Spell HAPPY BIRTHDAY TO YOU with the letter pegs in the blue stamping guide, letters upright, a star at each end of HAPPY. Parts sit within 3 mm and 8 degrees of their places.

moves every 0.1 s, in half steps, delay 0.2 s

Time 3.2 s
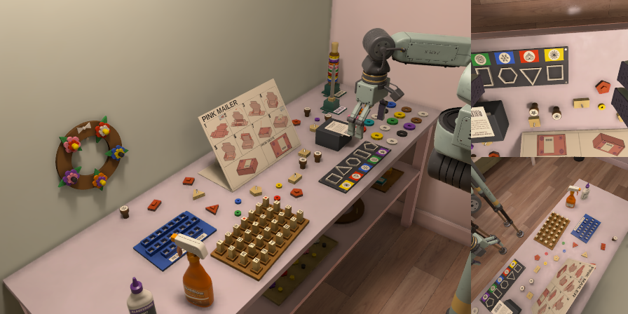C533 R588664532500600500428500431120e676619524

hold
R500496500
R500484500e500484500
R500470500e500468500
R500456500e500458500
R500448500e498456501
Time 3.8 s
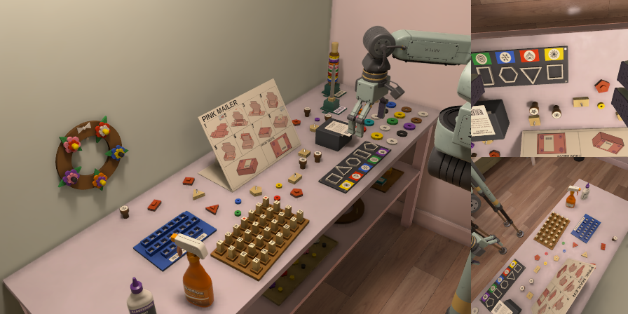C533 R588660532500600500428500431120e676616524

R500450500e498454501
R500454500e500454500
R500458500e500456500
R500456500e500456500
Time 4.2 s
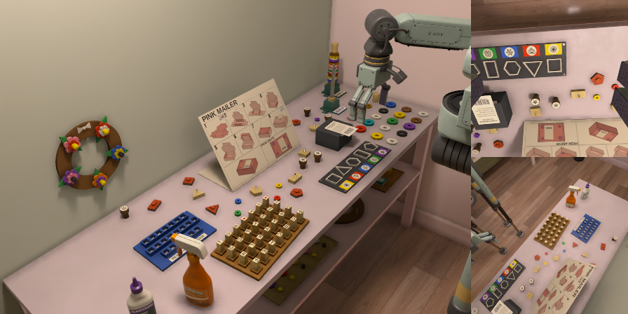C533 R588649532500600500428500431120e676606524

R500458500e500456500
R500458500e500458500
R500460500e500460500
R500466500e500462500
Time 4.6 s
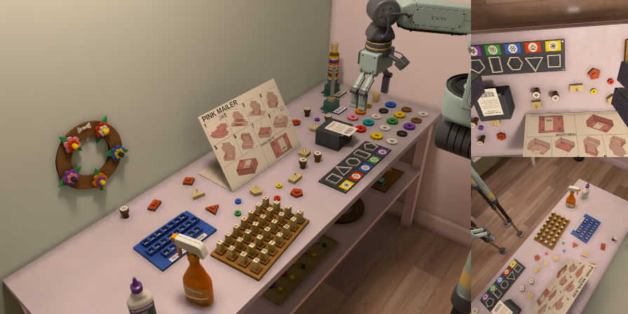C533 R588640532500600500428500431120e676596524

R500482500e503472501
hold
hold
hold
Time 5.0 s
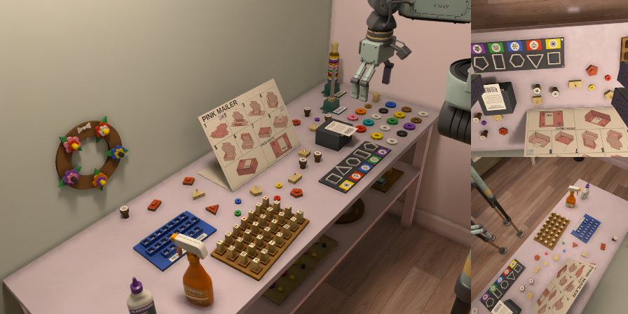C533 R588635532500600500428500431120e676590524

hold
hold
R500498500 B500501500
B500504500
B499508501
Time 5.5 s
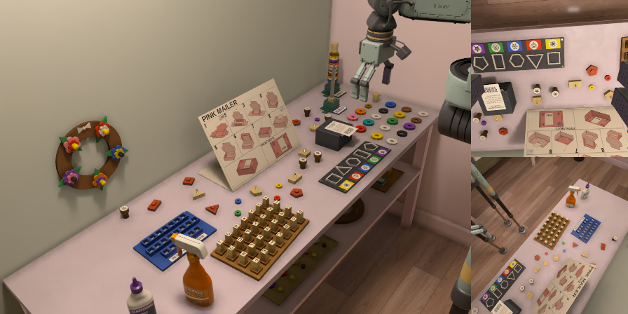C533 R588635532500600500428500431120e676590524

B499512502
B499517502
B499521502
B498525503
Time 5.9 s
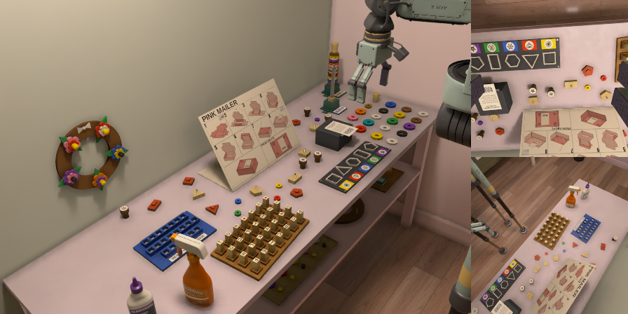C533 R584635528500600500428500430120e672590521

B498529504
B498533504
B498536504
B498537504
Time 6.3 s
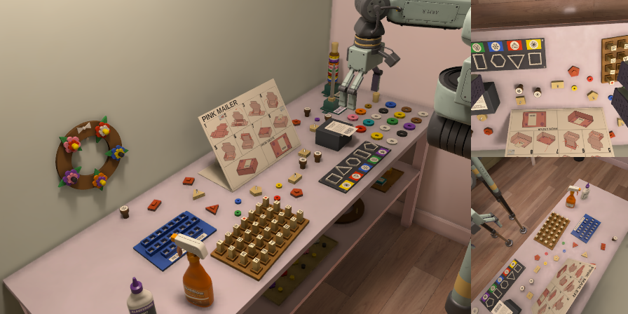C533 R574635518500600500429500430120e663590512

B497538504
B497541505
B497543505
B497543505
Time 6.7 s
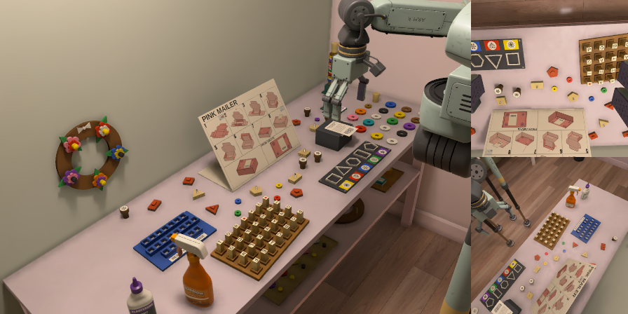C533 R562635504500600500430500429120e650590499

B497543505
B497543505
B497543505
B497541505
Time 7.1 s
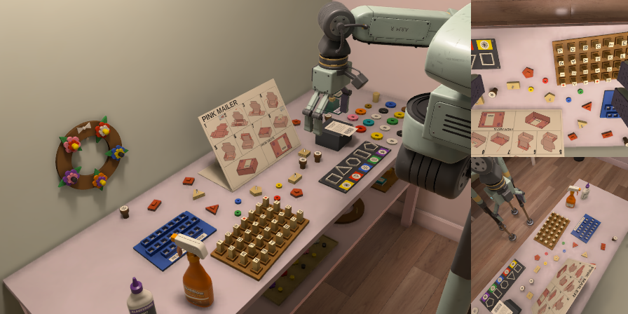C533 R548635488500600500431500428120e636590485

B498539505
B498538504
B498535504
B497532504
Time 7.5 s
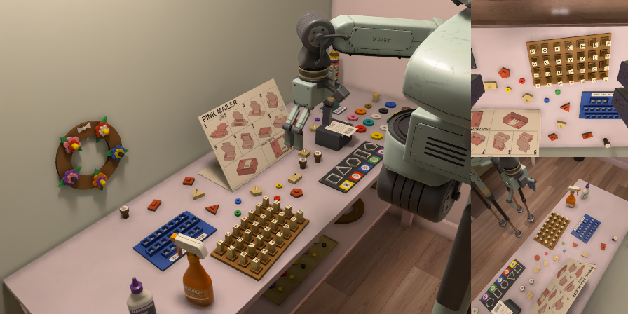C533 R535635473500600500432500427120e624590471

B498529504
B498526503
B499522502
B499518502
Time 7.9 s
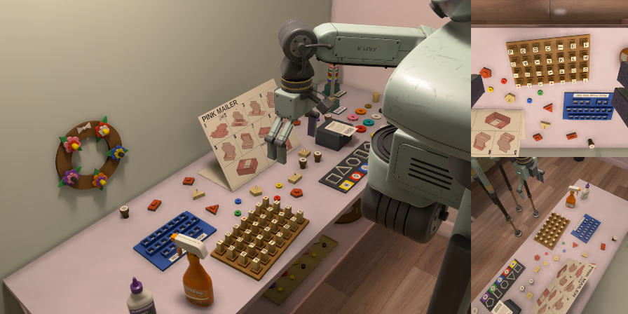C533 R525635462500600500433500426120e614590461

B499513502
B499509501
B500504500
hold
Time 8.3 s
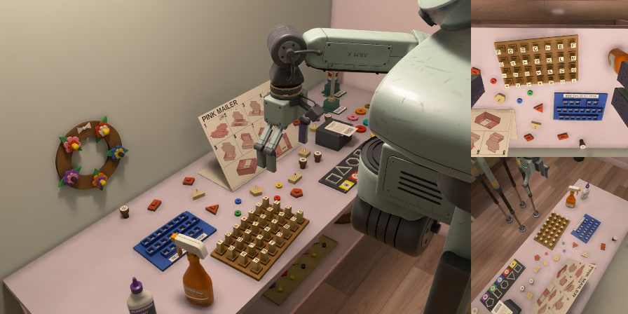C533 R521635457500600500433500426120e610590456

hold
hold
hold
R495510506500508500485
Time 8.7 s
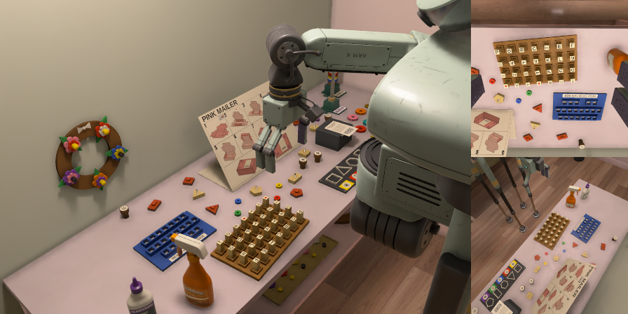C533 R521635457500600500433500426120e610590456

R491524513500518500470
R483540522500530500500
R478554531500544500460
R471572542500558500466
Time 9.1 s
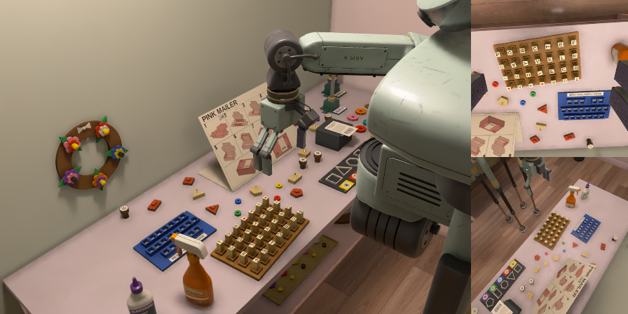C533 R519640460500600500424500435109e608590457

R464588548500568500460
R461596553502576501468
R460600555502580501462
R458602556502580501500
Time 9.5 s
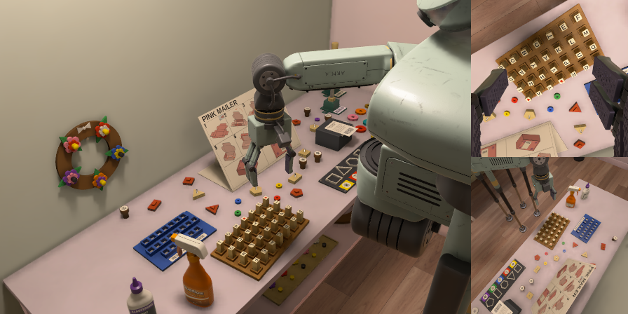C533 R511658470501600499402500479073e601592463

R458604556502580501466
R459600553501574502500
R461600553501568502476
R469592542502548501500
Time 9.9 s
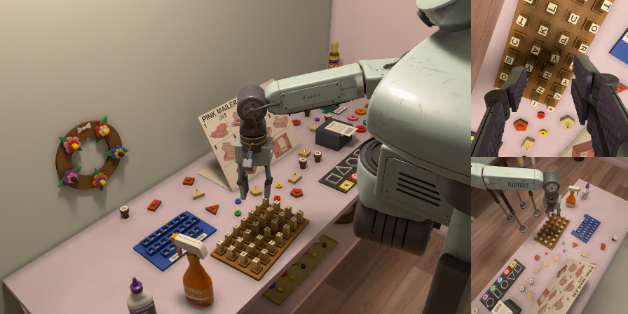C533 R503681482501600499407501537037e590601470

R476580532502530501500
R482560524502516501500
R488542516
R493522506
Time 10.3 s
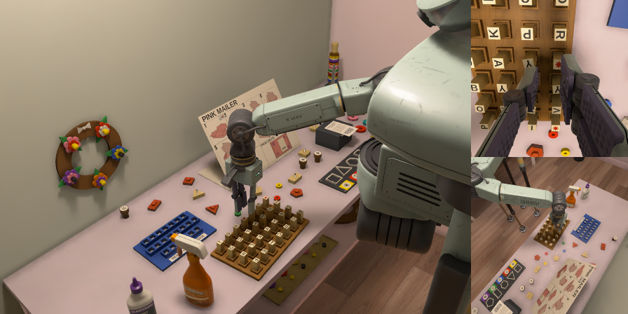C533 R497698489500600500420501560022e582610474

hold
R500500500
hold
hold
hold
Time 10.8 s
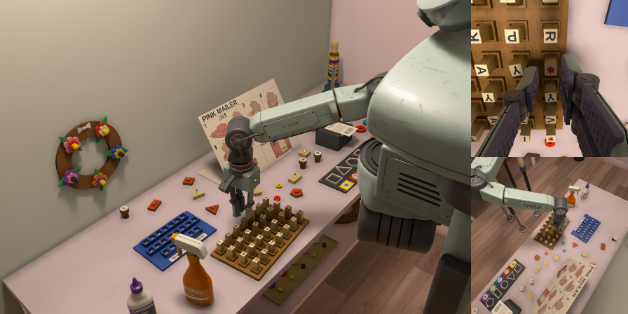C533 R496701490500600500420500560022e581612475

R500516500
R499534502
R498538501
R500530500
R500522500
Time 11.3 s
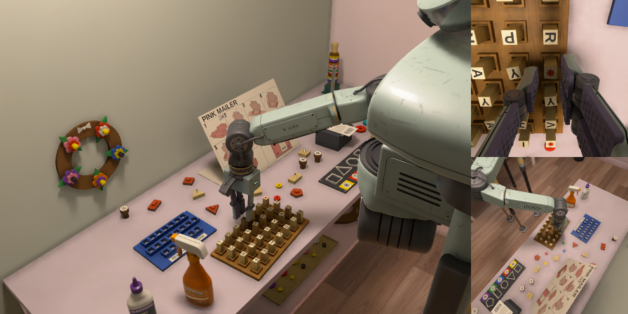C533 R496705491500600500420500560022e580615475

R500516500500502500478
hold
R500502500500500500500
hold
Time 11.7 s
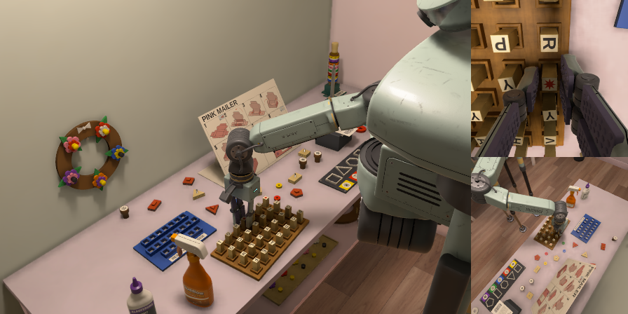C533 R496710491500600500421500561020e579617475

hold
hold
R500498500
R500484500
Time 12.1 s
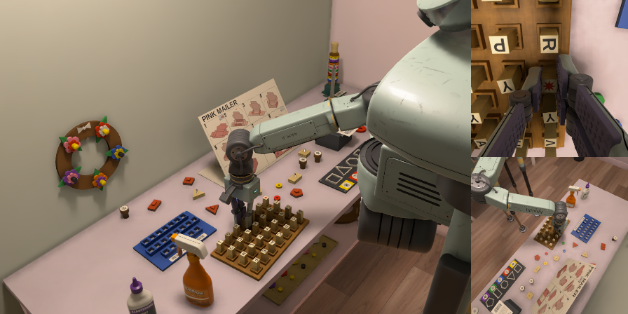C533 R496710491500600500421500561013e579617475

R498464501
R494438500
R480422495
R441436490500502500500
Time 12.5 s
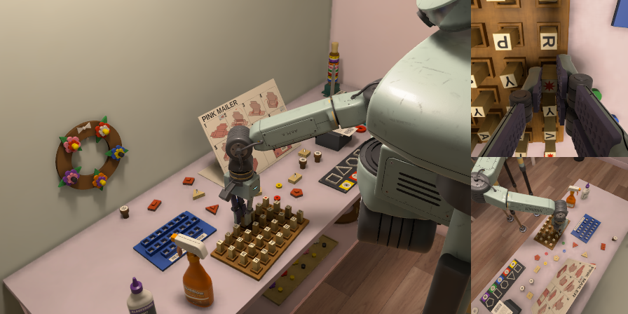C533 R496705491500600500421500561013e580613475

R402462485500504500500
R382488482499504498500
R378498481500506500500
R378502481501506502500
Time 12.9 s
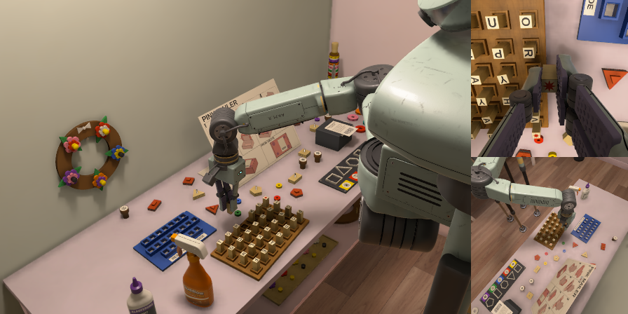C533 R480693488500600500422500562013e564609477

R375504480501504502500
R375508480501504502500
R378512481502506501500
R389514484
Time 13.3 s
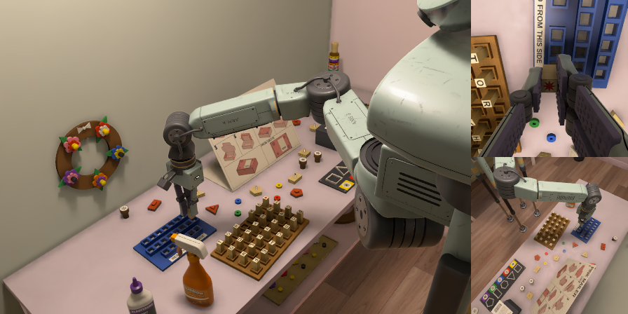C533 R454693484501600499424501565013e538613475

R406514486501504502500
R431512491
R455510494
R481506499502500501500
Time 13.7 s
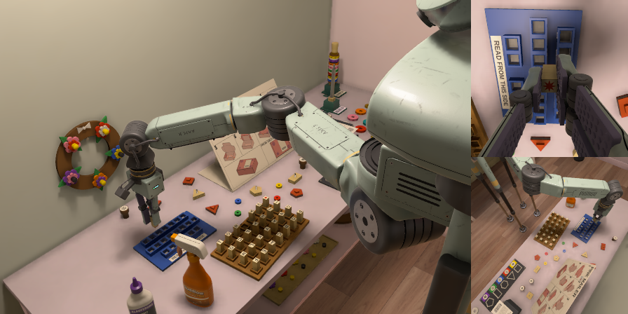C533 R431696480501600499426501568013e517618468

hold
hold
R501500502
R500504500
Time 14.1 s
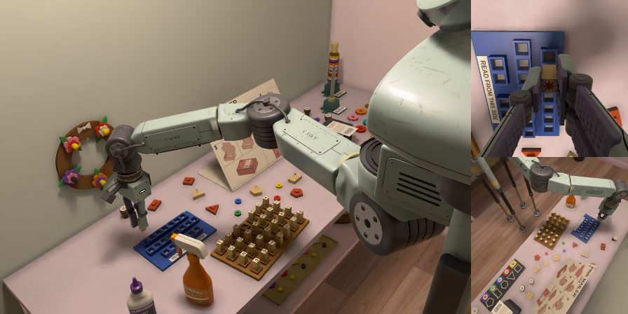C533 R427697480500600500426500568013e515619467

R499520498
R500536500
R500540500
R500536500
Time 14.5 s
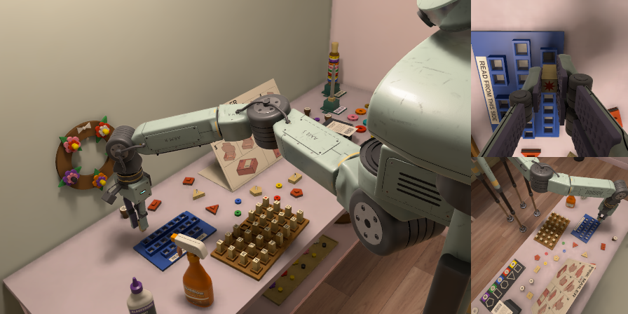C533 R427700479500600500426500568013e514621466

R500526500
R500520500
R500518500
R500518500
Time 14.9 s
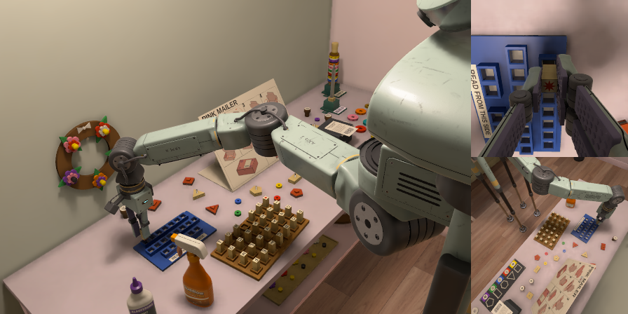C533 R427707480500600500426500568013e513624466

R500514500
R500512500
hold
R500502500
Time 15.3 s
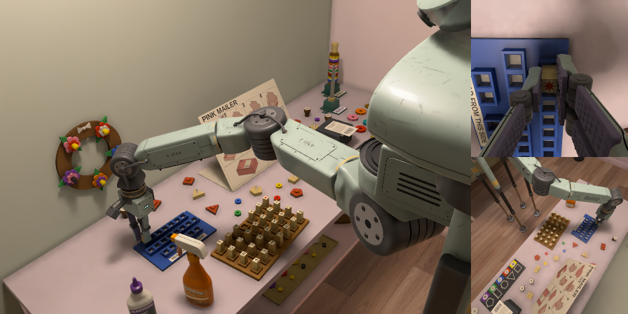C533 R427710480500600500426500568013e513626465

hold
hold
R500500500500502500510
R500500500500502500509
hold
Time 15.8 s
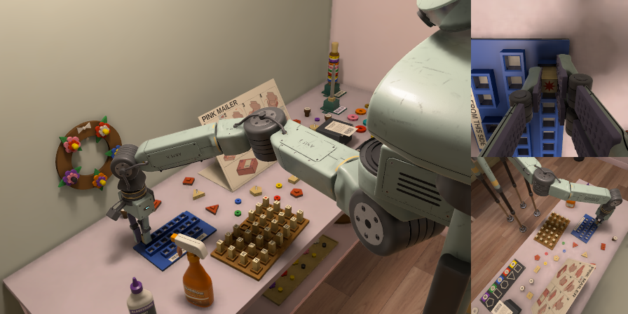C533 R427711480500600500427500568014e513626465

hold
R500492500
R500478500
R506456500
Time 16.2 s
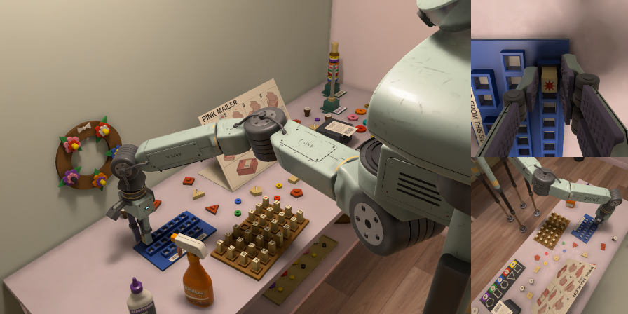C533 R427710480500600500427500568022e513626465

R520436503500498500500
R550440508
R587466514500496500500
R614486519
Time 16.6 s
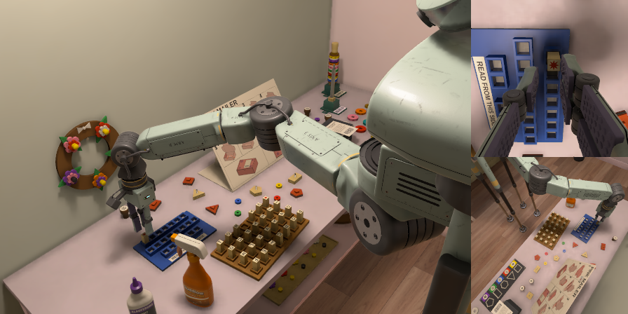C533 R432699480500600501426499568022e520618469

R622494519498496499500
R620498519498494499500
R620502519498494499500
R622504519499496498500
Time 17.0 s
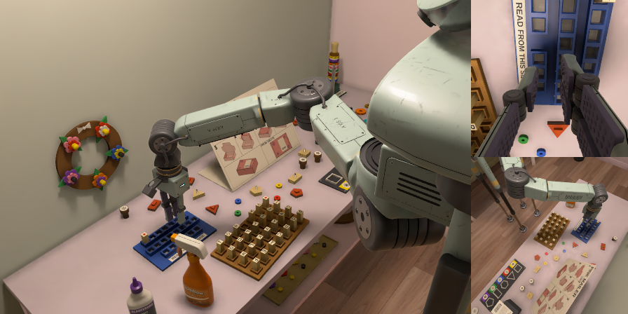C533 R457697484499600501424499565022e545613477

R624508518499496498500
R624512518498494499500
R618514520
R609516518499496498500
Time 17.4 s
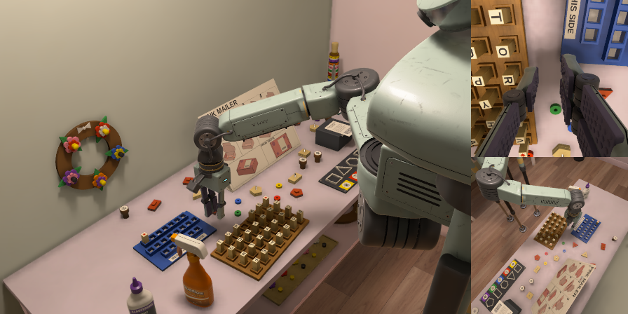C533 R484698488499600500421499562022e570611477

R603518516499496498500
R581516512
R554512507500498500500e547508484
R530508504
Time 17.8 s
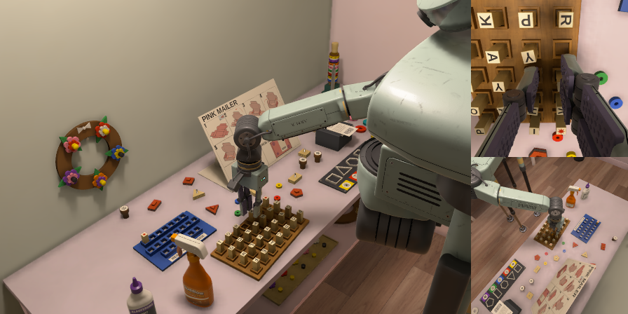C533 R505701492500600500420500560022e589610472

hold
R502500501
hold
hold
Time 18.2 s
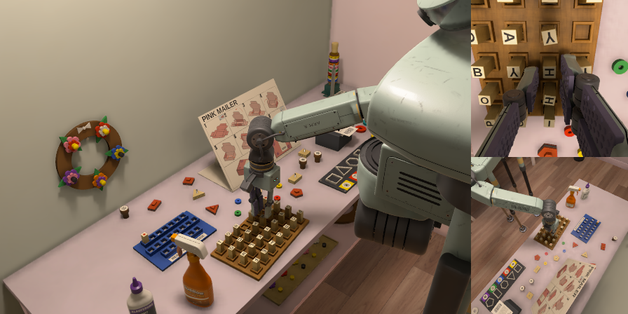C533 R509702492500600500420500559022e592611471

hold
R500512500
R500524500
R498528501500498500500
R498526501
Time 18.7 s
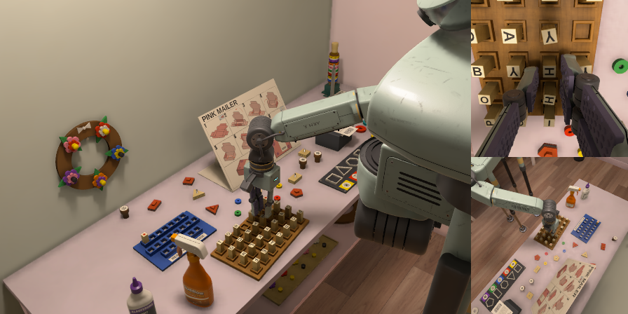C533 R509704492500600500420500559022e592612471

R500524500500500500500
R500516500500500500478
R500508500
hold
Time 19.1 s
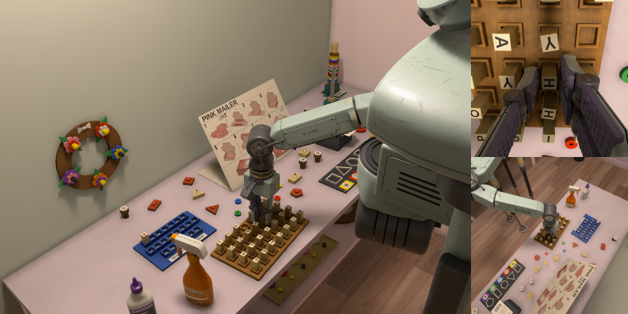C533 R509709492500600500419500559022e591615472

hold
hold
hold
R500496500
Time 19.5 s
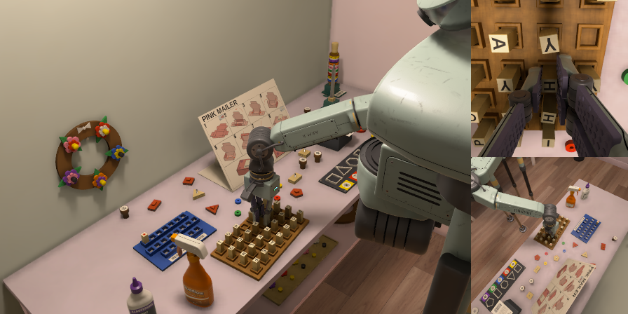C533 R509710492500600500419500559013e591615472

R500484500
R500468500
R494444500
R479430498500502500500
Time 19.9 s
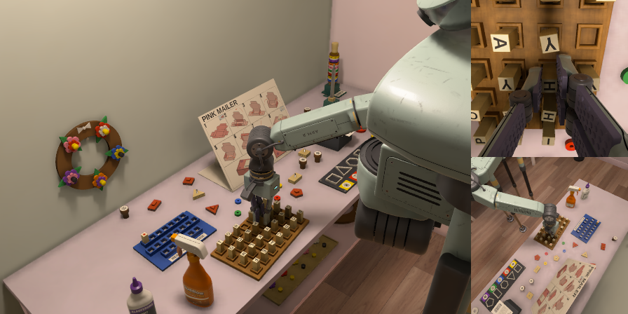C533 R509708492500600500419500559013e591613471

R442442494500504500500
R405468490499504498500
R386486489499504498500
R382494488500504500500
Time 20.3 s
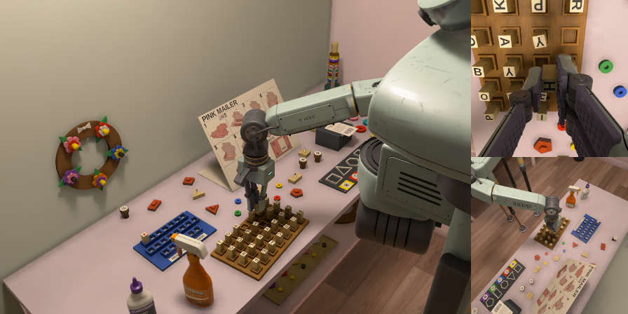C533 R500695491500600500420500560013e582608474

R382498488501506502500
R382502488
R382506487501504502500
R384506488502506501500
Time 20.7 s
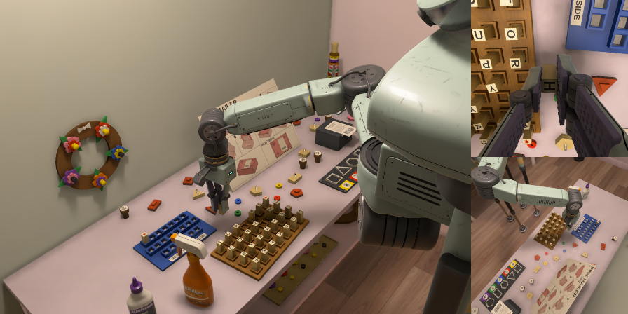C533 R475694489501600499422501563013e558610478

R382510488502506501500
R386514489501504502500
R397514490501504502500
R412514492502504501500
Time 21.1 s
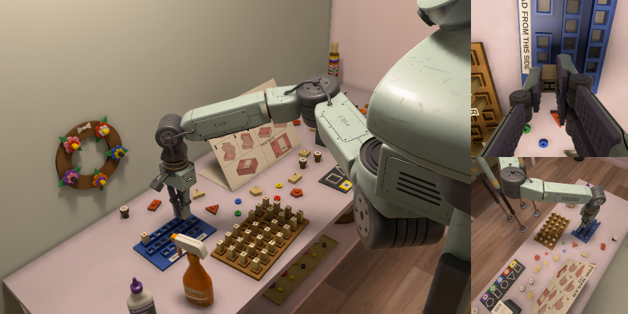C533 R449696486501600499425501566013e533615474

R438510495
R458508498501502502500
R480506502
R494502502
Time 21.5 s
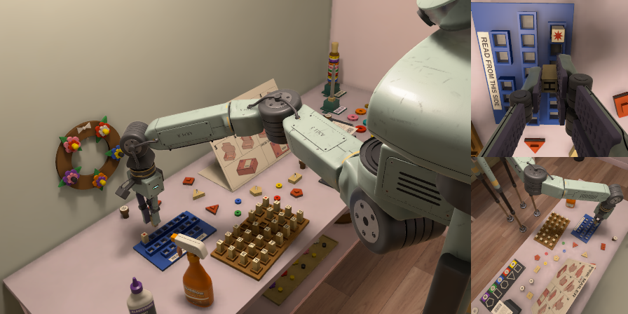C533 R432698484501600500426501568013e518619468

hold
hold
hold
R500514500
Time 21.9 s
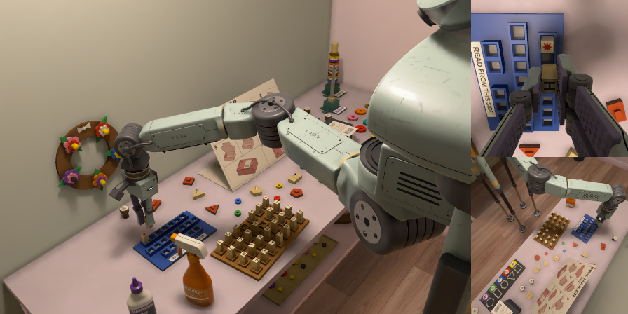C533 R430699484500600500427500568013e517619468

R500528500
R502534499
R502532499
R501524498
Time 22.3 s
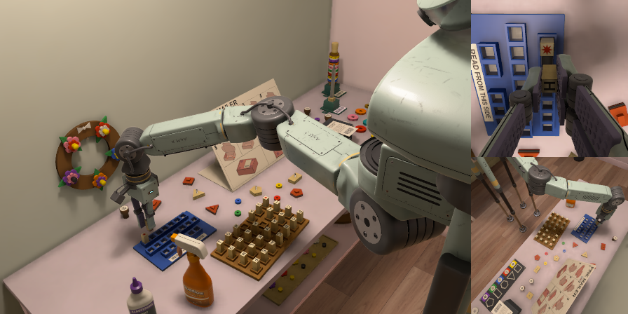C533 R430704484500600499427501568013e517622468

R503518497
R503516497
R502516499
R500516500
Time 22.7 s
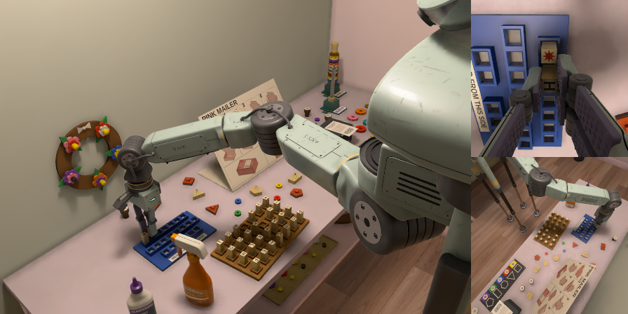C533 R431708484500600500427500568013e517624468

R498514501
hold
R500502500
hold
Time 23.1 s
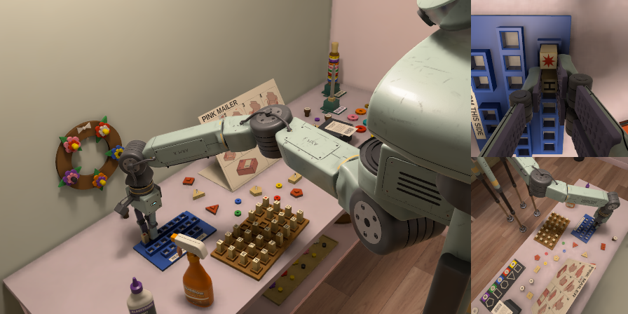C533 R431711484500600500427500568013e516626467

hold
R500502500500500500510
R500502500500500500509
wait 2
R500490500
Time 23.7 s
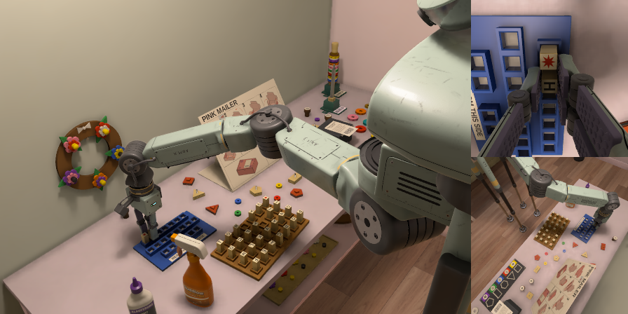C533 R431711484500600500427500568022e516626467

R500476500
R506456500
R516438499
R545440497500498500500
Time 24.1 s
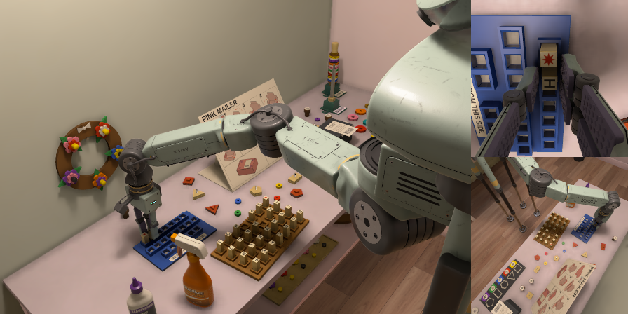C533 R431708484500600500427500568022e518623468

R584462494500496500500
R611484495500496500500
R619496495498496499500
R621500494498494499500
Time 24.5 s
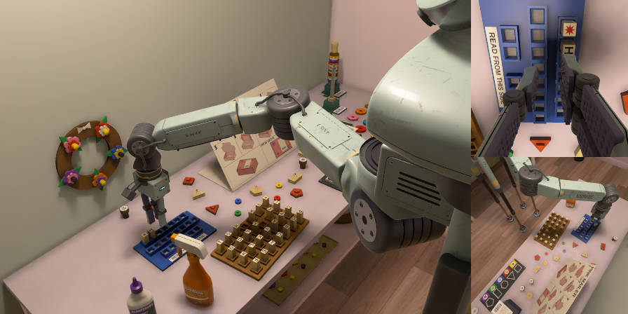C533 R444697483499600501425499567022e535614475

R619502493499494498500
R621504494499494498500
R619506493
R619510493498496499500
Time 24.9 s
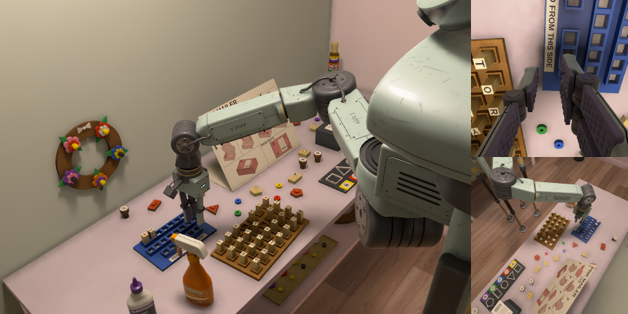C533 R470697481499600501423499564022e560610477

R619516493498494499500e609498481
R610518493499494498500e597498476
R598518494499496498500e584496474
R578514496e568496476
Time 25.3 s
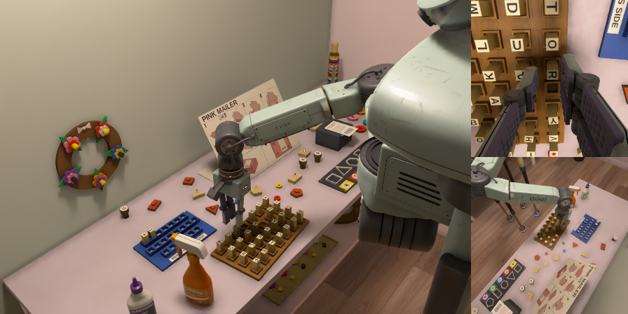C533 R496699480499600500421499561022e584608474

R551510498499498498500
R530508497
R513504500
R502500501500500500500
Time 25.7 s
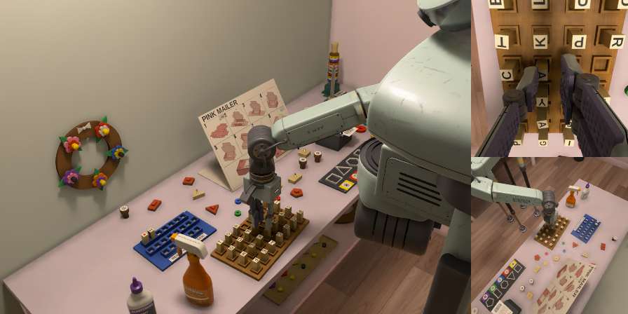C533 R511702479500600500419500559022e595608469

hold
hold
R498512501
R500524500
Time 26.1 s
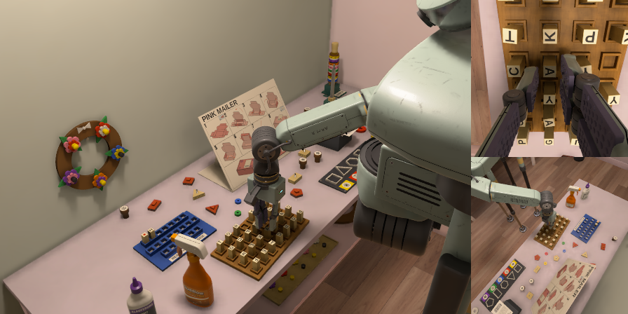C533 R512702479500600500419500559022e595608469

R500528500
R500526500
R500522500
R500516500500500500478
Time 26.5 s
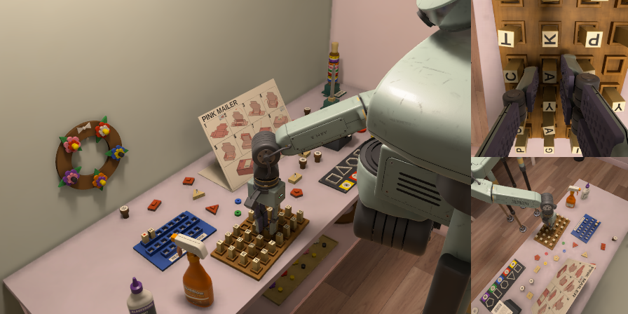C533 R512707479500600500419500559022e594611470

R500508500
hold
hold
hold
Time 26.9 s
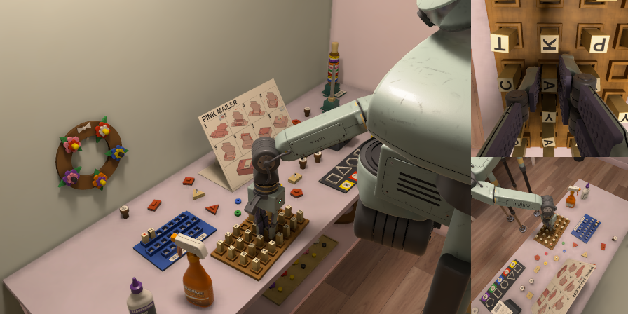C533 R512710479500600500419500559014e594612470

hold
R500496500
R500482500
R496462501
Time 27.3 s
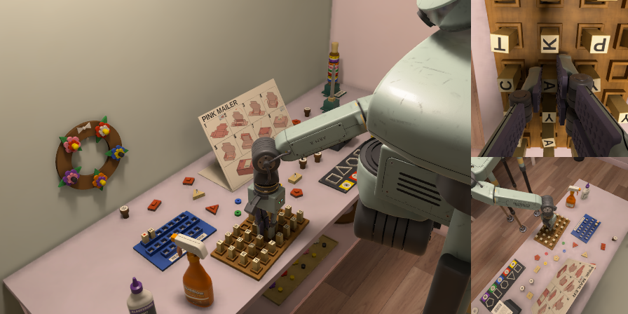C533 R512710479500600500419500559013e594612470

R482438503
R462426505500502500500
R423446508500504500500
R387476512498506501500
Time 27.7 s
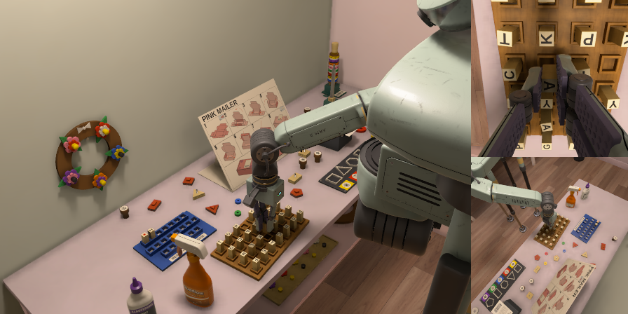C533 R509700480500600501419500559013e592605470

R367494516500506500500
R370500517502504499500
R369502515501506502500
R371504515501506502500
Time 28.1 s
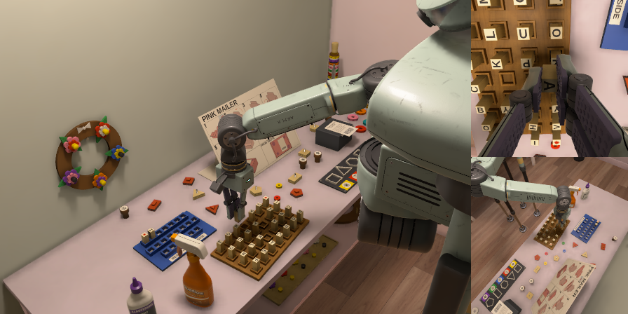C533 R485694483501600500422501562013e567608477

R369508515502506501500
R372514517502506501500
R380516516
R396516514502504501500
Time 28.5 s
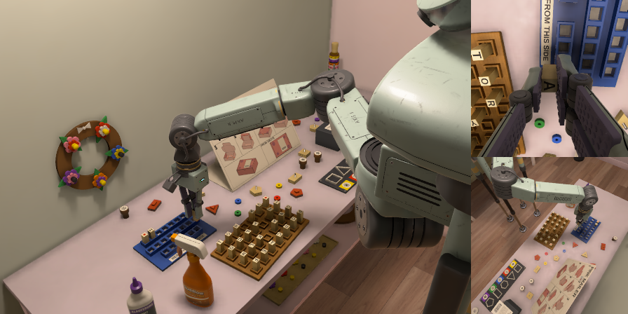C533 R456695486501600499425501566013e539613476

R422514510
R450512508502502501500
R479506506
R494502502
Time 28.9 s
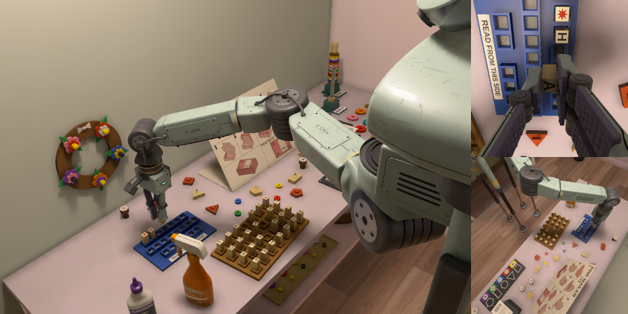C533 R436698488501600500426501568013e521618470

hold
hold
R501500502
hold
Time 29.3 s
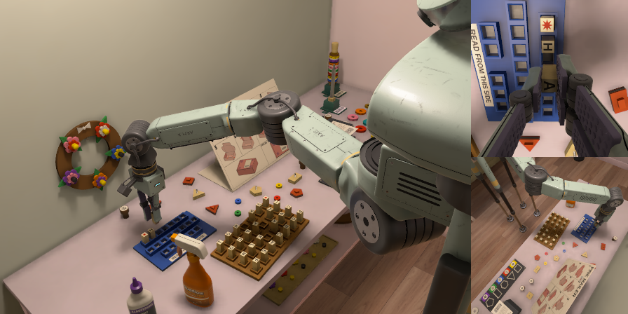C533 R434699488500600500427500568013e521618470

R500508500
R500520500
R500530500
R498534501
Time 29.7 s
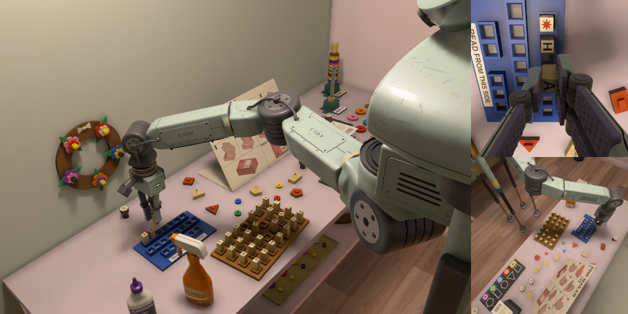C533 R434701488500600500427500568013e520620470

R500528500
R504520499
R504514499
R502514499
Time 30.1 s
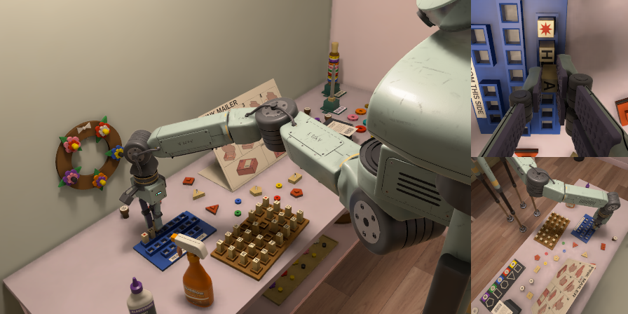C533 R434707488500600500427500568013e520623469

R500516500
R499518498
R500512500
R500504500
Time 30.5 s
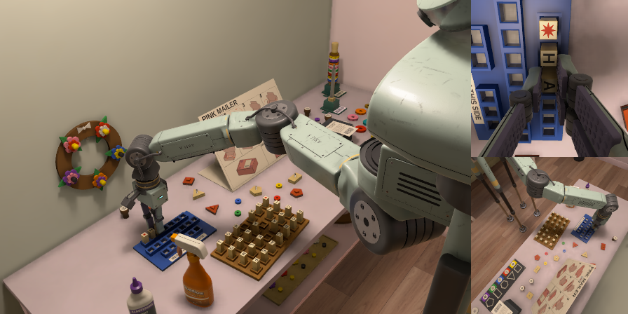C533 R435710488500600500427500568013e519625469

hold
hold
R500502500500500500510
R500502500500500500509
hold
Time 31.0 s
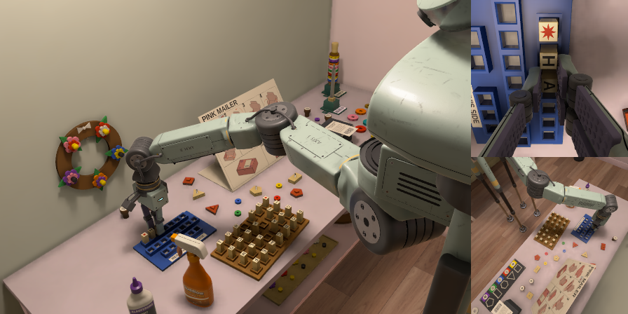C533 R435711488500600500427500568014e519625469

hold
R500490500
R500476500
R506454498500504500500
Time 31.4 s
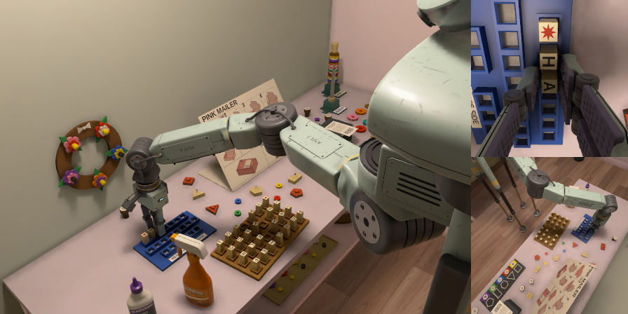C533 R435711488500600500427500568022e519625469

R516436497500512500500
R544442493500528500500
R580470487498550501500
R604492484498568501500
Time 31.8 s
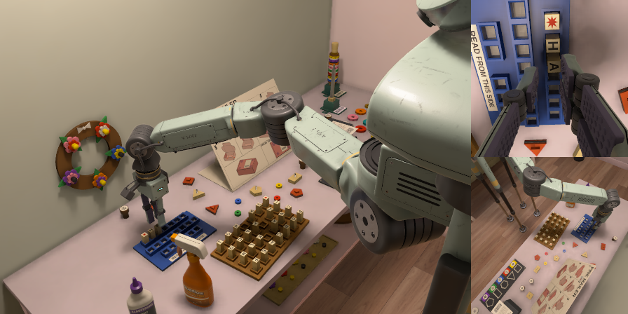C533 R439699487500600501434500575022e526617472

R615500481498578501500
R621502479498580499500
R621506479498580499500e612480507
R619510480499578498500e608484500
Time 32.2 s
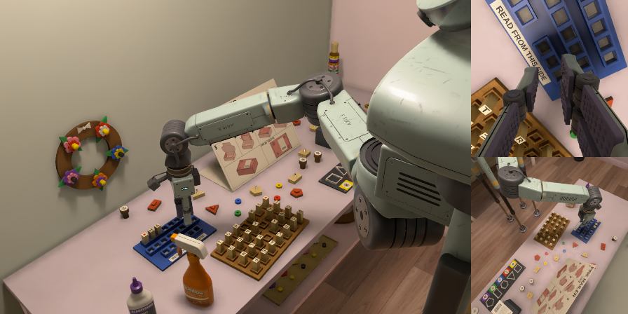C533 R463698483499600500483499599022e550610477

R615514481499576498500
R599514484498566499500
R583516486498556499500
R561514488498542501500
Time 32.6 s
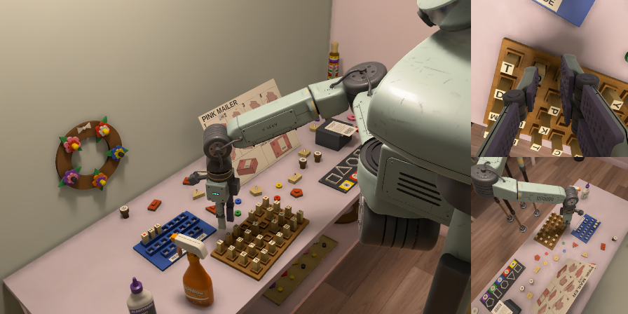C533 R488700479500600501538499592022e573607476

R544510493499528498500
R524506497499516498500
R510502497
hold
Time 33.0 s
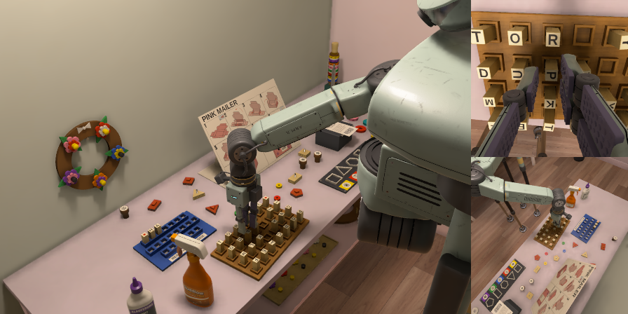C533 R498702478500600500559500581022e581606474

hold
hold
R501512502
R501522502500502500500
R500528500
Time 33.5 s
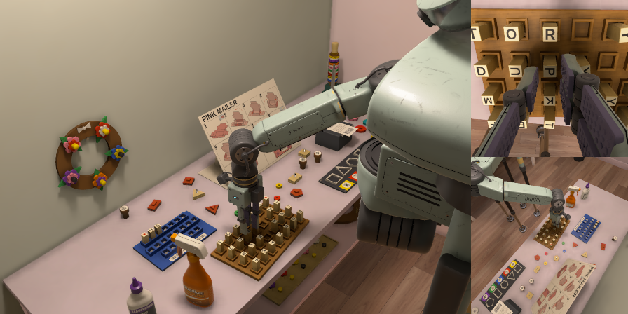C533 R498703477500600500559500581022e581606474

R500528500
R500522500
R500514500500500500478
R500508500
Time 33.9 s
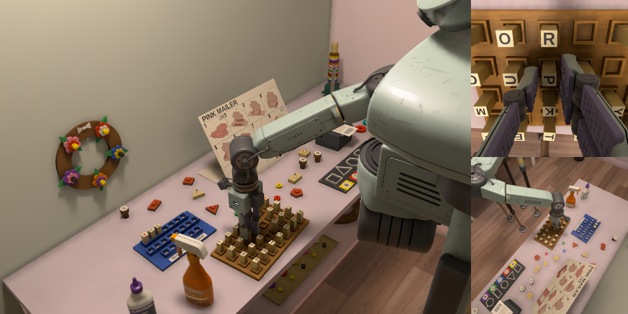C533 R498709478500600500560500580022e580610475

hold
hold
hold
hold
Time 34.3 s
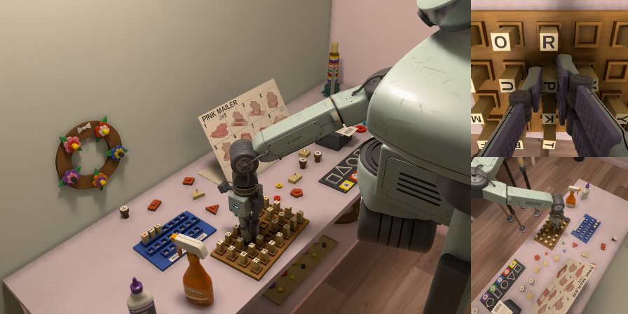C533 R498710478500600500560500580014e580610475

R500496500
R500484500
R500466500
R494444502500494500500
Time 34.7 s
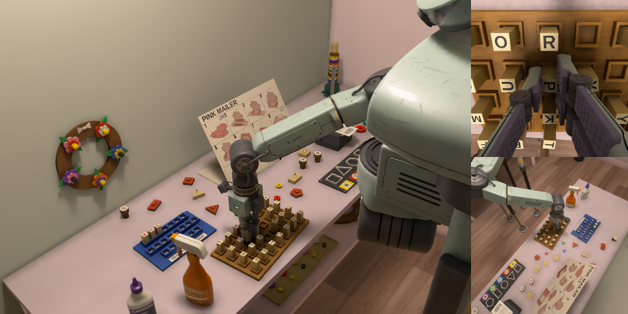C533 R498709478500600500560500580013e580609475

R481430506500486500500
R448448513500464500500
R412476521500440500500
R389492528500424500500
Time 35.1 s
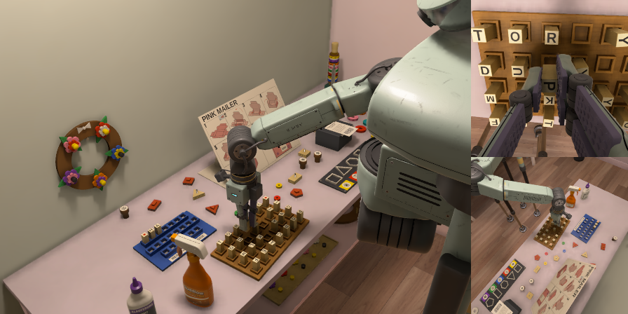C533 R495697479500600500553500585013e578603474

R384500530500418500500
R381504528500418500500
R384506530502418501500
R387508529502422501500
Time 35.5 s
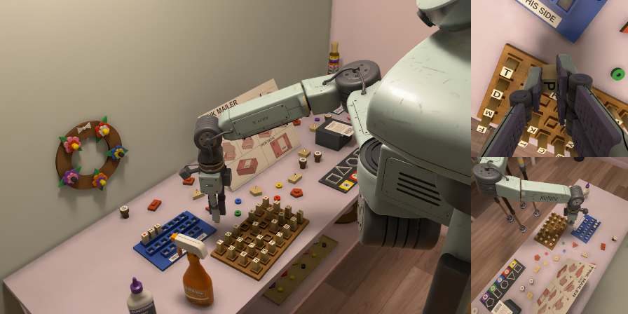C533 R472695484501600499499501600013e554609477

R395512526502428501500
R412514521501438502500
R430512518501450504500
R452508514503464503500
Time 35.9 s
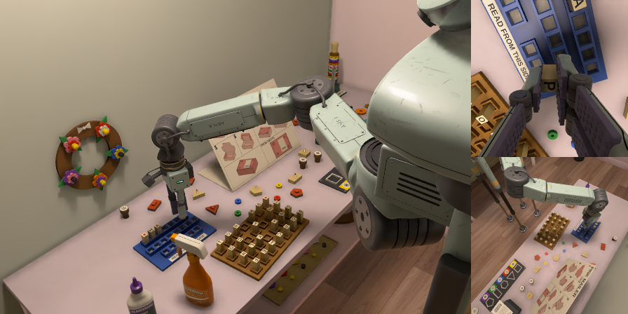C533 R448697490501600499445501584013e532616474

R468506511502476501500
R485504506
hold
hold
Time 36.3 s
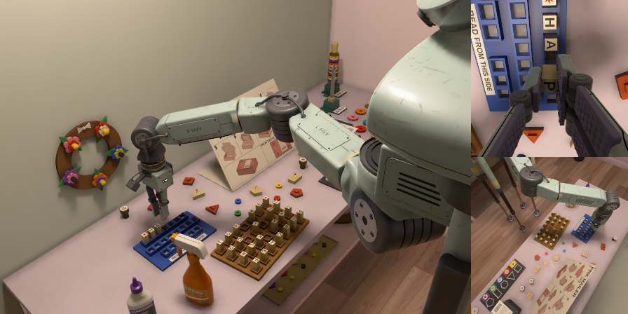C533 R438699493500600500427500568013e524619471

hold
R500512500
R500526500
R499534498
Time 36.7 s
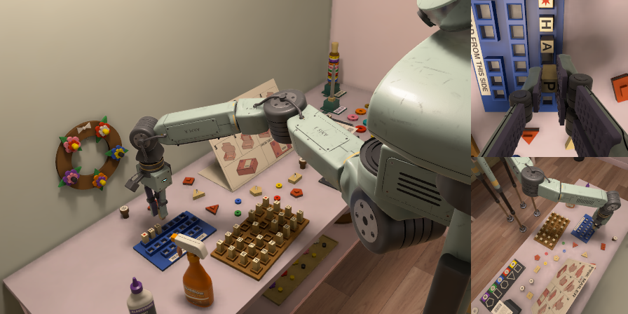C533 R438699493500600500427500568013e524619471

R499532498
R501524498
R503518497
R504516499
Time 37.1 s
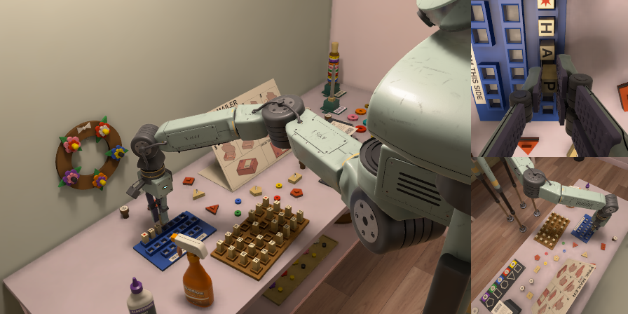C533 R438706492500600500427500568013e523623471

R502516499
R500516500
R500514500
R500508500
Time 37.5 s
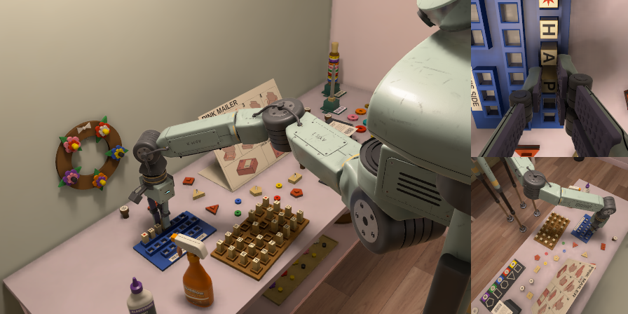C533 R439710492500600500427500568013e523625471

hold
hold
R500502500500498500510
R500502500500498500509
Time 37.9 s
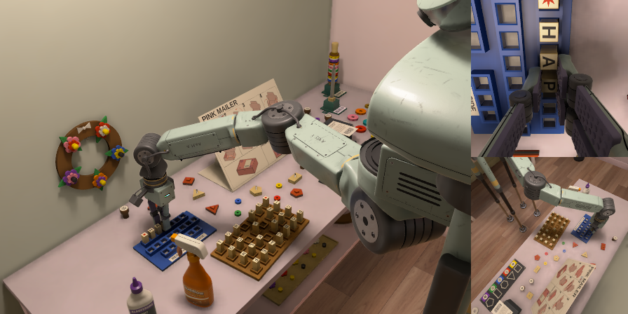C533 R439711492500600500427500568013e523625470

hold
hold
R500490500
R500476500
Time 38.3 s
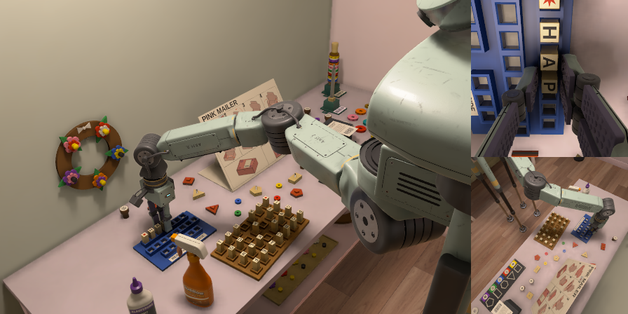C533 R439711492500600500426500568023e523625470

R506454500
R521436500
R551438502
R588462503500498500500
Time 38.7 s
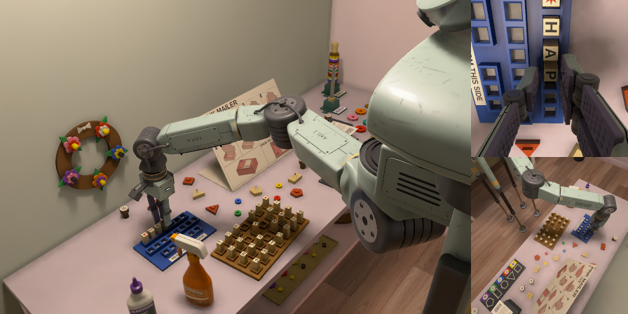C533 R441702492500600500426500568022e527620472

R614484506499496498500
R624492506499494498500
R624496504498494499500
R622498504498496499500
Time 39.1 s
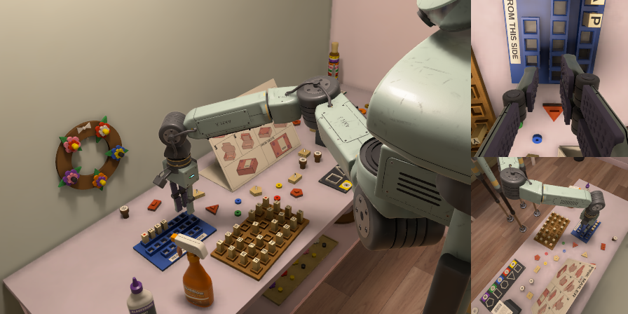C533 R463696493500600501425499566022e549613477

R624502506498496499500
R623504506500496500500
R623506506500496500500
R622508504498496499500
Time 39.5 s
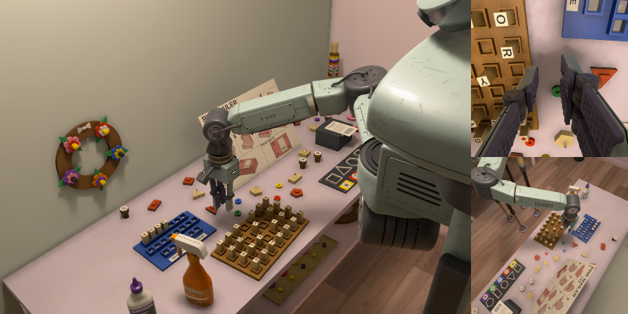C533 R490696494499600501422499563022e575609476

R620512505498494499500
R623516506499494498500
R616518504499496498500e591500455
R599518503e572508460
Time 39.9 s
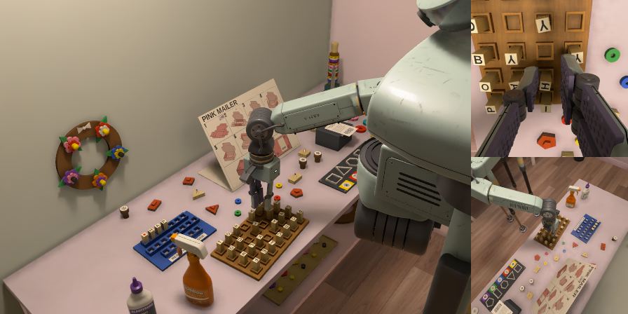C533 R517699495500600501420499560022e598607468

R582518503499498498500e560504464
R557512502500496500500e538500474
R529508500
R513504500
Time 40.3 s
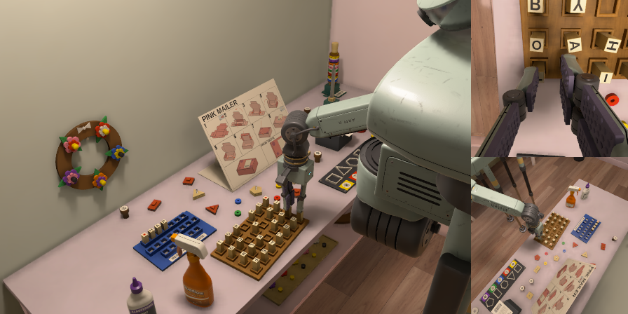C533 R534702496499600500419499558022e611608460

hold
hold
hold
R498510501500498500500
R500520500
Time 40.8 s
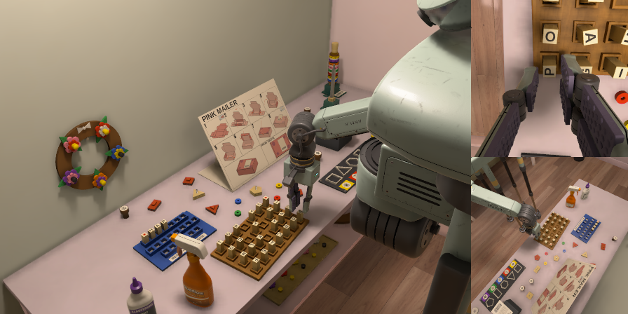C533 R536703496500600500419500558022e612608459

R500528500500498500500
R498526501
R500522500
R500516500500500500478
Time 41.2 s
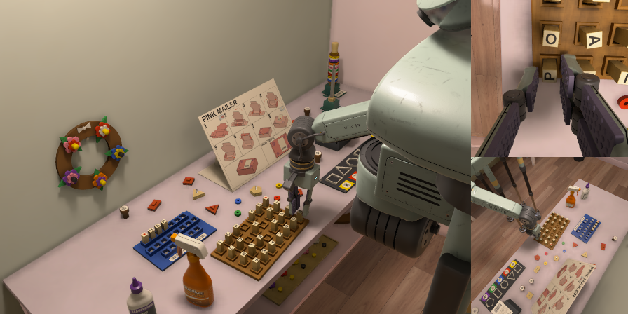C533 R536707496500600500418500557022e611611460

hold
R500502500
hold
hold
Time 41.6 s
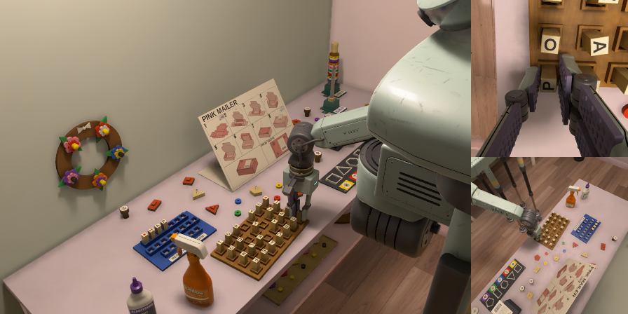C533 R536710496500600500418500557014e611612461

hold
R500496500
R500482500
R498464501500502500500
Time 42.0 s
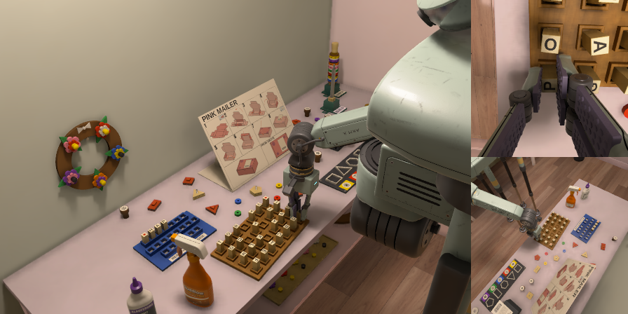C533 R536710496500600500418500557013e611612461

R492438500500510500500
R479426500499522498500
R448444501499550498500
R421474500498578501500
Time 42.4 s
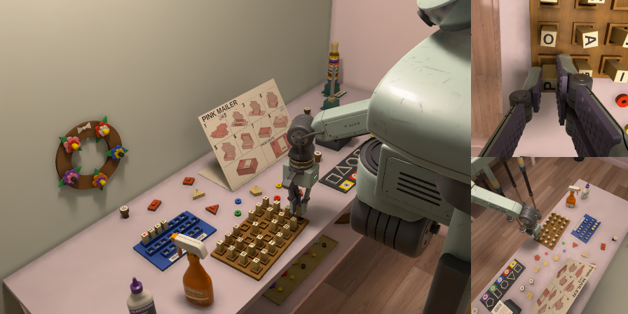C533 R534700496500600501421499561013e610605460

R411492501500590500500
R406494500500594500500
R404496501501598502500
R406498500501598502500
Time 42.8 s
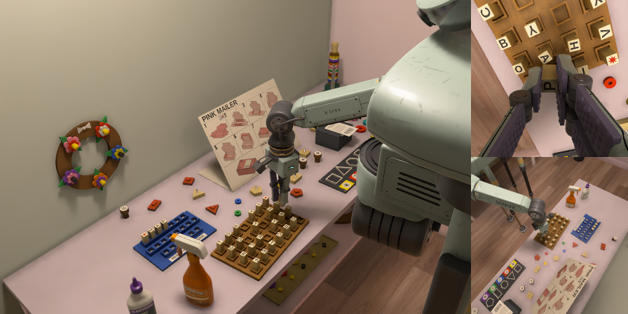C533 R518694496501600500467501594013e596603468

R406500500501598502500
R408500500502594499500
R408502500502594499500
R406502500501596502500
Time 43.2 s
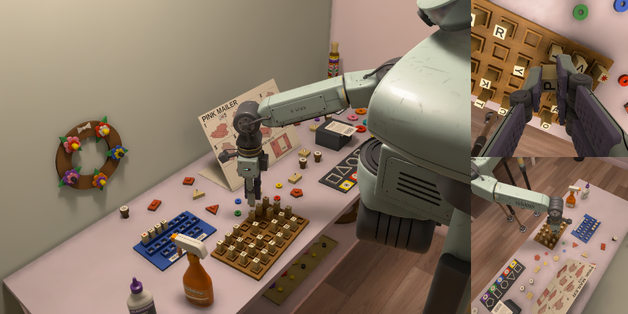C533 R497694496500600500538500592013e578604475

R406504500501598502500
R408506500500596500500
R408508500502594499500
R407508502502596501500
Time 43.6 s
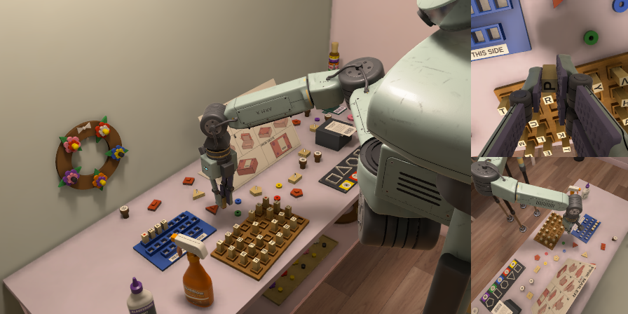C533 R477694496500600499590500544013e558606477

R409510501502594501500
R413514500501592502500
R421514500500582500500
R437510499502566499500
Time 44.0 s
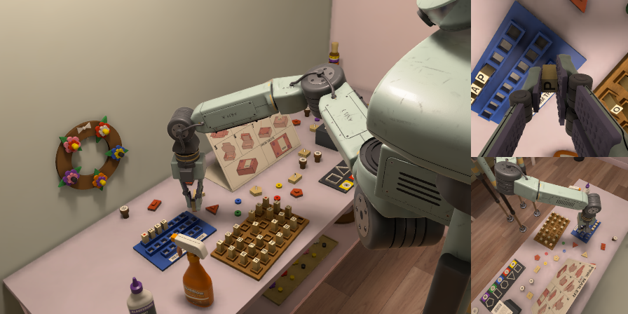C533 R456697496500600500597500474013e538609475

R456508498502548501500
R471506500501532502500
R486502502
R496500501500504500500
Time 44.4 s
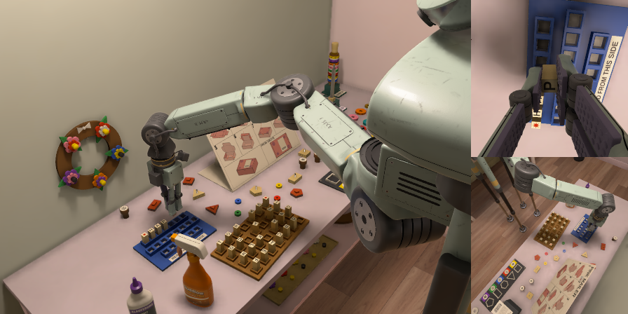C533 R444699496500600500576500435013e527612472

hold
hold
R500512500
R500526500
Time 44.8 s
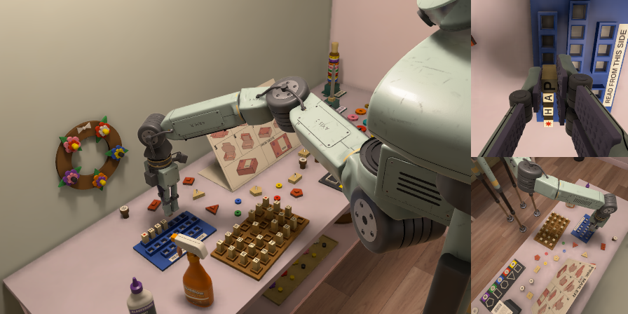C533 R443699496500600500573500432013e526612472

R500534500
R500534500
R498524501
R499516502
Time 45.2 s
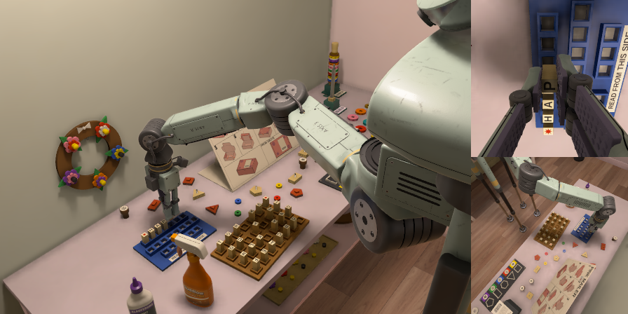C533 R443705496500600500573499432013e525615472

R499514502
R500516500
R500516500
R500514500
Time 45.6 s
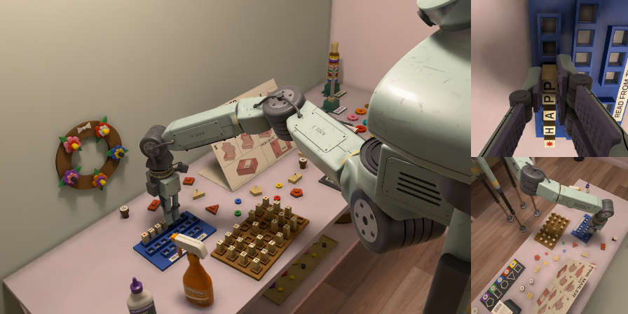C533 R443709496500600500573500432013e524618471

R500508500
hold
hold
R500502500500500500510
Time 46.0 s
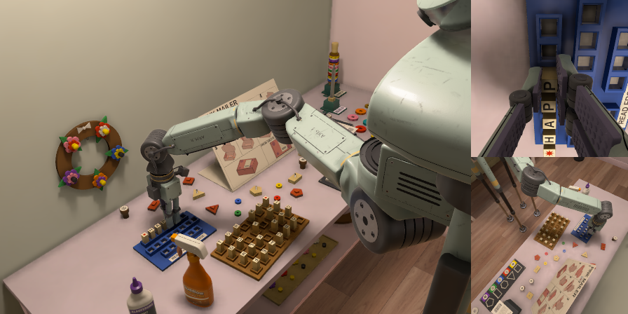C533 R443711496500600500573500432013e524619471

R498502501500500500509
hold
hold
R500490500
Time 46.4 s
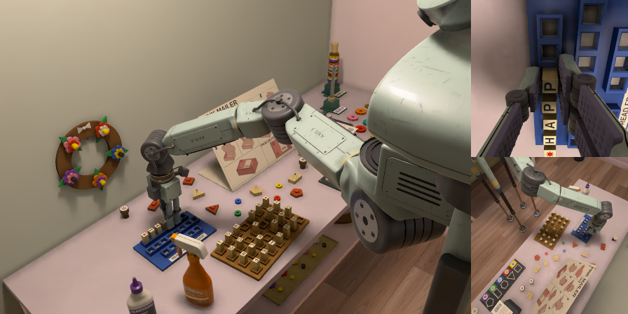C533 R443711497500600500573500432022e524619471

R500474500
R508454500500494500500
R519436501500482500500e534466511
R544442502500462500500
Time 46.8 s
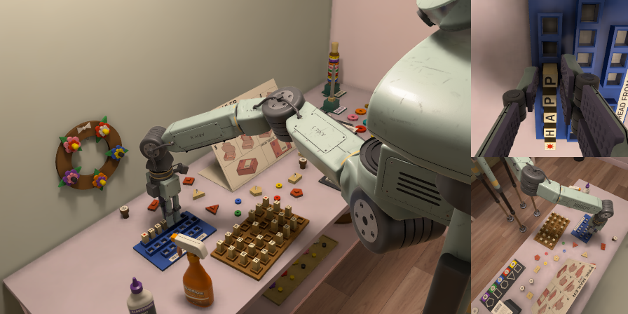C533 R443706496500600500574500433022e525616472

R576470503500436500500
R599494505500416500500
R607500504499406498500
R607502502499406498500
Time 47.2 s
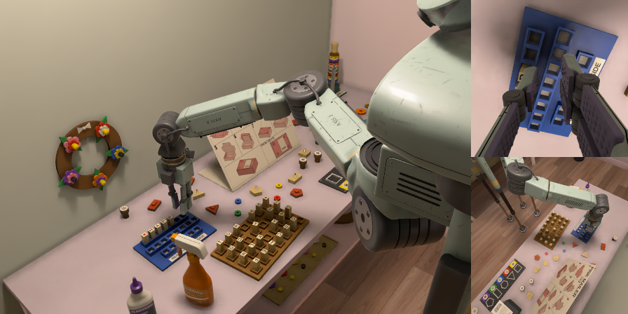C533 R458698497500600501596501471022e542609476

R609506502498406499500
R605508503498408499500
R603512503499410498500
R592514502499420498500
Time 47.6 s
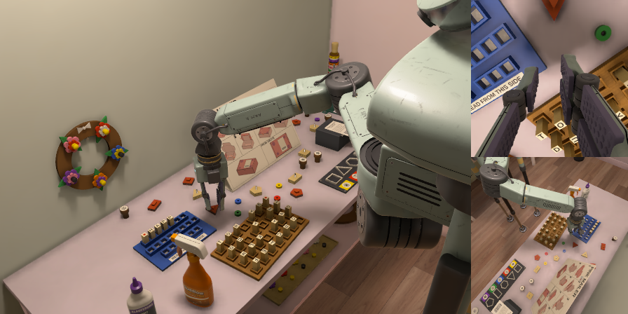C533 R481699498500600501591500541022e564607477

R578514502498432499500
R559512504498448499500
R540510501500464500500
R523506500500478500500
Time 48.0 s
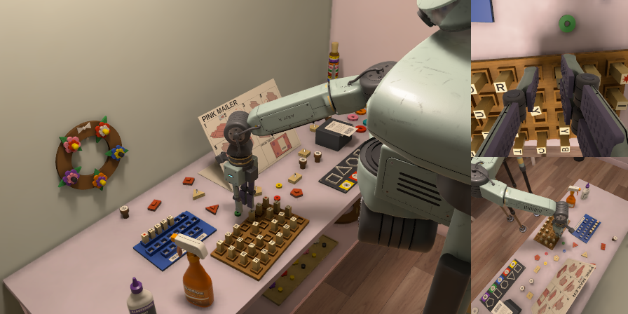C533 R499702498500600500559500581022e579607475

hold
hold
hold
R500512500
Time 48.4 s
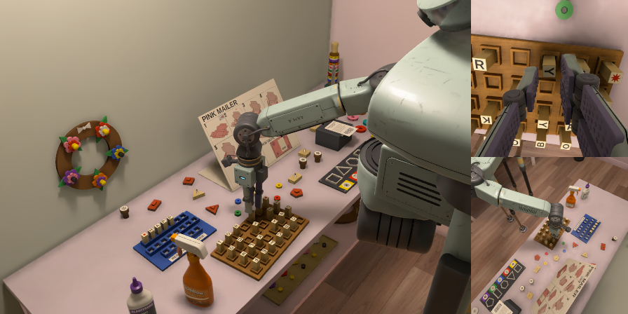C533 R502702498500600500551500586022e582607474

R500522500500502500500
R500528500
R500528500
R500522500
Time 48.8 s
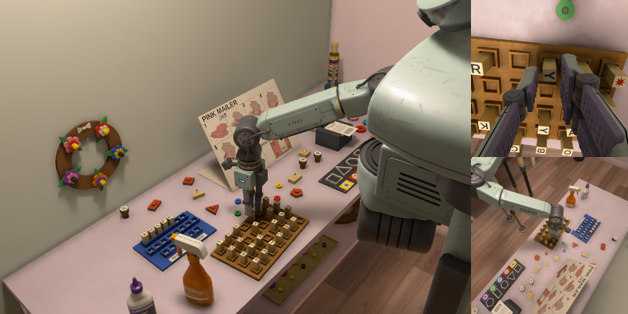C533 R502706498500600500552500586022e581610474

R500514500500500500478
R500508500
hold
hold
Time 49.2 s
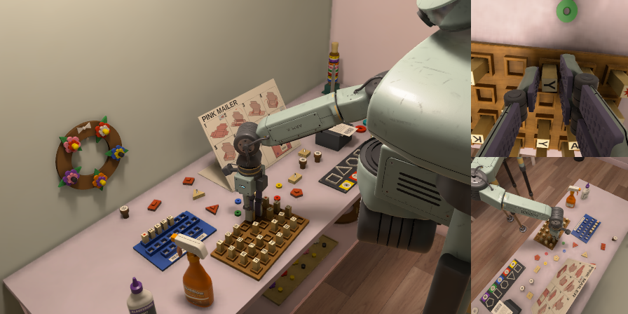C533 R501710498500600500552500586014e581612475

hold
hold
R500496500
R500482500
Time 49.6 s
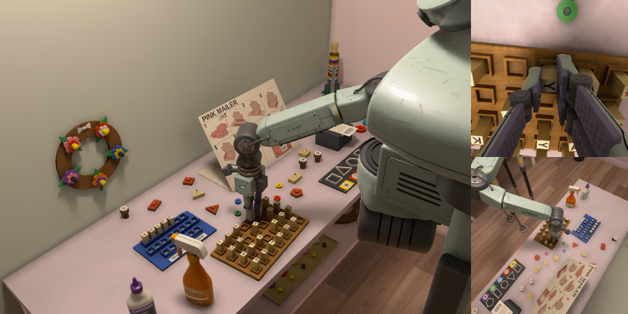C533 R501710498500600500552500586013e581612475

R498462501500498500500
R488438501500492500500
R469428501500480500500
R432450503500452500500
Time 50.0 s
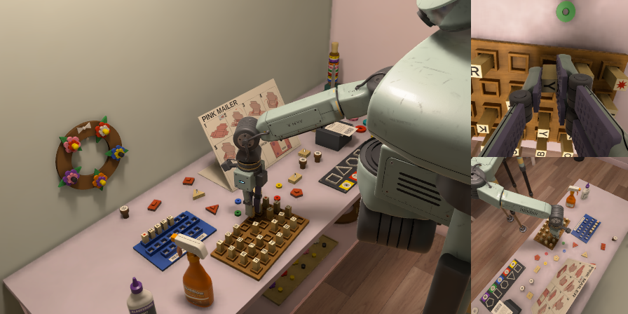C533 R500702498500600500549500587013e581607474

R398482507499426498500
R379500506499414498500
R371504506502408501500
R371508506502410501500
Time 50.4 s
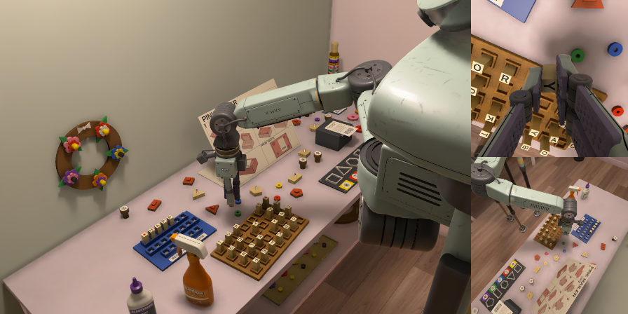C533 R481695499501600499503501600013e564608477

R377512507501414502500
R395514505501426502500
R420514504502442501500
R440510503502458501500
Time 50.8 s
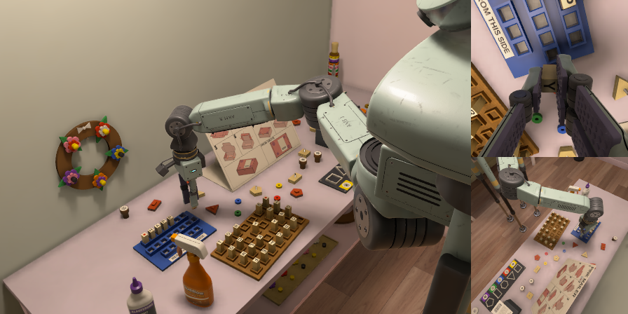C533 R455697500501600499444501583013e539615476

R464508504502474501500
R484504503501486502500
hold
hold
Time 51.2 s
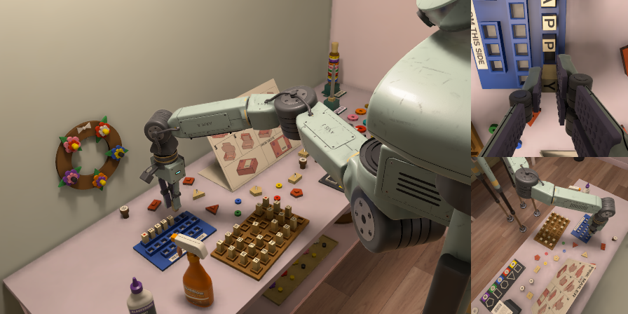C533 R446699501500600500426501568013e530618473

R501500502
R501502502
R500514500
R500526500
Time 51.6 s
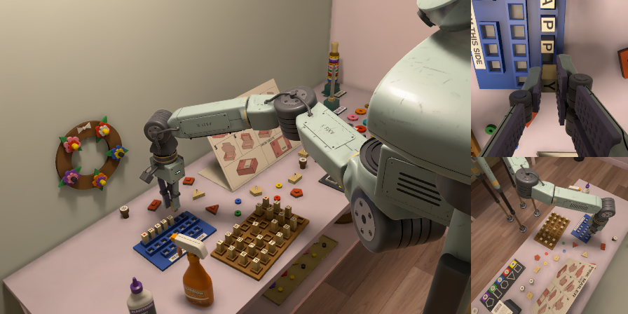C533 R446699501500600500426500568013e530618473

R498532501
R498532501
R501524498
R503516497
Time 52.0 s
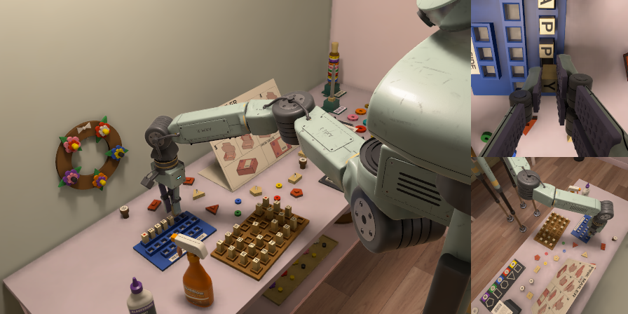C533 R446706501500600499426500568013e529622473

R504514499
R502516499
R500516500
R500516500
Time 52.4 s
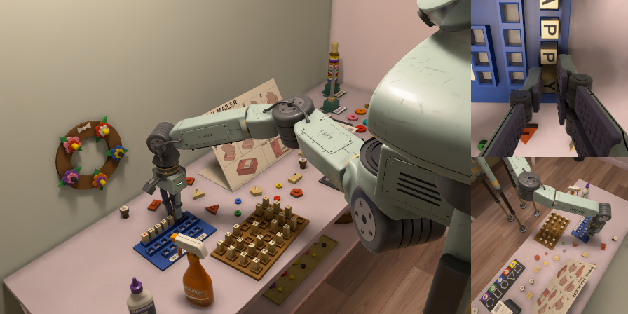C533 R446709501500600500426500568013e529624473

hold
hold
R500502500502500499510
R500502500502500499509
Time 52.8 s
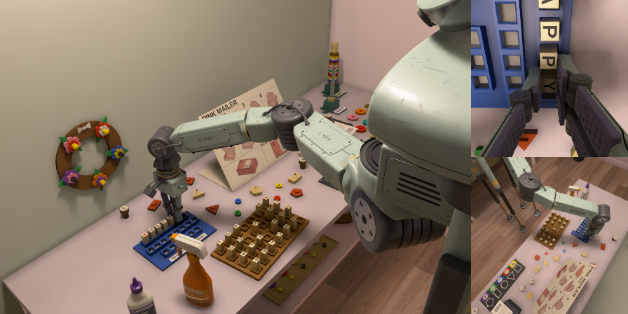C533 R446711501500600500426500568013e529625473

hold
hold
R500496500
R500484500
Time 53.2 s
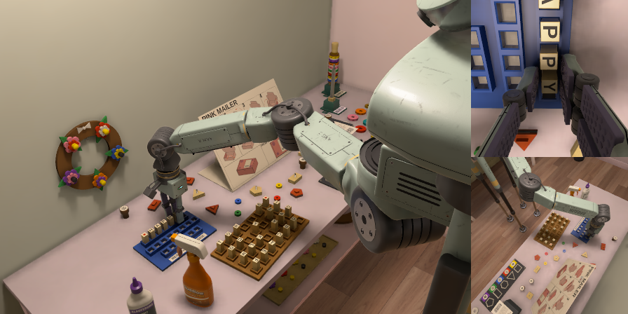C533 R446711501500600501426500568022e529625473

R502468499
R511448501
R526436505
R562452513498498501500
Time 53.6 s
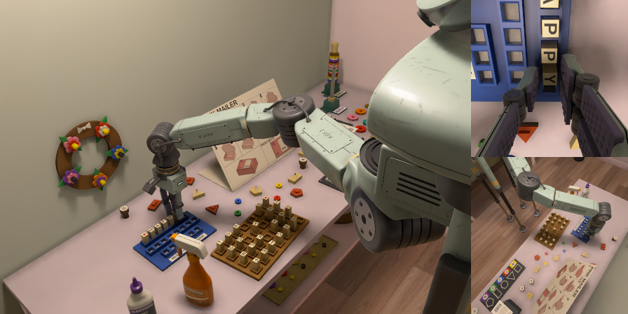C533 R447704501500600501426500568022e531621474

R597478520498494501500
R615496523500494500500
R619500522499494498500
R616502520498494499500
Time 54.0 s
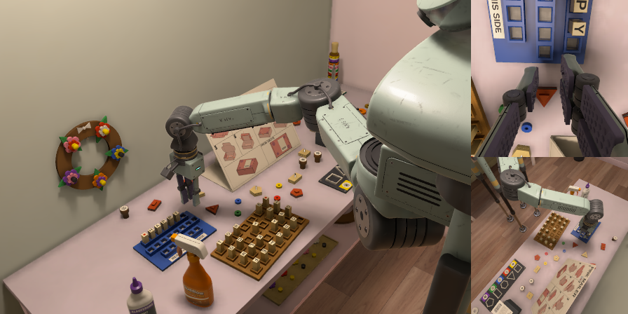C533 R466698504500600501424499565022e550614477

R617506522498494499500
R617510522500494500500
R615514523500494500500
R602514520
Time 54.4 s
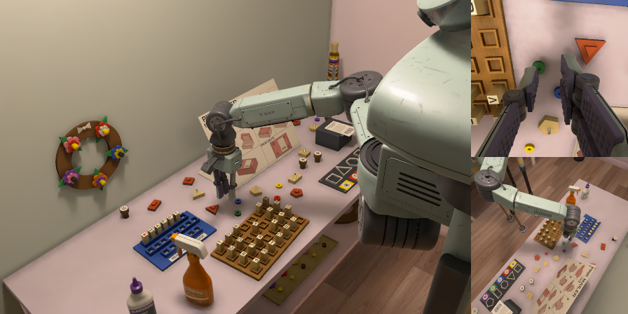C533 R491699509500600501421499562022e572612477

R586514517498496499500
R564514511
R540510507499498498500
R520506505
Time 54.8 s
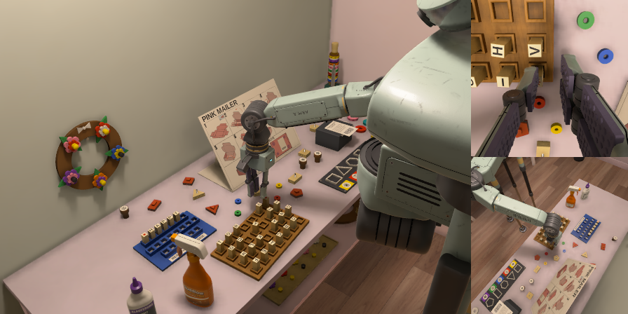C533 R510702512499600500420500560022e587612473

hold
hold
R499510498500496500500
R499522498500494500500
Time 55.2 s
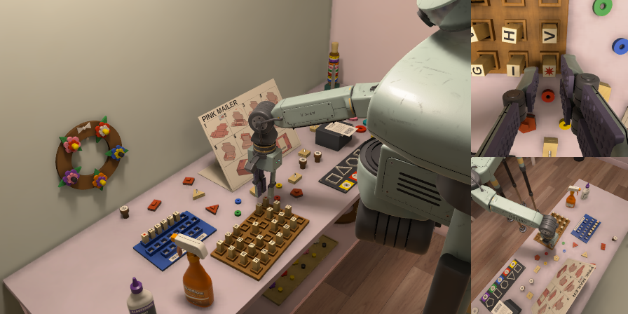C533 R513703513500600500419500559022e588612473

R500528500500496500500
R500526500
R500522500
R500516500500500500478
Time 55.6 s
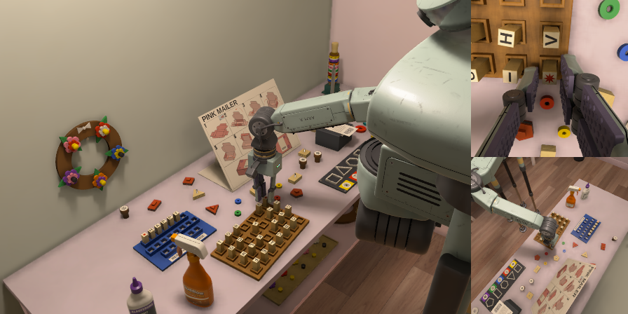C533 R513708513500600500418500557022e587615473

hold
R500502500
hold
hold
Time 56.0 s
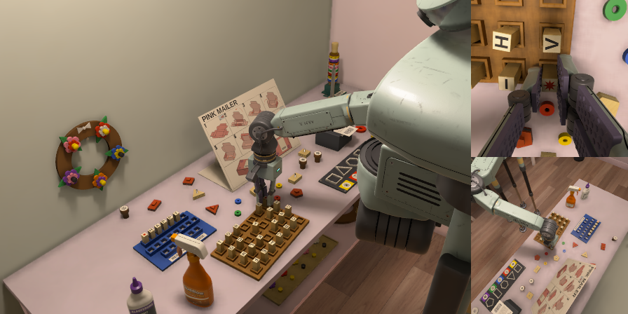C533 R513710513500600500418500557014e587617473

hold
R500498500
R500482500
R496462501
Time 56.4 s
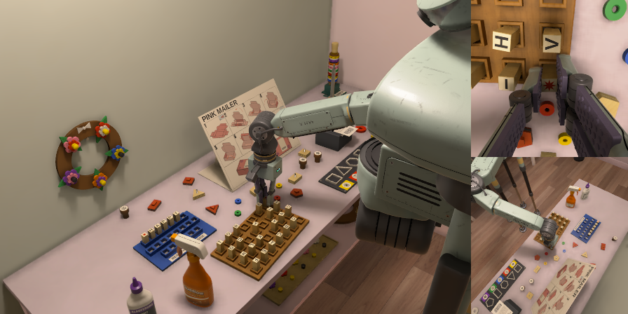C533 R513710513500600500418500557013e587617473

R483438499
R461426495500502500500
R422448489500506500500
R388480487500508500500
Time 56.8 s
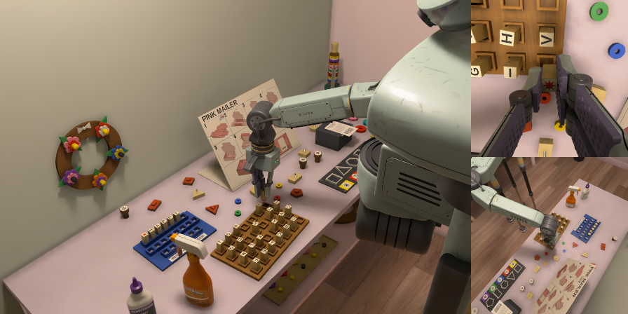C533 R509698512500600500418500557013e586610473

R373500485500508500500
R368502484500508500500
R370506484500508500500
R375510484502508501500
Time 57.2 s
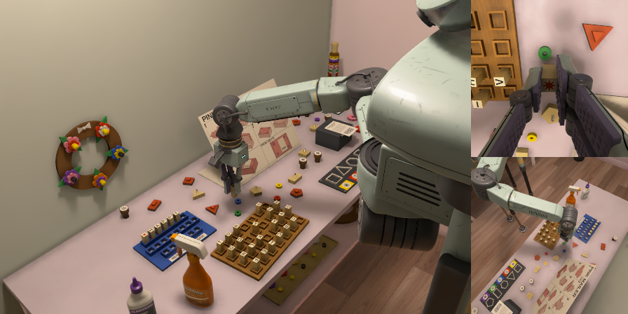C533 R482695509500600499422501562013e563611477

R381512485502508501500
R394512487502508501500
R425512493501506502500
R451510497501504502500
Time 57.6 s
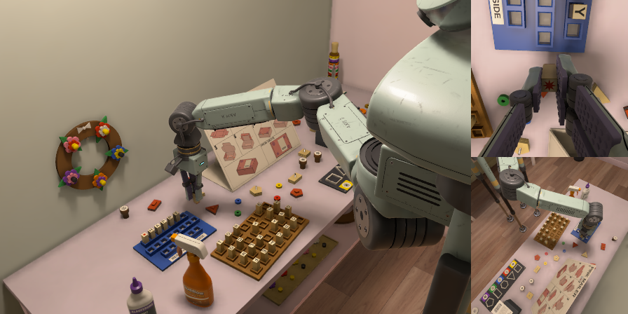C533 R456698506501600500426501567013e539616476

R477504500
hold
hold
hold
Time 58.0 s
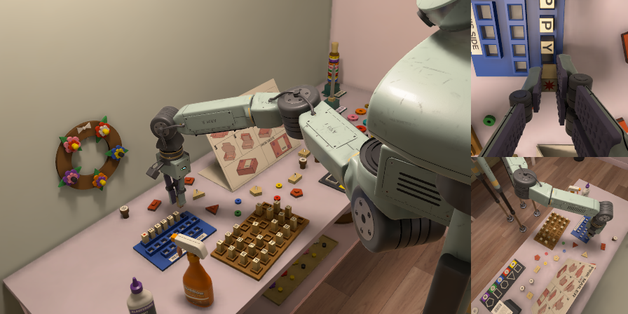C533 R450699505500600500427500568013e532618474

hold
R500514500
R500526500
R499534498
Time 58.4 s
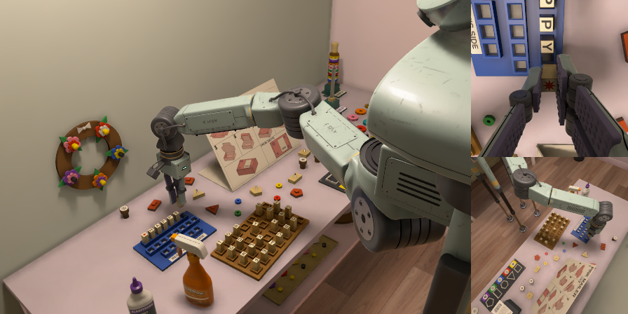C533 R450700505500600500427500568013e532618474

R500532500
R502524499
R503516497
R503514497
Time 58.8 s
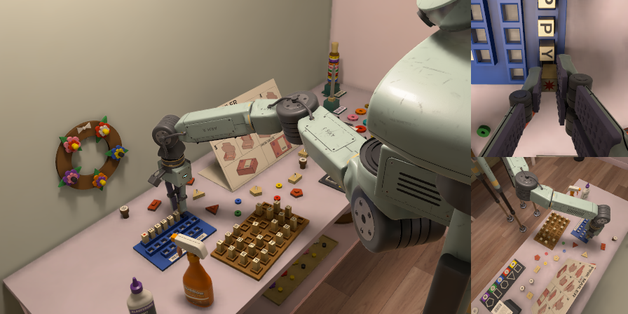C533 R450707505500600500427500568013e531622474

R502516499
R500516500
R500514500
R500508500
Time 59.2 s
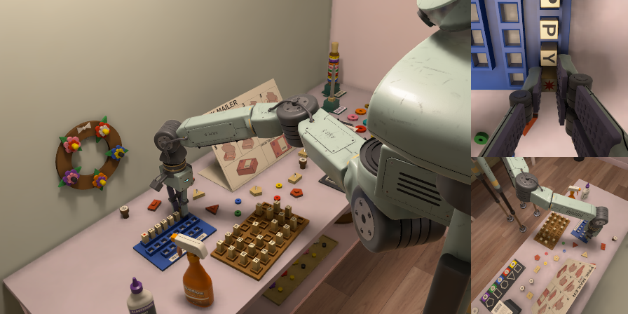C533 R450710505500600500427500568013e531624474

hold
hold
R500500500500500500510
R500500500500500500509
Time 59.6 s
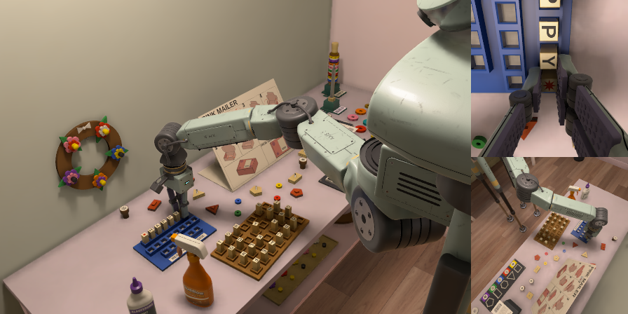C533 R450711505500600500427500568013e531624474

hold
hold
R500492500
R500478500
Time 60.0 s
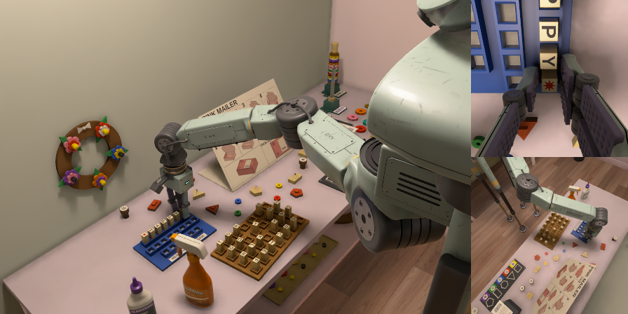C533 R450711505500600500427500568022e531624474

R506456498500502500500
R515438494500508500500
R542440486500526500500
R578464475500546500500
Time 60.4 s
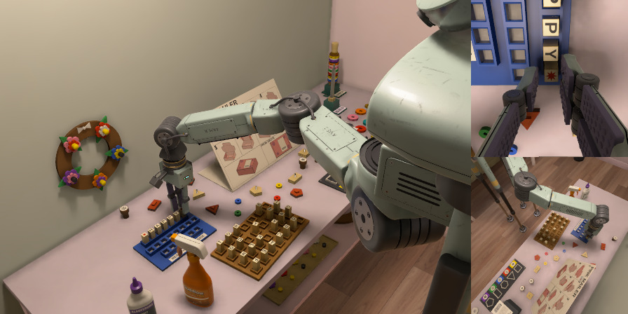C533 R452702504500600500428500570022e534619475

R604488470500560500500
R613498465498566501500e617478508
R614500463498566499500
R619502463498568499500
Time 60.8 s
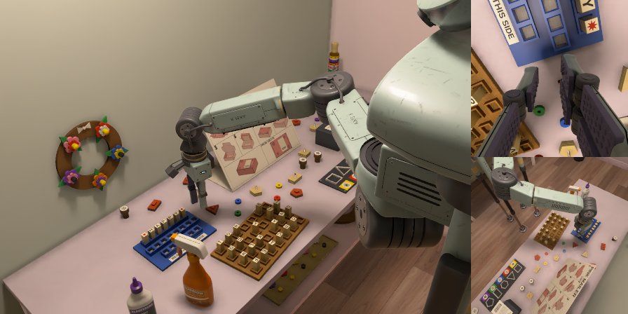C533 R472697498499600501462499593022e557611478

R618504462498570499500
R616506462498568499500
R615512465498566499500
R615516465498566501500
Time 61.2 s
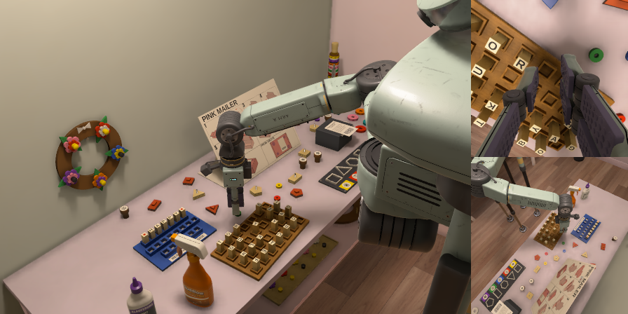C533 R497698490500600501512499599022e580605474

R599516467498560501500
R584516474499550498500
R561514480499536498500
R544510485498524499500
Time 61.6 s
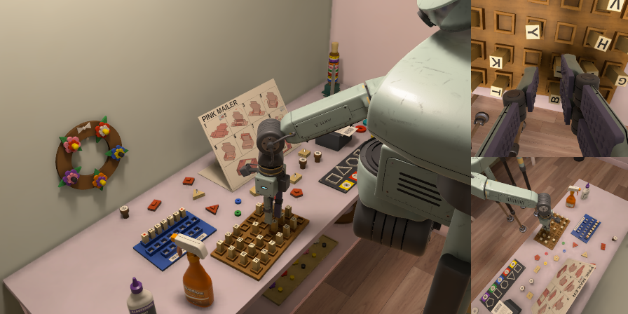C533 R519701483500600501553500585022e599602466

R525506493498514501500
R510502497500506500500
hold
R498500501
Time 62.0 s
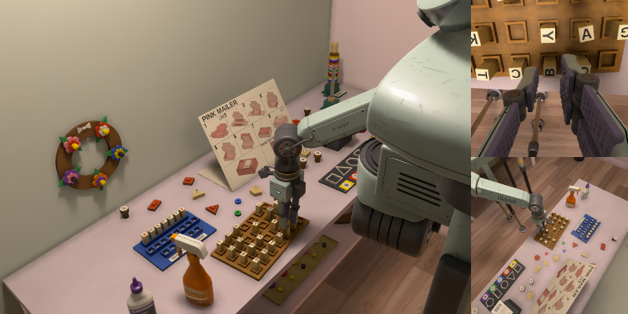C533 R525702481500600500564500577022e605601463

hold
hold
R500512500
R502522499
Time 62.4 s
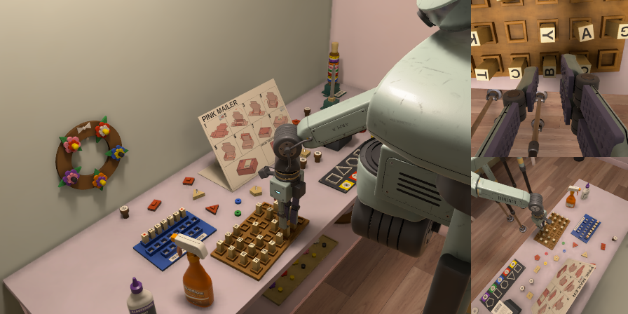C533 R525702481500600500563500577022e604601463

R502528499
R500528500
R500522500
R500516500500500500478
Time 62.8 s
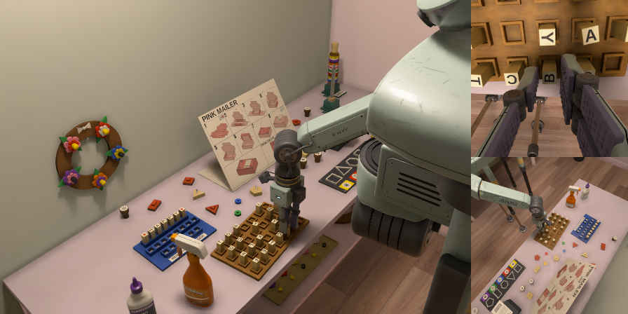C533 R525708481500600500563500577022e603604465

hold
hold
hold
R500500500
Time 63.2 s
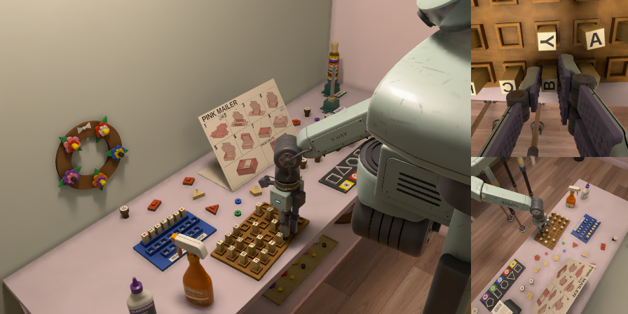C533 R525710481500600500563500577014e603606465

hold
R500498500
R500484500
R498464501500502500500
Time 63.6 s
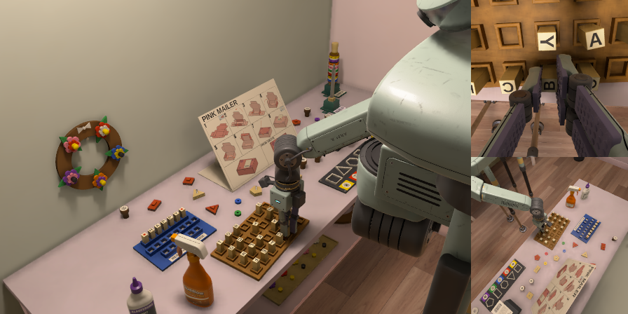C533 R525710481500600500563500577013e603606465

R491442498500506500500
R479428498499512498500
R440444494499530498500
R403470489500548500500
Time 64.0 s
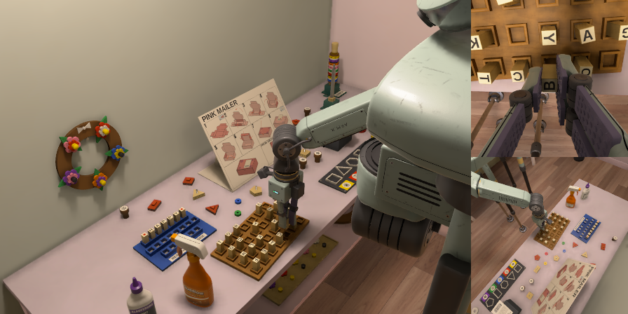C533 R523698481500600500567500574013e603599464

R380486487500558500500
R376492488500562500500
R380498487501562502500
R377500486501562502500
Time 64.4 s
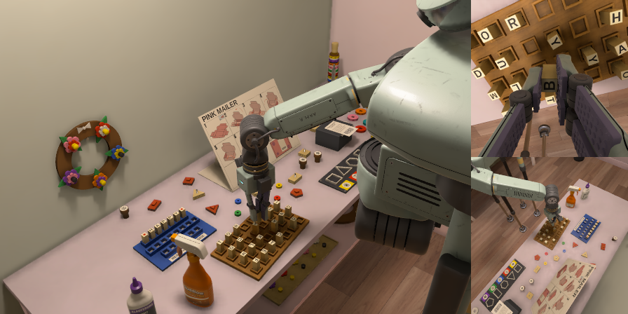C533 R499694478501600500591499542013e582599472

R378502488501562502500
R376502488501564502500
R378506488501562502500
R382510488501560502500
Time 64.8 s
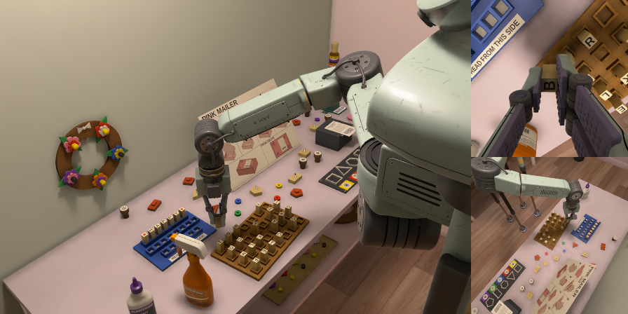C533 R472694475501600500600499495013e557602476

R380514489501560502500
R386516489502558499500
R404514491502550501500
R421514492501542502500
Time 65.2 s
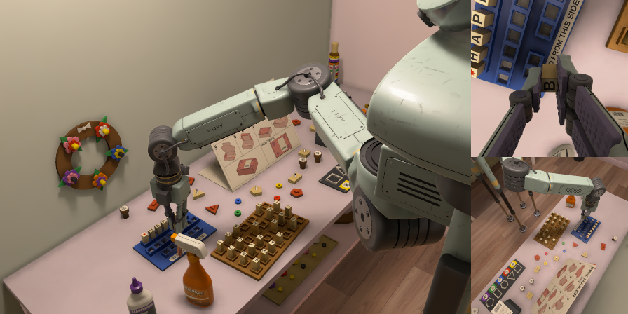C533 R446697473501600499588499453013e531607473

R441512496501530502500
R462508499502520501500
R484504501
hold
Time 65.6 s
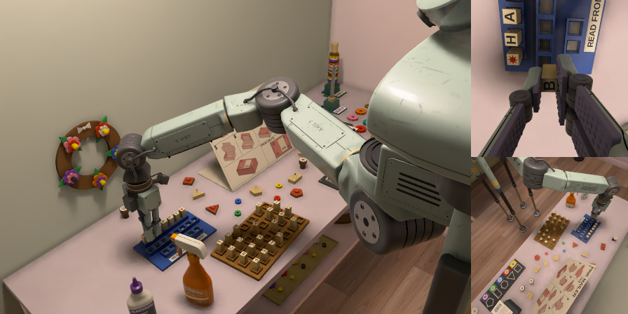C533 R432699471500600500574500433013e519611468

hold
hold
R500510500
R499524498
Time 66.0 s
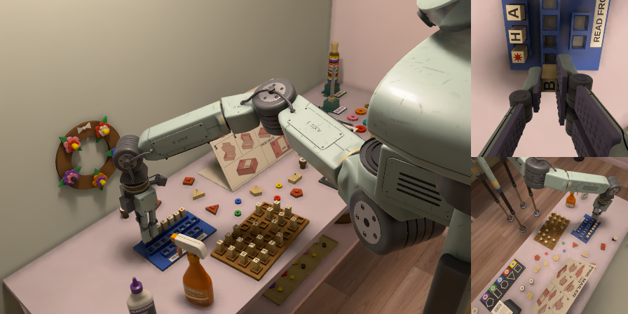C533 R432699471500600500574500432013e518611468

R499532498
R500532500
R500526500
R501520502
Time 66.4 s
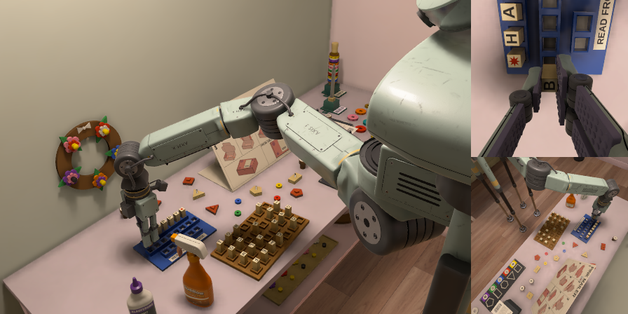C533 R432705471500600500574500432013e517615468

R501518502
R500516500
R499516498
R500512500
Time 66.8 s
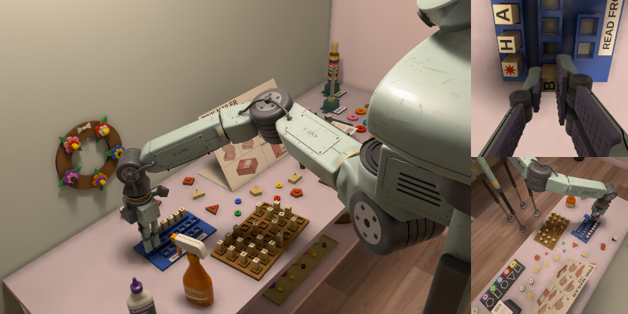C533 R432709471500600500574500432013e517617468

R500508500
R500502500
hold
hold
R500502500498500501510
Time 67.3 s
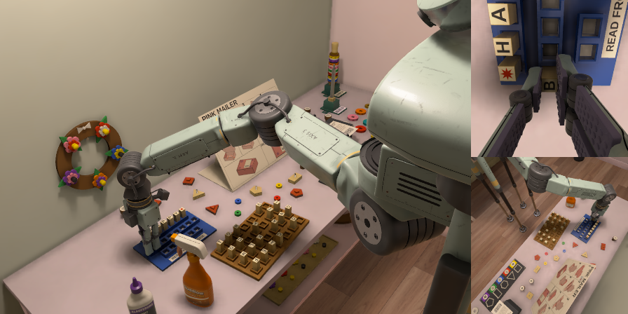C533 R432711471500600501574500432013e516618468

R500502500498500501509
hold
hold
R500490500
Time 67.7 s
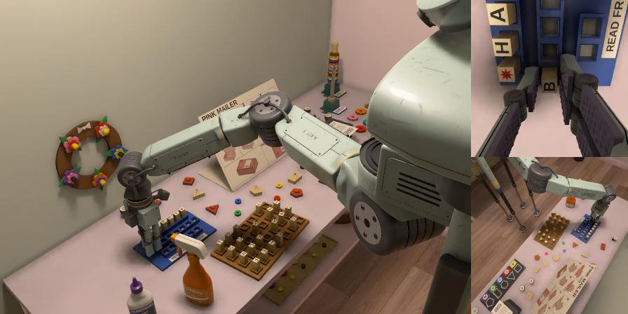C533 R432711471500600500574500432022e517618468

R500476500
R507454502500498500500
R519436507500492500500
R545440518500476500500e550466521
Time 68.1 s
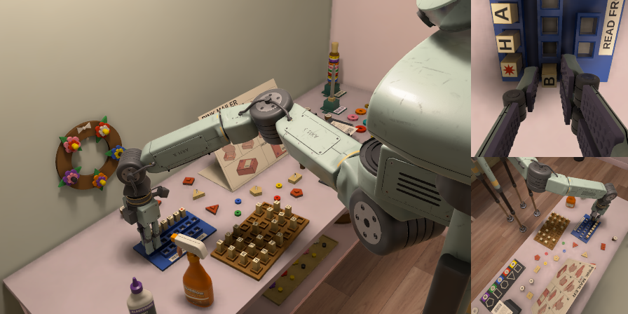C533 R432706471500600500574500433022e518615468

R578464533499458498500e579476529
R602484543499446498500
R613492546500440500500
R613496546500440500500
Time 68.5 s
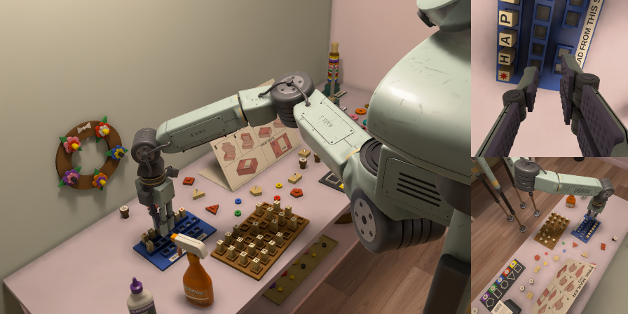C533 R448697478500600500590500456022e534608474

R616498548499440498500
R616500548499440498500
R613502546499440498500
R613506546499440498500
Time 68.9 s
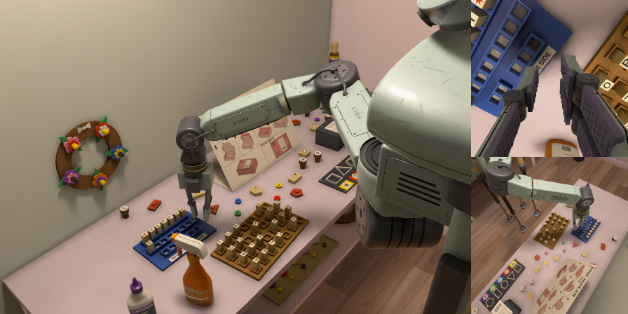C533 R473696488500600500600500500022e558606477

R613510546500440500500
R616514548500440500500
R608516543499442498500
R602518541499446498500
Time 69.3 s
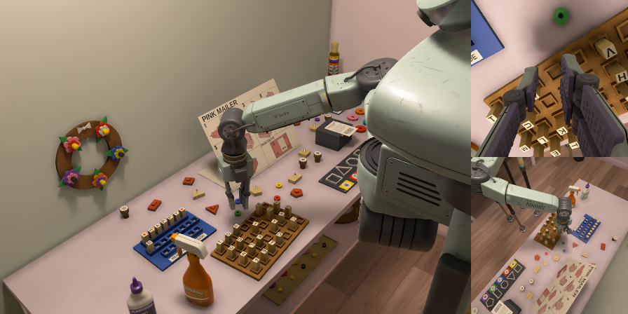C533 R498698498499600500590501544022e580605474

R587518535499452498500
R566514527500464500500
R543510519500476500500
R526506511499486498500
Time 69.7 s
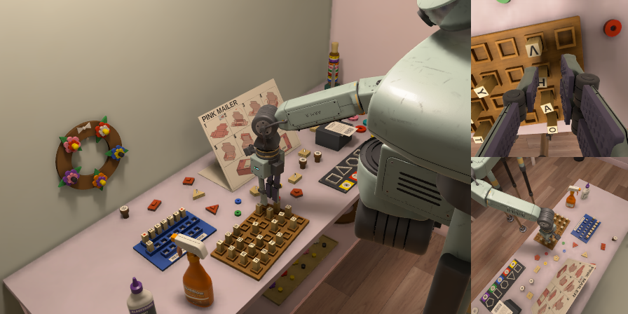C533 R517702506500600500569500572022e593607470

hold
hold
R500500500
hold
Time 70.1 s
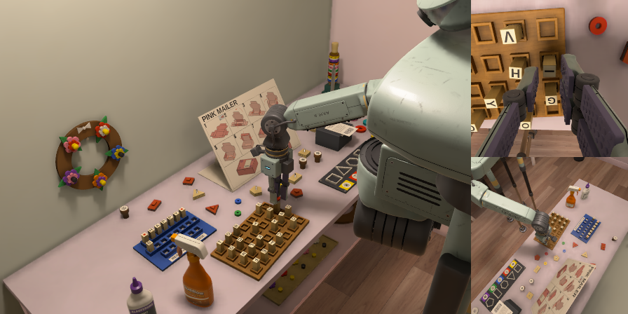C533 R520702507500600500565500576022e595607469

R500506500500498500500
R500516500
R500526500500498500500
R500528500
R500526500
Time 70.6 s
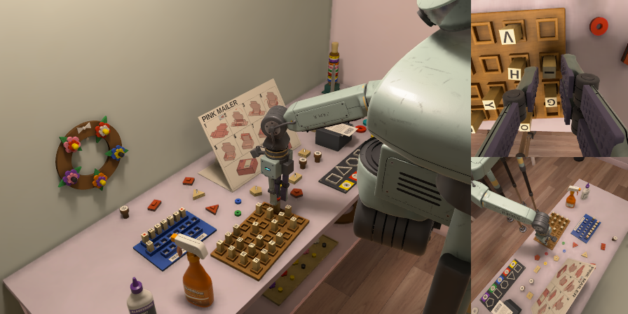C533 R520705507500600500564500577022e595609470

R500518500
R501512502501500502478
hold
hold
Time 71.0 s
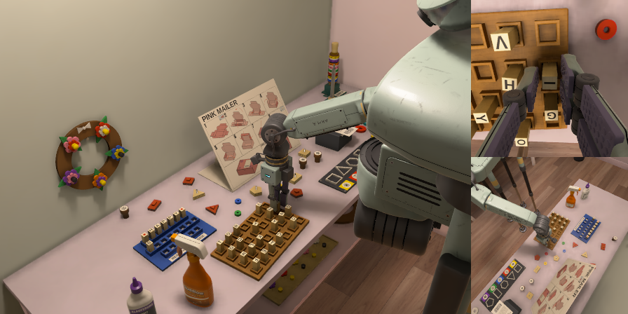C533 R520710507500600500564500577022e594612470

hold
hold
hold
hold
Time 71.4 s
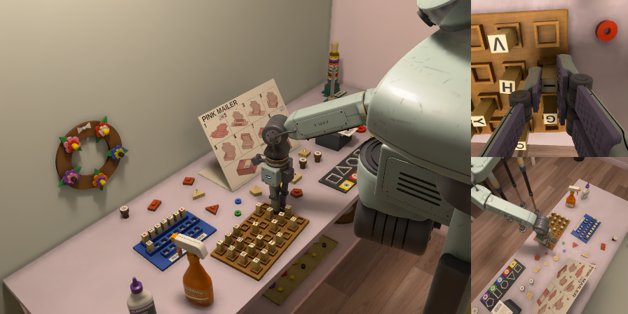C533 R520710507500600500564500577013e594612470

hold
R500492500
R500476500
R495454497499502498500
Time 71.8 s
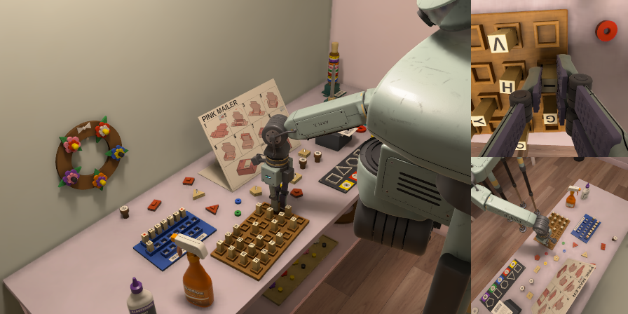C533 R520710507500600500564500577013e594611470

R490434495499506498500e503468495
R464434485500518500500
R430456473500538500500
R400478463500554500500
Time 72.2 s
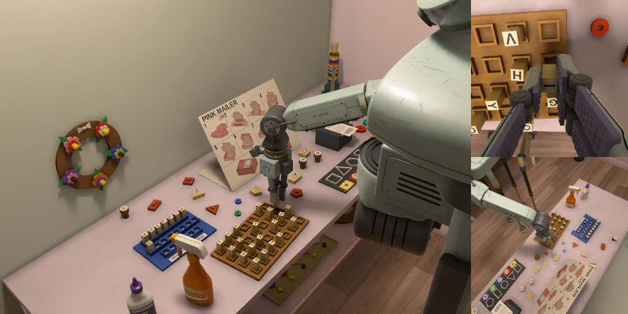C533 R519699507500600500567500575013e594605469

R388490458500560500500
R390496457500562500500
R387498456500564500500
R388500458501564502500
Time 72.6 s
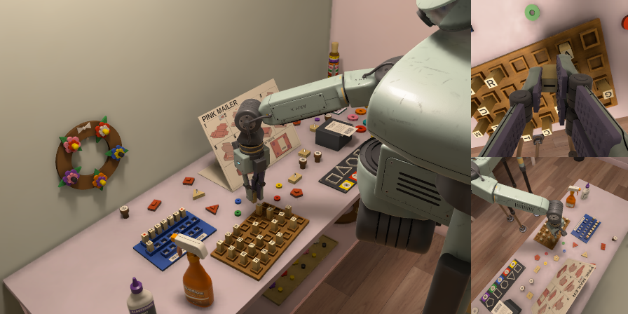C533 R497694498500600500590500543013e576603475

R388502458501564502500
R390506457501562502500
R387508456501564502500
R390510459500562500500
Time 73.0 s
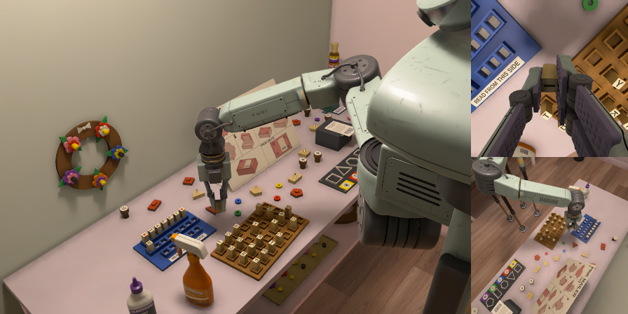C533 R473694489500600500600500496013e554604477

R395512460500560500500
R403514461501554502500
R420514469501546502500
R437512477501536502500
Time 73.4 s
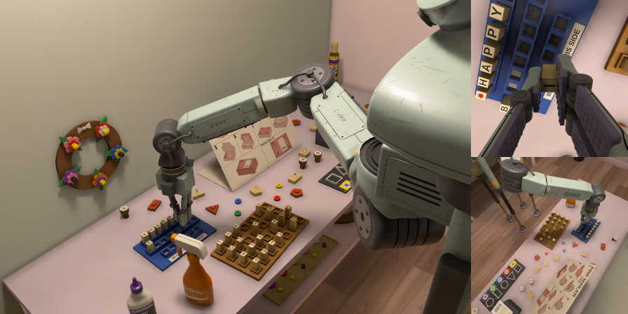C533 R449697480501600500588499452013e532608473

R456508486501524502500
R476504490501514502500
R491502496
hold
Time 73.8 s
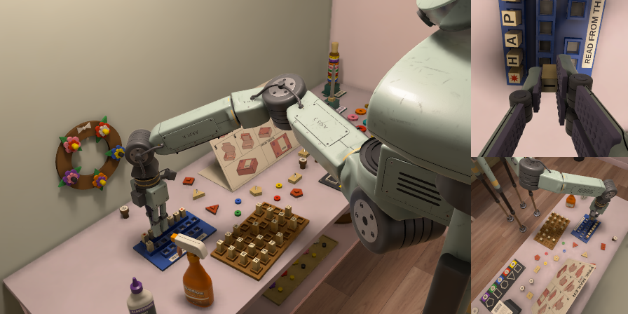C533 R437699475500600500574500433013e522610470

hold
hold
R502512499
R502526499
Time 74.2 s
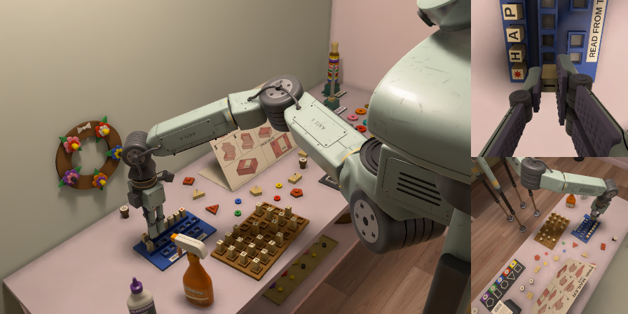C533 R436699475500600500573500432013e522610470

R501534502
R501532502
R499524502
R496516501
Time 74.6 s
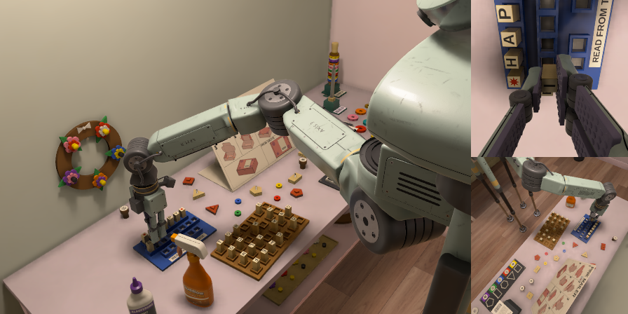C533 R436706475500600500574500432013e521614470

R496514501
R498516501
R500516500
R502516499
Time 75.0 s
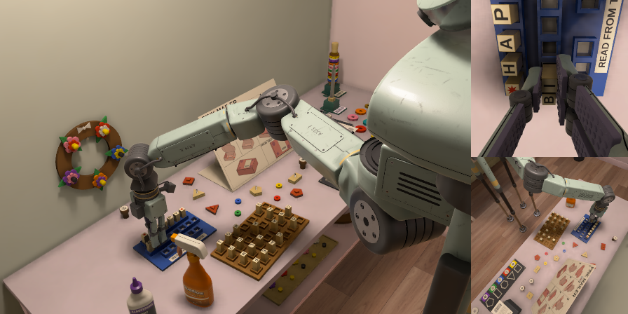C533 R436709475500600500574500432013e520616470

hold
R501502502
hold
hold
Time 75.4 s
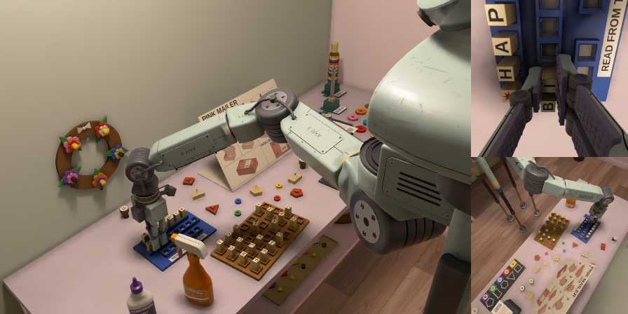C533 R436711475500600500574500432013e520617470

R500502500500500500510
R500502500500500500509
hold
hold
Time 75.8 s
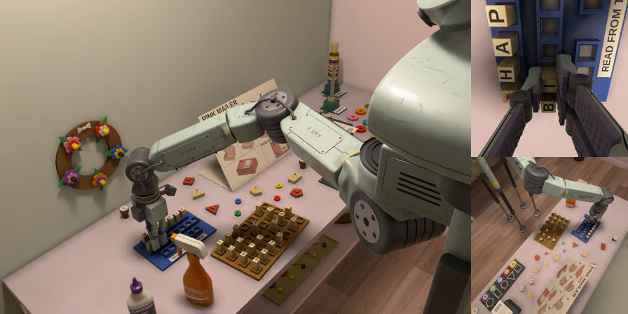C533 R436711475500600500574500432018e520617470

R500496500
R500484500
R502468499
R511446501
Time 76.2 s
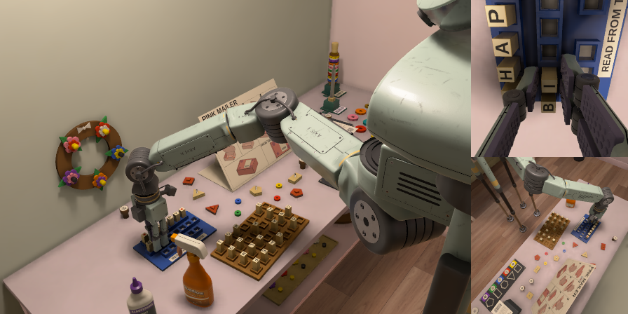C533 R436710475500600500574500432022e520616470

R528434504500498500500
R564454511500496500500
R600482515499494498500
R620496517498494499500
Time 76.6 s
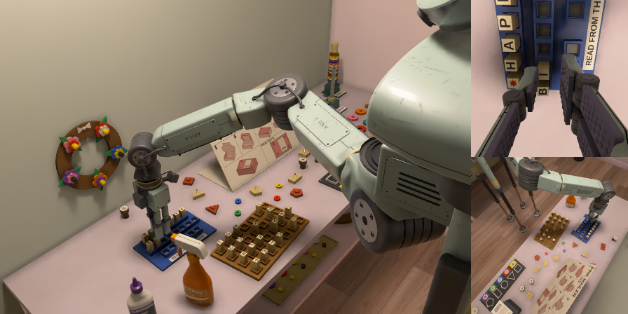C533 R443699476499600500574501433022e529608472

R622502517498492501500
R622508517499492498500e612488511
R615514517499494498500e601492504
R602516514499494498500e591494499
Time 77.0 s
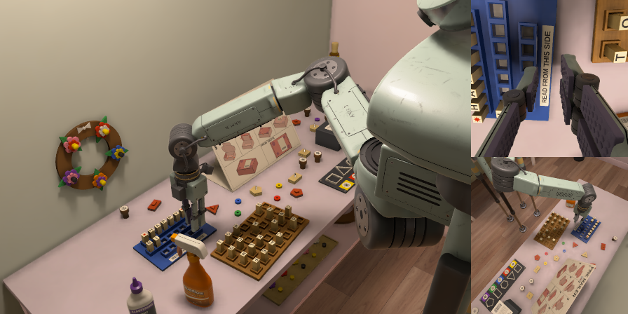C533 R469699480499600500578501437022e553603476

R589516512499494498500e574494495
R563514509
R543510506499498498500
R520506503
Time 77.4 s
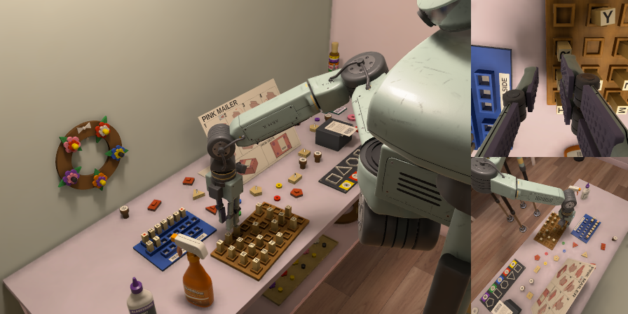C533 R488702483500600500580500440022e569601476

hold
hold
R500500500
R500502500
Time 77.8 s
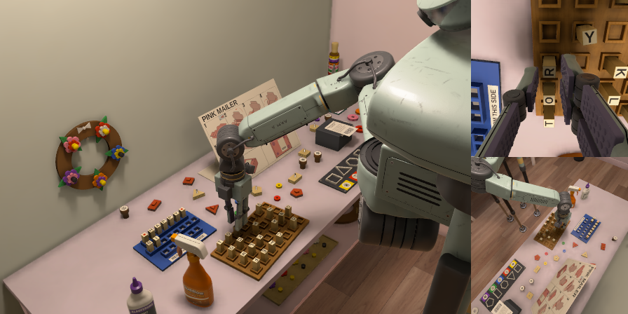C533 R491703483500600500581500441022e571601475

R500510500500502500500
R499520498500504500500
R499528498
R500528500
R501522502
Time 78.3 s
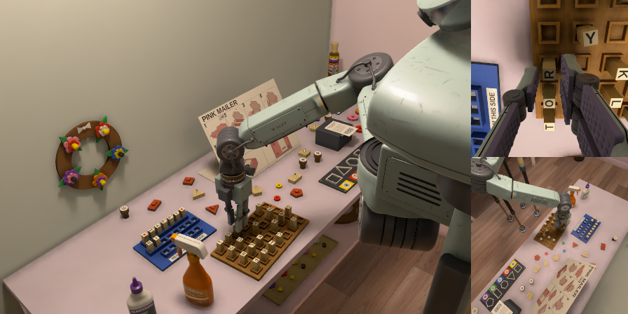C533 R491706483500600500579500439022e570604476

R500514500501500502478
R500508500
hold
hold
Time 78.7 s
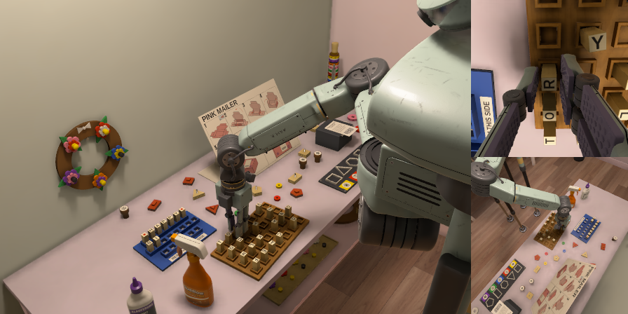C533 R491710483500600500580500439020e570606476

hold
hold
hold
hold
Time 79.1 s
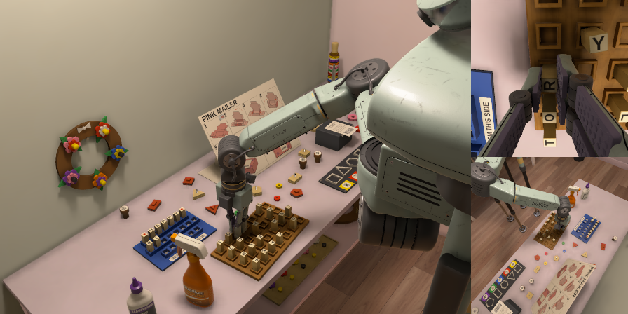C533 R491710483500600500580500439013e570606476

R500498500
R500486500
R498470501
R494446500
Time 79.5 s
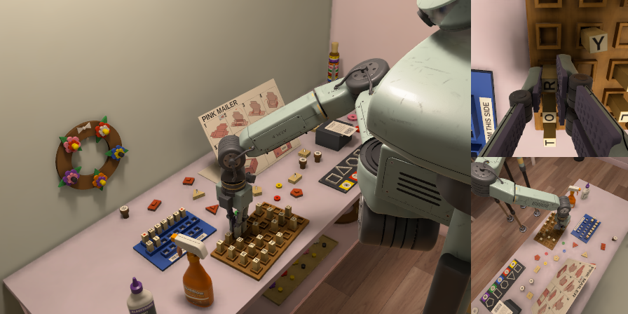C533 R491710483500600500580500439013e570605476

R480434497
R446446495499504498500
R410468493499506498500
R391490492500506500500
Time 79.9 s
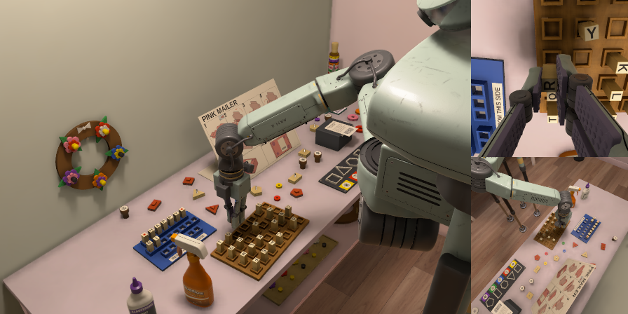C533 R488698483500600501579501439013e567599475

R385500490500506500500
R385506492501506502500
R391510490501506502500
R402512493
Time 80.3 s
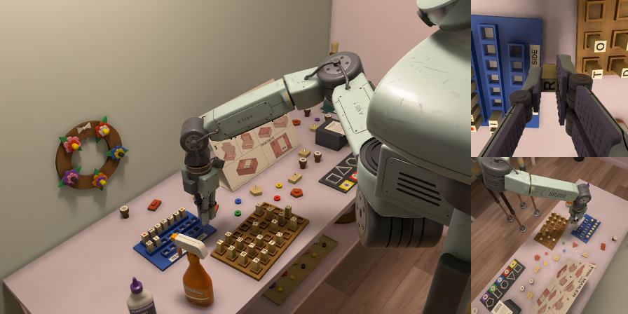C533 R464696481501600499576499435013e545603476

R419514494502504501500
R441512496
R462510499501502502500
R482504501
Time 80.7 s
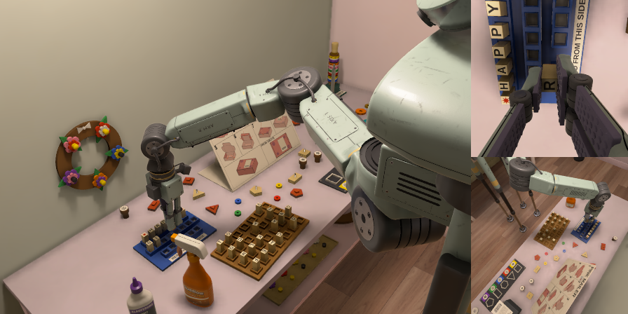C533 R444698479501600500574499433013e528609472

hold
R500500500
hold
R500502500
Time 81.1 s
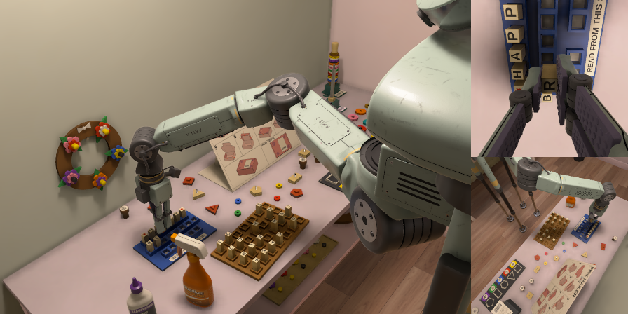C533 R440699479500600500574500432013e526610472

R500514500
R500526500
R502532499
R500532500
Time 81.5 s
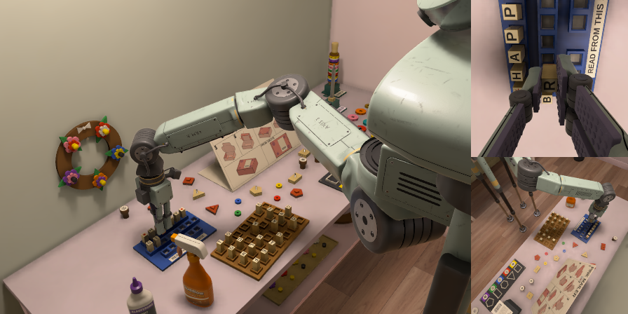C533 R440702479500600500574500432013e525611471

R499524502
R497516503
R499514502
R500516500
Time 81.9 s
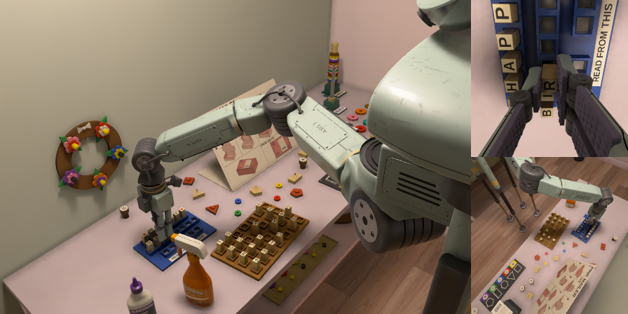C533 R440707480500600500574500432013e524615471

R500516500
R500514500
R500508500
hold
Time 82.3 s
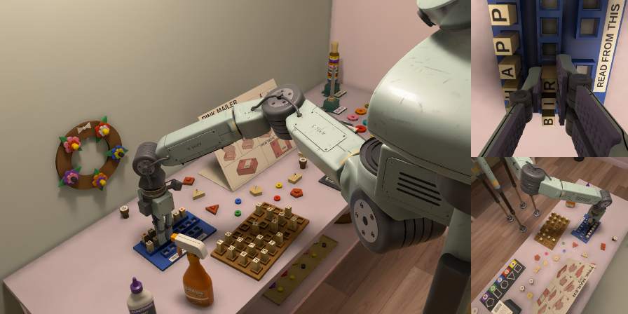C533 R440711480500600500574500432013e524616471

hold
R500502500500500500510
R500502500500500500509
hold
hold
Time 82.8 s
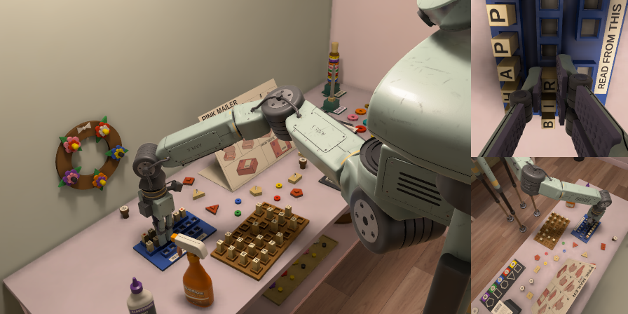C533 R440711480500600500574500432015e524617471

R500490500
R500476500
R506458498
R515438496
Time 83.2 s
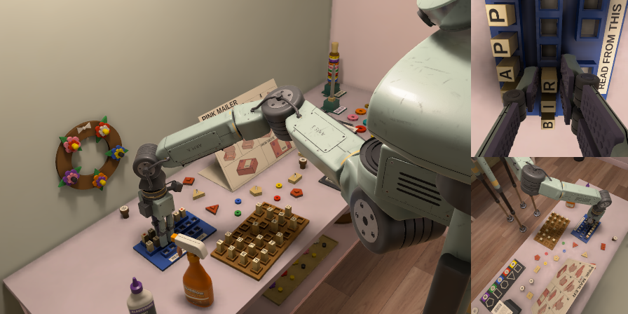C533 R440710480500600500574500432022e524615471

R543440490500496500500
R581468479500492500500
R606494471499492498500
R611506468499492498500
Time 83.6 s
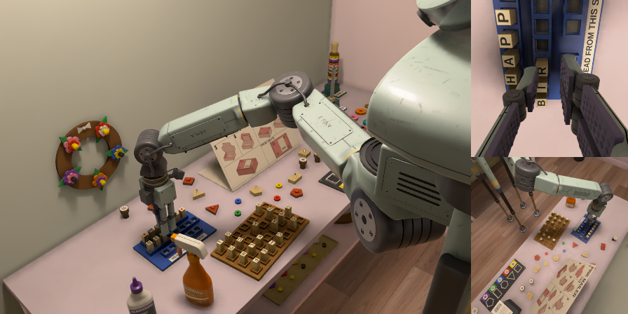C533 R447698478500600500575501434022e535606474

R608512469498492499500e595484510
R597518474498492499500
R573518479498494501500
R550516485499496498500
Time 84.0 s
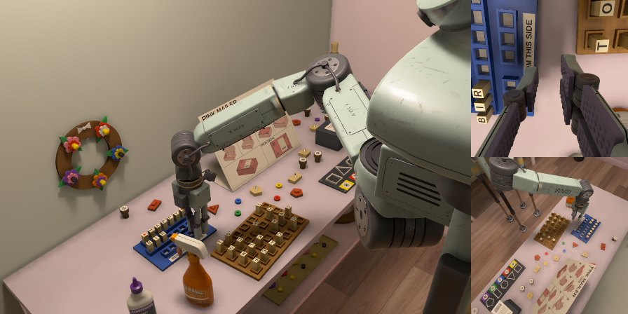C533 R470700471500600500579501438022e555601476

R529510492499498498500
hold
hold
R500500500
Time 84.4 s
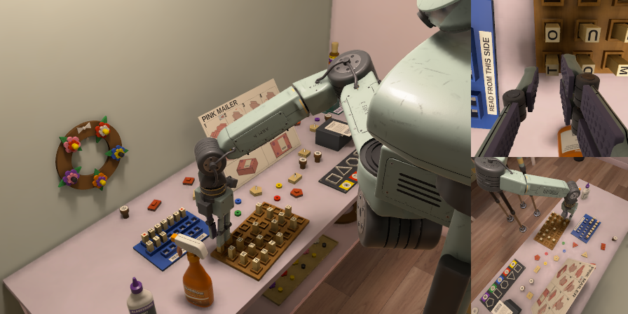C533 R480702468500600500580500441022e560600476

hold
R500506500
R500518500
R500526500
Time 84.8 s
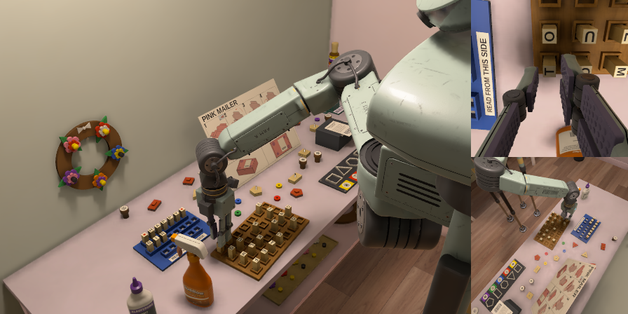C533 R480703468500600500580500441022e560601476

R500528500
R500524500
R500518500
R500510500500498500478
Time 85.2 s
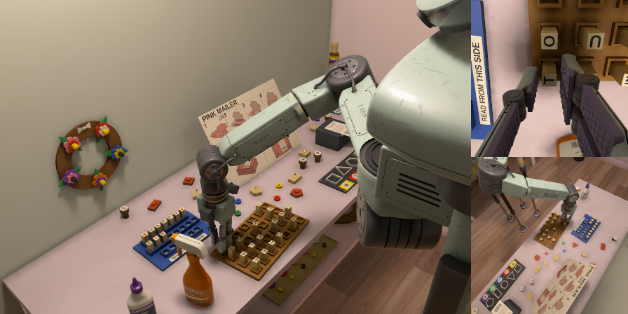C533 R480709468500600500580500441022e559604477

hold
hold
hold
hold
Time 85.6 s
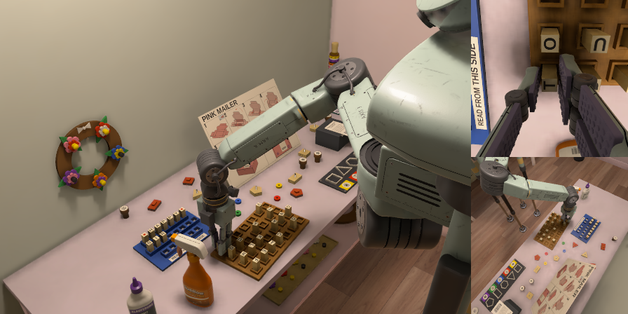C533 R480710468500600500581500441014e558605477

hold
hold
hold
R500494500
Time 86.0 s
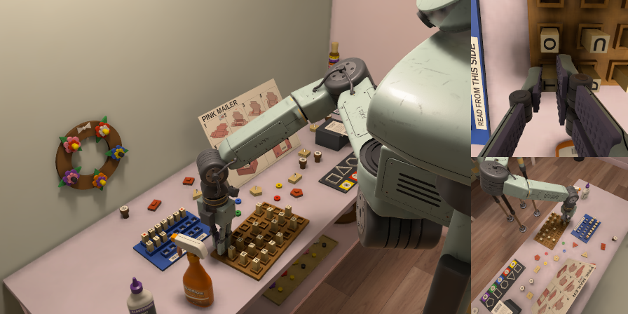C533 R480710468500600500581500441013e558605477

R500480500
R496458501
R491434505500502500500
R468436513500504500500
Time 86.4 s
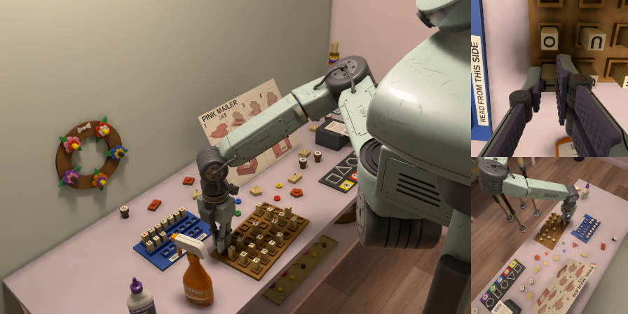C533 R479705469500600500581500441013e559602476

R431458528500506500500
R403484539500508500500
R392500544500510500500
R403510541500510500500
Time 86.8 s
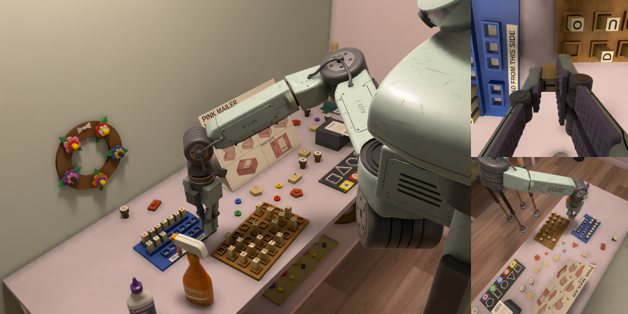C533 R466695474500600499578499438013e550600476

R414516535502508501500
R434516530502506501500
R454514520502504501500
R472510512
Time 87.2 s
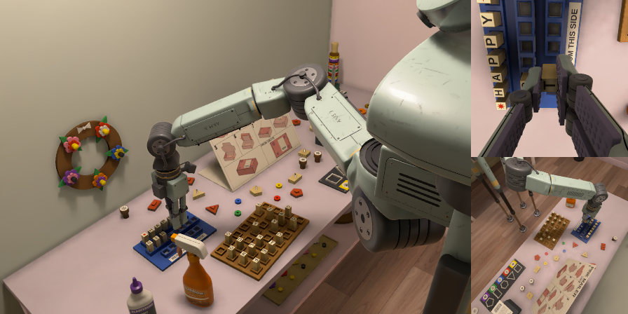C533 R448698482501600499574499433013e532607473

hold
R499500502
hold
hold
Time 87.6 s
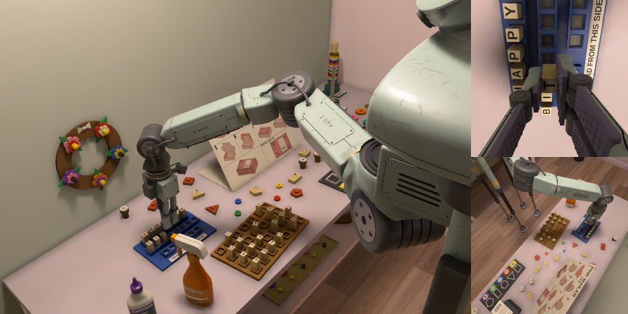C533 R444699483500600500574500432013e529609473

R500514500
R500526500500502500500
R500534500
R500532500
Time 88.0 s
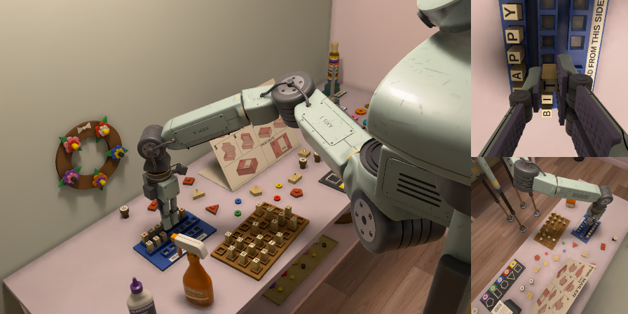C533 R444702483500600500573500432013e529611473

R498524501
R497516503
R499514502
R500516500
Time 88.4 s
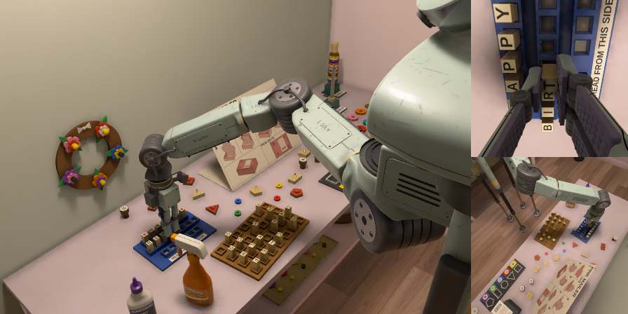C533 R444707484500600500573500432013e527614472

R500516500
R500514500
hold
hold
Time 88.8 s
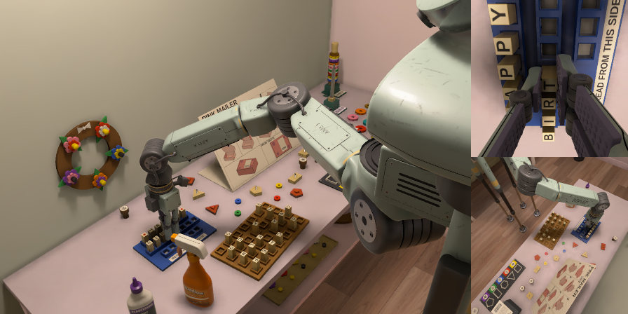C533 R444711484500600500573500432013e527616472

R500502500
hold
R500502500500500500510
R500502500500500500509
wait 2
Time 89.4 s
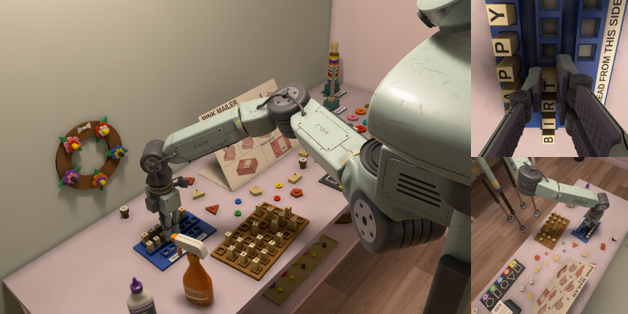C533 R444711484500600500573500432018e527616472

R498496501
R498482501
R502466499
R518446503
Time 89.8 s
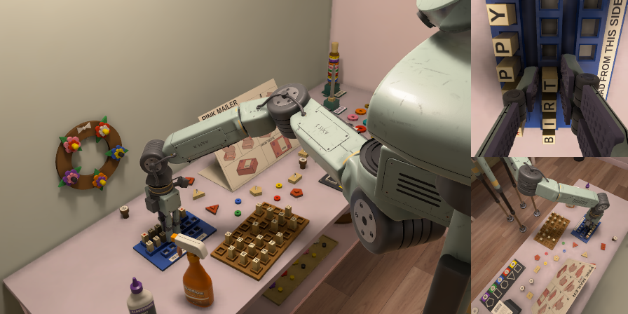C533 R443710484500600500573500432022e527615472

R538434508
R571454517
R605478526500502500500
R621496529
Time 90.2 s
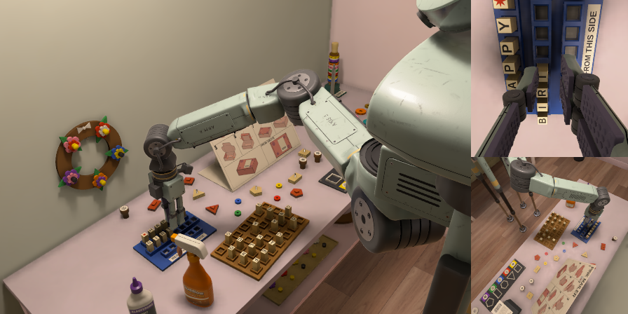C533 R452698485500600501573501432022e537607475

R625500528498502499500
R620502526498502499500e606486500
R622506527e605490495
R623510529499502498500e605492488
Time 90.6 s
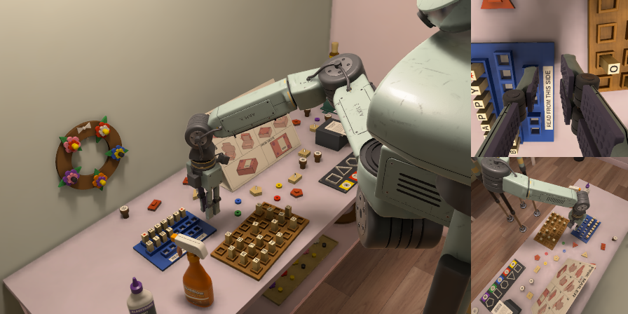C533 R478698492500600500572500431022e561601476

R616512527
R609516525499502498500
R593518521500502500500
R569514515500502500500
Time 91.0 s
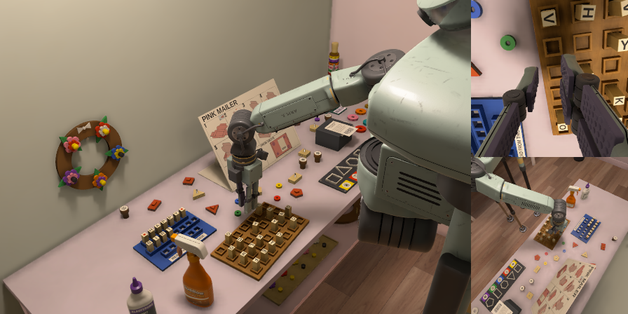C533 R504700497500600500571500430022e582600473

R545510510
R520506505
R506502500
hold
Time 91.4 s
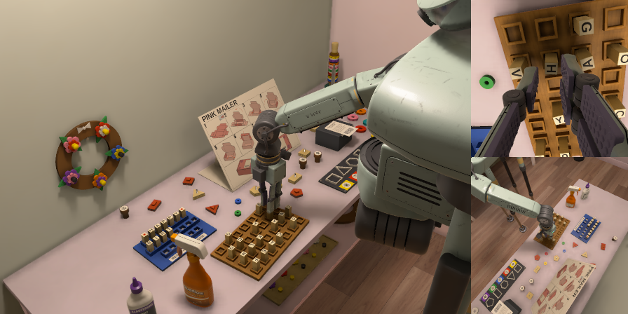C533 R515703500500600500571500429022e590600470

hold
R500512500
R500522500
R498528501
R499526502
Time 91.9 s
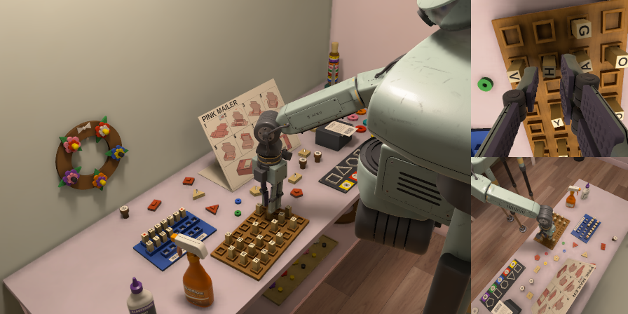C533 R515704500500600500570500429022e590601471

R500522500
R502516499500500500478
R500508500
hold
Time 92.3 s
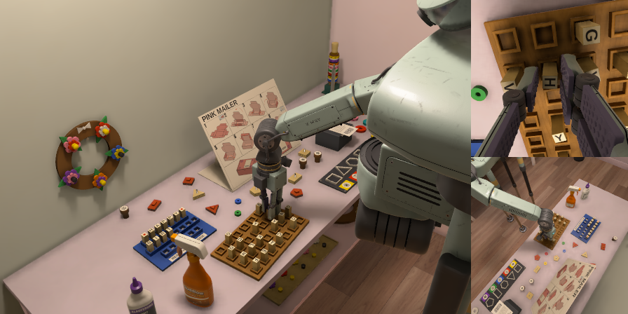C533 R515709500500600500570500429022e589604471

hold
hold
hold
R500496500
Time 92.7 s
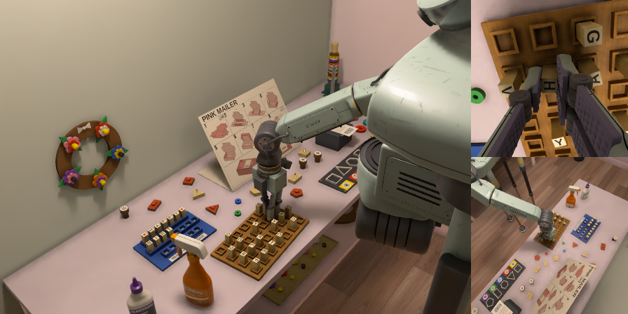C533 R515710500500600500570500429013e588604472

R500484500
R500466500
R491444498
R478432496
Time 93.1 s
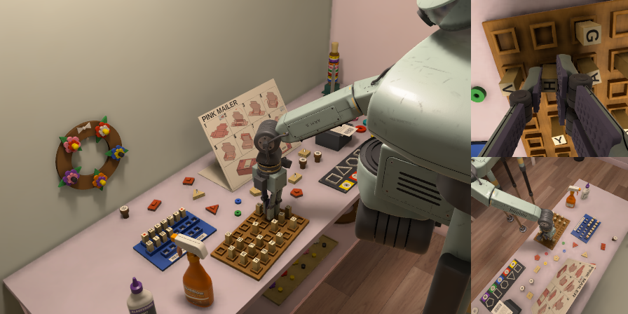C533 R515708500500600500571500429013e589602471

R438444489
R403474482
R382492480500498500500
R383498478500496500500
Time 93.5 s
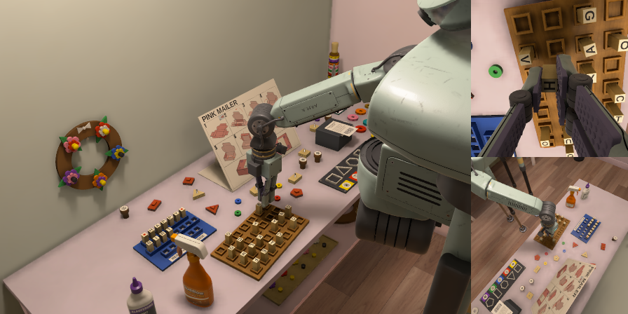C533 R505696498500600500570500429013e581597472

R381500478
R383506478
R381510478501498502500
R384510480
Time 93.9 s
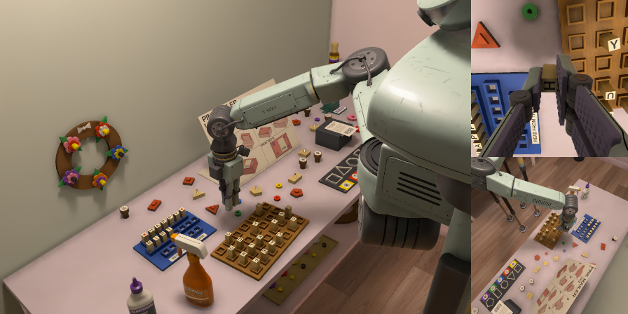C533 R480695493501600500572499430013e559601476

R399512481500498500500
R411514482
R434512488502498501500
R458508493
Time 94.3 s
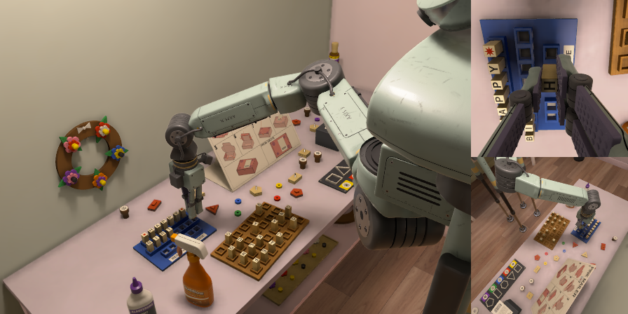C533 R456698489501600499573499432013e537607475

R480504497
hold
hold
hold
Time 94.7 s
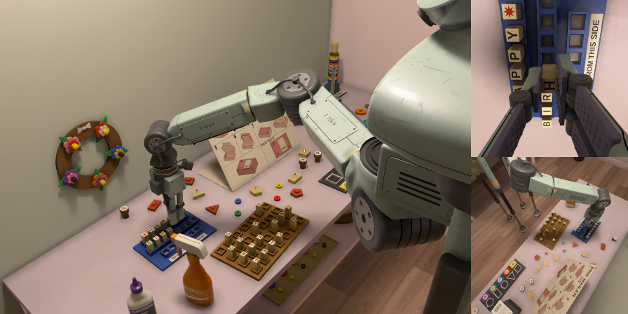C533 R448699487500600500573500432013e532609474

R500512500
R500524500
R500532500
R500532500
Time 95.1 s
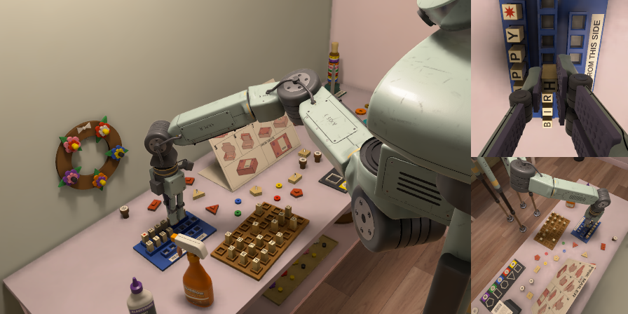C533 R448701487500600500573500432013e532610474

R499524502
R497518505
R497514503
R500516500
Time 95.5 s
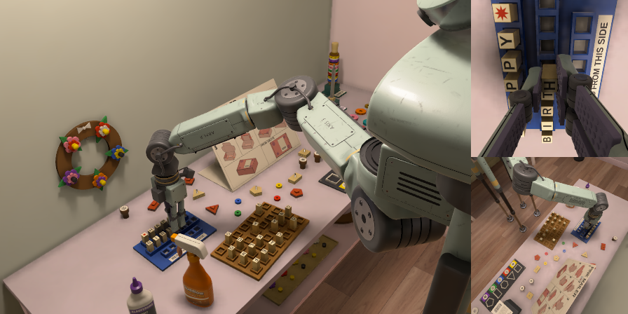C533 R448707488500600500573500432013e531613473

R500516500
R500514500
R500508500
hold
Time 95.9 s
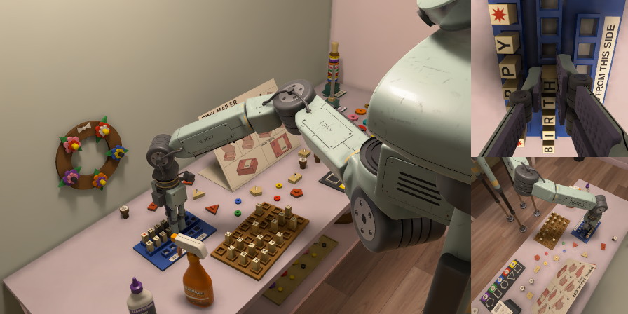C533 R447710488500600500573500432013e530615473

hold
hold
R500502500500500500510
R500502500500500500509
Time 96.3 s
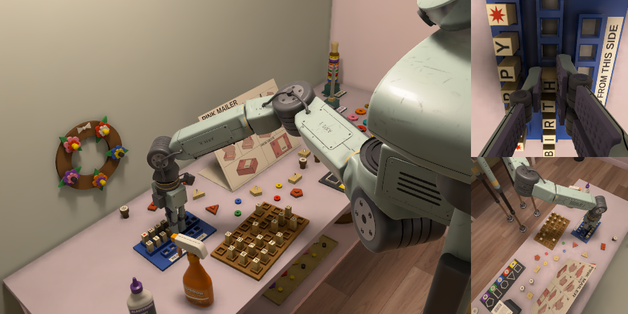C533 R447711488500600500573500432013e530615473

hold
hold
hold
hold
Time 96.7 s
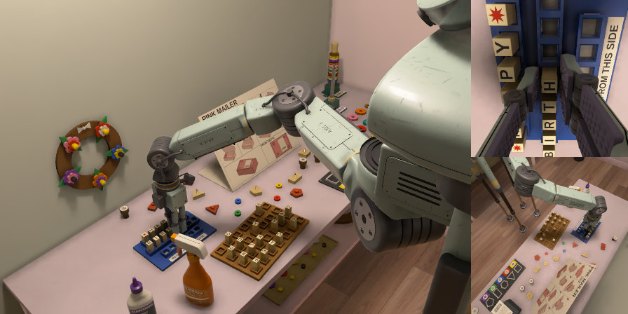C533 R447711488500600500573500432022e530616473

R500490500
R500474500
R509454495
R523436485498498501500
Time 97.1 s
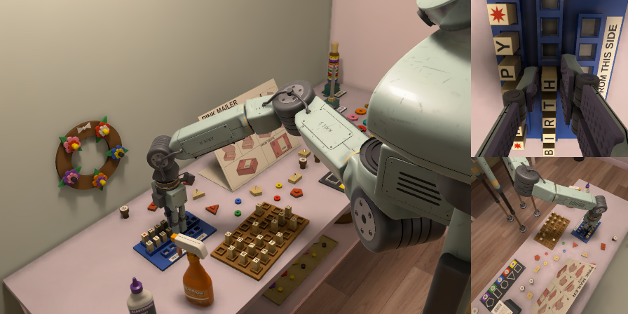C533 R448709488500600500573500432022e530614473

R549444469498496501500
R581470449500494500500e581456512
R602494435499492498500e593468511
R609504431499490498500
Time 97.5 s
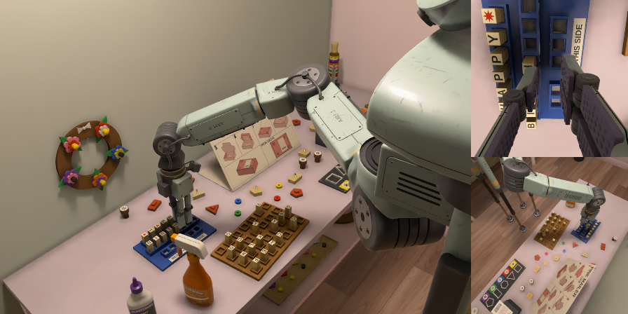C533 R458698481500600501575501434022e542604475

R602510435500490500500
R592518442498492499500
R572518454498494499500
R551516467
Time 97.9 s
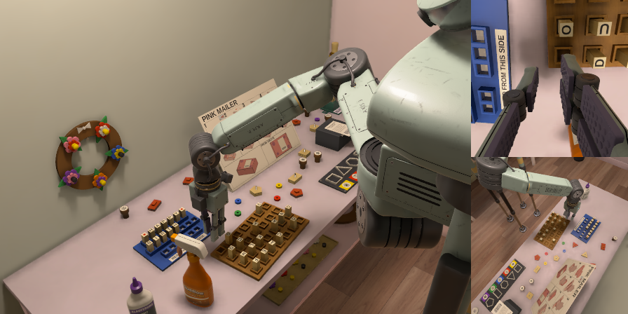C533 R480700467500600501579501439022e561598476

R530510481498498499500
R512504492
R501502498
hold
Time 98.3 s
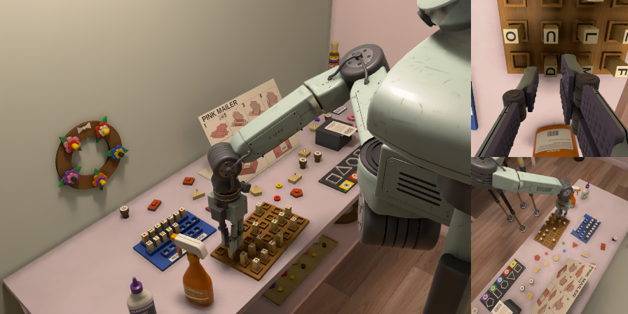C533 R488702463500600500581500441022e566597475

hold
R501512502
R501522502
R500528500
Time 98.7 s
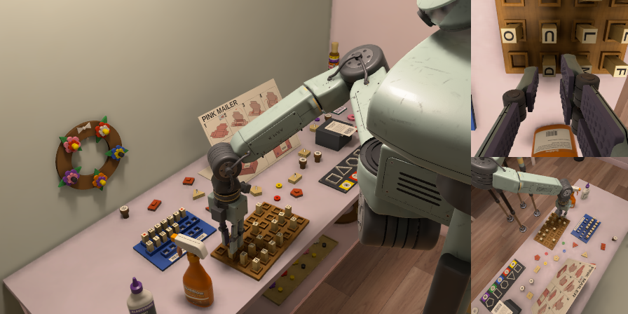C533 R487703463500600500580500441022e565598475

R500526500
R500522500
R500516500500500500478
hold
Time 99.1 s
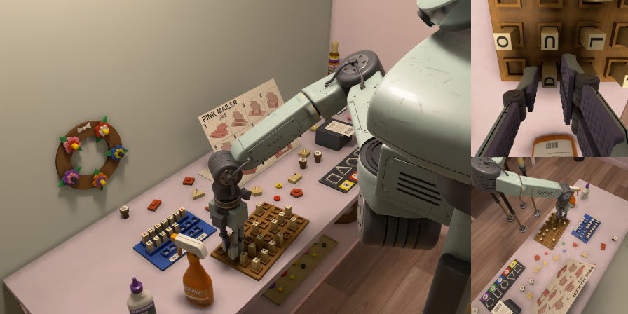C533 R488709463500600499580499441022e564602476

R500502500
hold
hold
hold
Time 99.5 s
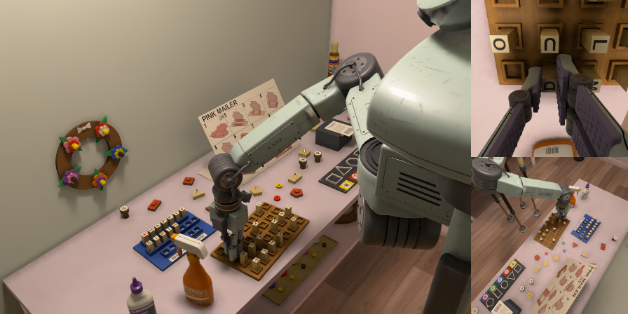C533 R487710463500600500581500441014e564602476

R500498500
R500484500
R499464502
R488438510
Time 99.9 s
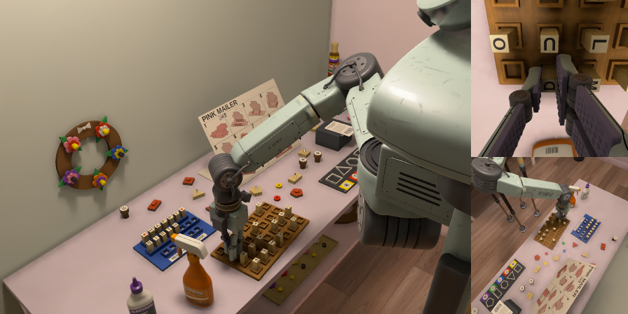C533 R487709463500600500581500441013e564601476

R475428520500502500500
R446450545500506500500
R416478568500508500500
R402500578500508500500
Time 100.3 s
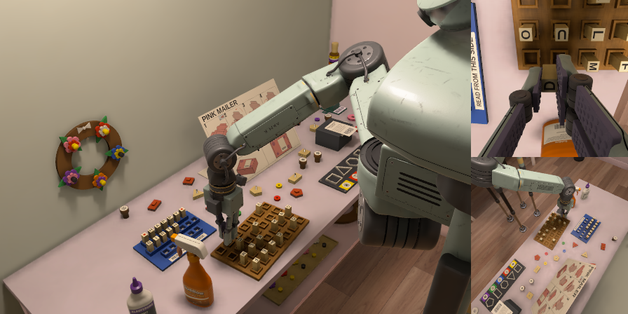C533 R481696468500600500579500439013e563595475

R402508578502508499500
R410512572502508501500
R423516564502508501500
R445516547502506501500
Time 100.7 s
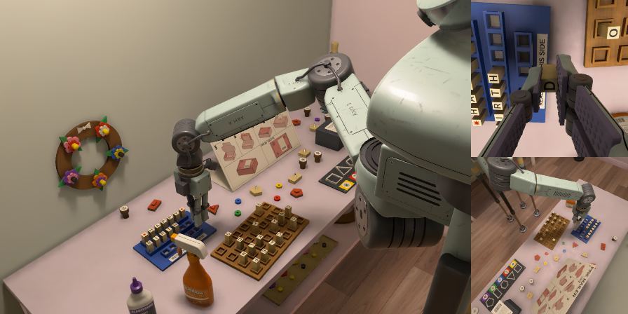C533 R460697484501600499576499434013e544604476

R463512531502504501500
R484508515
hold
hold
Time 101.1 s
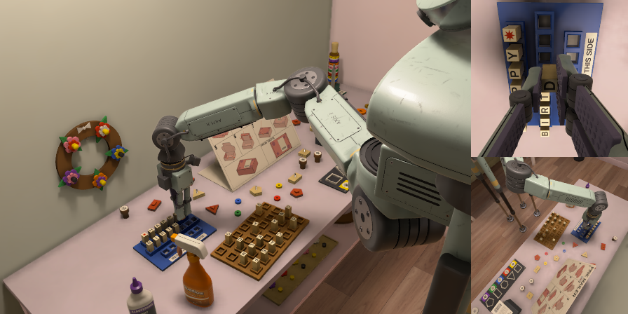C533 R452699492500600500573499432013e535609474

hold
hold
R500512500
R498526501
R498532501
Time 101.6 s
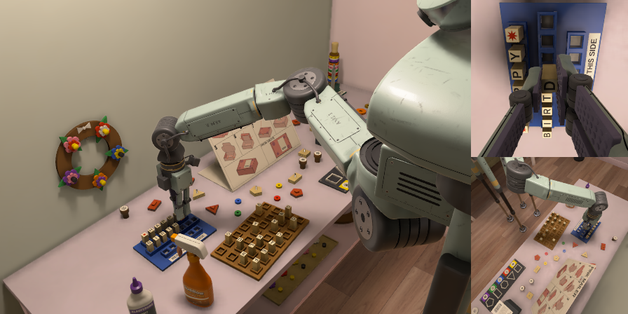C533 R452699492500600500573500432013e535609475

R500532500
R498526501
R497516503
R499514502
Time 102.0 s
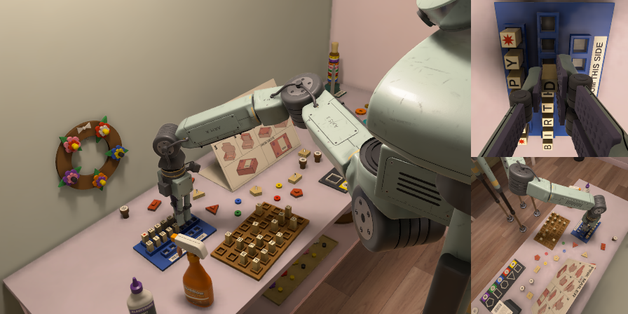C533 R452706492500600500573500432013e534613474

R500516500
R500516500
R500514500
R500508500
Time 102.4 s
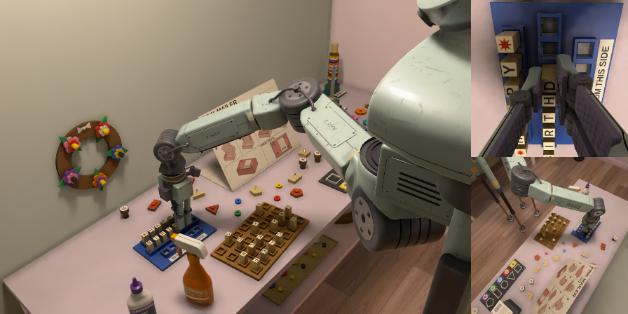C533 R451710492500600500573500432013e533615474

hold
hold
hold
R500502500500500500510
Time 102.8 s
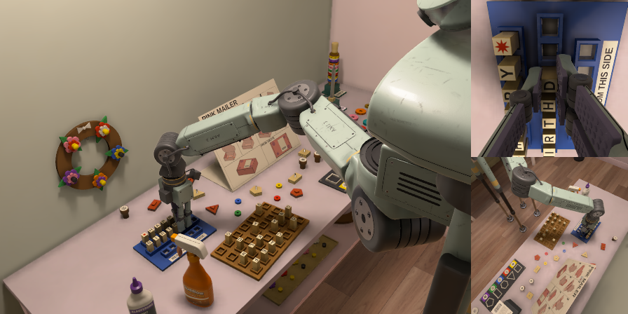C533 R451711492500600500573500432013e533615474

R500502500500500500509
hold
hold
R500492500
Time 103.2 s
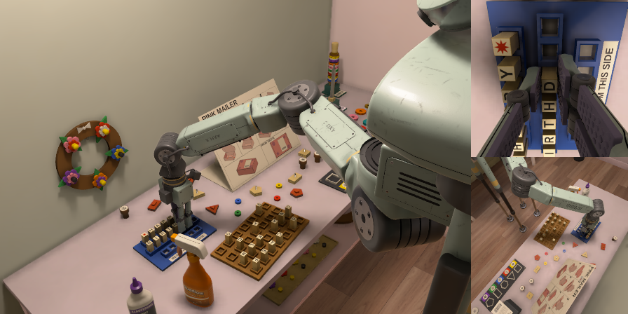C533 R451711492500600500573500432022e533616474

R500476500
R508454500
R521436502500498500500
R551440502500494500500
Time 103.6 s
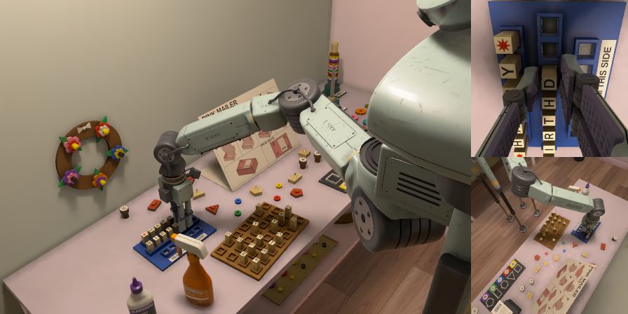C533 R451708492500600500573500432022e535612475

R590466503500488500500
R618488503498486501500
R624500504498486499500
R626502503499484498500e615486496
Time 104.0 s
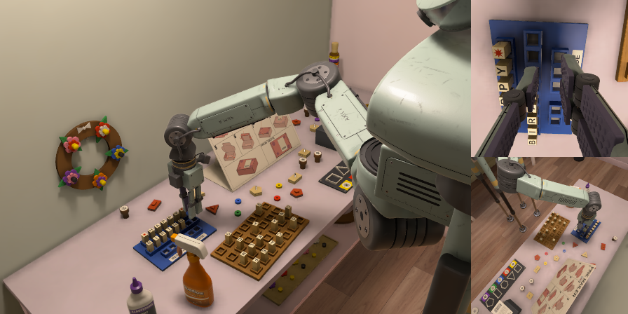C533 R466698493500600501577501437022e552603476

R626504503499484498500e613486488
R620508503498486501500
R624512504498486499500
R613514503499486498500
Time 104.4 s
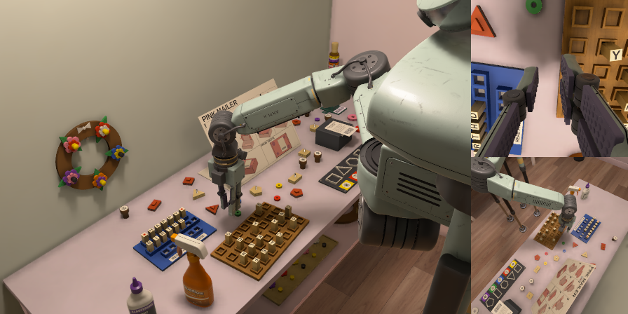C533 R493698493500600501584501446022e577599474

R601516502500488500500
R584516501499490498500
R555512503499494498500
R530508502499496498500
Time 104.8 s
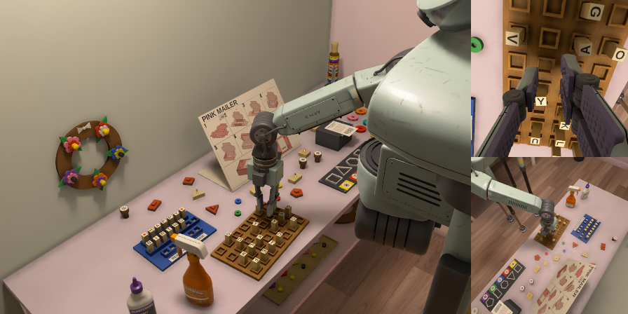C533 R517701494499600500589501454022e594598468

R515504500
R502500499500500500500
hold
hold
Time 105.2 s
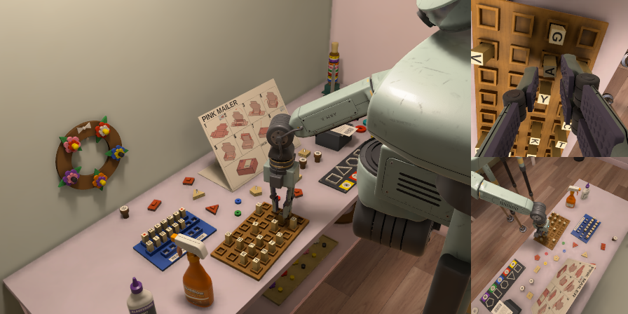C533 R523702494500600500590500457022e597598466

R500512500
R500522500500502500500
R500528500
R500526500
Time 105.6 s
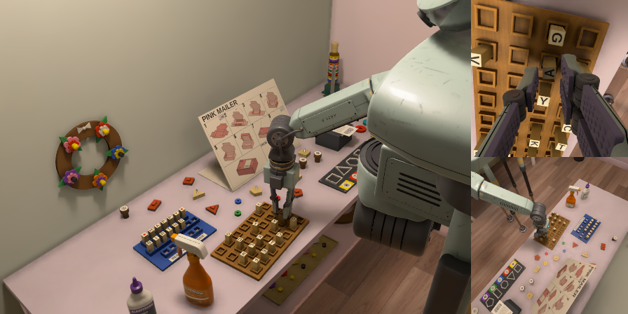C533 R523705494500600500590500456022e597599467

R499522498
R500514500500500500478
R500508500
hold
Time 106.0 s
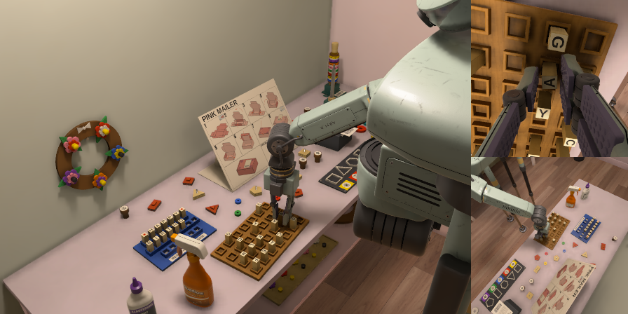C533 R523710494500600500590500456022e596602468

R500500500
hold
hold
hold
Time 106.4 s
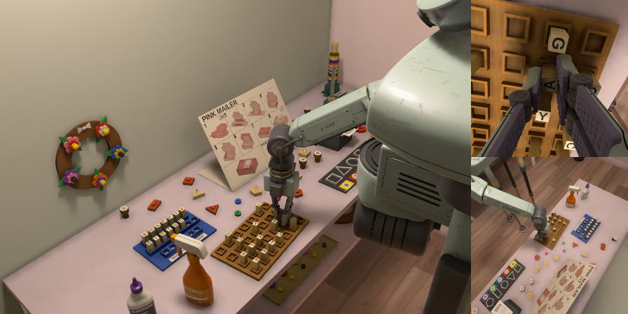C533 R523710494500600500590500456013e596602468

hold
R500498500
R500484500
R498466501
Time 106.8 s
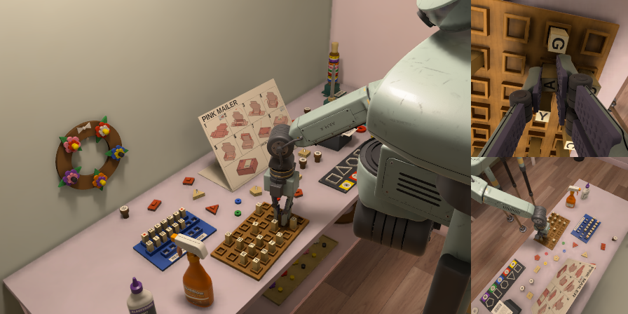C533 R523710494500600500590500456013e596602468

R492444500500502500500
R477432500
R440446503500508500500
R403472503500512500500
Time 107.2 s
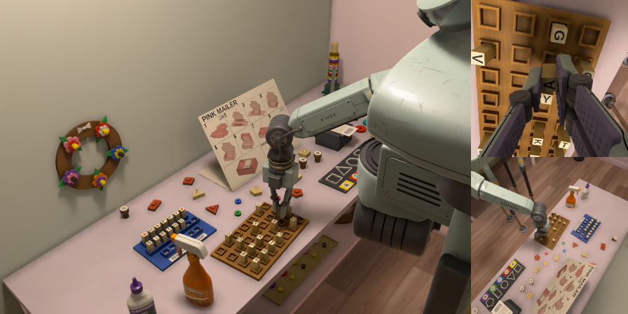C533 R520699494500600500589500455013e596596466

R382492503499514498500
R382498503500514500500
R382502503501514502500
R380504504501516502500
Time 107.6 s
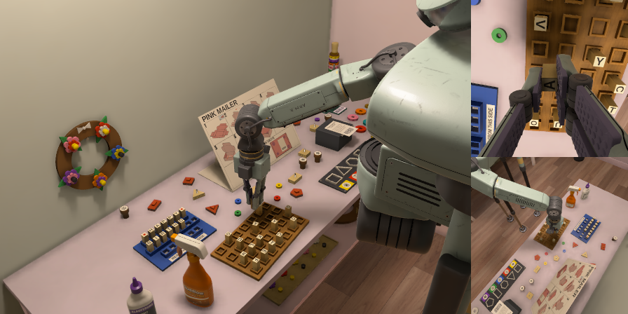C533 R497695495501600500584499446013e576597473

R385508504502514501500
R386512502501514502500
R397512503501514502500
R411514503502510499500
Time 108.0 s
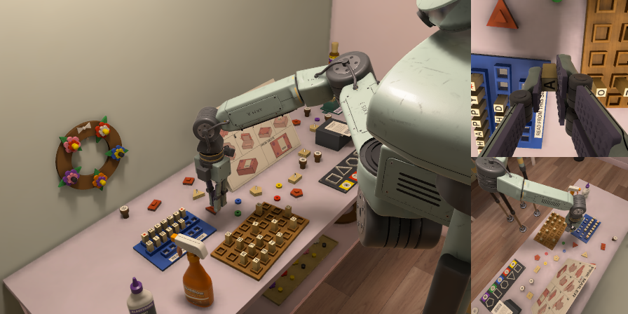C533 R471697495500600499578499437013e553603476

R435512504502508499500
R459508503
R482502501501502502500
hold
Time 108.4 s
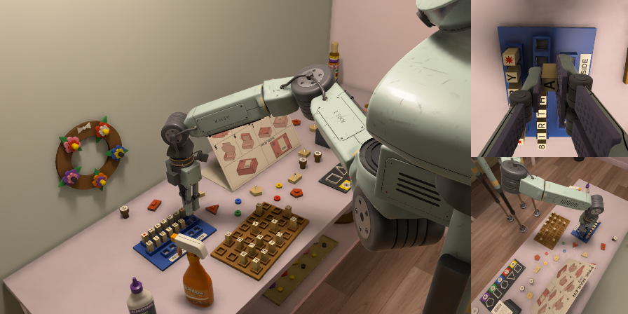C533 R456699496501600500574499432013e538608475

hold
hold
hold
hold
R500514500
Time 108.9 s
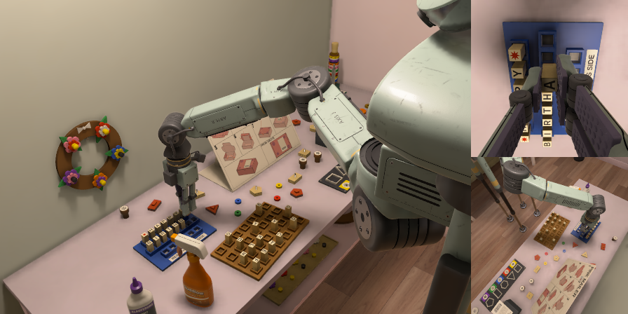C533 R456699496500600500573500432013e538608475

R500528500
R500534500
R500532500
R498524501
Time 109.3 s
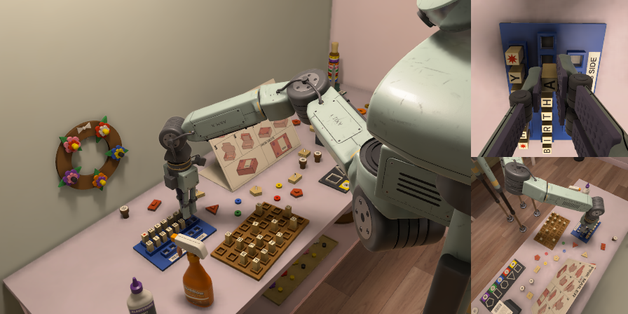C533 R456704496500600500573500432013e537611475

R497516503
R497514503
R498516501
R500516500
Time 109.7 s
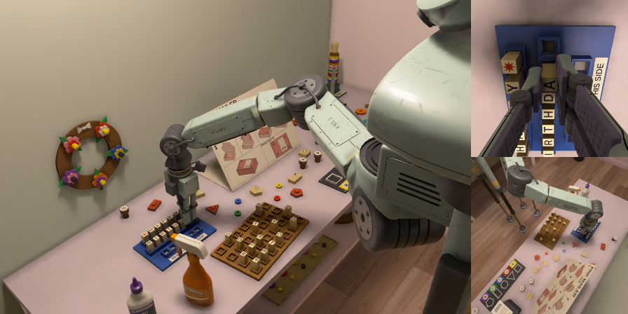C533 R455708496500600500574500432013e536613475

R502514501
hold
R500502500
hold
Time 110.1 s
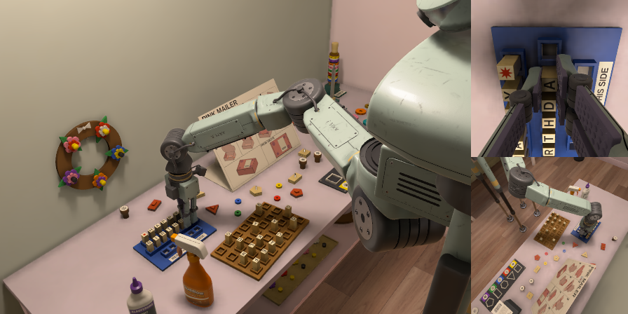C533 R455711496500600500573500432013e536615475

hold
R500502500500500500510
R500502500500500500509
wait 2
R500490500
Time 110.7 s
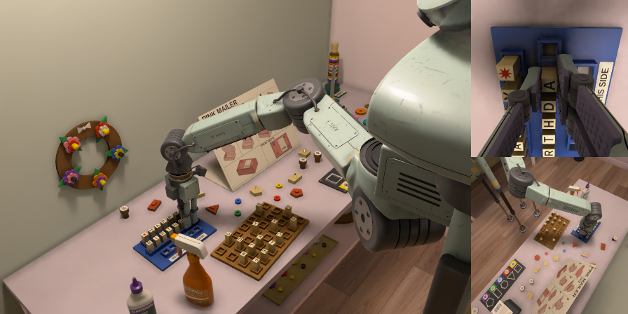C533 R455711496500600500573500432022e536615475

R500474500
R506454500500496500500
R518438497500488500500
R542444494500468500500
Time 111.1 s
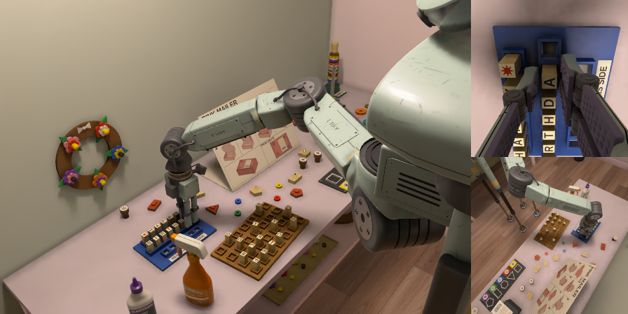C533 R455707496500600500574500432022e537612475

R576468488500440500500
R604492484500420500500e605484509
R615500481498412501500
R619502480498408499500
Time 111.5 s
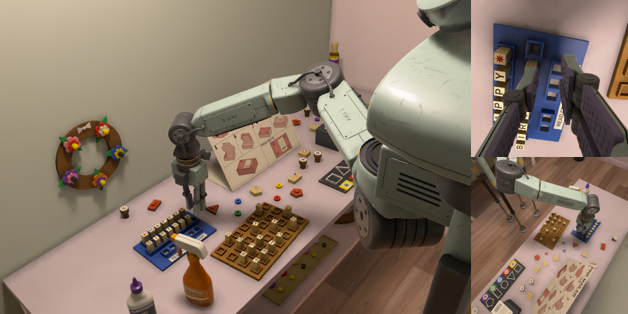C533 R467698495500600501591500459022e554605477

R617506481499406498500
R613508482499410498500
R608512483499416498500
R600514486498424499500
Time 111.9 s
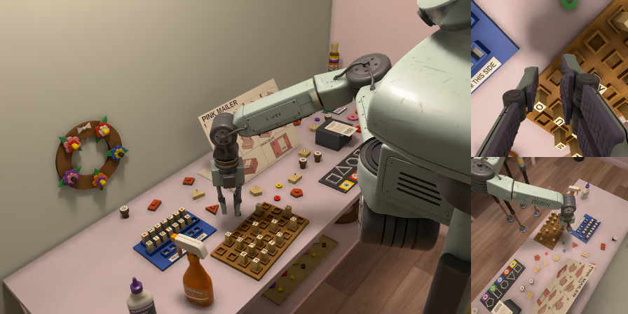C533 R493699490500600501596500527022e578602474

R582514487498436499500
R560512491499452498500
R540510495500468500500
R522506498500482500500
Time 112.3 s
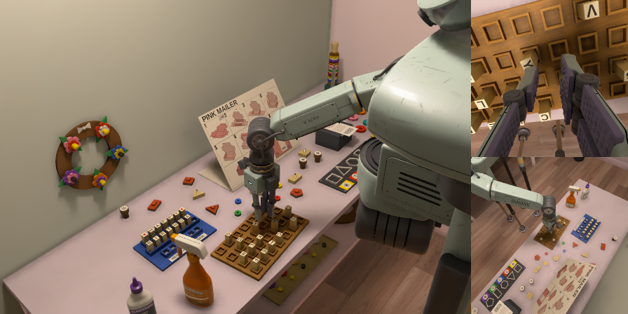C533 R513701487500600500569500572022e593601469

hold
R502500499
hold
hold
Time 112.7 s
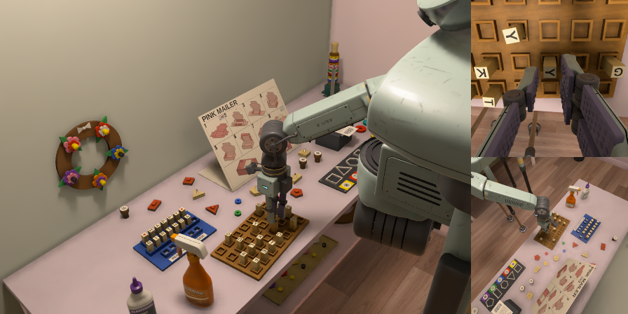C533 R517702487500600500560500580022e596601468

R502512499500498500500
R502522499
R500528500
R500526500
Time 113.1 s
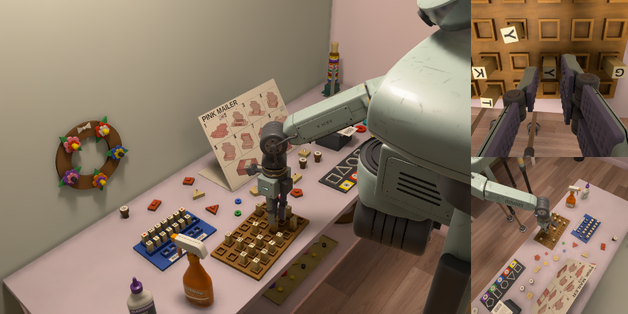C533 R517705486500600500560500580022e596602468

R500522500
R500516500500500500478
hold
hold
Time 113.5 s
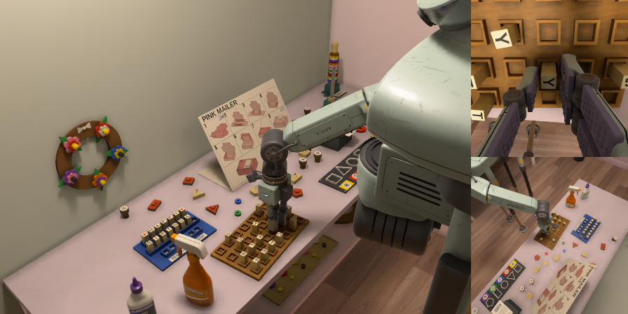C533 R517710487500600500560500580022e595605469

R500500500
hold
hold
R500498500
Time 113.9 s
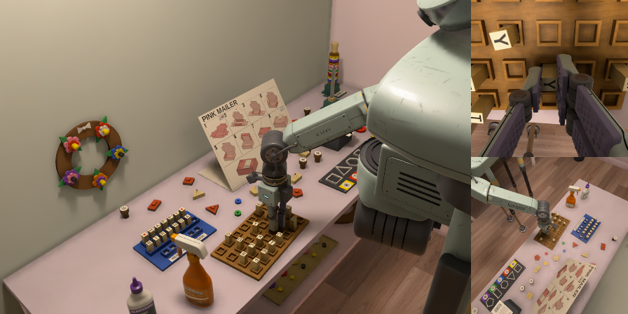C533 R517710487500600500560500580013e595605469

R500484500
R498466501500498500500
R492444502500494500500
R482432503500488500500
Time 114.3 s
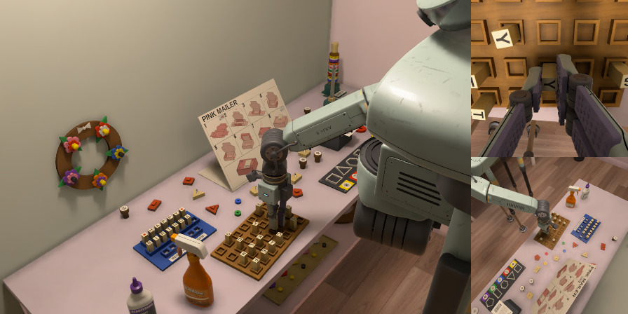C533 R517706487500600500559500580013e595603468

R450446513500464500500
R416474520499440498500
R393492527499426498500
R389500528500420500500
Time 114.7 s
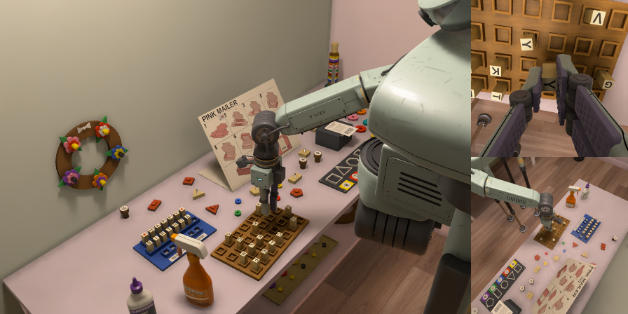C533 R507695489500600500536500593013e588599471

R386502529501418502500
R383506528501416502500
R389510526502420501500
R399512525502426501500
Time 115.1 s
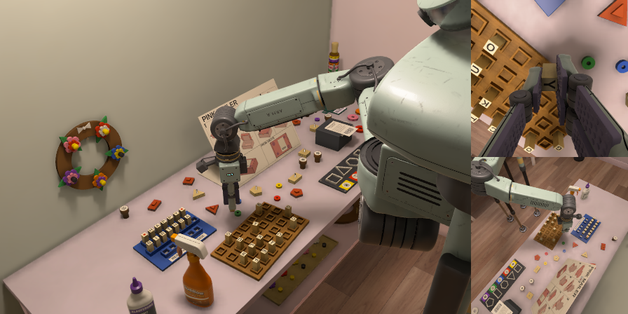C533 R482696495501600499476501597013e565606477

R415512523502438501500
R433512520501452502500
R452508514501464502500
R471506508502478501500
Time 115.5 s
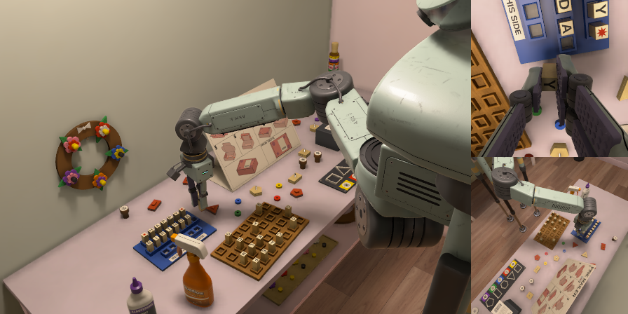C533 R463698500501600499434501575013e546613477

R485502504502488501500
hold
hold
hold
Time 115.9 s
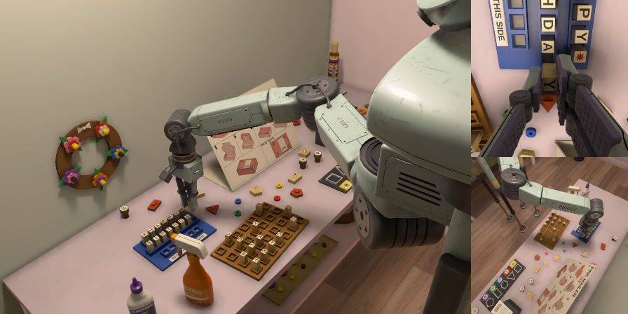C533 R459699501500600500426500568013e542615476

R501512502
R501526502
R501534502
R500532500
R501524498
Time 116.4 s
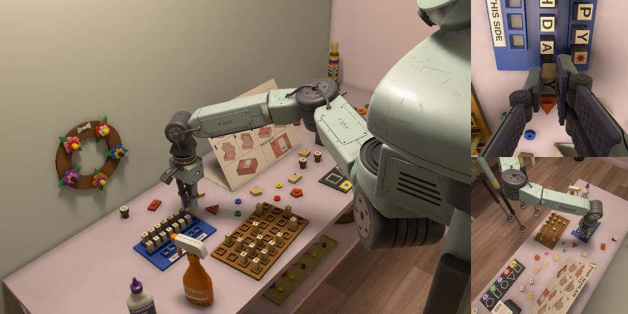C533 R459703501500600500426500568013e542617476

R503516497
R504514499
R502516499
R500516500
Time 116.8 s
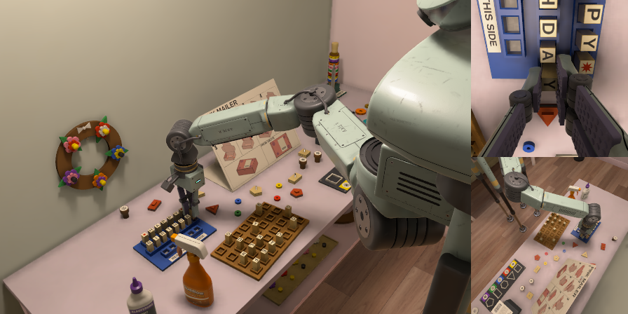C533 R459708501500600500426500568013e542619476

R500514500
R500508500
hold
hold
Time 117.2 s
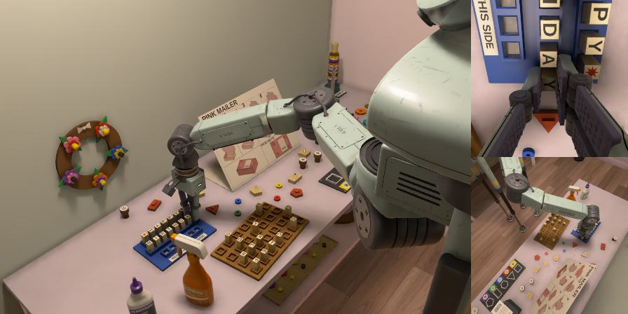C533 R459711501500600500426500568013e541621476

R500502500500500500510
R500502500500500500509
hold
hold
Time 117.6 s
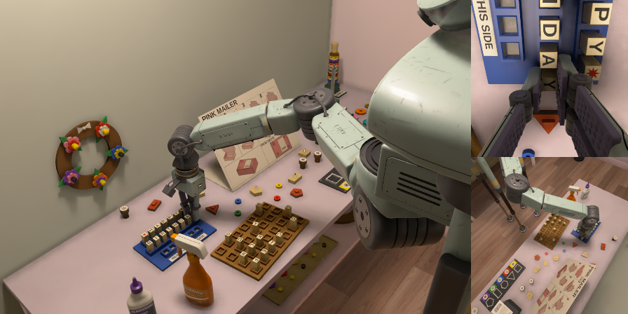C533 R459711501500600500426500568017e541621476

R500490500
R500474500
R505456496500506500500
R516438489500514500500
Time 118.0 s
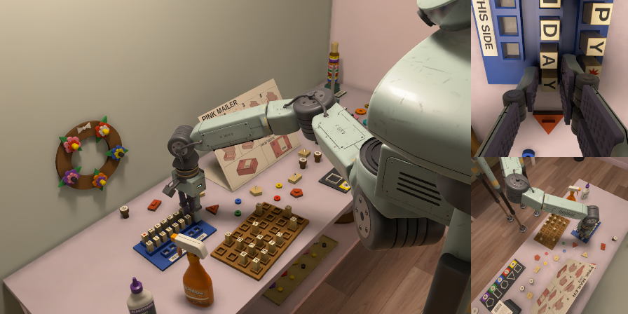C533 R459710501500600500426500568022e542620476

R539442476500530500500
R569466459500556500500
R590490443498574501500
R598500436498582499500
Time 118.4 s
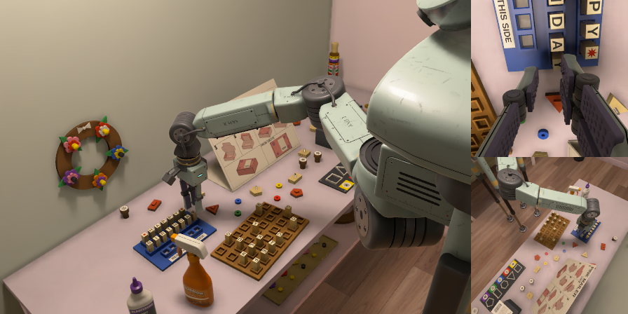C533 R465698497500600501440499580022e553610477

R607504431498588499500e599472490
R606506434498586501500
R602510435498584501500
R598514436498582499500
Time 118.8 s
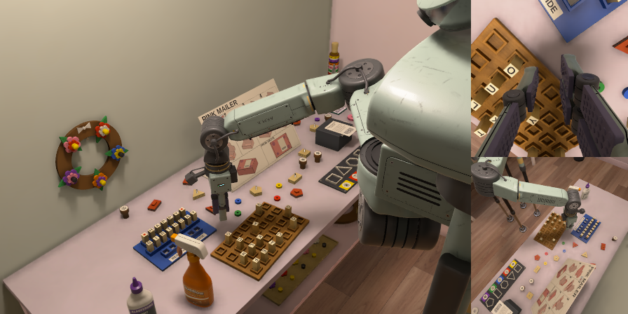C533 R487698483500600501497499600022e574604475

R588516445498572499500
R572514454498560499500
R556512465498546499500
R535510477499530498500
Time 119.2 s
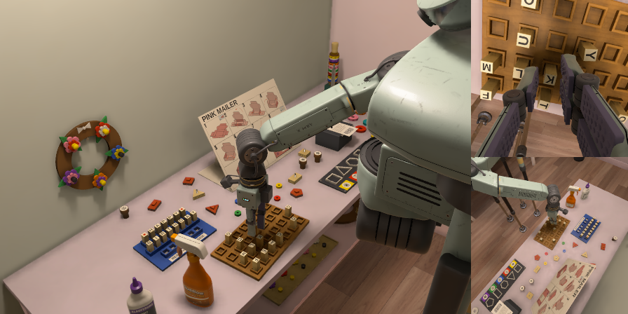C533 R507701471499600500552500586022e590600470

R521508488499518498500
hold
hold
hold
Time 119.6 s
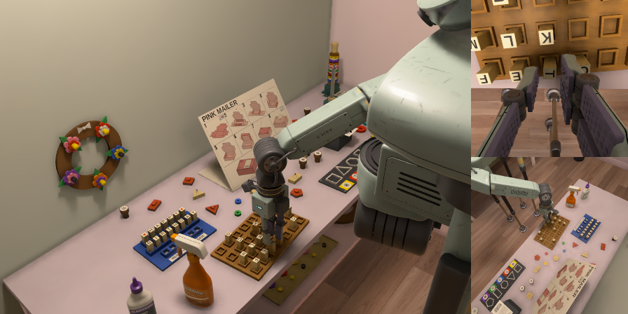C533 R514702466500600500568500573022e594599468

R499510498
R499522498
R500528500
R501526502
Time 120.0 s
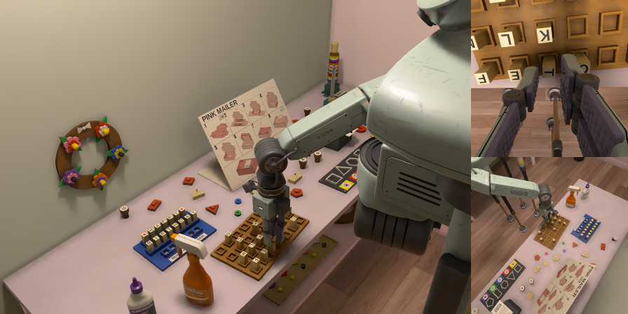C533 R514704466500600500568500573022e593601469

R500522500
R499516498501500502478
hold
R500502500
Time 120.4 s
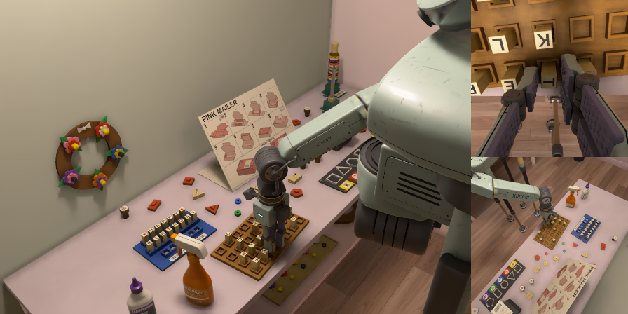C533 R514709466500600500568500574022e593604470

hold
hold
hold
hold
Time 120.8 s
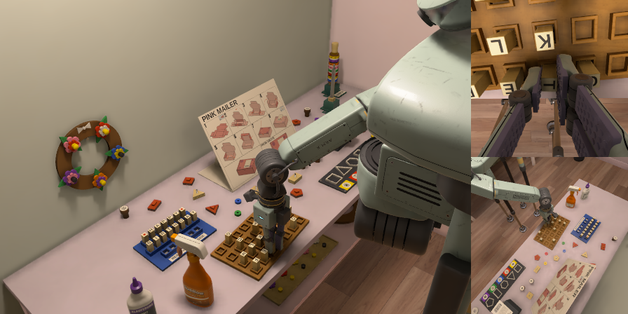C533 R514710466500600500568500573014e593604470

hold
R500496500
R500482500
R498462501
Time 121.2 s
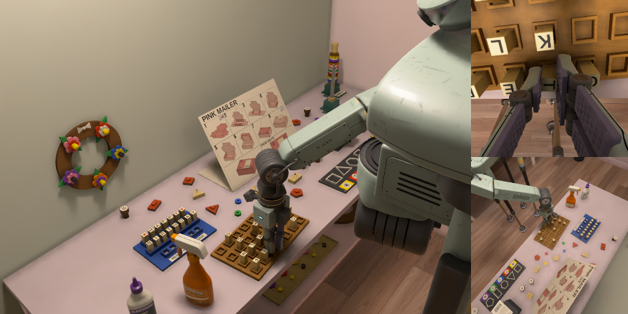C533 R514710466500600500568500573013e593604470

R488438501500492500500
R470428503500480500500
R430448504499456498500
R393478504499432498500
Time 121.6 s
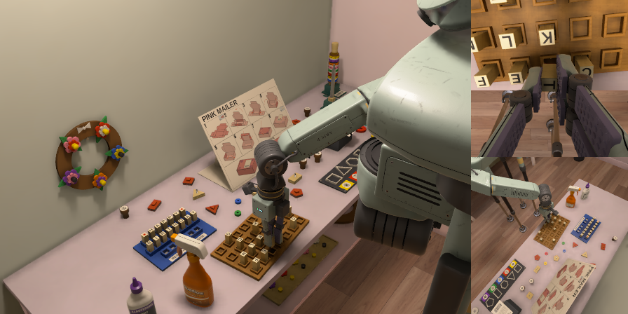C533 R512700466499600500565500576013e592597468

R374496505500422500500
R367500507501418502500
R368502505501416502500
R368506505501416502500
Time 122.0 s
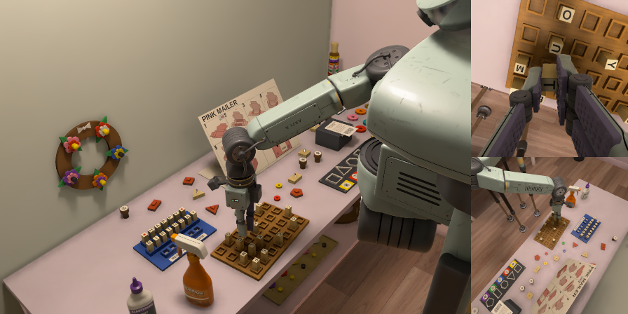C533 R489695467500600500520500598013e569600475

R371510506501418502500
R379512506501424502500
R393514506502432501500
R412514505502444501500
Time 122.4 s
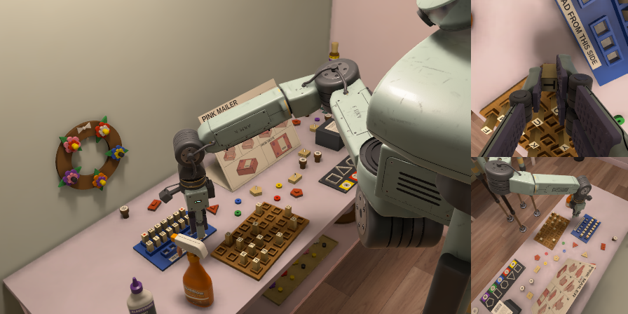C533 R461696468501600499460501591013e543608476

R437510506501460502500
R462506505501476502500
R484504503501488502500
hold
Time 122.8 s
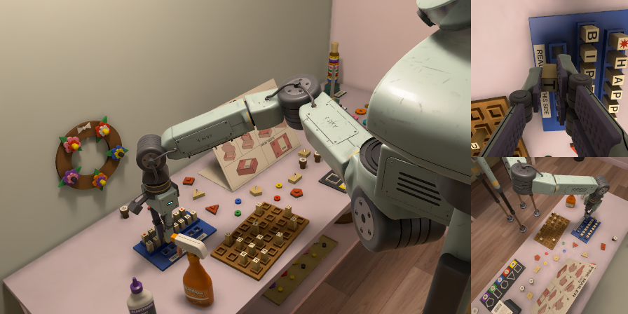C533 R444699469501600499429501570013e530613473

R501500502
hold
hold
hold
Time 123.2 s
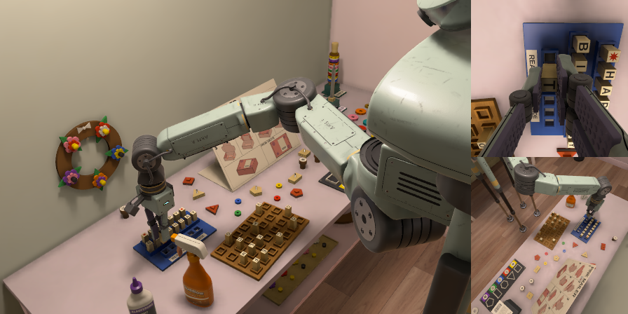C533 R443699469500600499427500568013e529613473

R501512502
R501526502
R500534500
R500532500
R500526500
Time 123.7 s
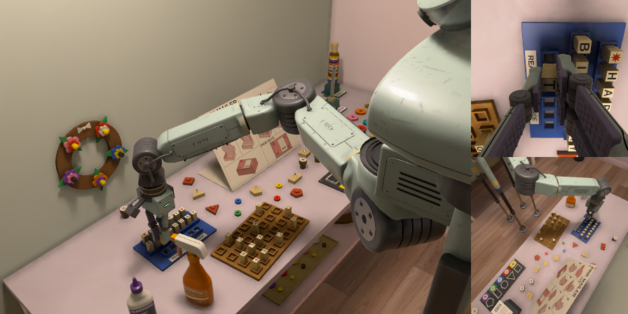C533 R443703470500600500427501568013e529615473

R500520500
R500516500
R500516500
R500516500
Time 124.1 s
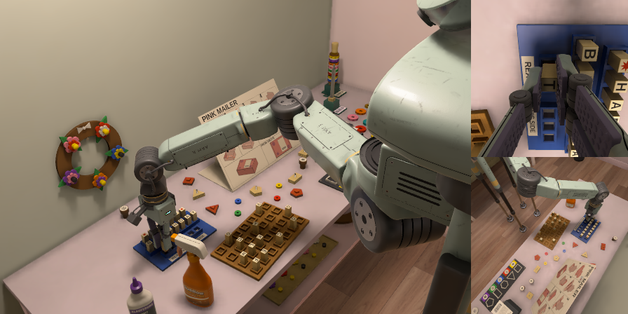C533 R443708470500600500427501568013e528618473

R500512500
R500506500
hold
hold
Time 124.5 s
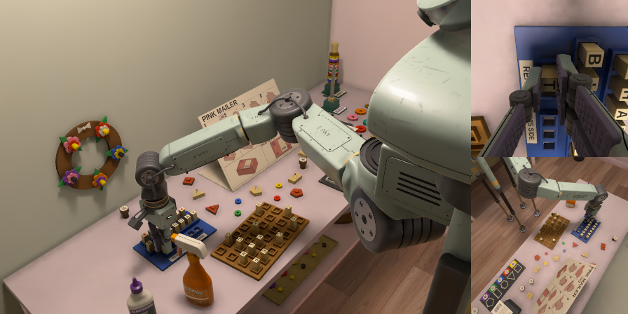C533 R443711469500600500427500568013e528620473

R500502500500500500510
R500502500500500500509
hold
hold
R502490499
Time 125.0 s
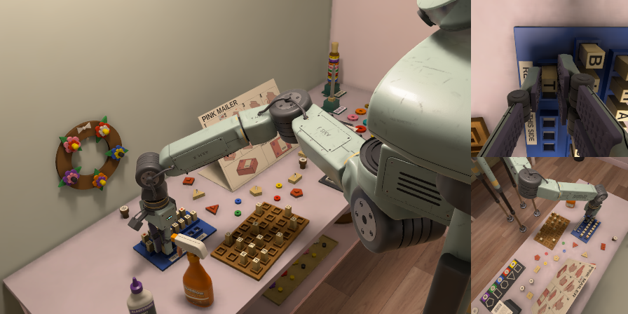C533 R443711469500600500427500568022e528620473

R502476499
R507456502
R518438503500498500500
R546444507500496500500
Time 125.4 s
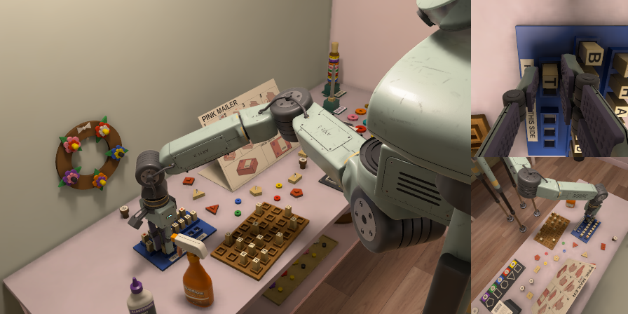C533 R443708469500600500427500568022e529616473

R587468512500494500500
R613492517500492500500
R618504518500490500500
R613512517499490498500e608496506
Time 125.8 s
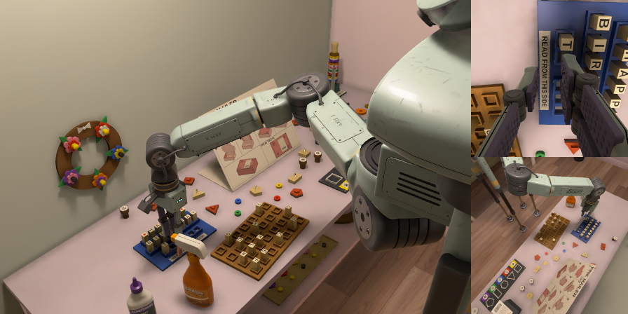C533 R456698472500600500424499565022e546609477

R600518515499492498500
R579518513499494498500
R555514509
R530510504499498498500
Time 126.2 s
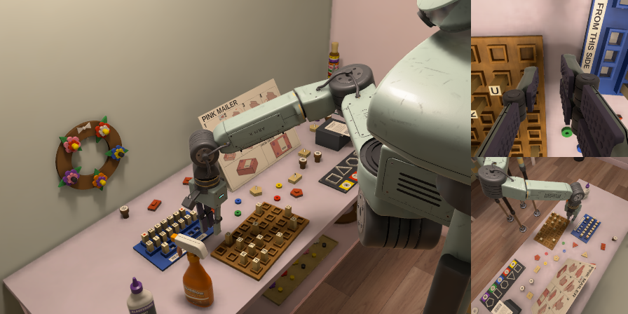C533 R480701475500600501420499560022e566608477

hold
hold
hold
R501510502
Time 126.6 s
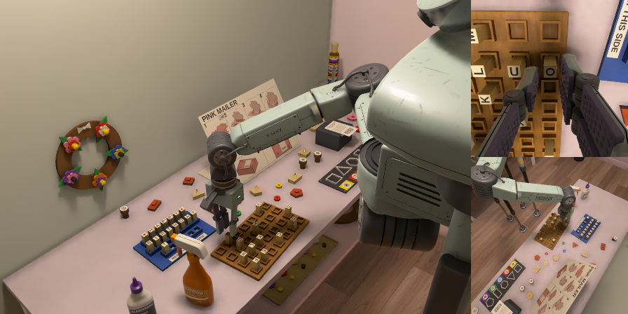C533 R485702476500600500419500559022e569608477

R499522502500502500500
R499528502
R500528500
R500522500
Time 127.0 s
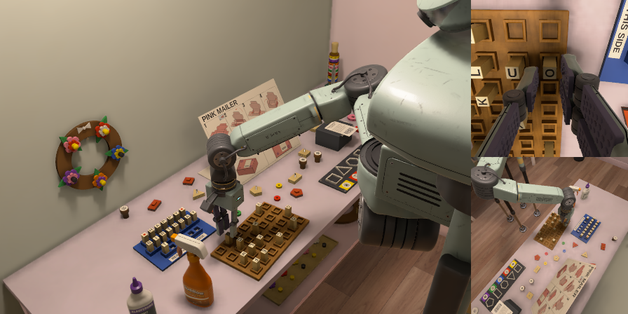C533 R485706476500600500420500560022e568611477

R500516500500500500478
R500508500
hold
hold
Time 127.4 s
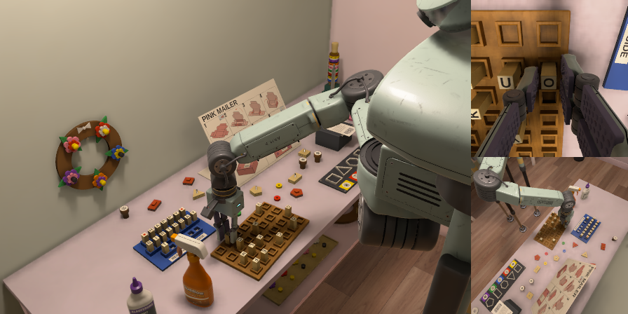C533 R485710476501600500420500560019e568613477

hold
hold
R500498500
R500484500
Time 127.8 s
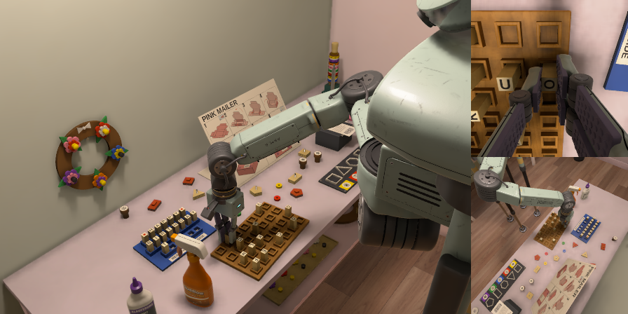C533 R485710476500600500420500560013e568613477

R498468499
R494446500
R481432499500502500500
R445446497500504500500
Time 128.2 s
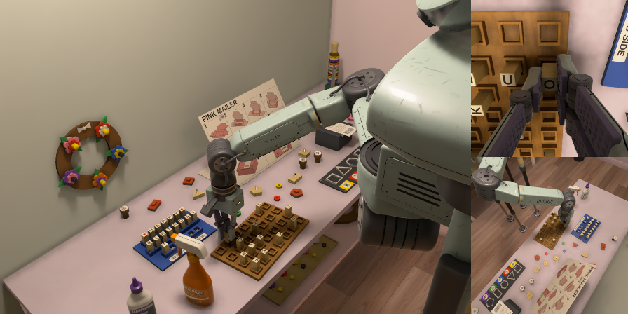C533 R485705476500600500420500560013e569609477

R407472494500506500500
R388494493500508500500
R386506494500510500500
R396512495501510502500
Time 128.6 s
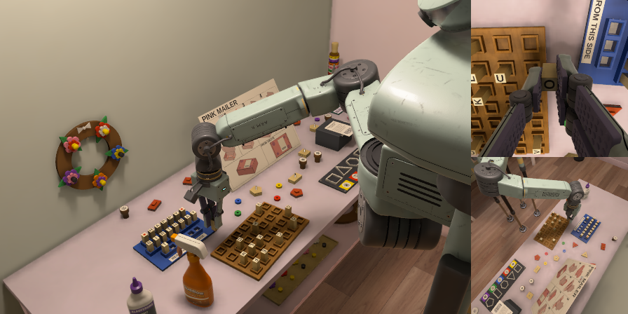C533 R470695475500600500422500563013e553607477

R415516495501506502500
R439516497501504502500
R460512499502504501500
R482506501
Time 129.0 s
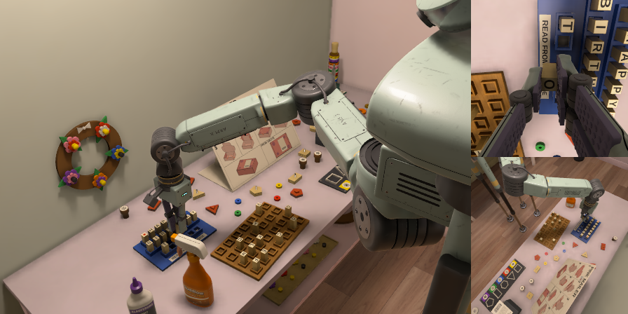C533 R450698474501600499426501567013e535612475

hold
hold
R500500500
R500502500
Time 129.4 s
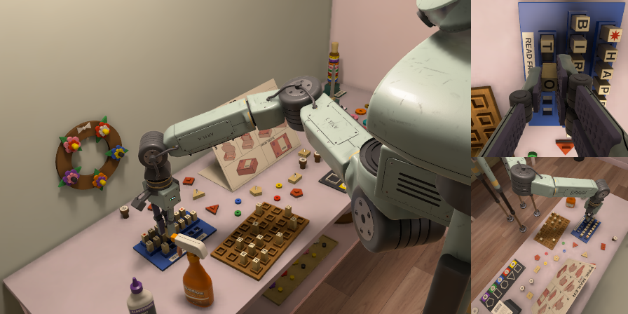C533 R446699474500600500427500568013e533613474

R500514500
R501526502
R500532500
R500532500
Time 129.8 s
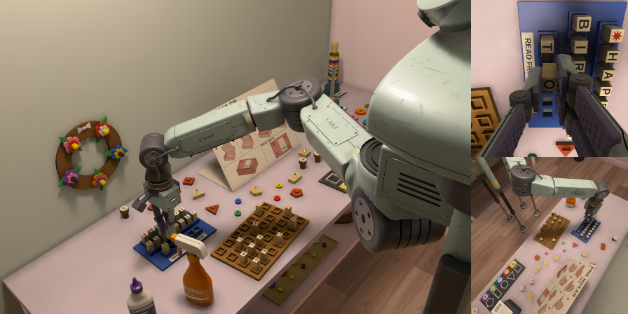C533 R446702474500600500427500568013e532614474

R502524499
R503516497
R503514497
R502516499
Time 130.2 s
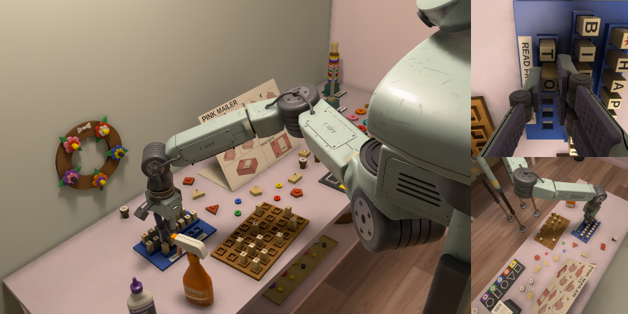C533 R446707474500600500427500568013e532617474

R500516500
R500514500
R500510500
hold
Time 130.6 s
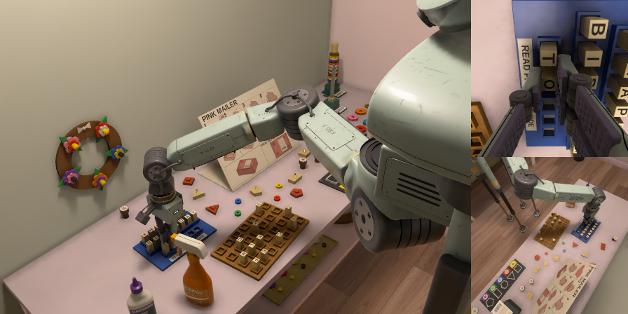C533 R447711474500600500427500568013e532619474

hold
R500502500500500500510
R500502500500500500509
hold
hold
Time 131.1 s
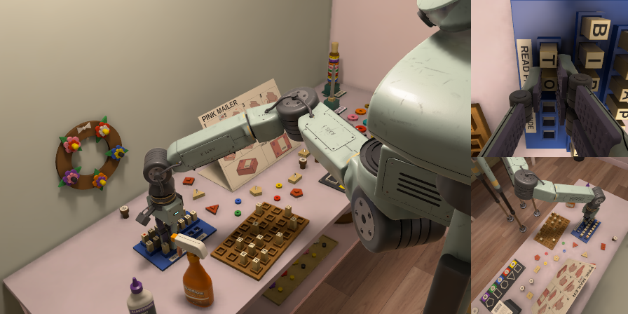C533 R447711474500600500427500568014e532619474

hold
hold
R500490500
R500472500
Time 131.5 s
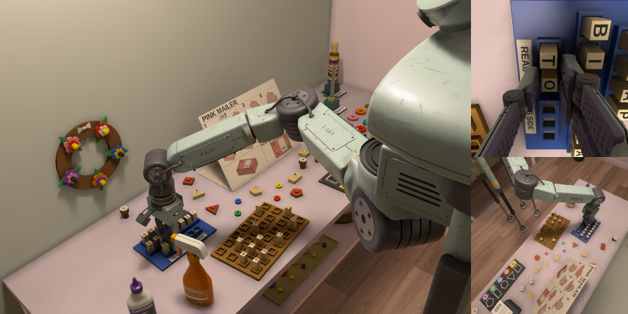C533 R447711474500600500427500568022e532619474

R509452502500506500500
R524436505500516500500
R555444511500536500500
R593472519499558498500
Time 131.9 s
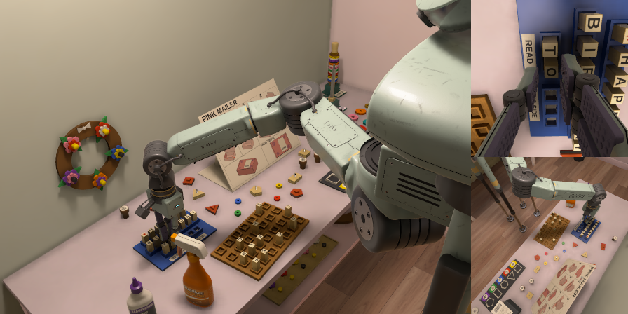C533 R449702474500600501431499572022e535613475

R619494524498576499500
R626504524498582501500
R628508525500582500500
R624510524499578498500
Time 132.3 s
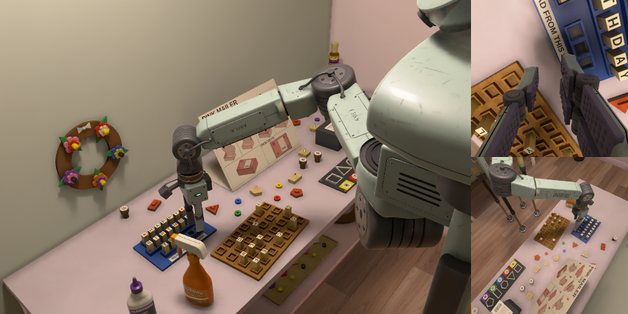C533 R473698479500600501476499597022e558606477

R613514523498572499500
R593516519498560501500
R571514515500548500500
R548510509499532498500
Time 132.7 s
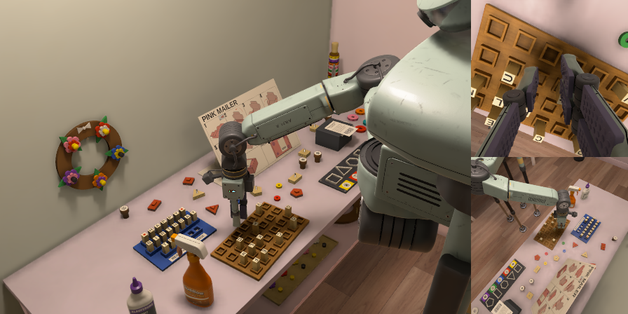C533 R497701484500600500529500596022e579603474

R528508504499518498500
R511504503
hold
hold
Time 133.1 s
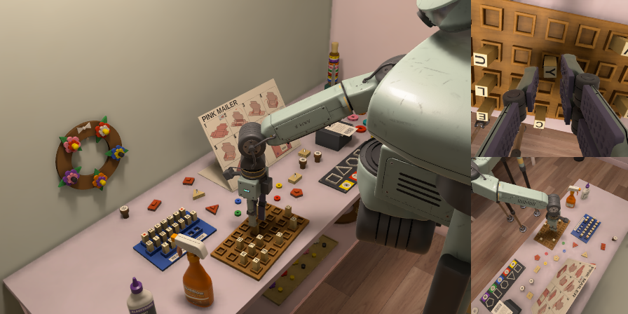C533 R504703485500600500544500590022e585603472

R498510501500500500500
R500522500
R500528500
R500526500
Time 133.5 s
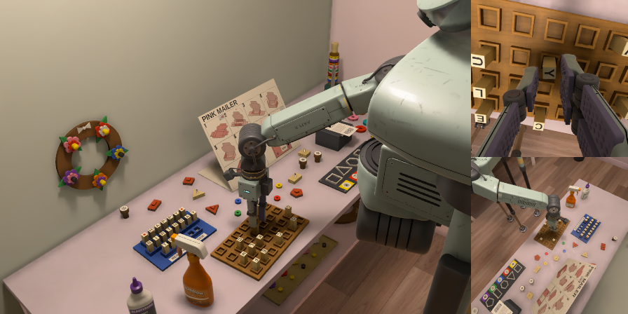C533 R504705485500600500544500590022e584604473

R500522500e497518503
R500516500500500500478e501514502
R500508500e502510501
Re498500501
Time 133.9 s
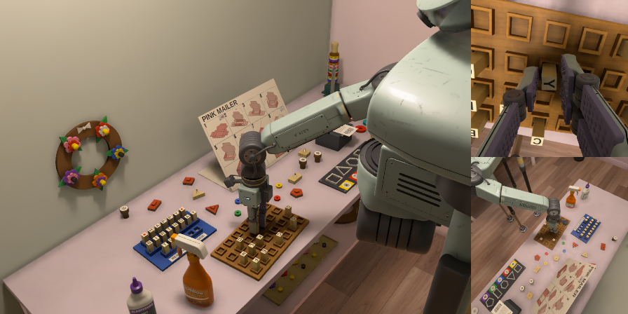C533 R504710485500600500544500590022e584607473

hold
hold
hold
hold
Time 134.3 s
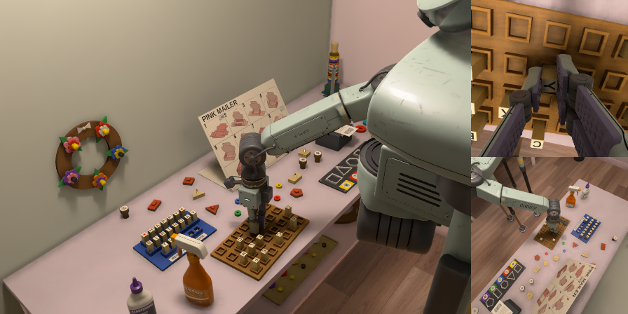C533 R504710485500600500544500590013e583607474

hold
R500498500
R500484500
R500464500
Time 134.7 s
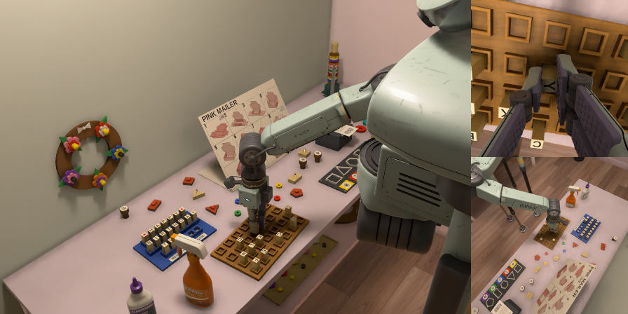C533 R504710485500600500544500590013e583607474

R492440500500494500500
R477428498500484500500
R443448496500458500500
R407478494500432500500
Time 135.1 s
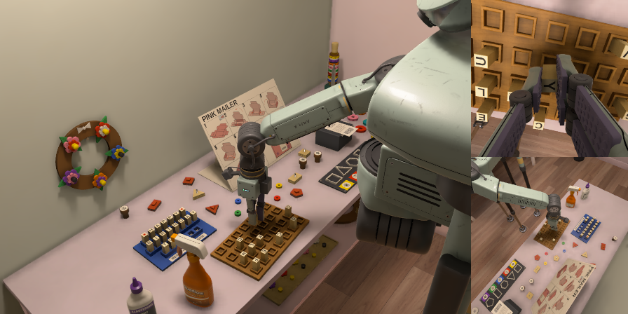C533 R502698485500600500539500592013e584601472

R386498494499416498500
R381504493500412500500
R385506492501414502500
R390510493501418502500
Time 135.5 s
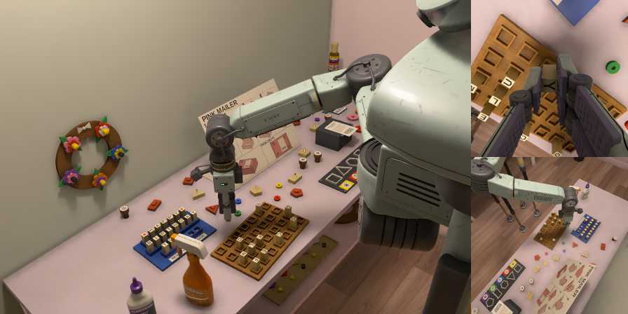C533 R479696484501600499483501598013e564605477

R408514493502432501500
R427514494502444501500
R449510498501460502500
R466506499501476502500
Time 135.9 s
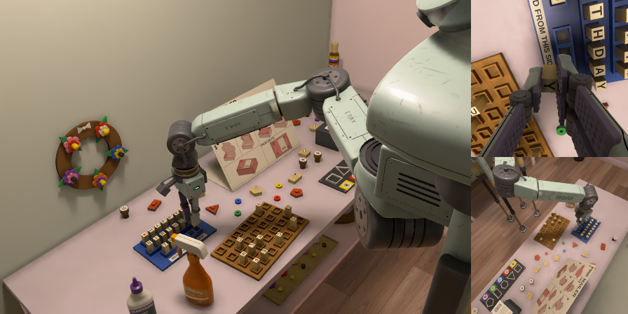C533 R459698482501600500435501576013e544611477

R484504501501488502500
hold
R500500500
hold
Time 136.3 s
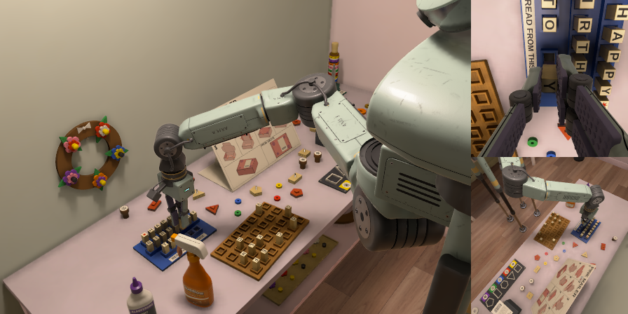C533 R454699482500600500427500568013e541612476

R500502500
R500512500
R500522500
R500530500
R500532500
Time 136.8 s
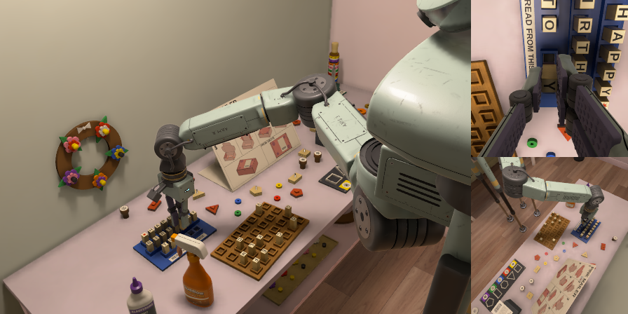C533 R454701482500600500427500568013e540614476

R502526499
R500520500
R500516500
R499516498
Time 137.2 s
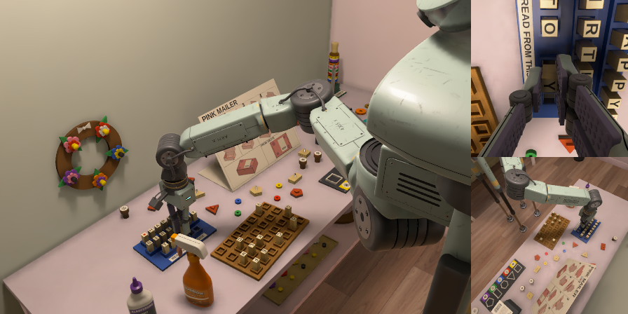C533 R454707482500600500427500568013e539617476

R500516500
R500514500
hold
hold
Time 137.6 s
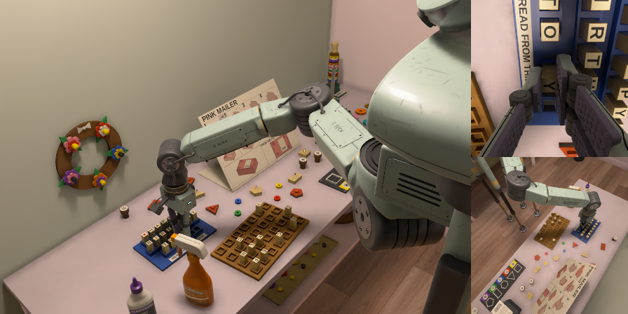C533 R454710482500600500427500568013e539619476

R500502500500500500510
R500502500500500500509
hold
hold
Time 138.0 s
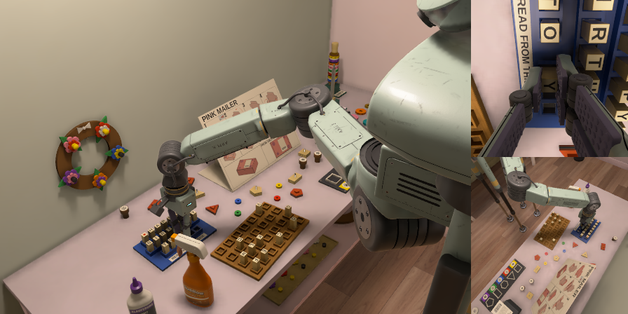C533 R454711482500600500427500568015e539619476

R500496500
R501484502
R502468501
R511448501500506500500
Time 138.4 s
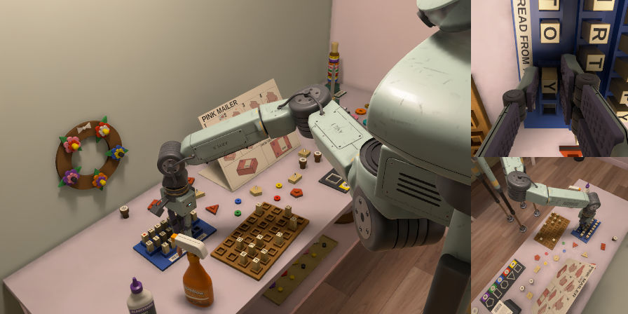C533 R454710482500600500427500568022e539618476

R525436501500514500500
R560450506500534500500
R594476508500554500500
R612492511498564501500
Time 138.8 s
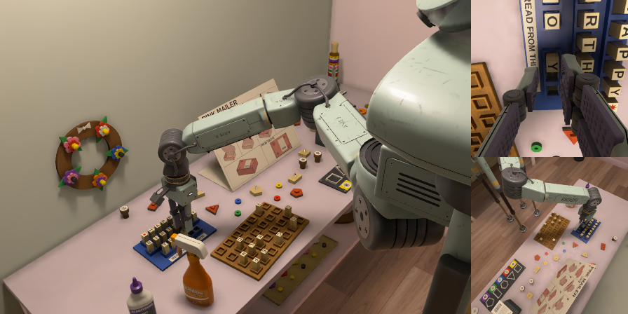C533 R458699482500600501433499574022e547610477

R617498510498568499500
R619500509498570499500
R622504510499570498500e607482481
R620506511499570498500e605486476
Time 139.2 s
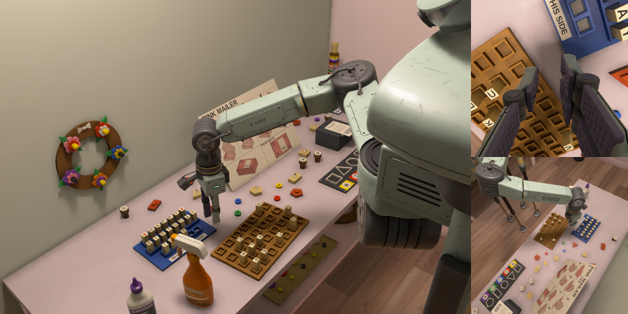C533 R482697484500600500475500597022e570604476

R618508512499570498500
R614512511500566500500
R609516508498562501500
R590514507498552501500
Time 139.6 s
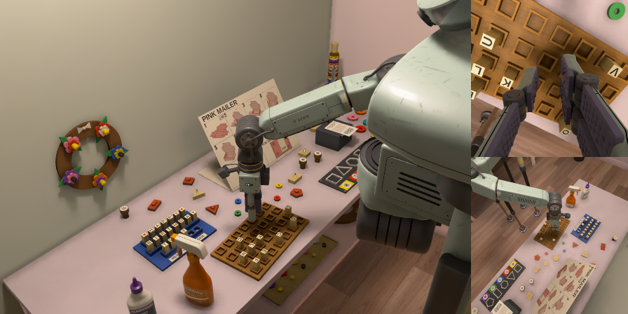C533 R509699487500600501527499596022e593601469

R575514507499542498500
R552512506499530498500
R535508505499520498500
R517504501499510498500
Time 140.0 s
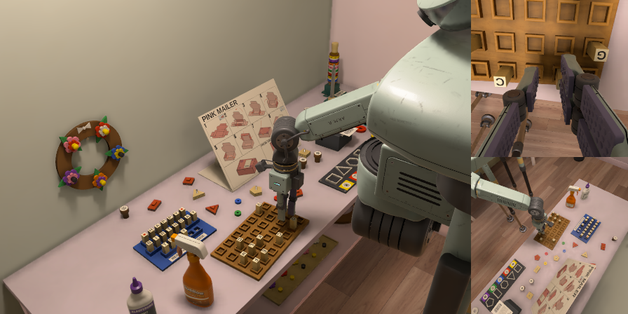C533 R527702488500600500560500580022e605600463

hold
hold
R500512500
R500522500
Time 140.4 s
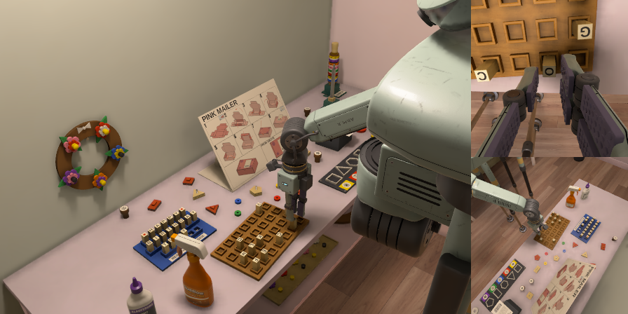C533 R530702488500600500565500576022e606600462

R500528500
R500526500
R500522500
R498516501501500502478
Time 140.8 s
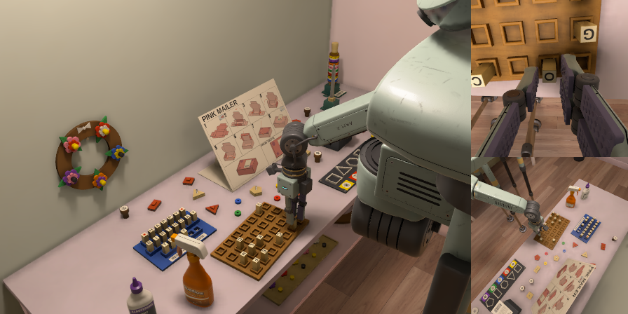C533 R531707488501600500565500576022e605603463

hold
hold
hold
hold
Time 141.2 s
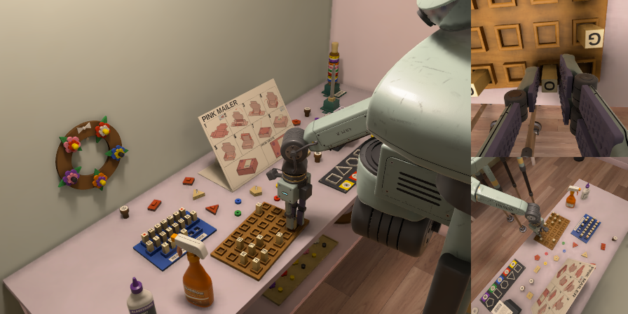C533 R530710488500600500565500576014e605604463

hold
R500498500
R500482500
R498462501
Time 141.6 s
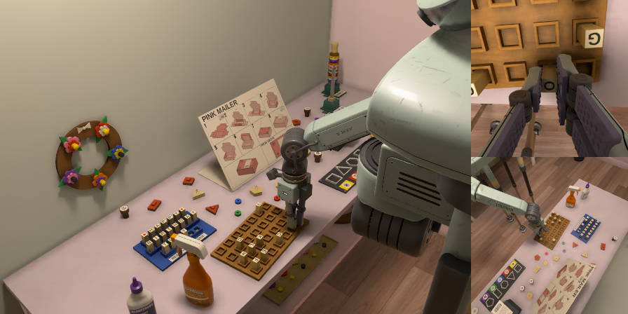C533 R530710488500600500565500576013e605604463

R487438500500492500500
R468426499499480498500
R429448498499456498500
R391480496500434500500
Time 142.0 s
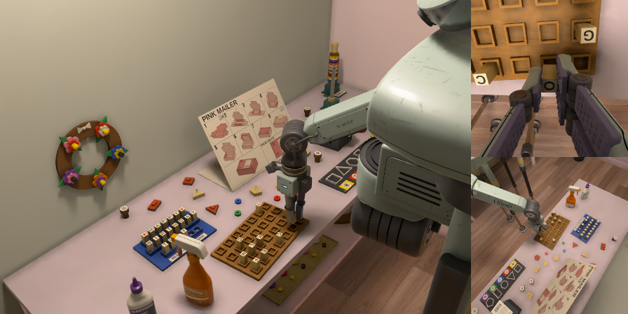C533 R528700488500600500562500579013e604597462

R372496498500424500500
R370500498500422500500
R370502496501422502500
R370504496501420502500
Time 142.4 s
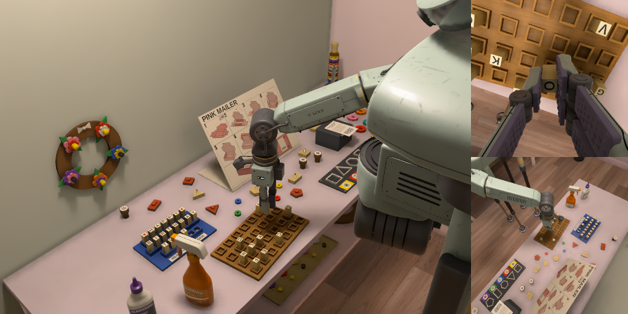C533 R505695488501600499517500599013e583601473

R370510496501420502500
R376514496502426501500
R393514498502436501500
R412512498501446502500
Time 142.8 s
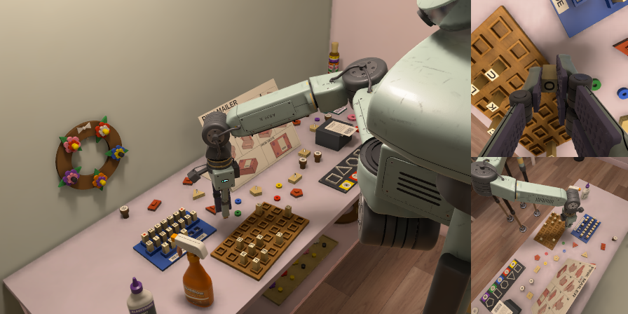C533 R476696487501600499459501591013e558608477

R440510501501462502500
R461508501501476502500
R482504501501488502500
hold
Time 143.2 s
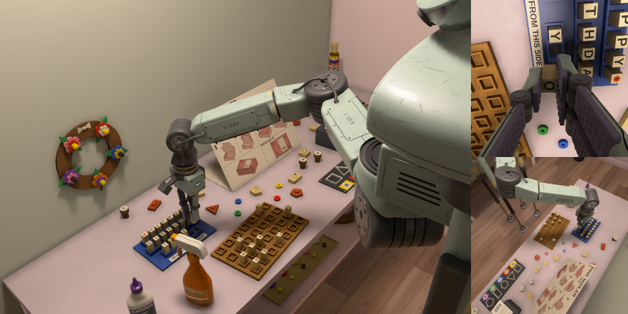C533 R459699486501600500429501570013e544612477

hold
hold
R500500500
hold
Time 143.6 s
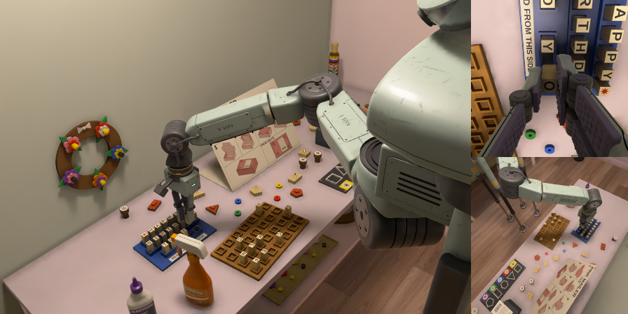C533 R458699486500600500427500568013e544613477

R500506500
R500518500
R500530500
R500534500
R501528498
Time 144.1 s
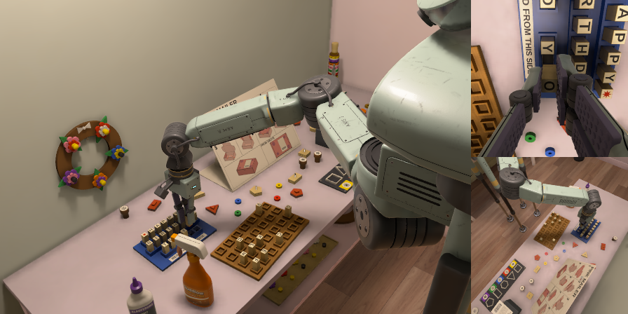C533 R458703486500600500427500568013e543614477

R503520497
R501514498
R502514499
R500516500
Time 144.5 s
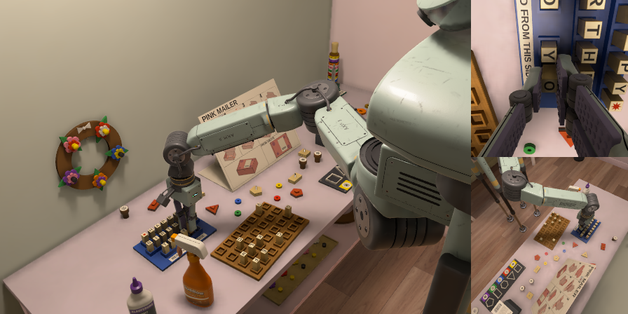C533 R458708486500600500427500568013e543617477

R500516500
R500512500
hold
R500502500
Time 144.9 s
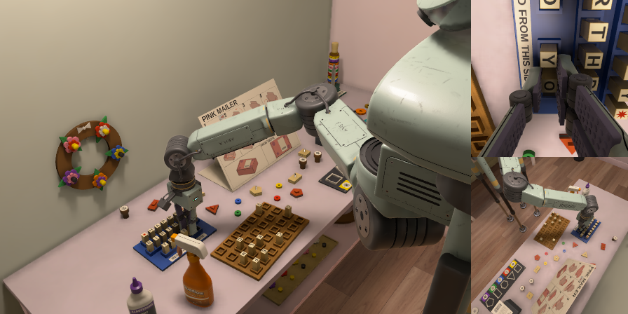C533 R458711486500600500427500568013e543619477

hold
hold
R500502500500500500510
R500502500500500500509
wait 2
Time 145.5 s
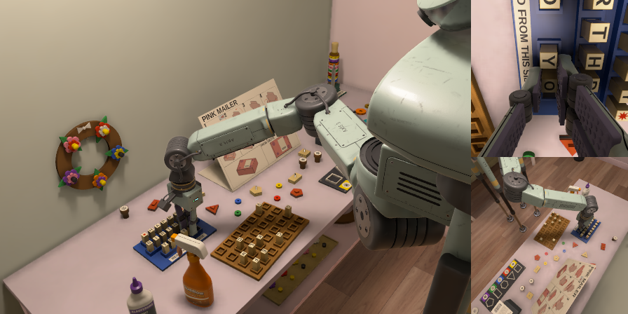C533 R458711486500600500427500568018e543619476

R500490500
R500474500
R505454496500506500500
R515436494500516500500
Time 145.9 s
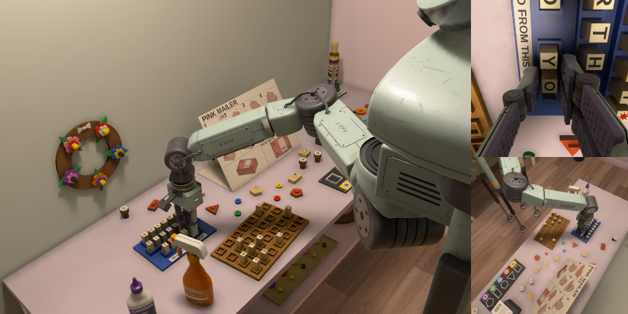C533 R458710486500600500427500568022e543618477

R532444487500538500500
R555472476500566500500
R572492467500586500500
R577502465498594499500
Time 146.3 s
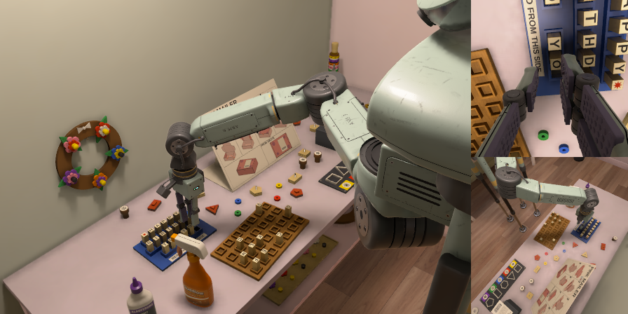C533 R463698484500600500442500582022e551609477

R575506466498592499500e566488498
R575512466499592498500e567488495
R568512470500584500500
R559514474500572500500
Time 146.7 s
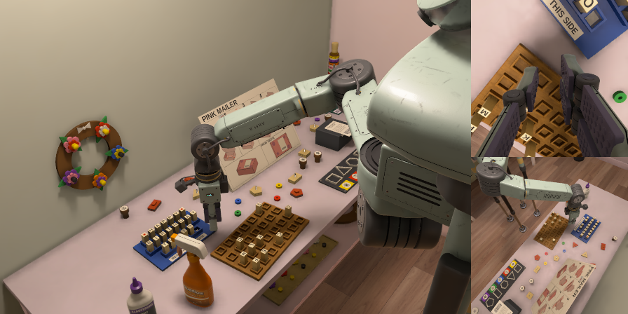C533 R480699476500600500508500600022e566605477

R546516478498554499500
R530512487498538499500
R517506493500522500500
R507502496500508500500
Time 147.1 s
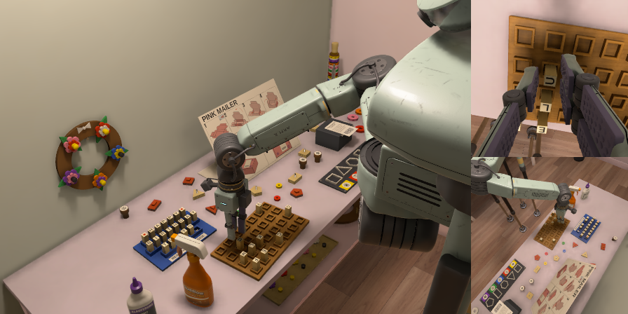C533 R492702471500600500554500584022e574604475

hold
hold
R500512500
R500524500500502500500
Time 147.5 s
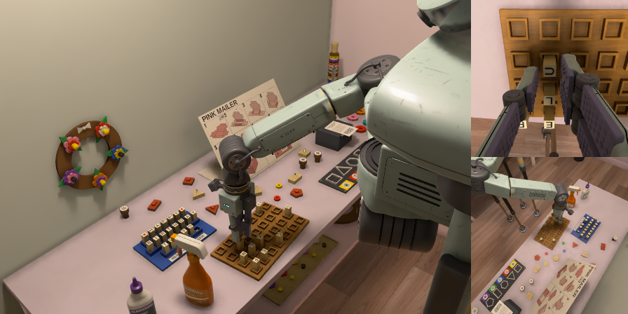C533 R493702470500600500559500580022e575603475

R501528502
R501526502
R500522500
R498516499500500500478
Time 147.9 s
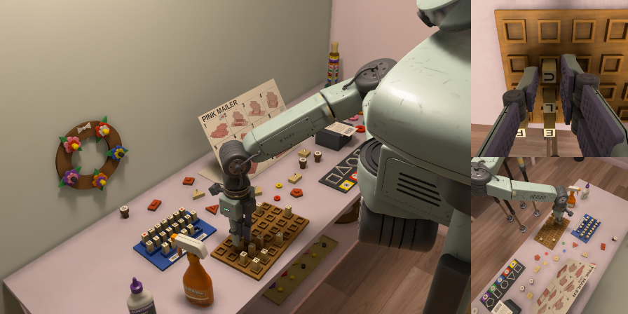C533 R493707470500600500560500580022e574607476

hold
R500502500
hold
hold
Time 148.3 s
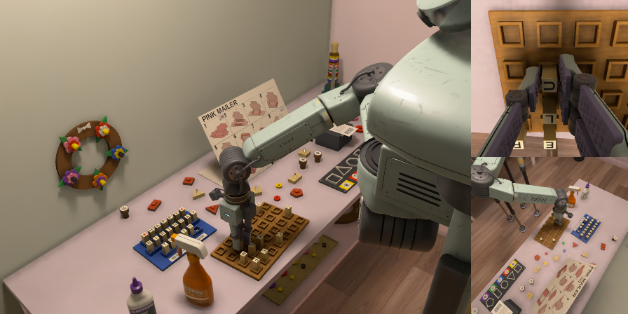C533 R493710470500600500560500580014e573608476

hold
R500498500
R500484500
R500466500
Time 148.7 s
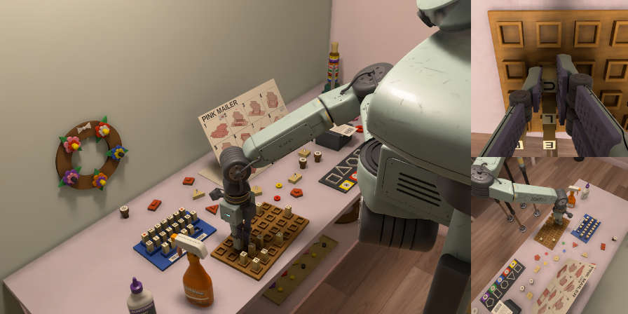C533 R493710470500600500560500580013e574608476

R497444503500504500500
R490430507500516500500
R472446519499544498500
R456474527499570498500
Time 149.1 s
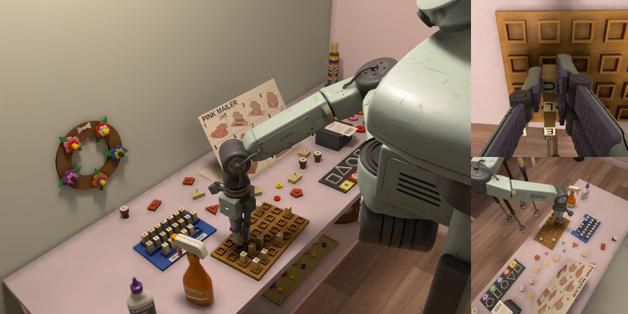C533 R492701471500600500562500578013e575601475

R447494532500582500500
R444500535501586502500
R446502536501588502500
R446506536500588500500
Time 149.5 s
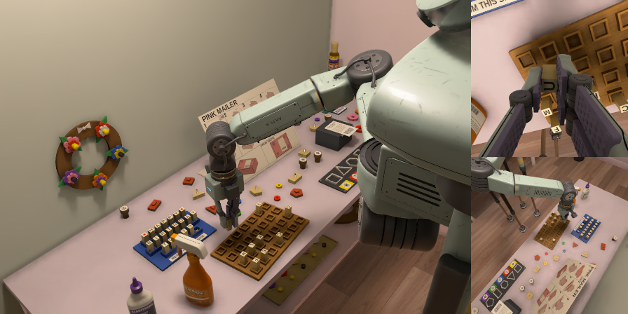C533 R483695477500600500593500536013e565601476

R444508535502588499500
R447510534502582499500
R455512530502574501500
R463512523501562502500
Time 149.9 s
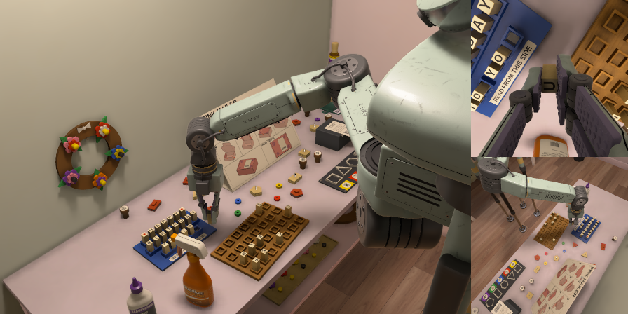C533 R470697484501600500596499471013e553604477

R473508516500544500500
R482506511500528500500
R492504507502514501500
hold
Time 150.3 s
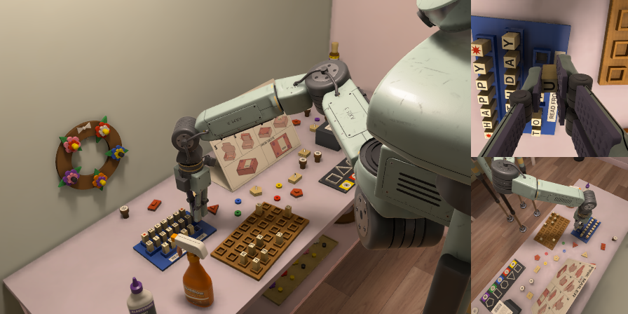C533 R463699489501600499576499435013e546606476

R500498500500500500500
hold
hold
R500514500
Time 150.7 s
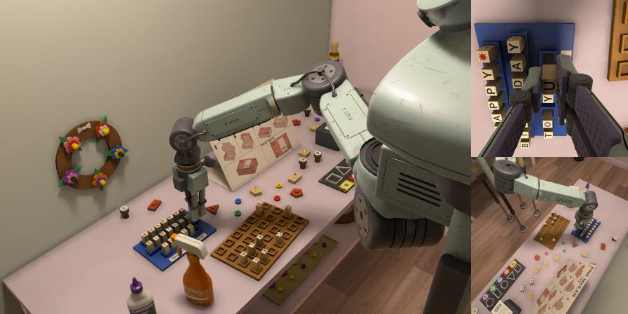C533 R463699490500600500573500432013e546606476

R500526500
R500534500
R500532500
R498524501
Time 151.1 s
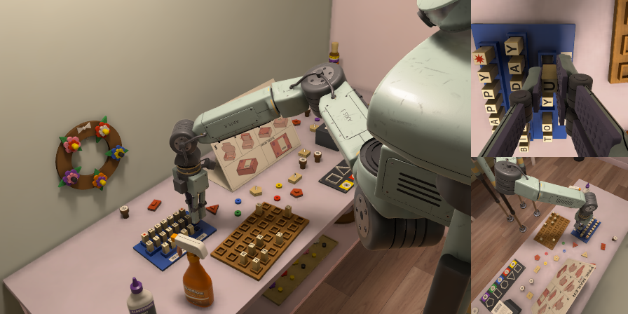C533 R462703490500600500573500432013e545608476

R497516503
R497514503
R500516500
R500516500
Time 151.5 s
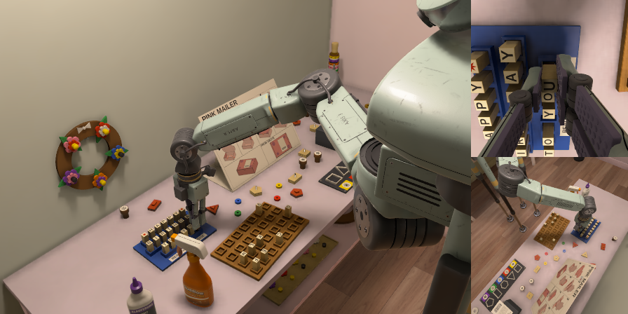C533 R462708490500600500573500432013e544611476

R500514500
R500508500
R500504500
hold
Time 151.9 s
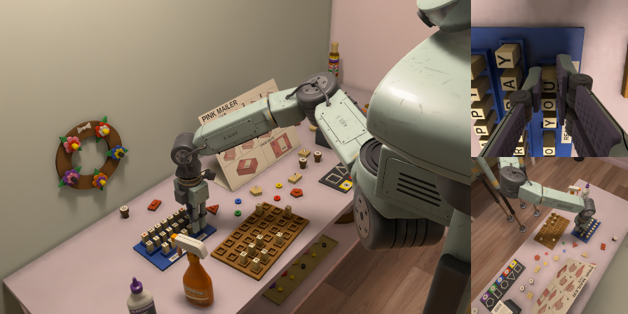C533 R462711490500600500573500432013e543613476

hold
R500502500500500500510
R500502500500500500509
hold
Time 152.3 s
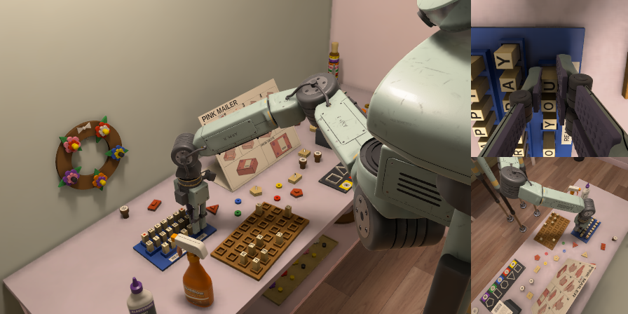C533 R462711490500600500573500432013e543613476

hold
R500490500
R500474500
R503448503500500500540
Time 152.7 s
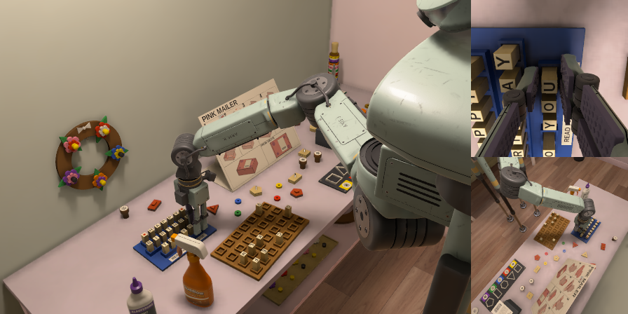C533 R462711490500600500573500432022e543612476

R509420510500500500540
R519408522500500500540
R533414536500500500540
R537430541499500498536
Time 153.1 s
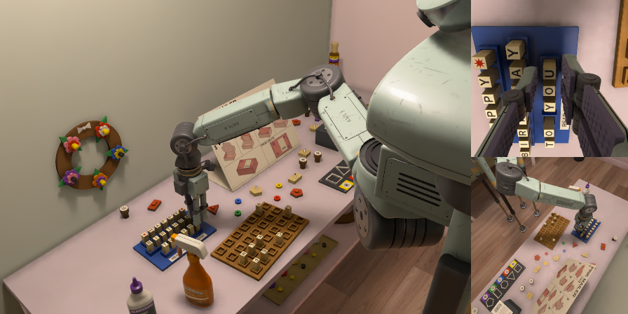C533 R463698492500600500573500432030e548603476

R528452531
R516474518
hold
hold
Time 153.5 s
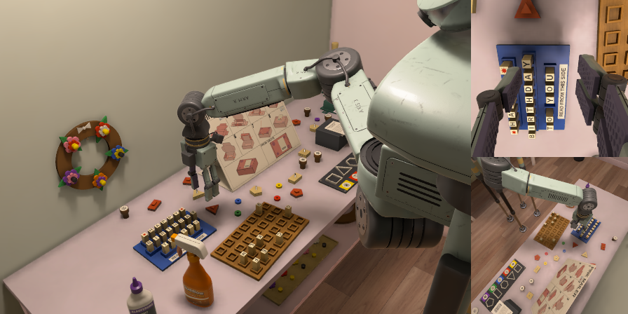C533 R470684499500600500573500432065e554598475

hold
hold
hold
hold
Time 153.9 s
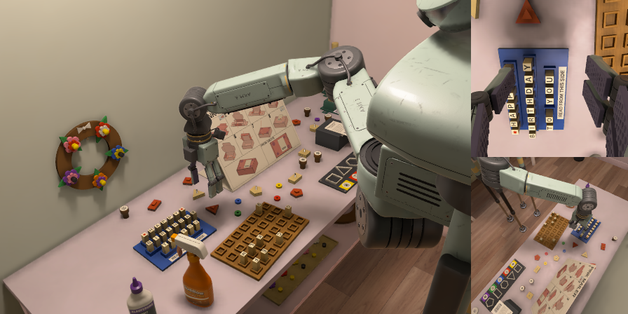C533 R470684499501600500573500432070e554598475

hold
hold
hold
hold
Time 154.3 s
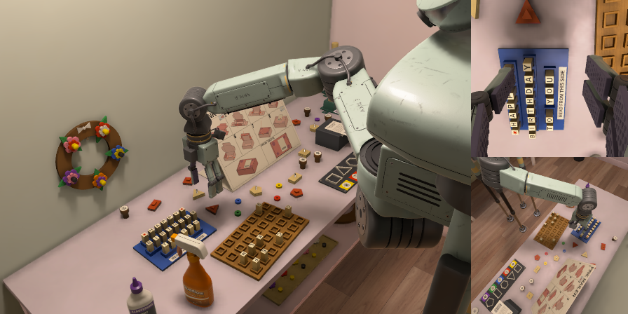C533 R470684499501600500573500432070e554598475

hold
hold
hold
hold
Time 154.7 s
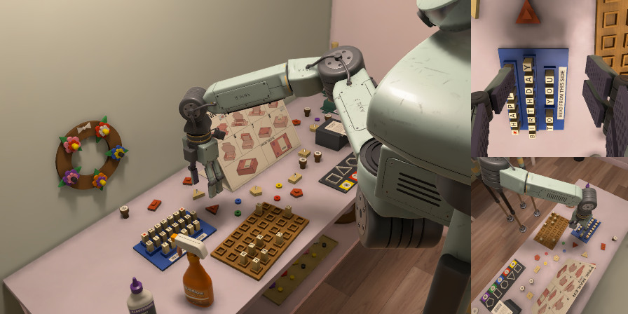C533 R470684499501600500573500432070e554598475

done
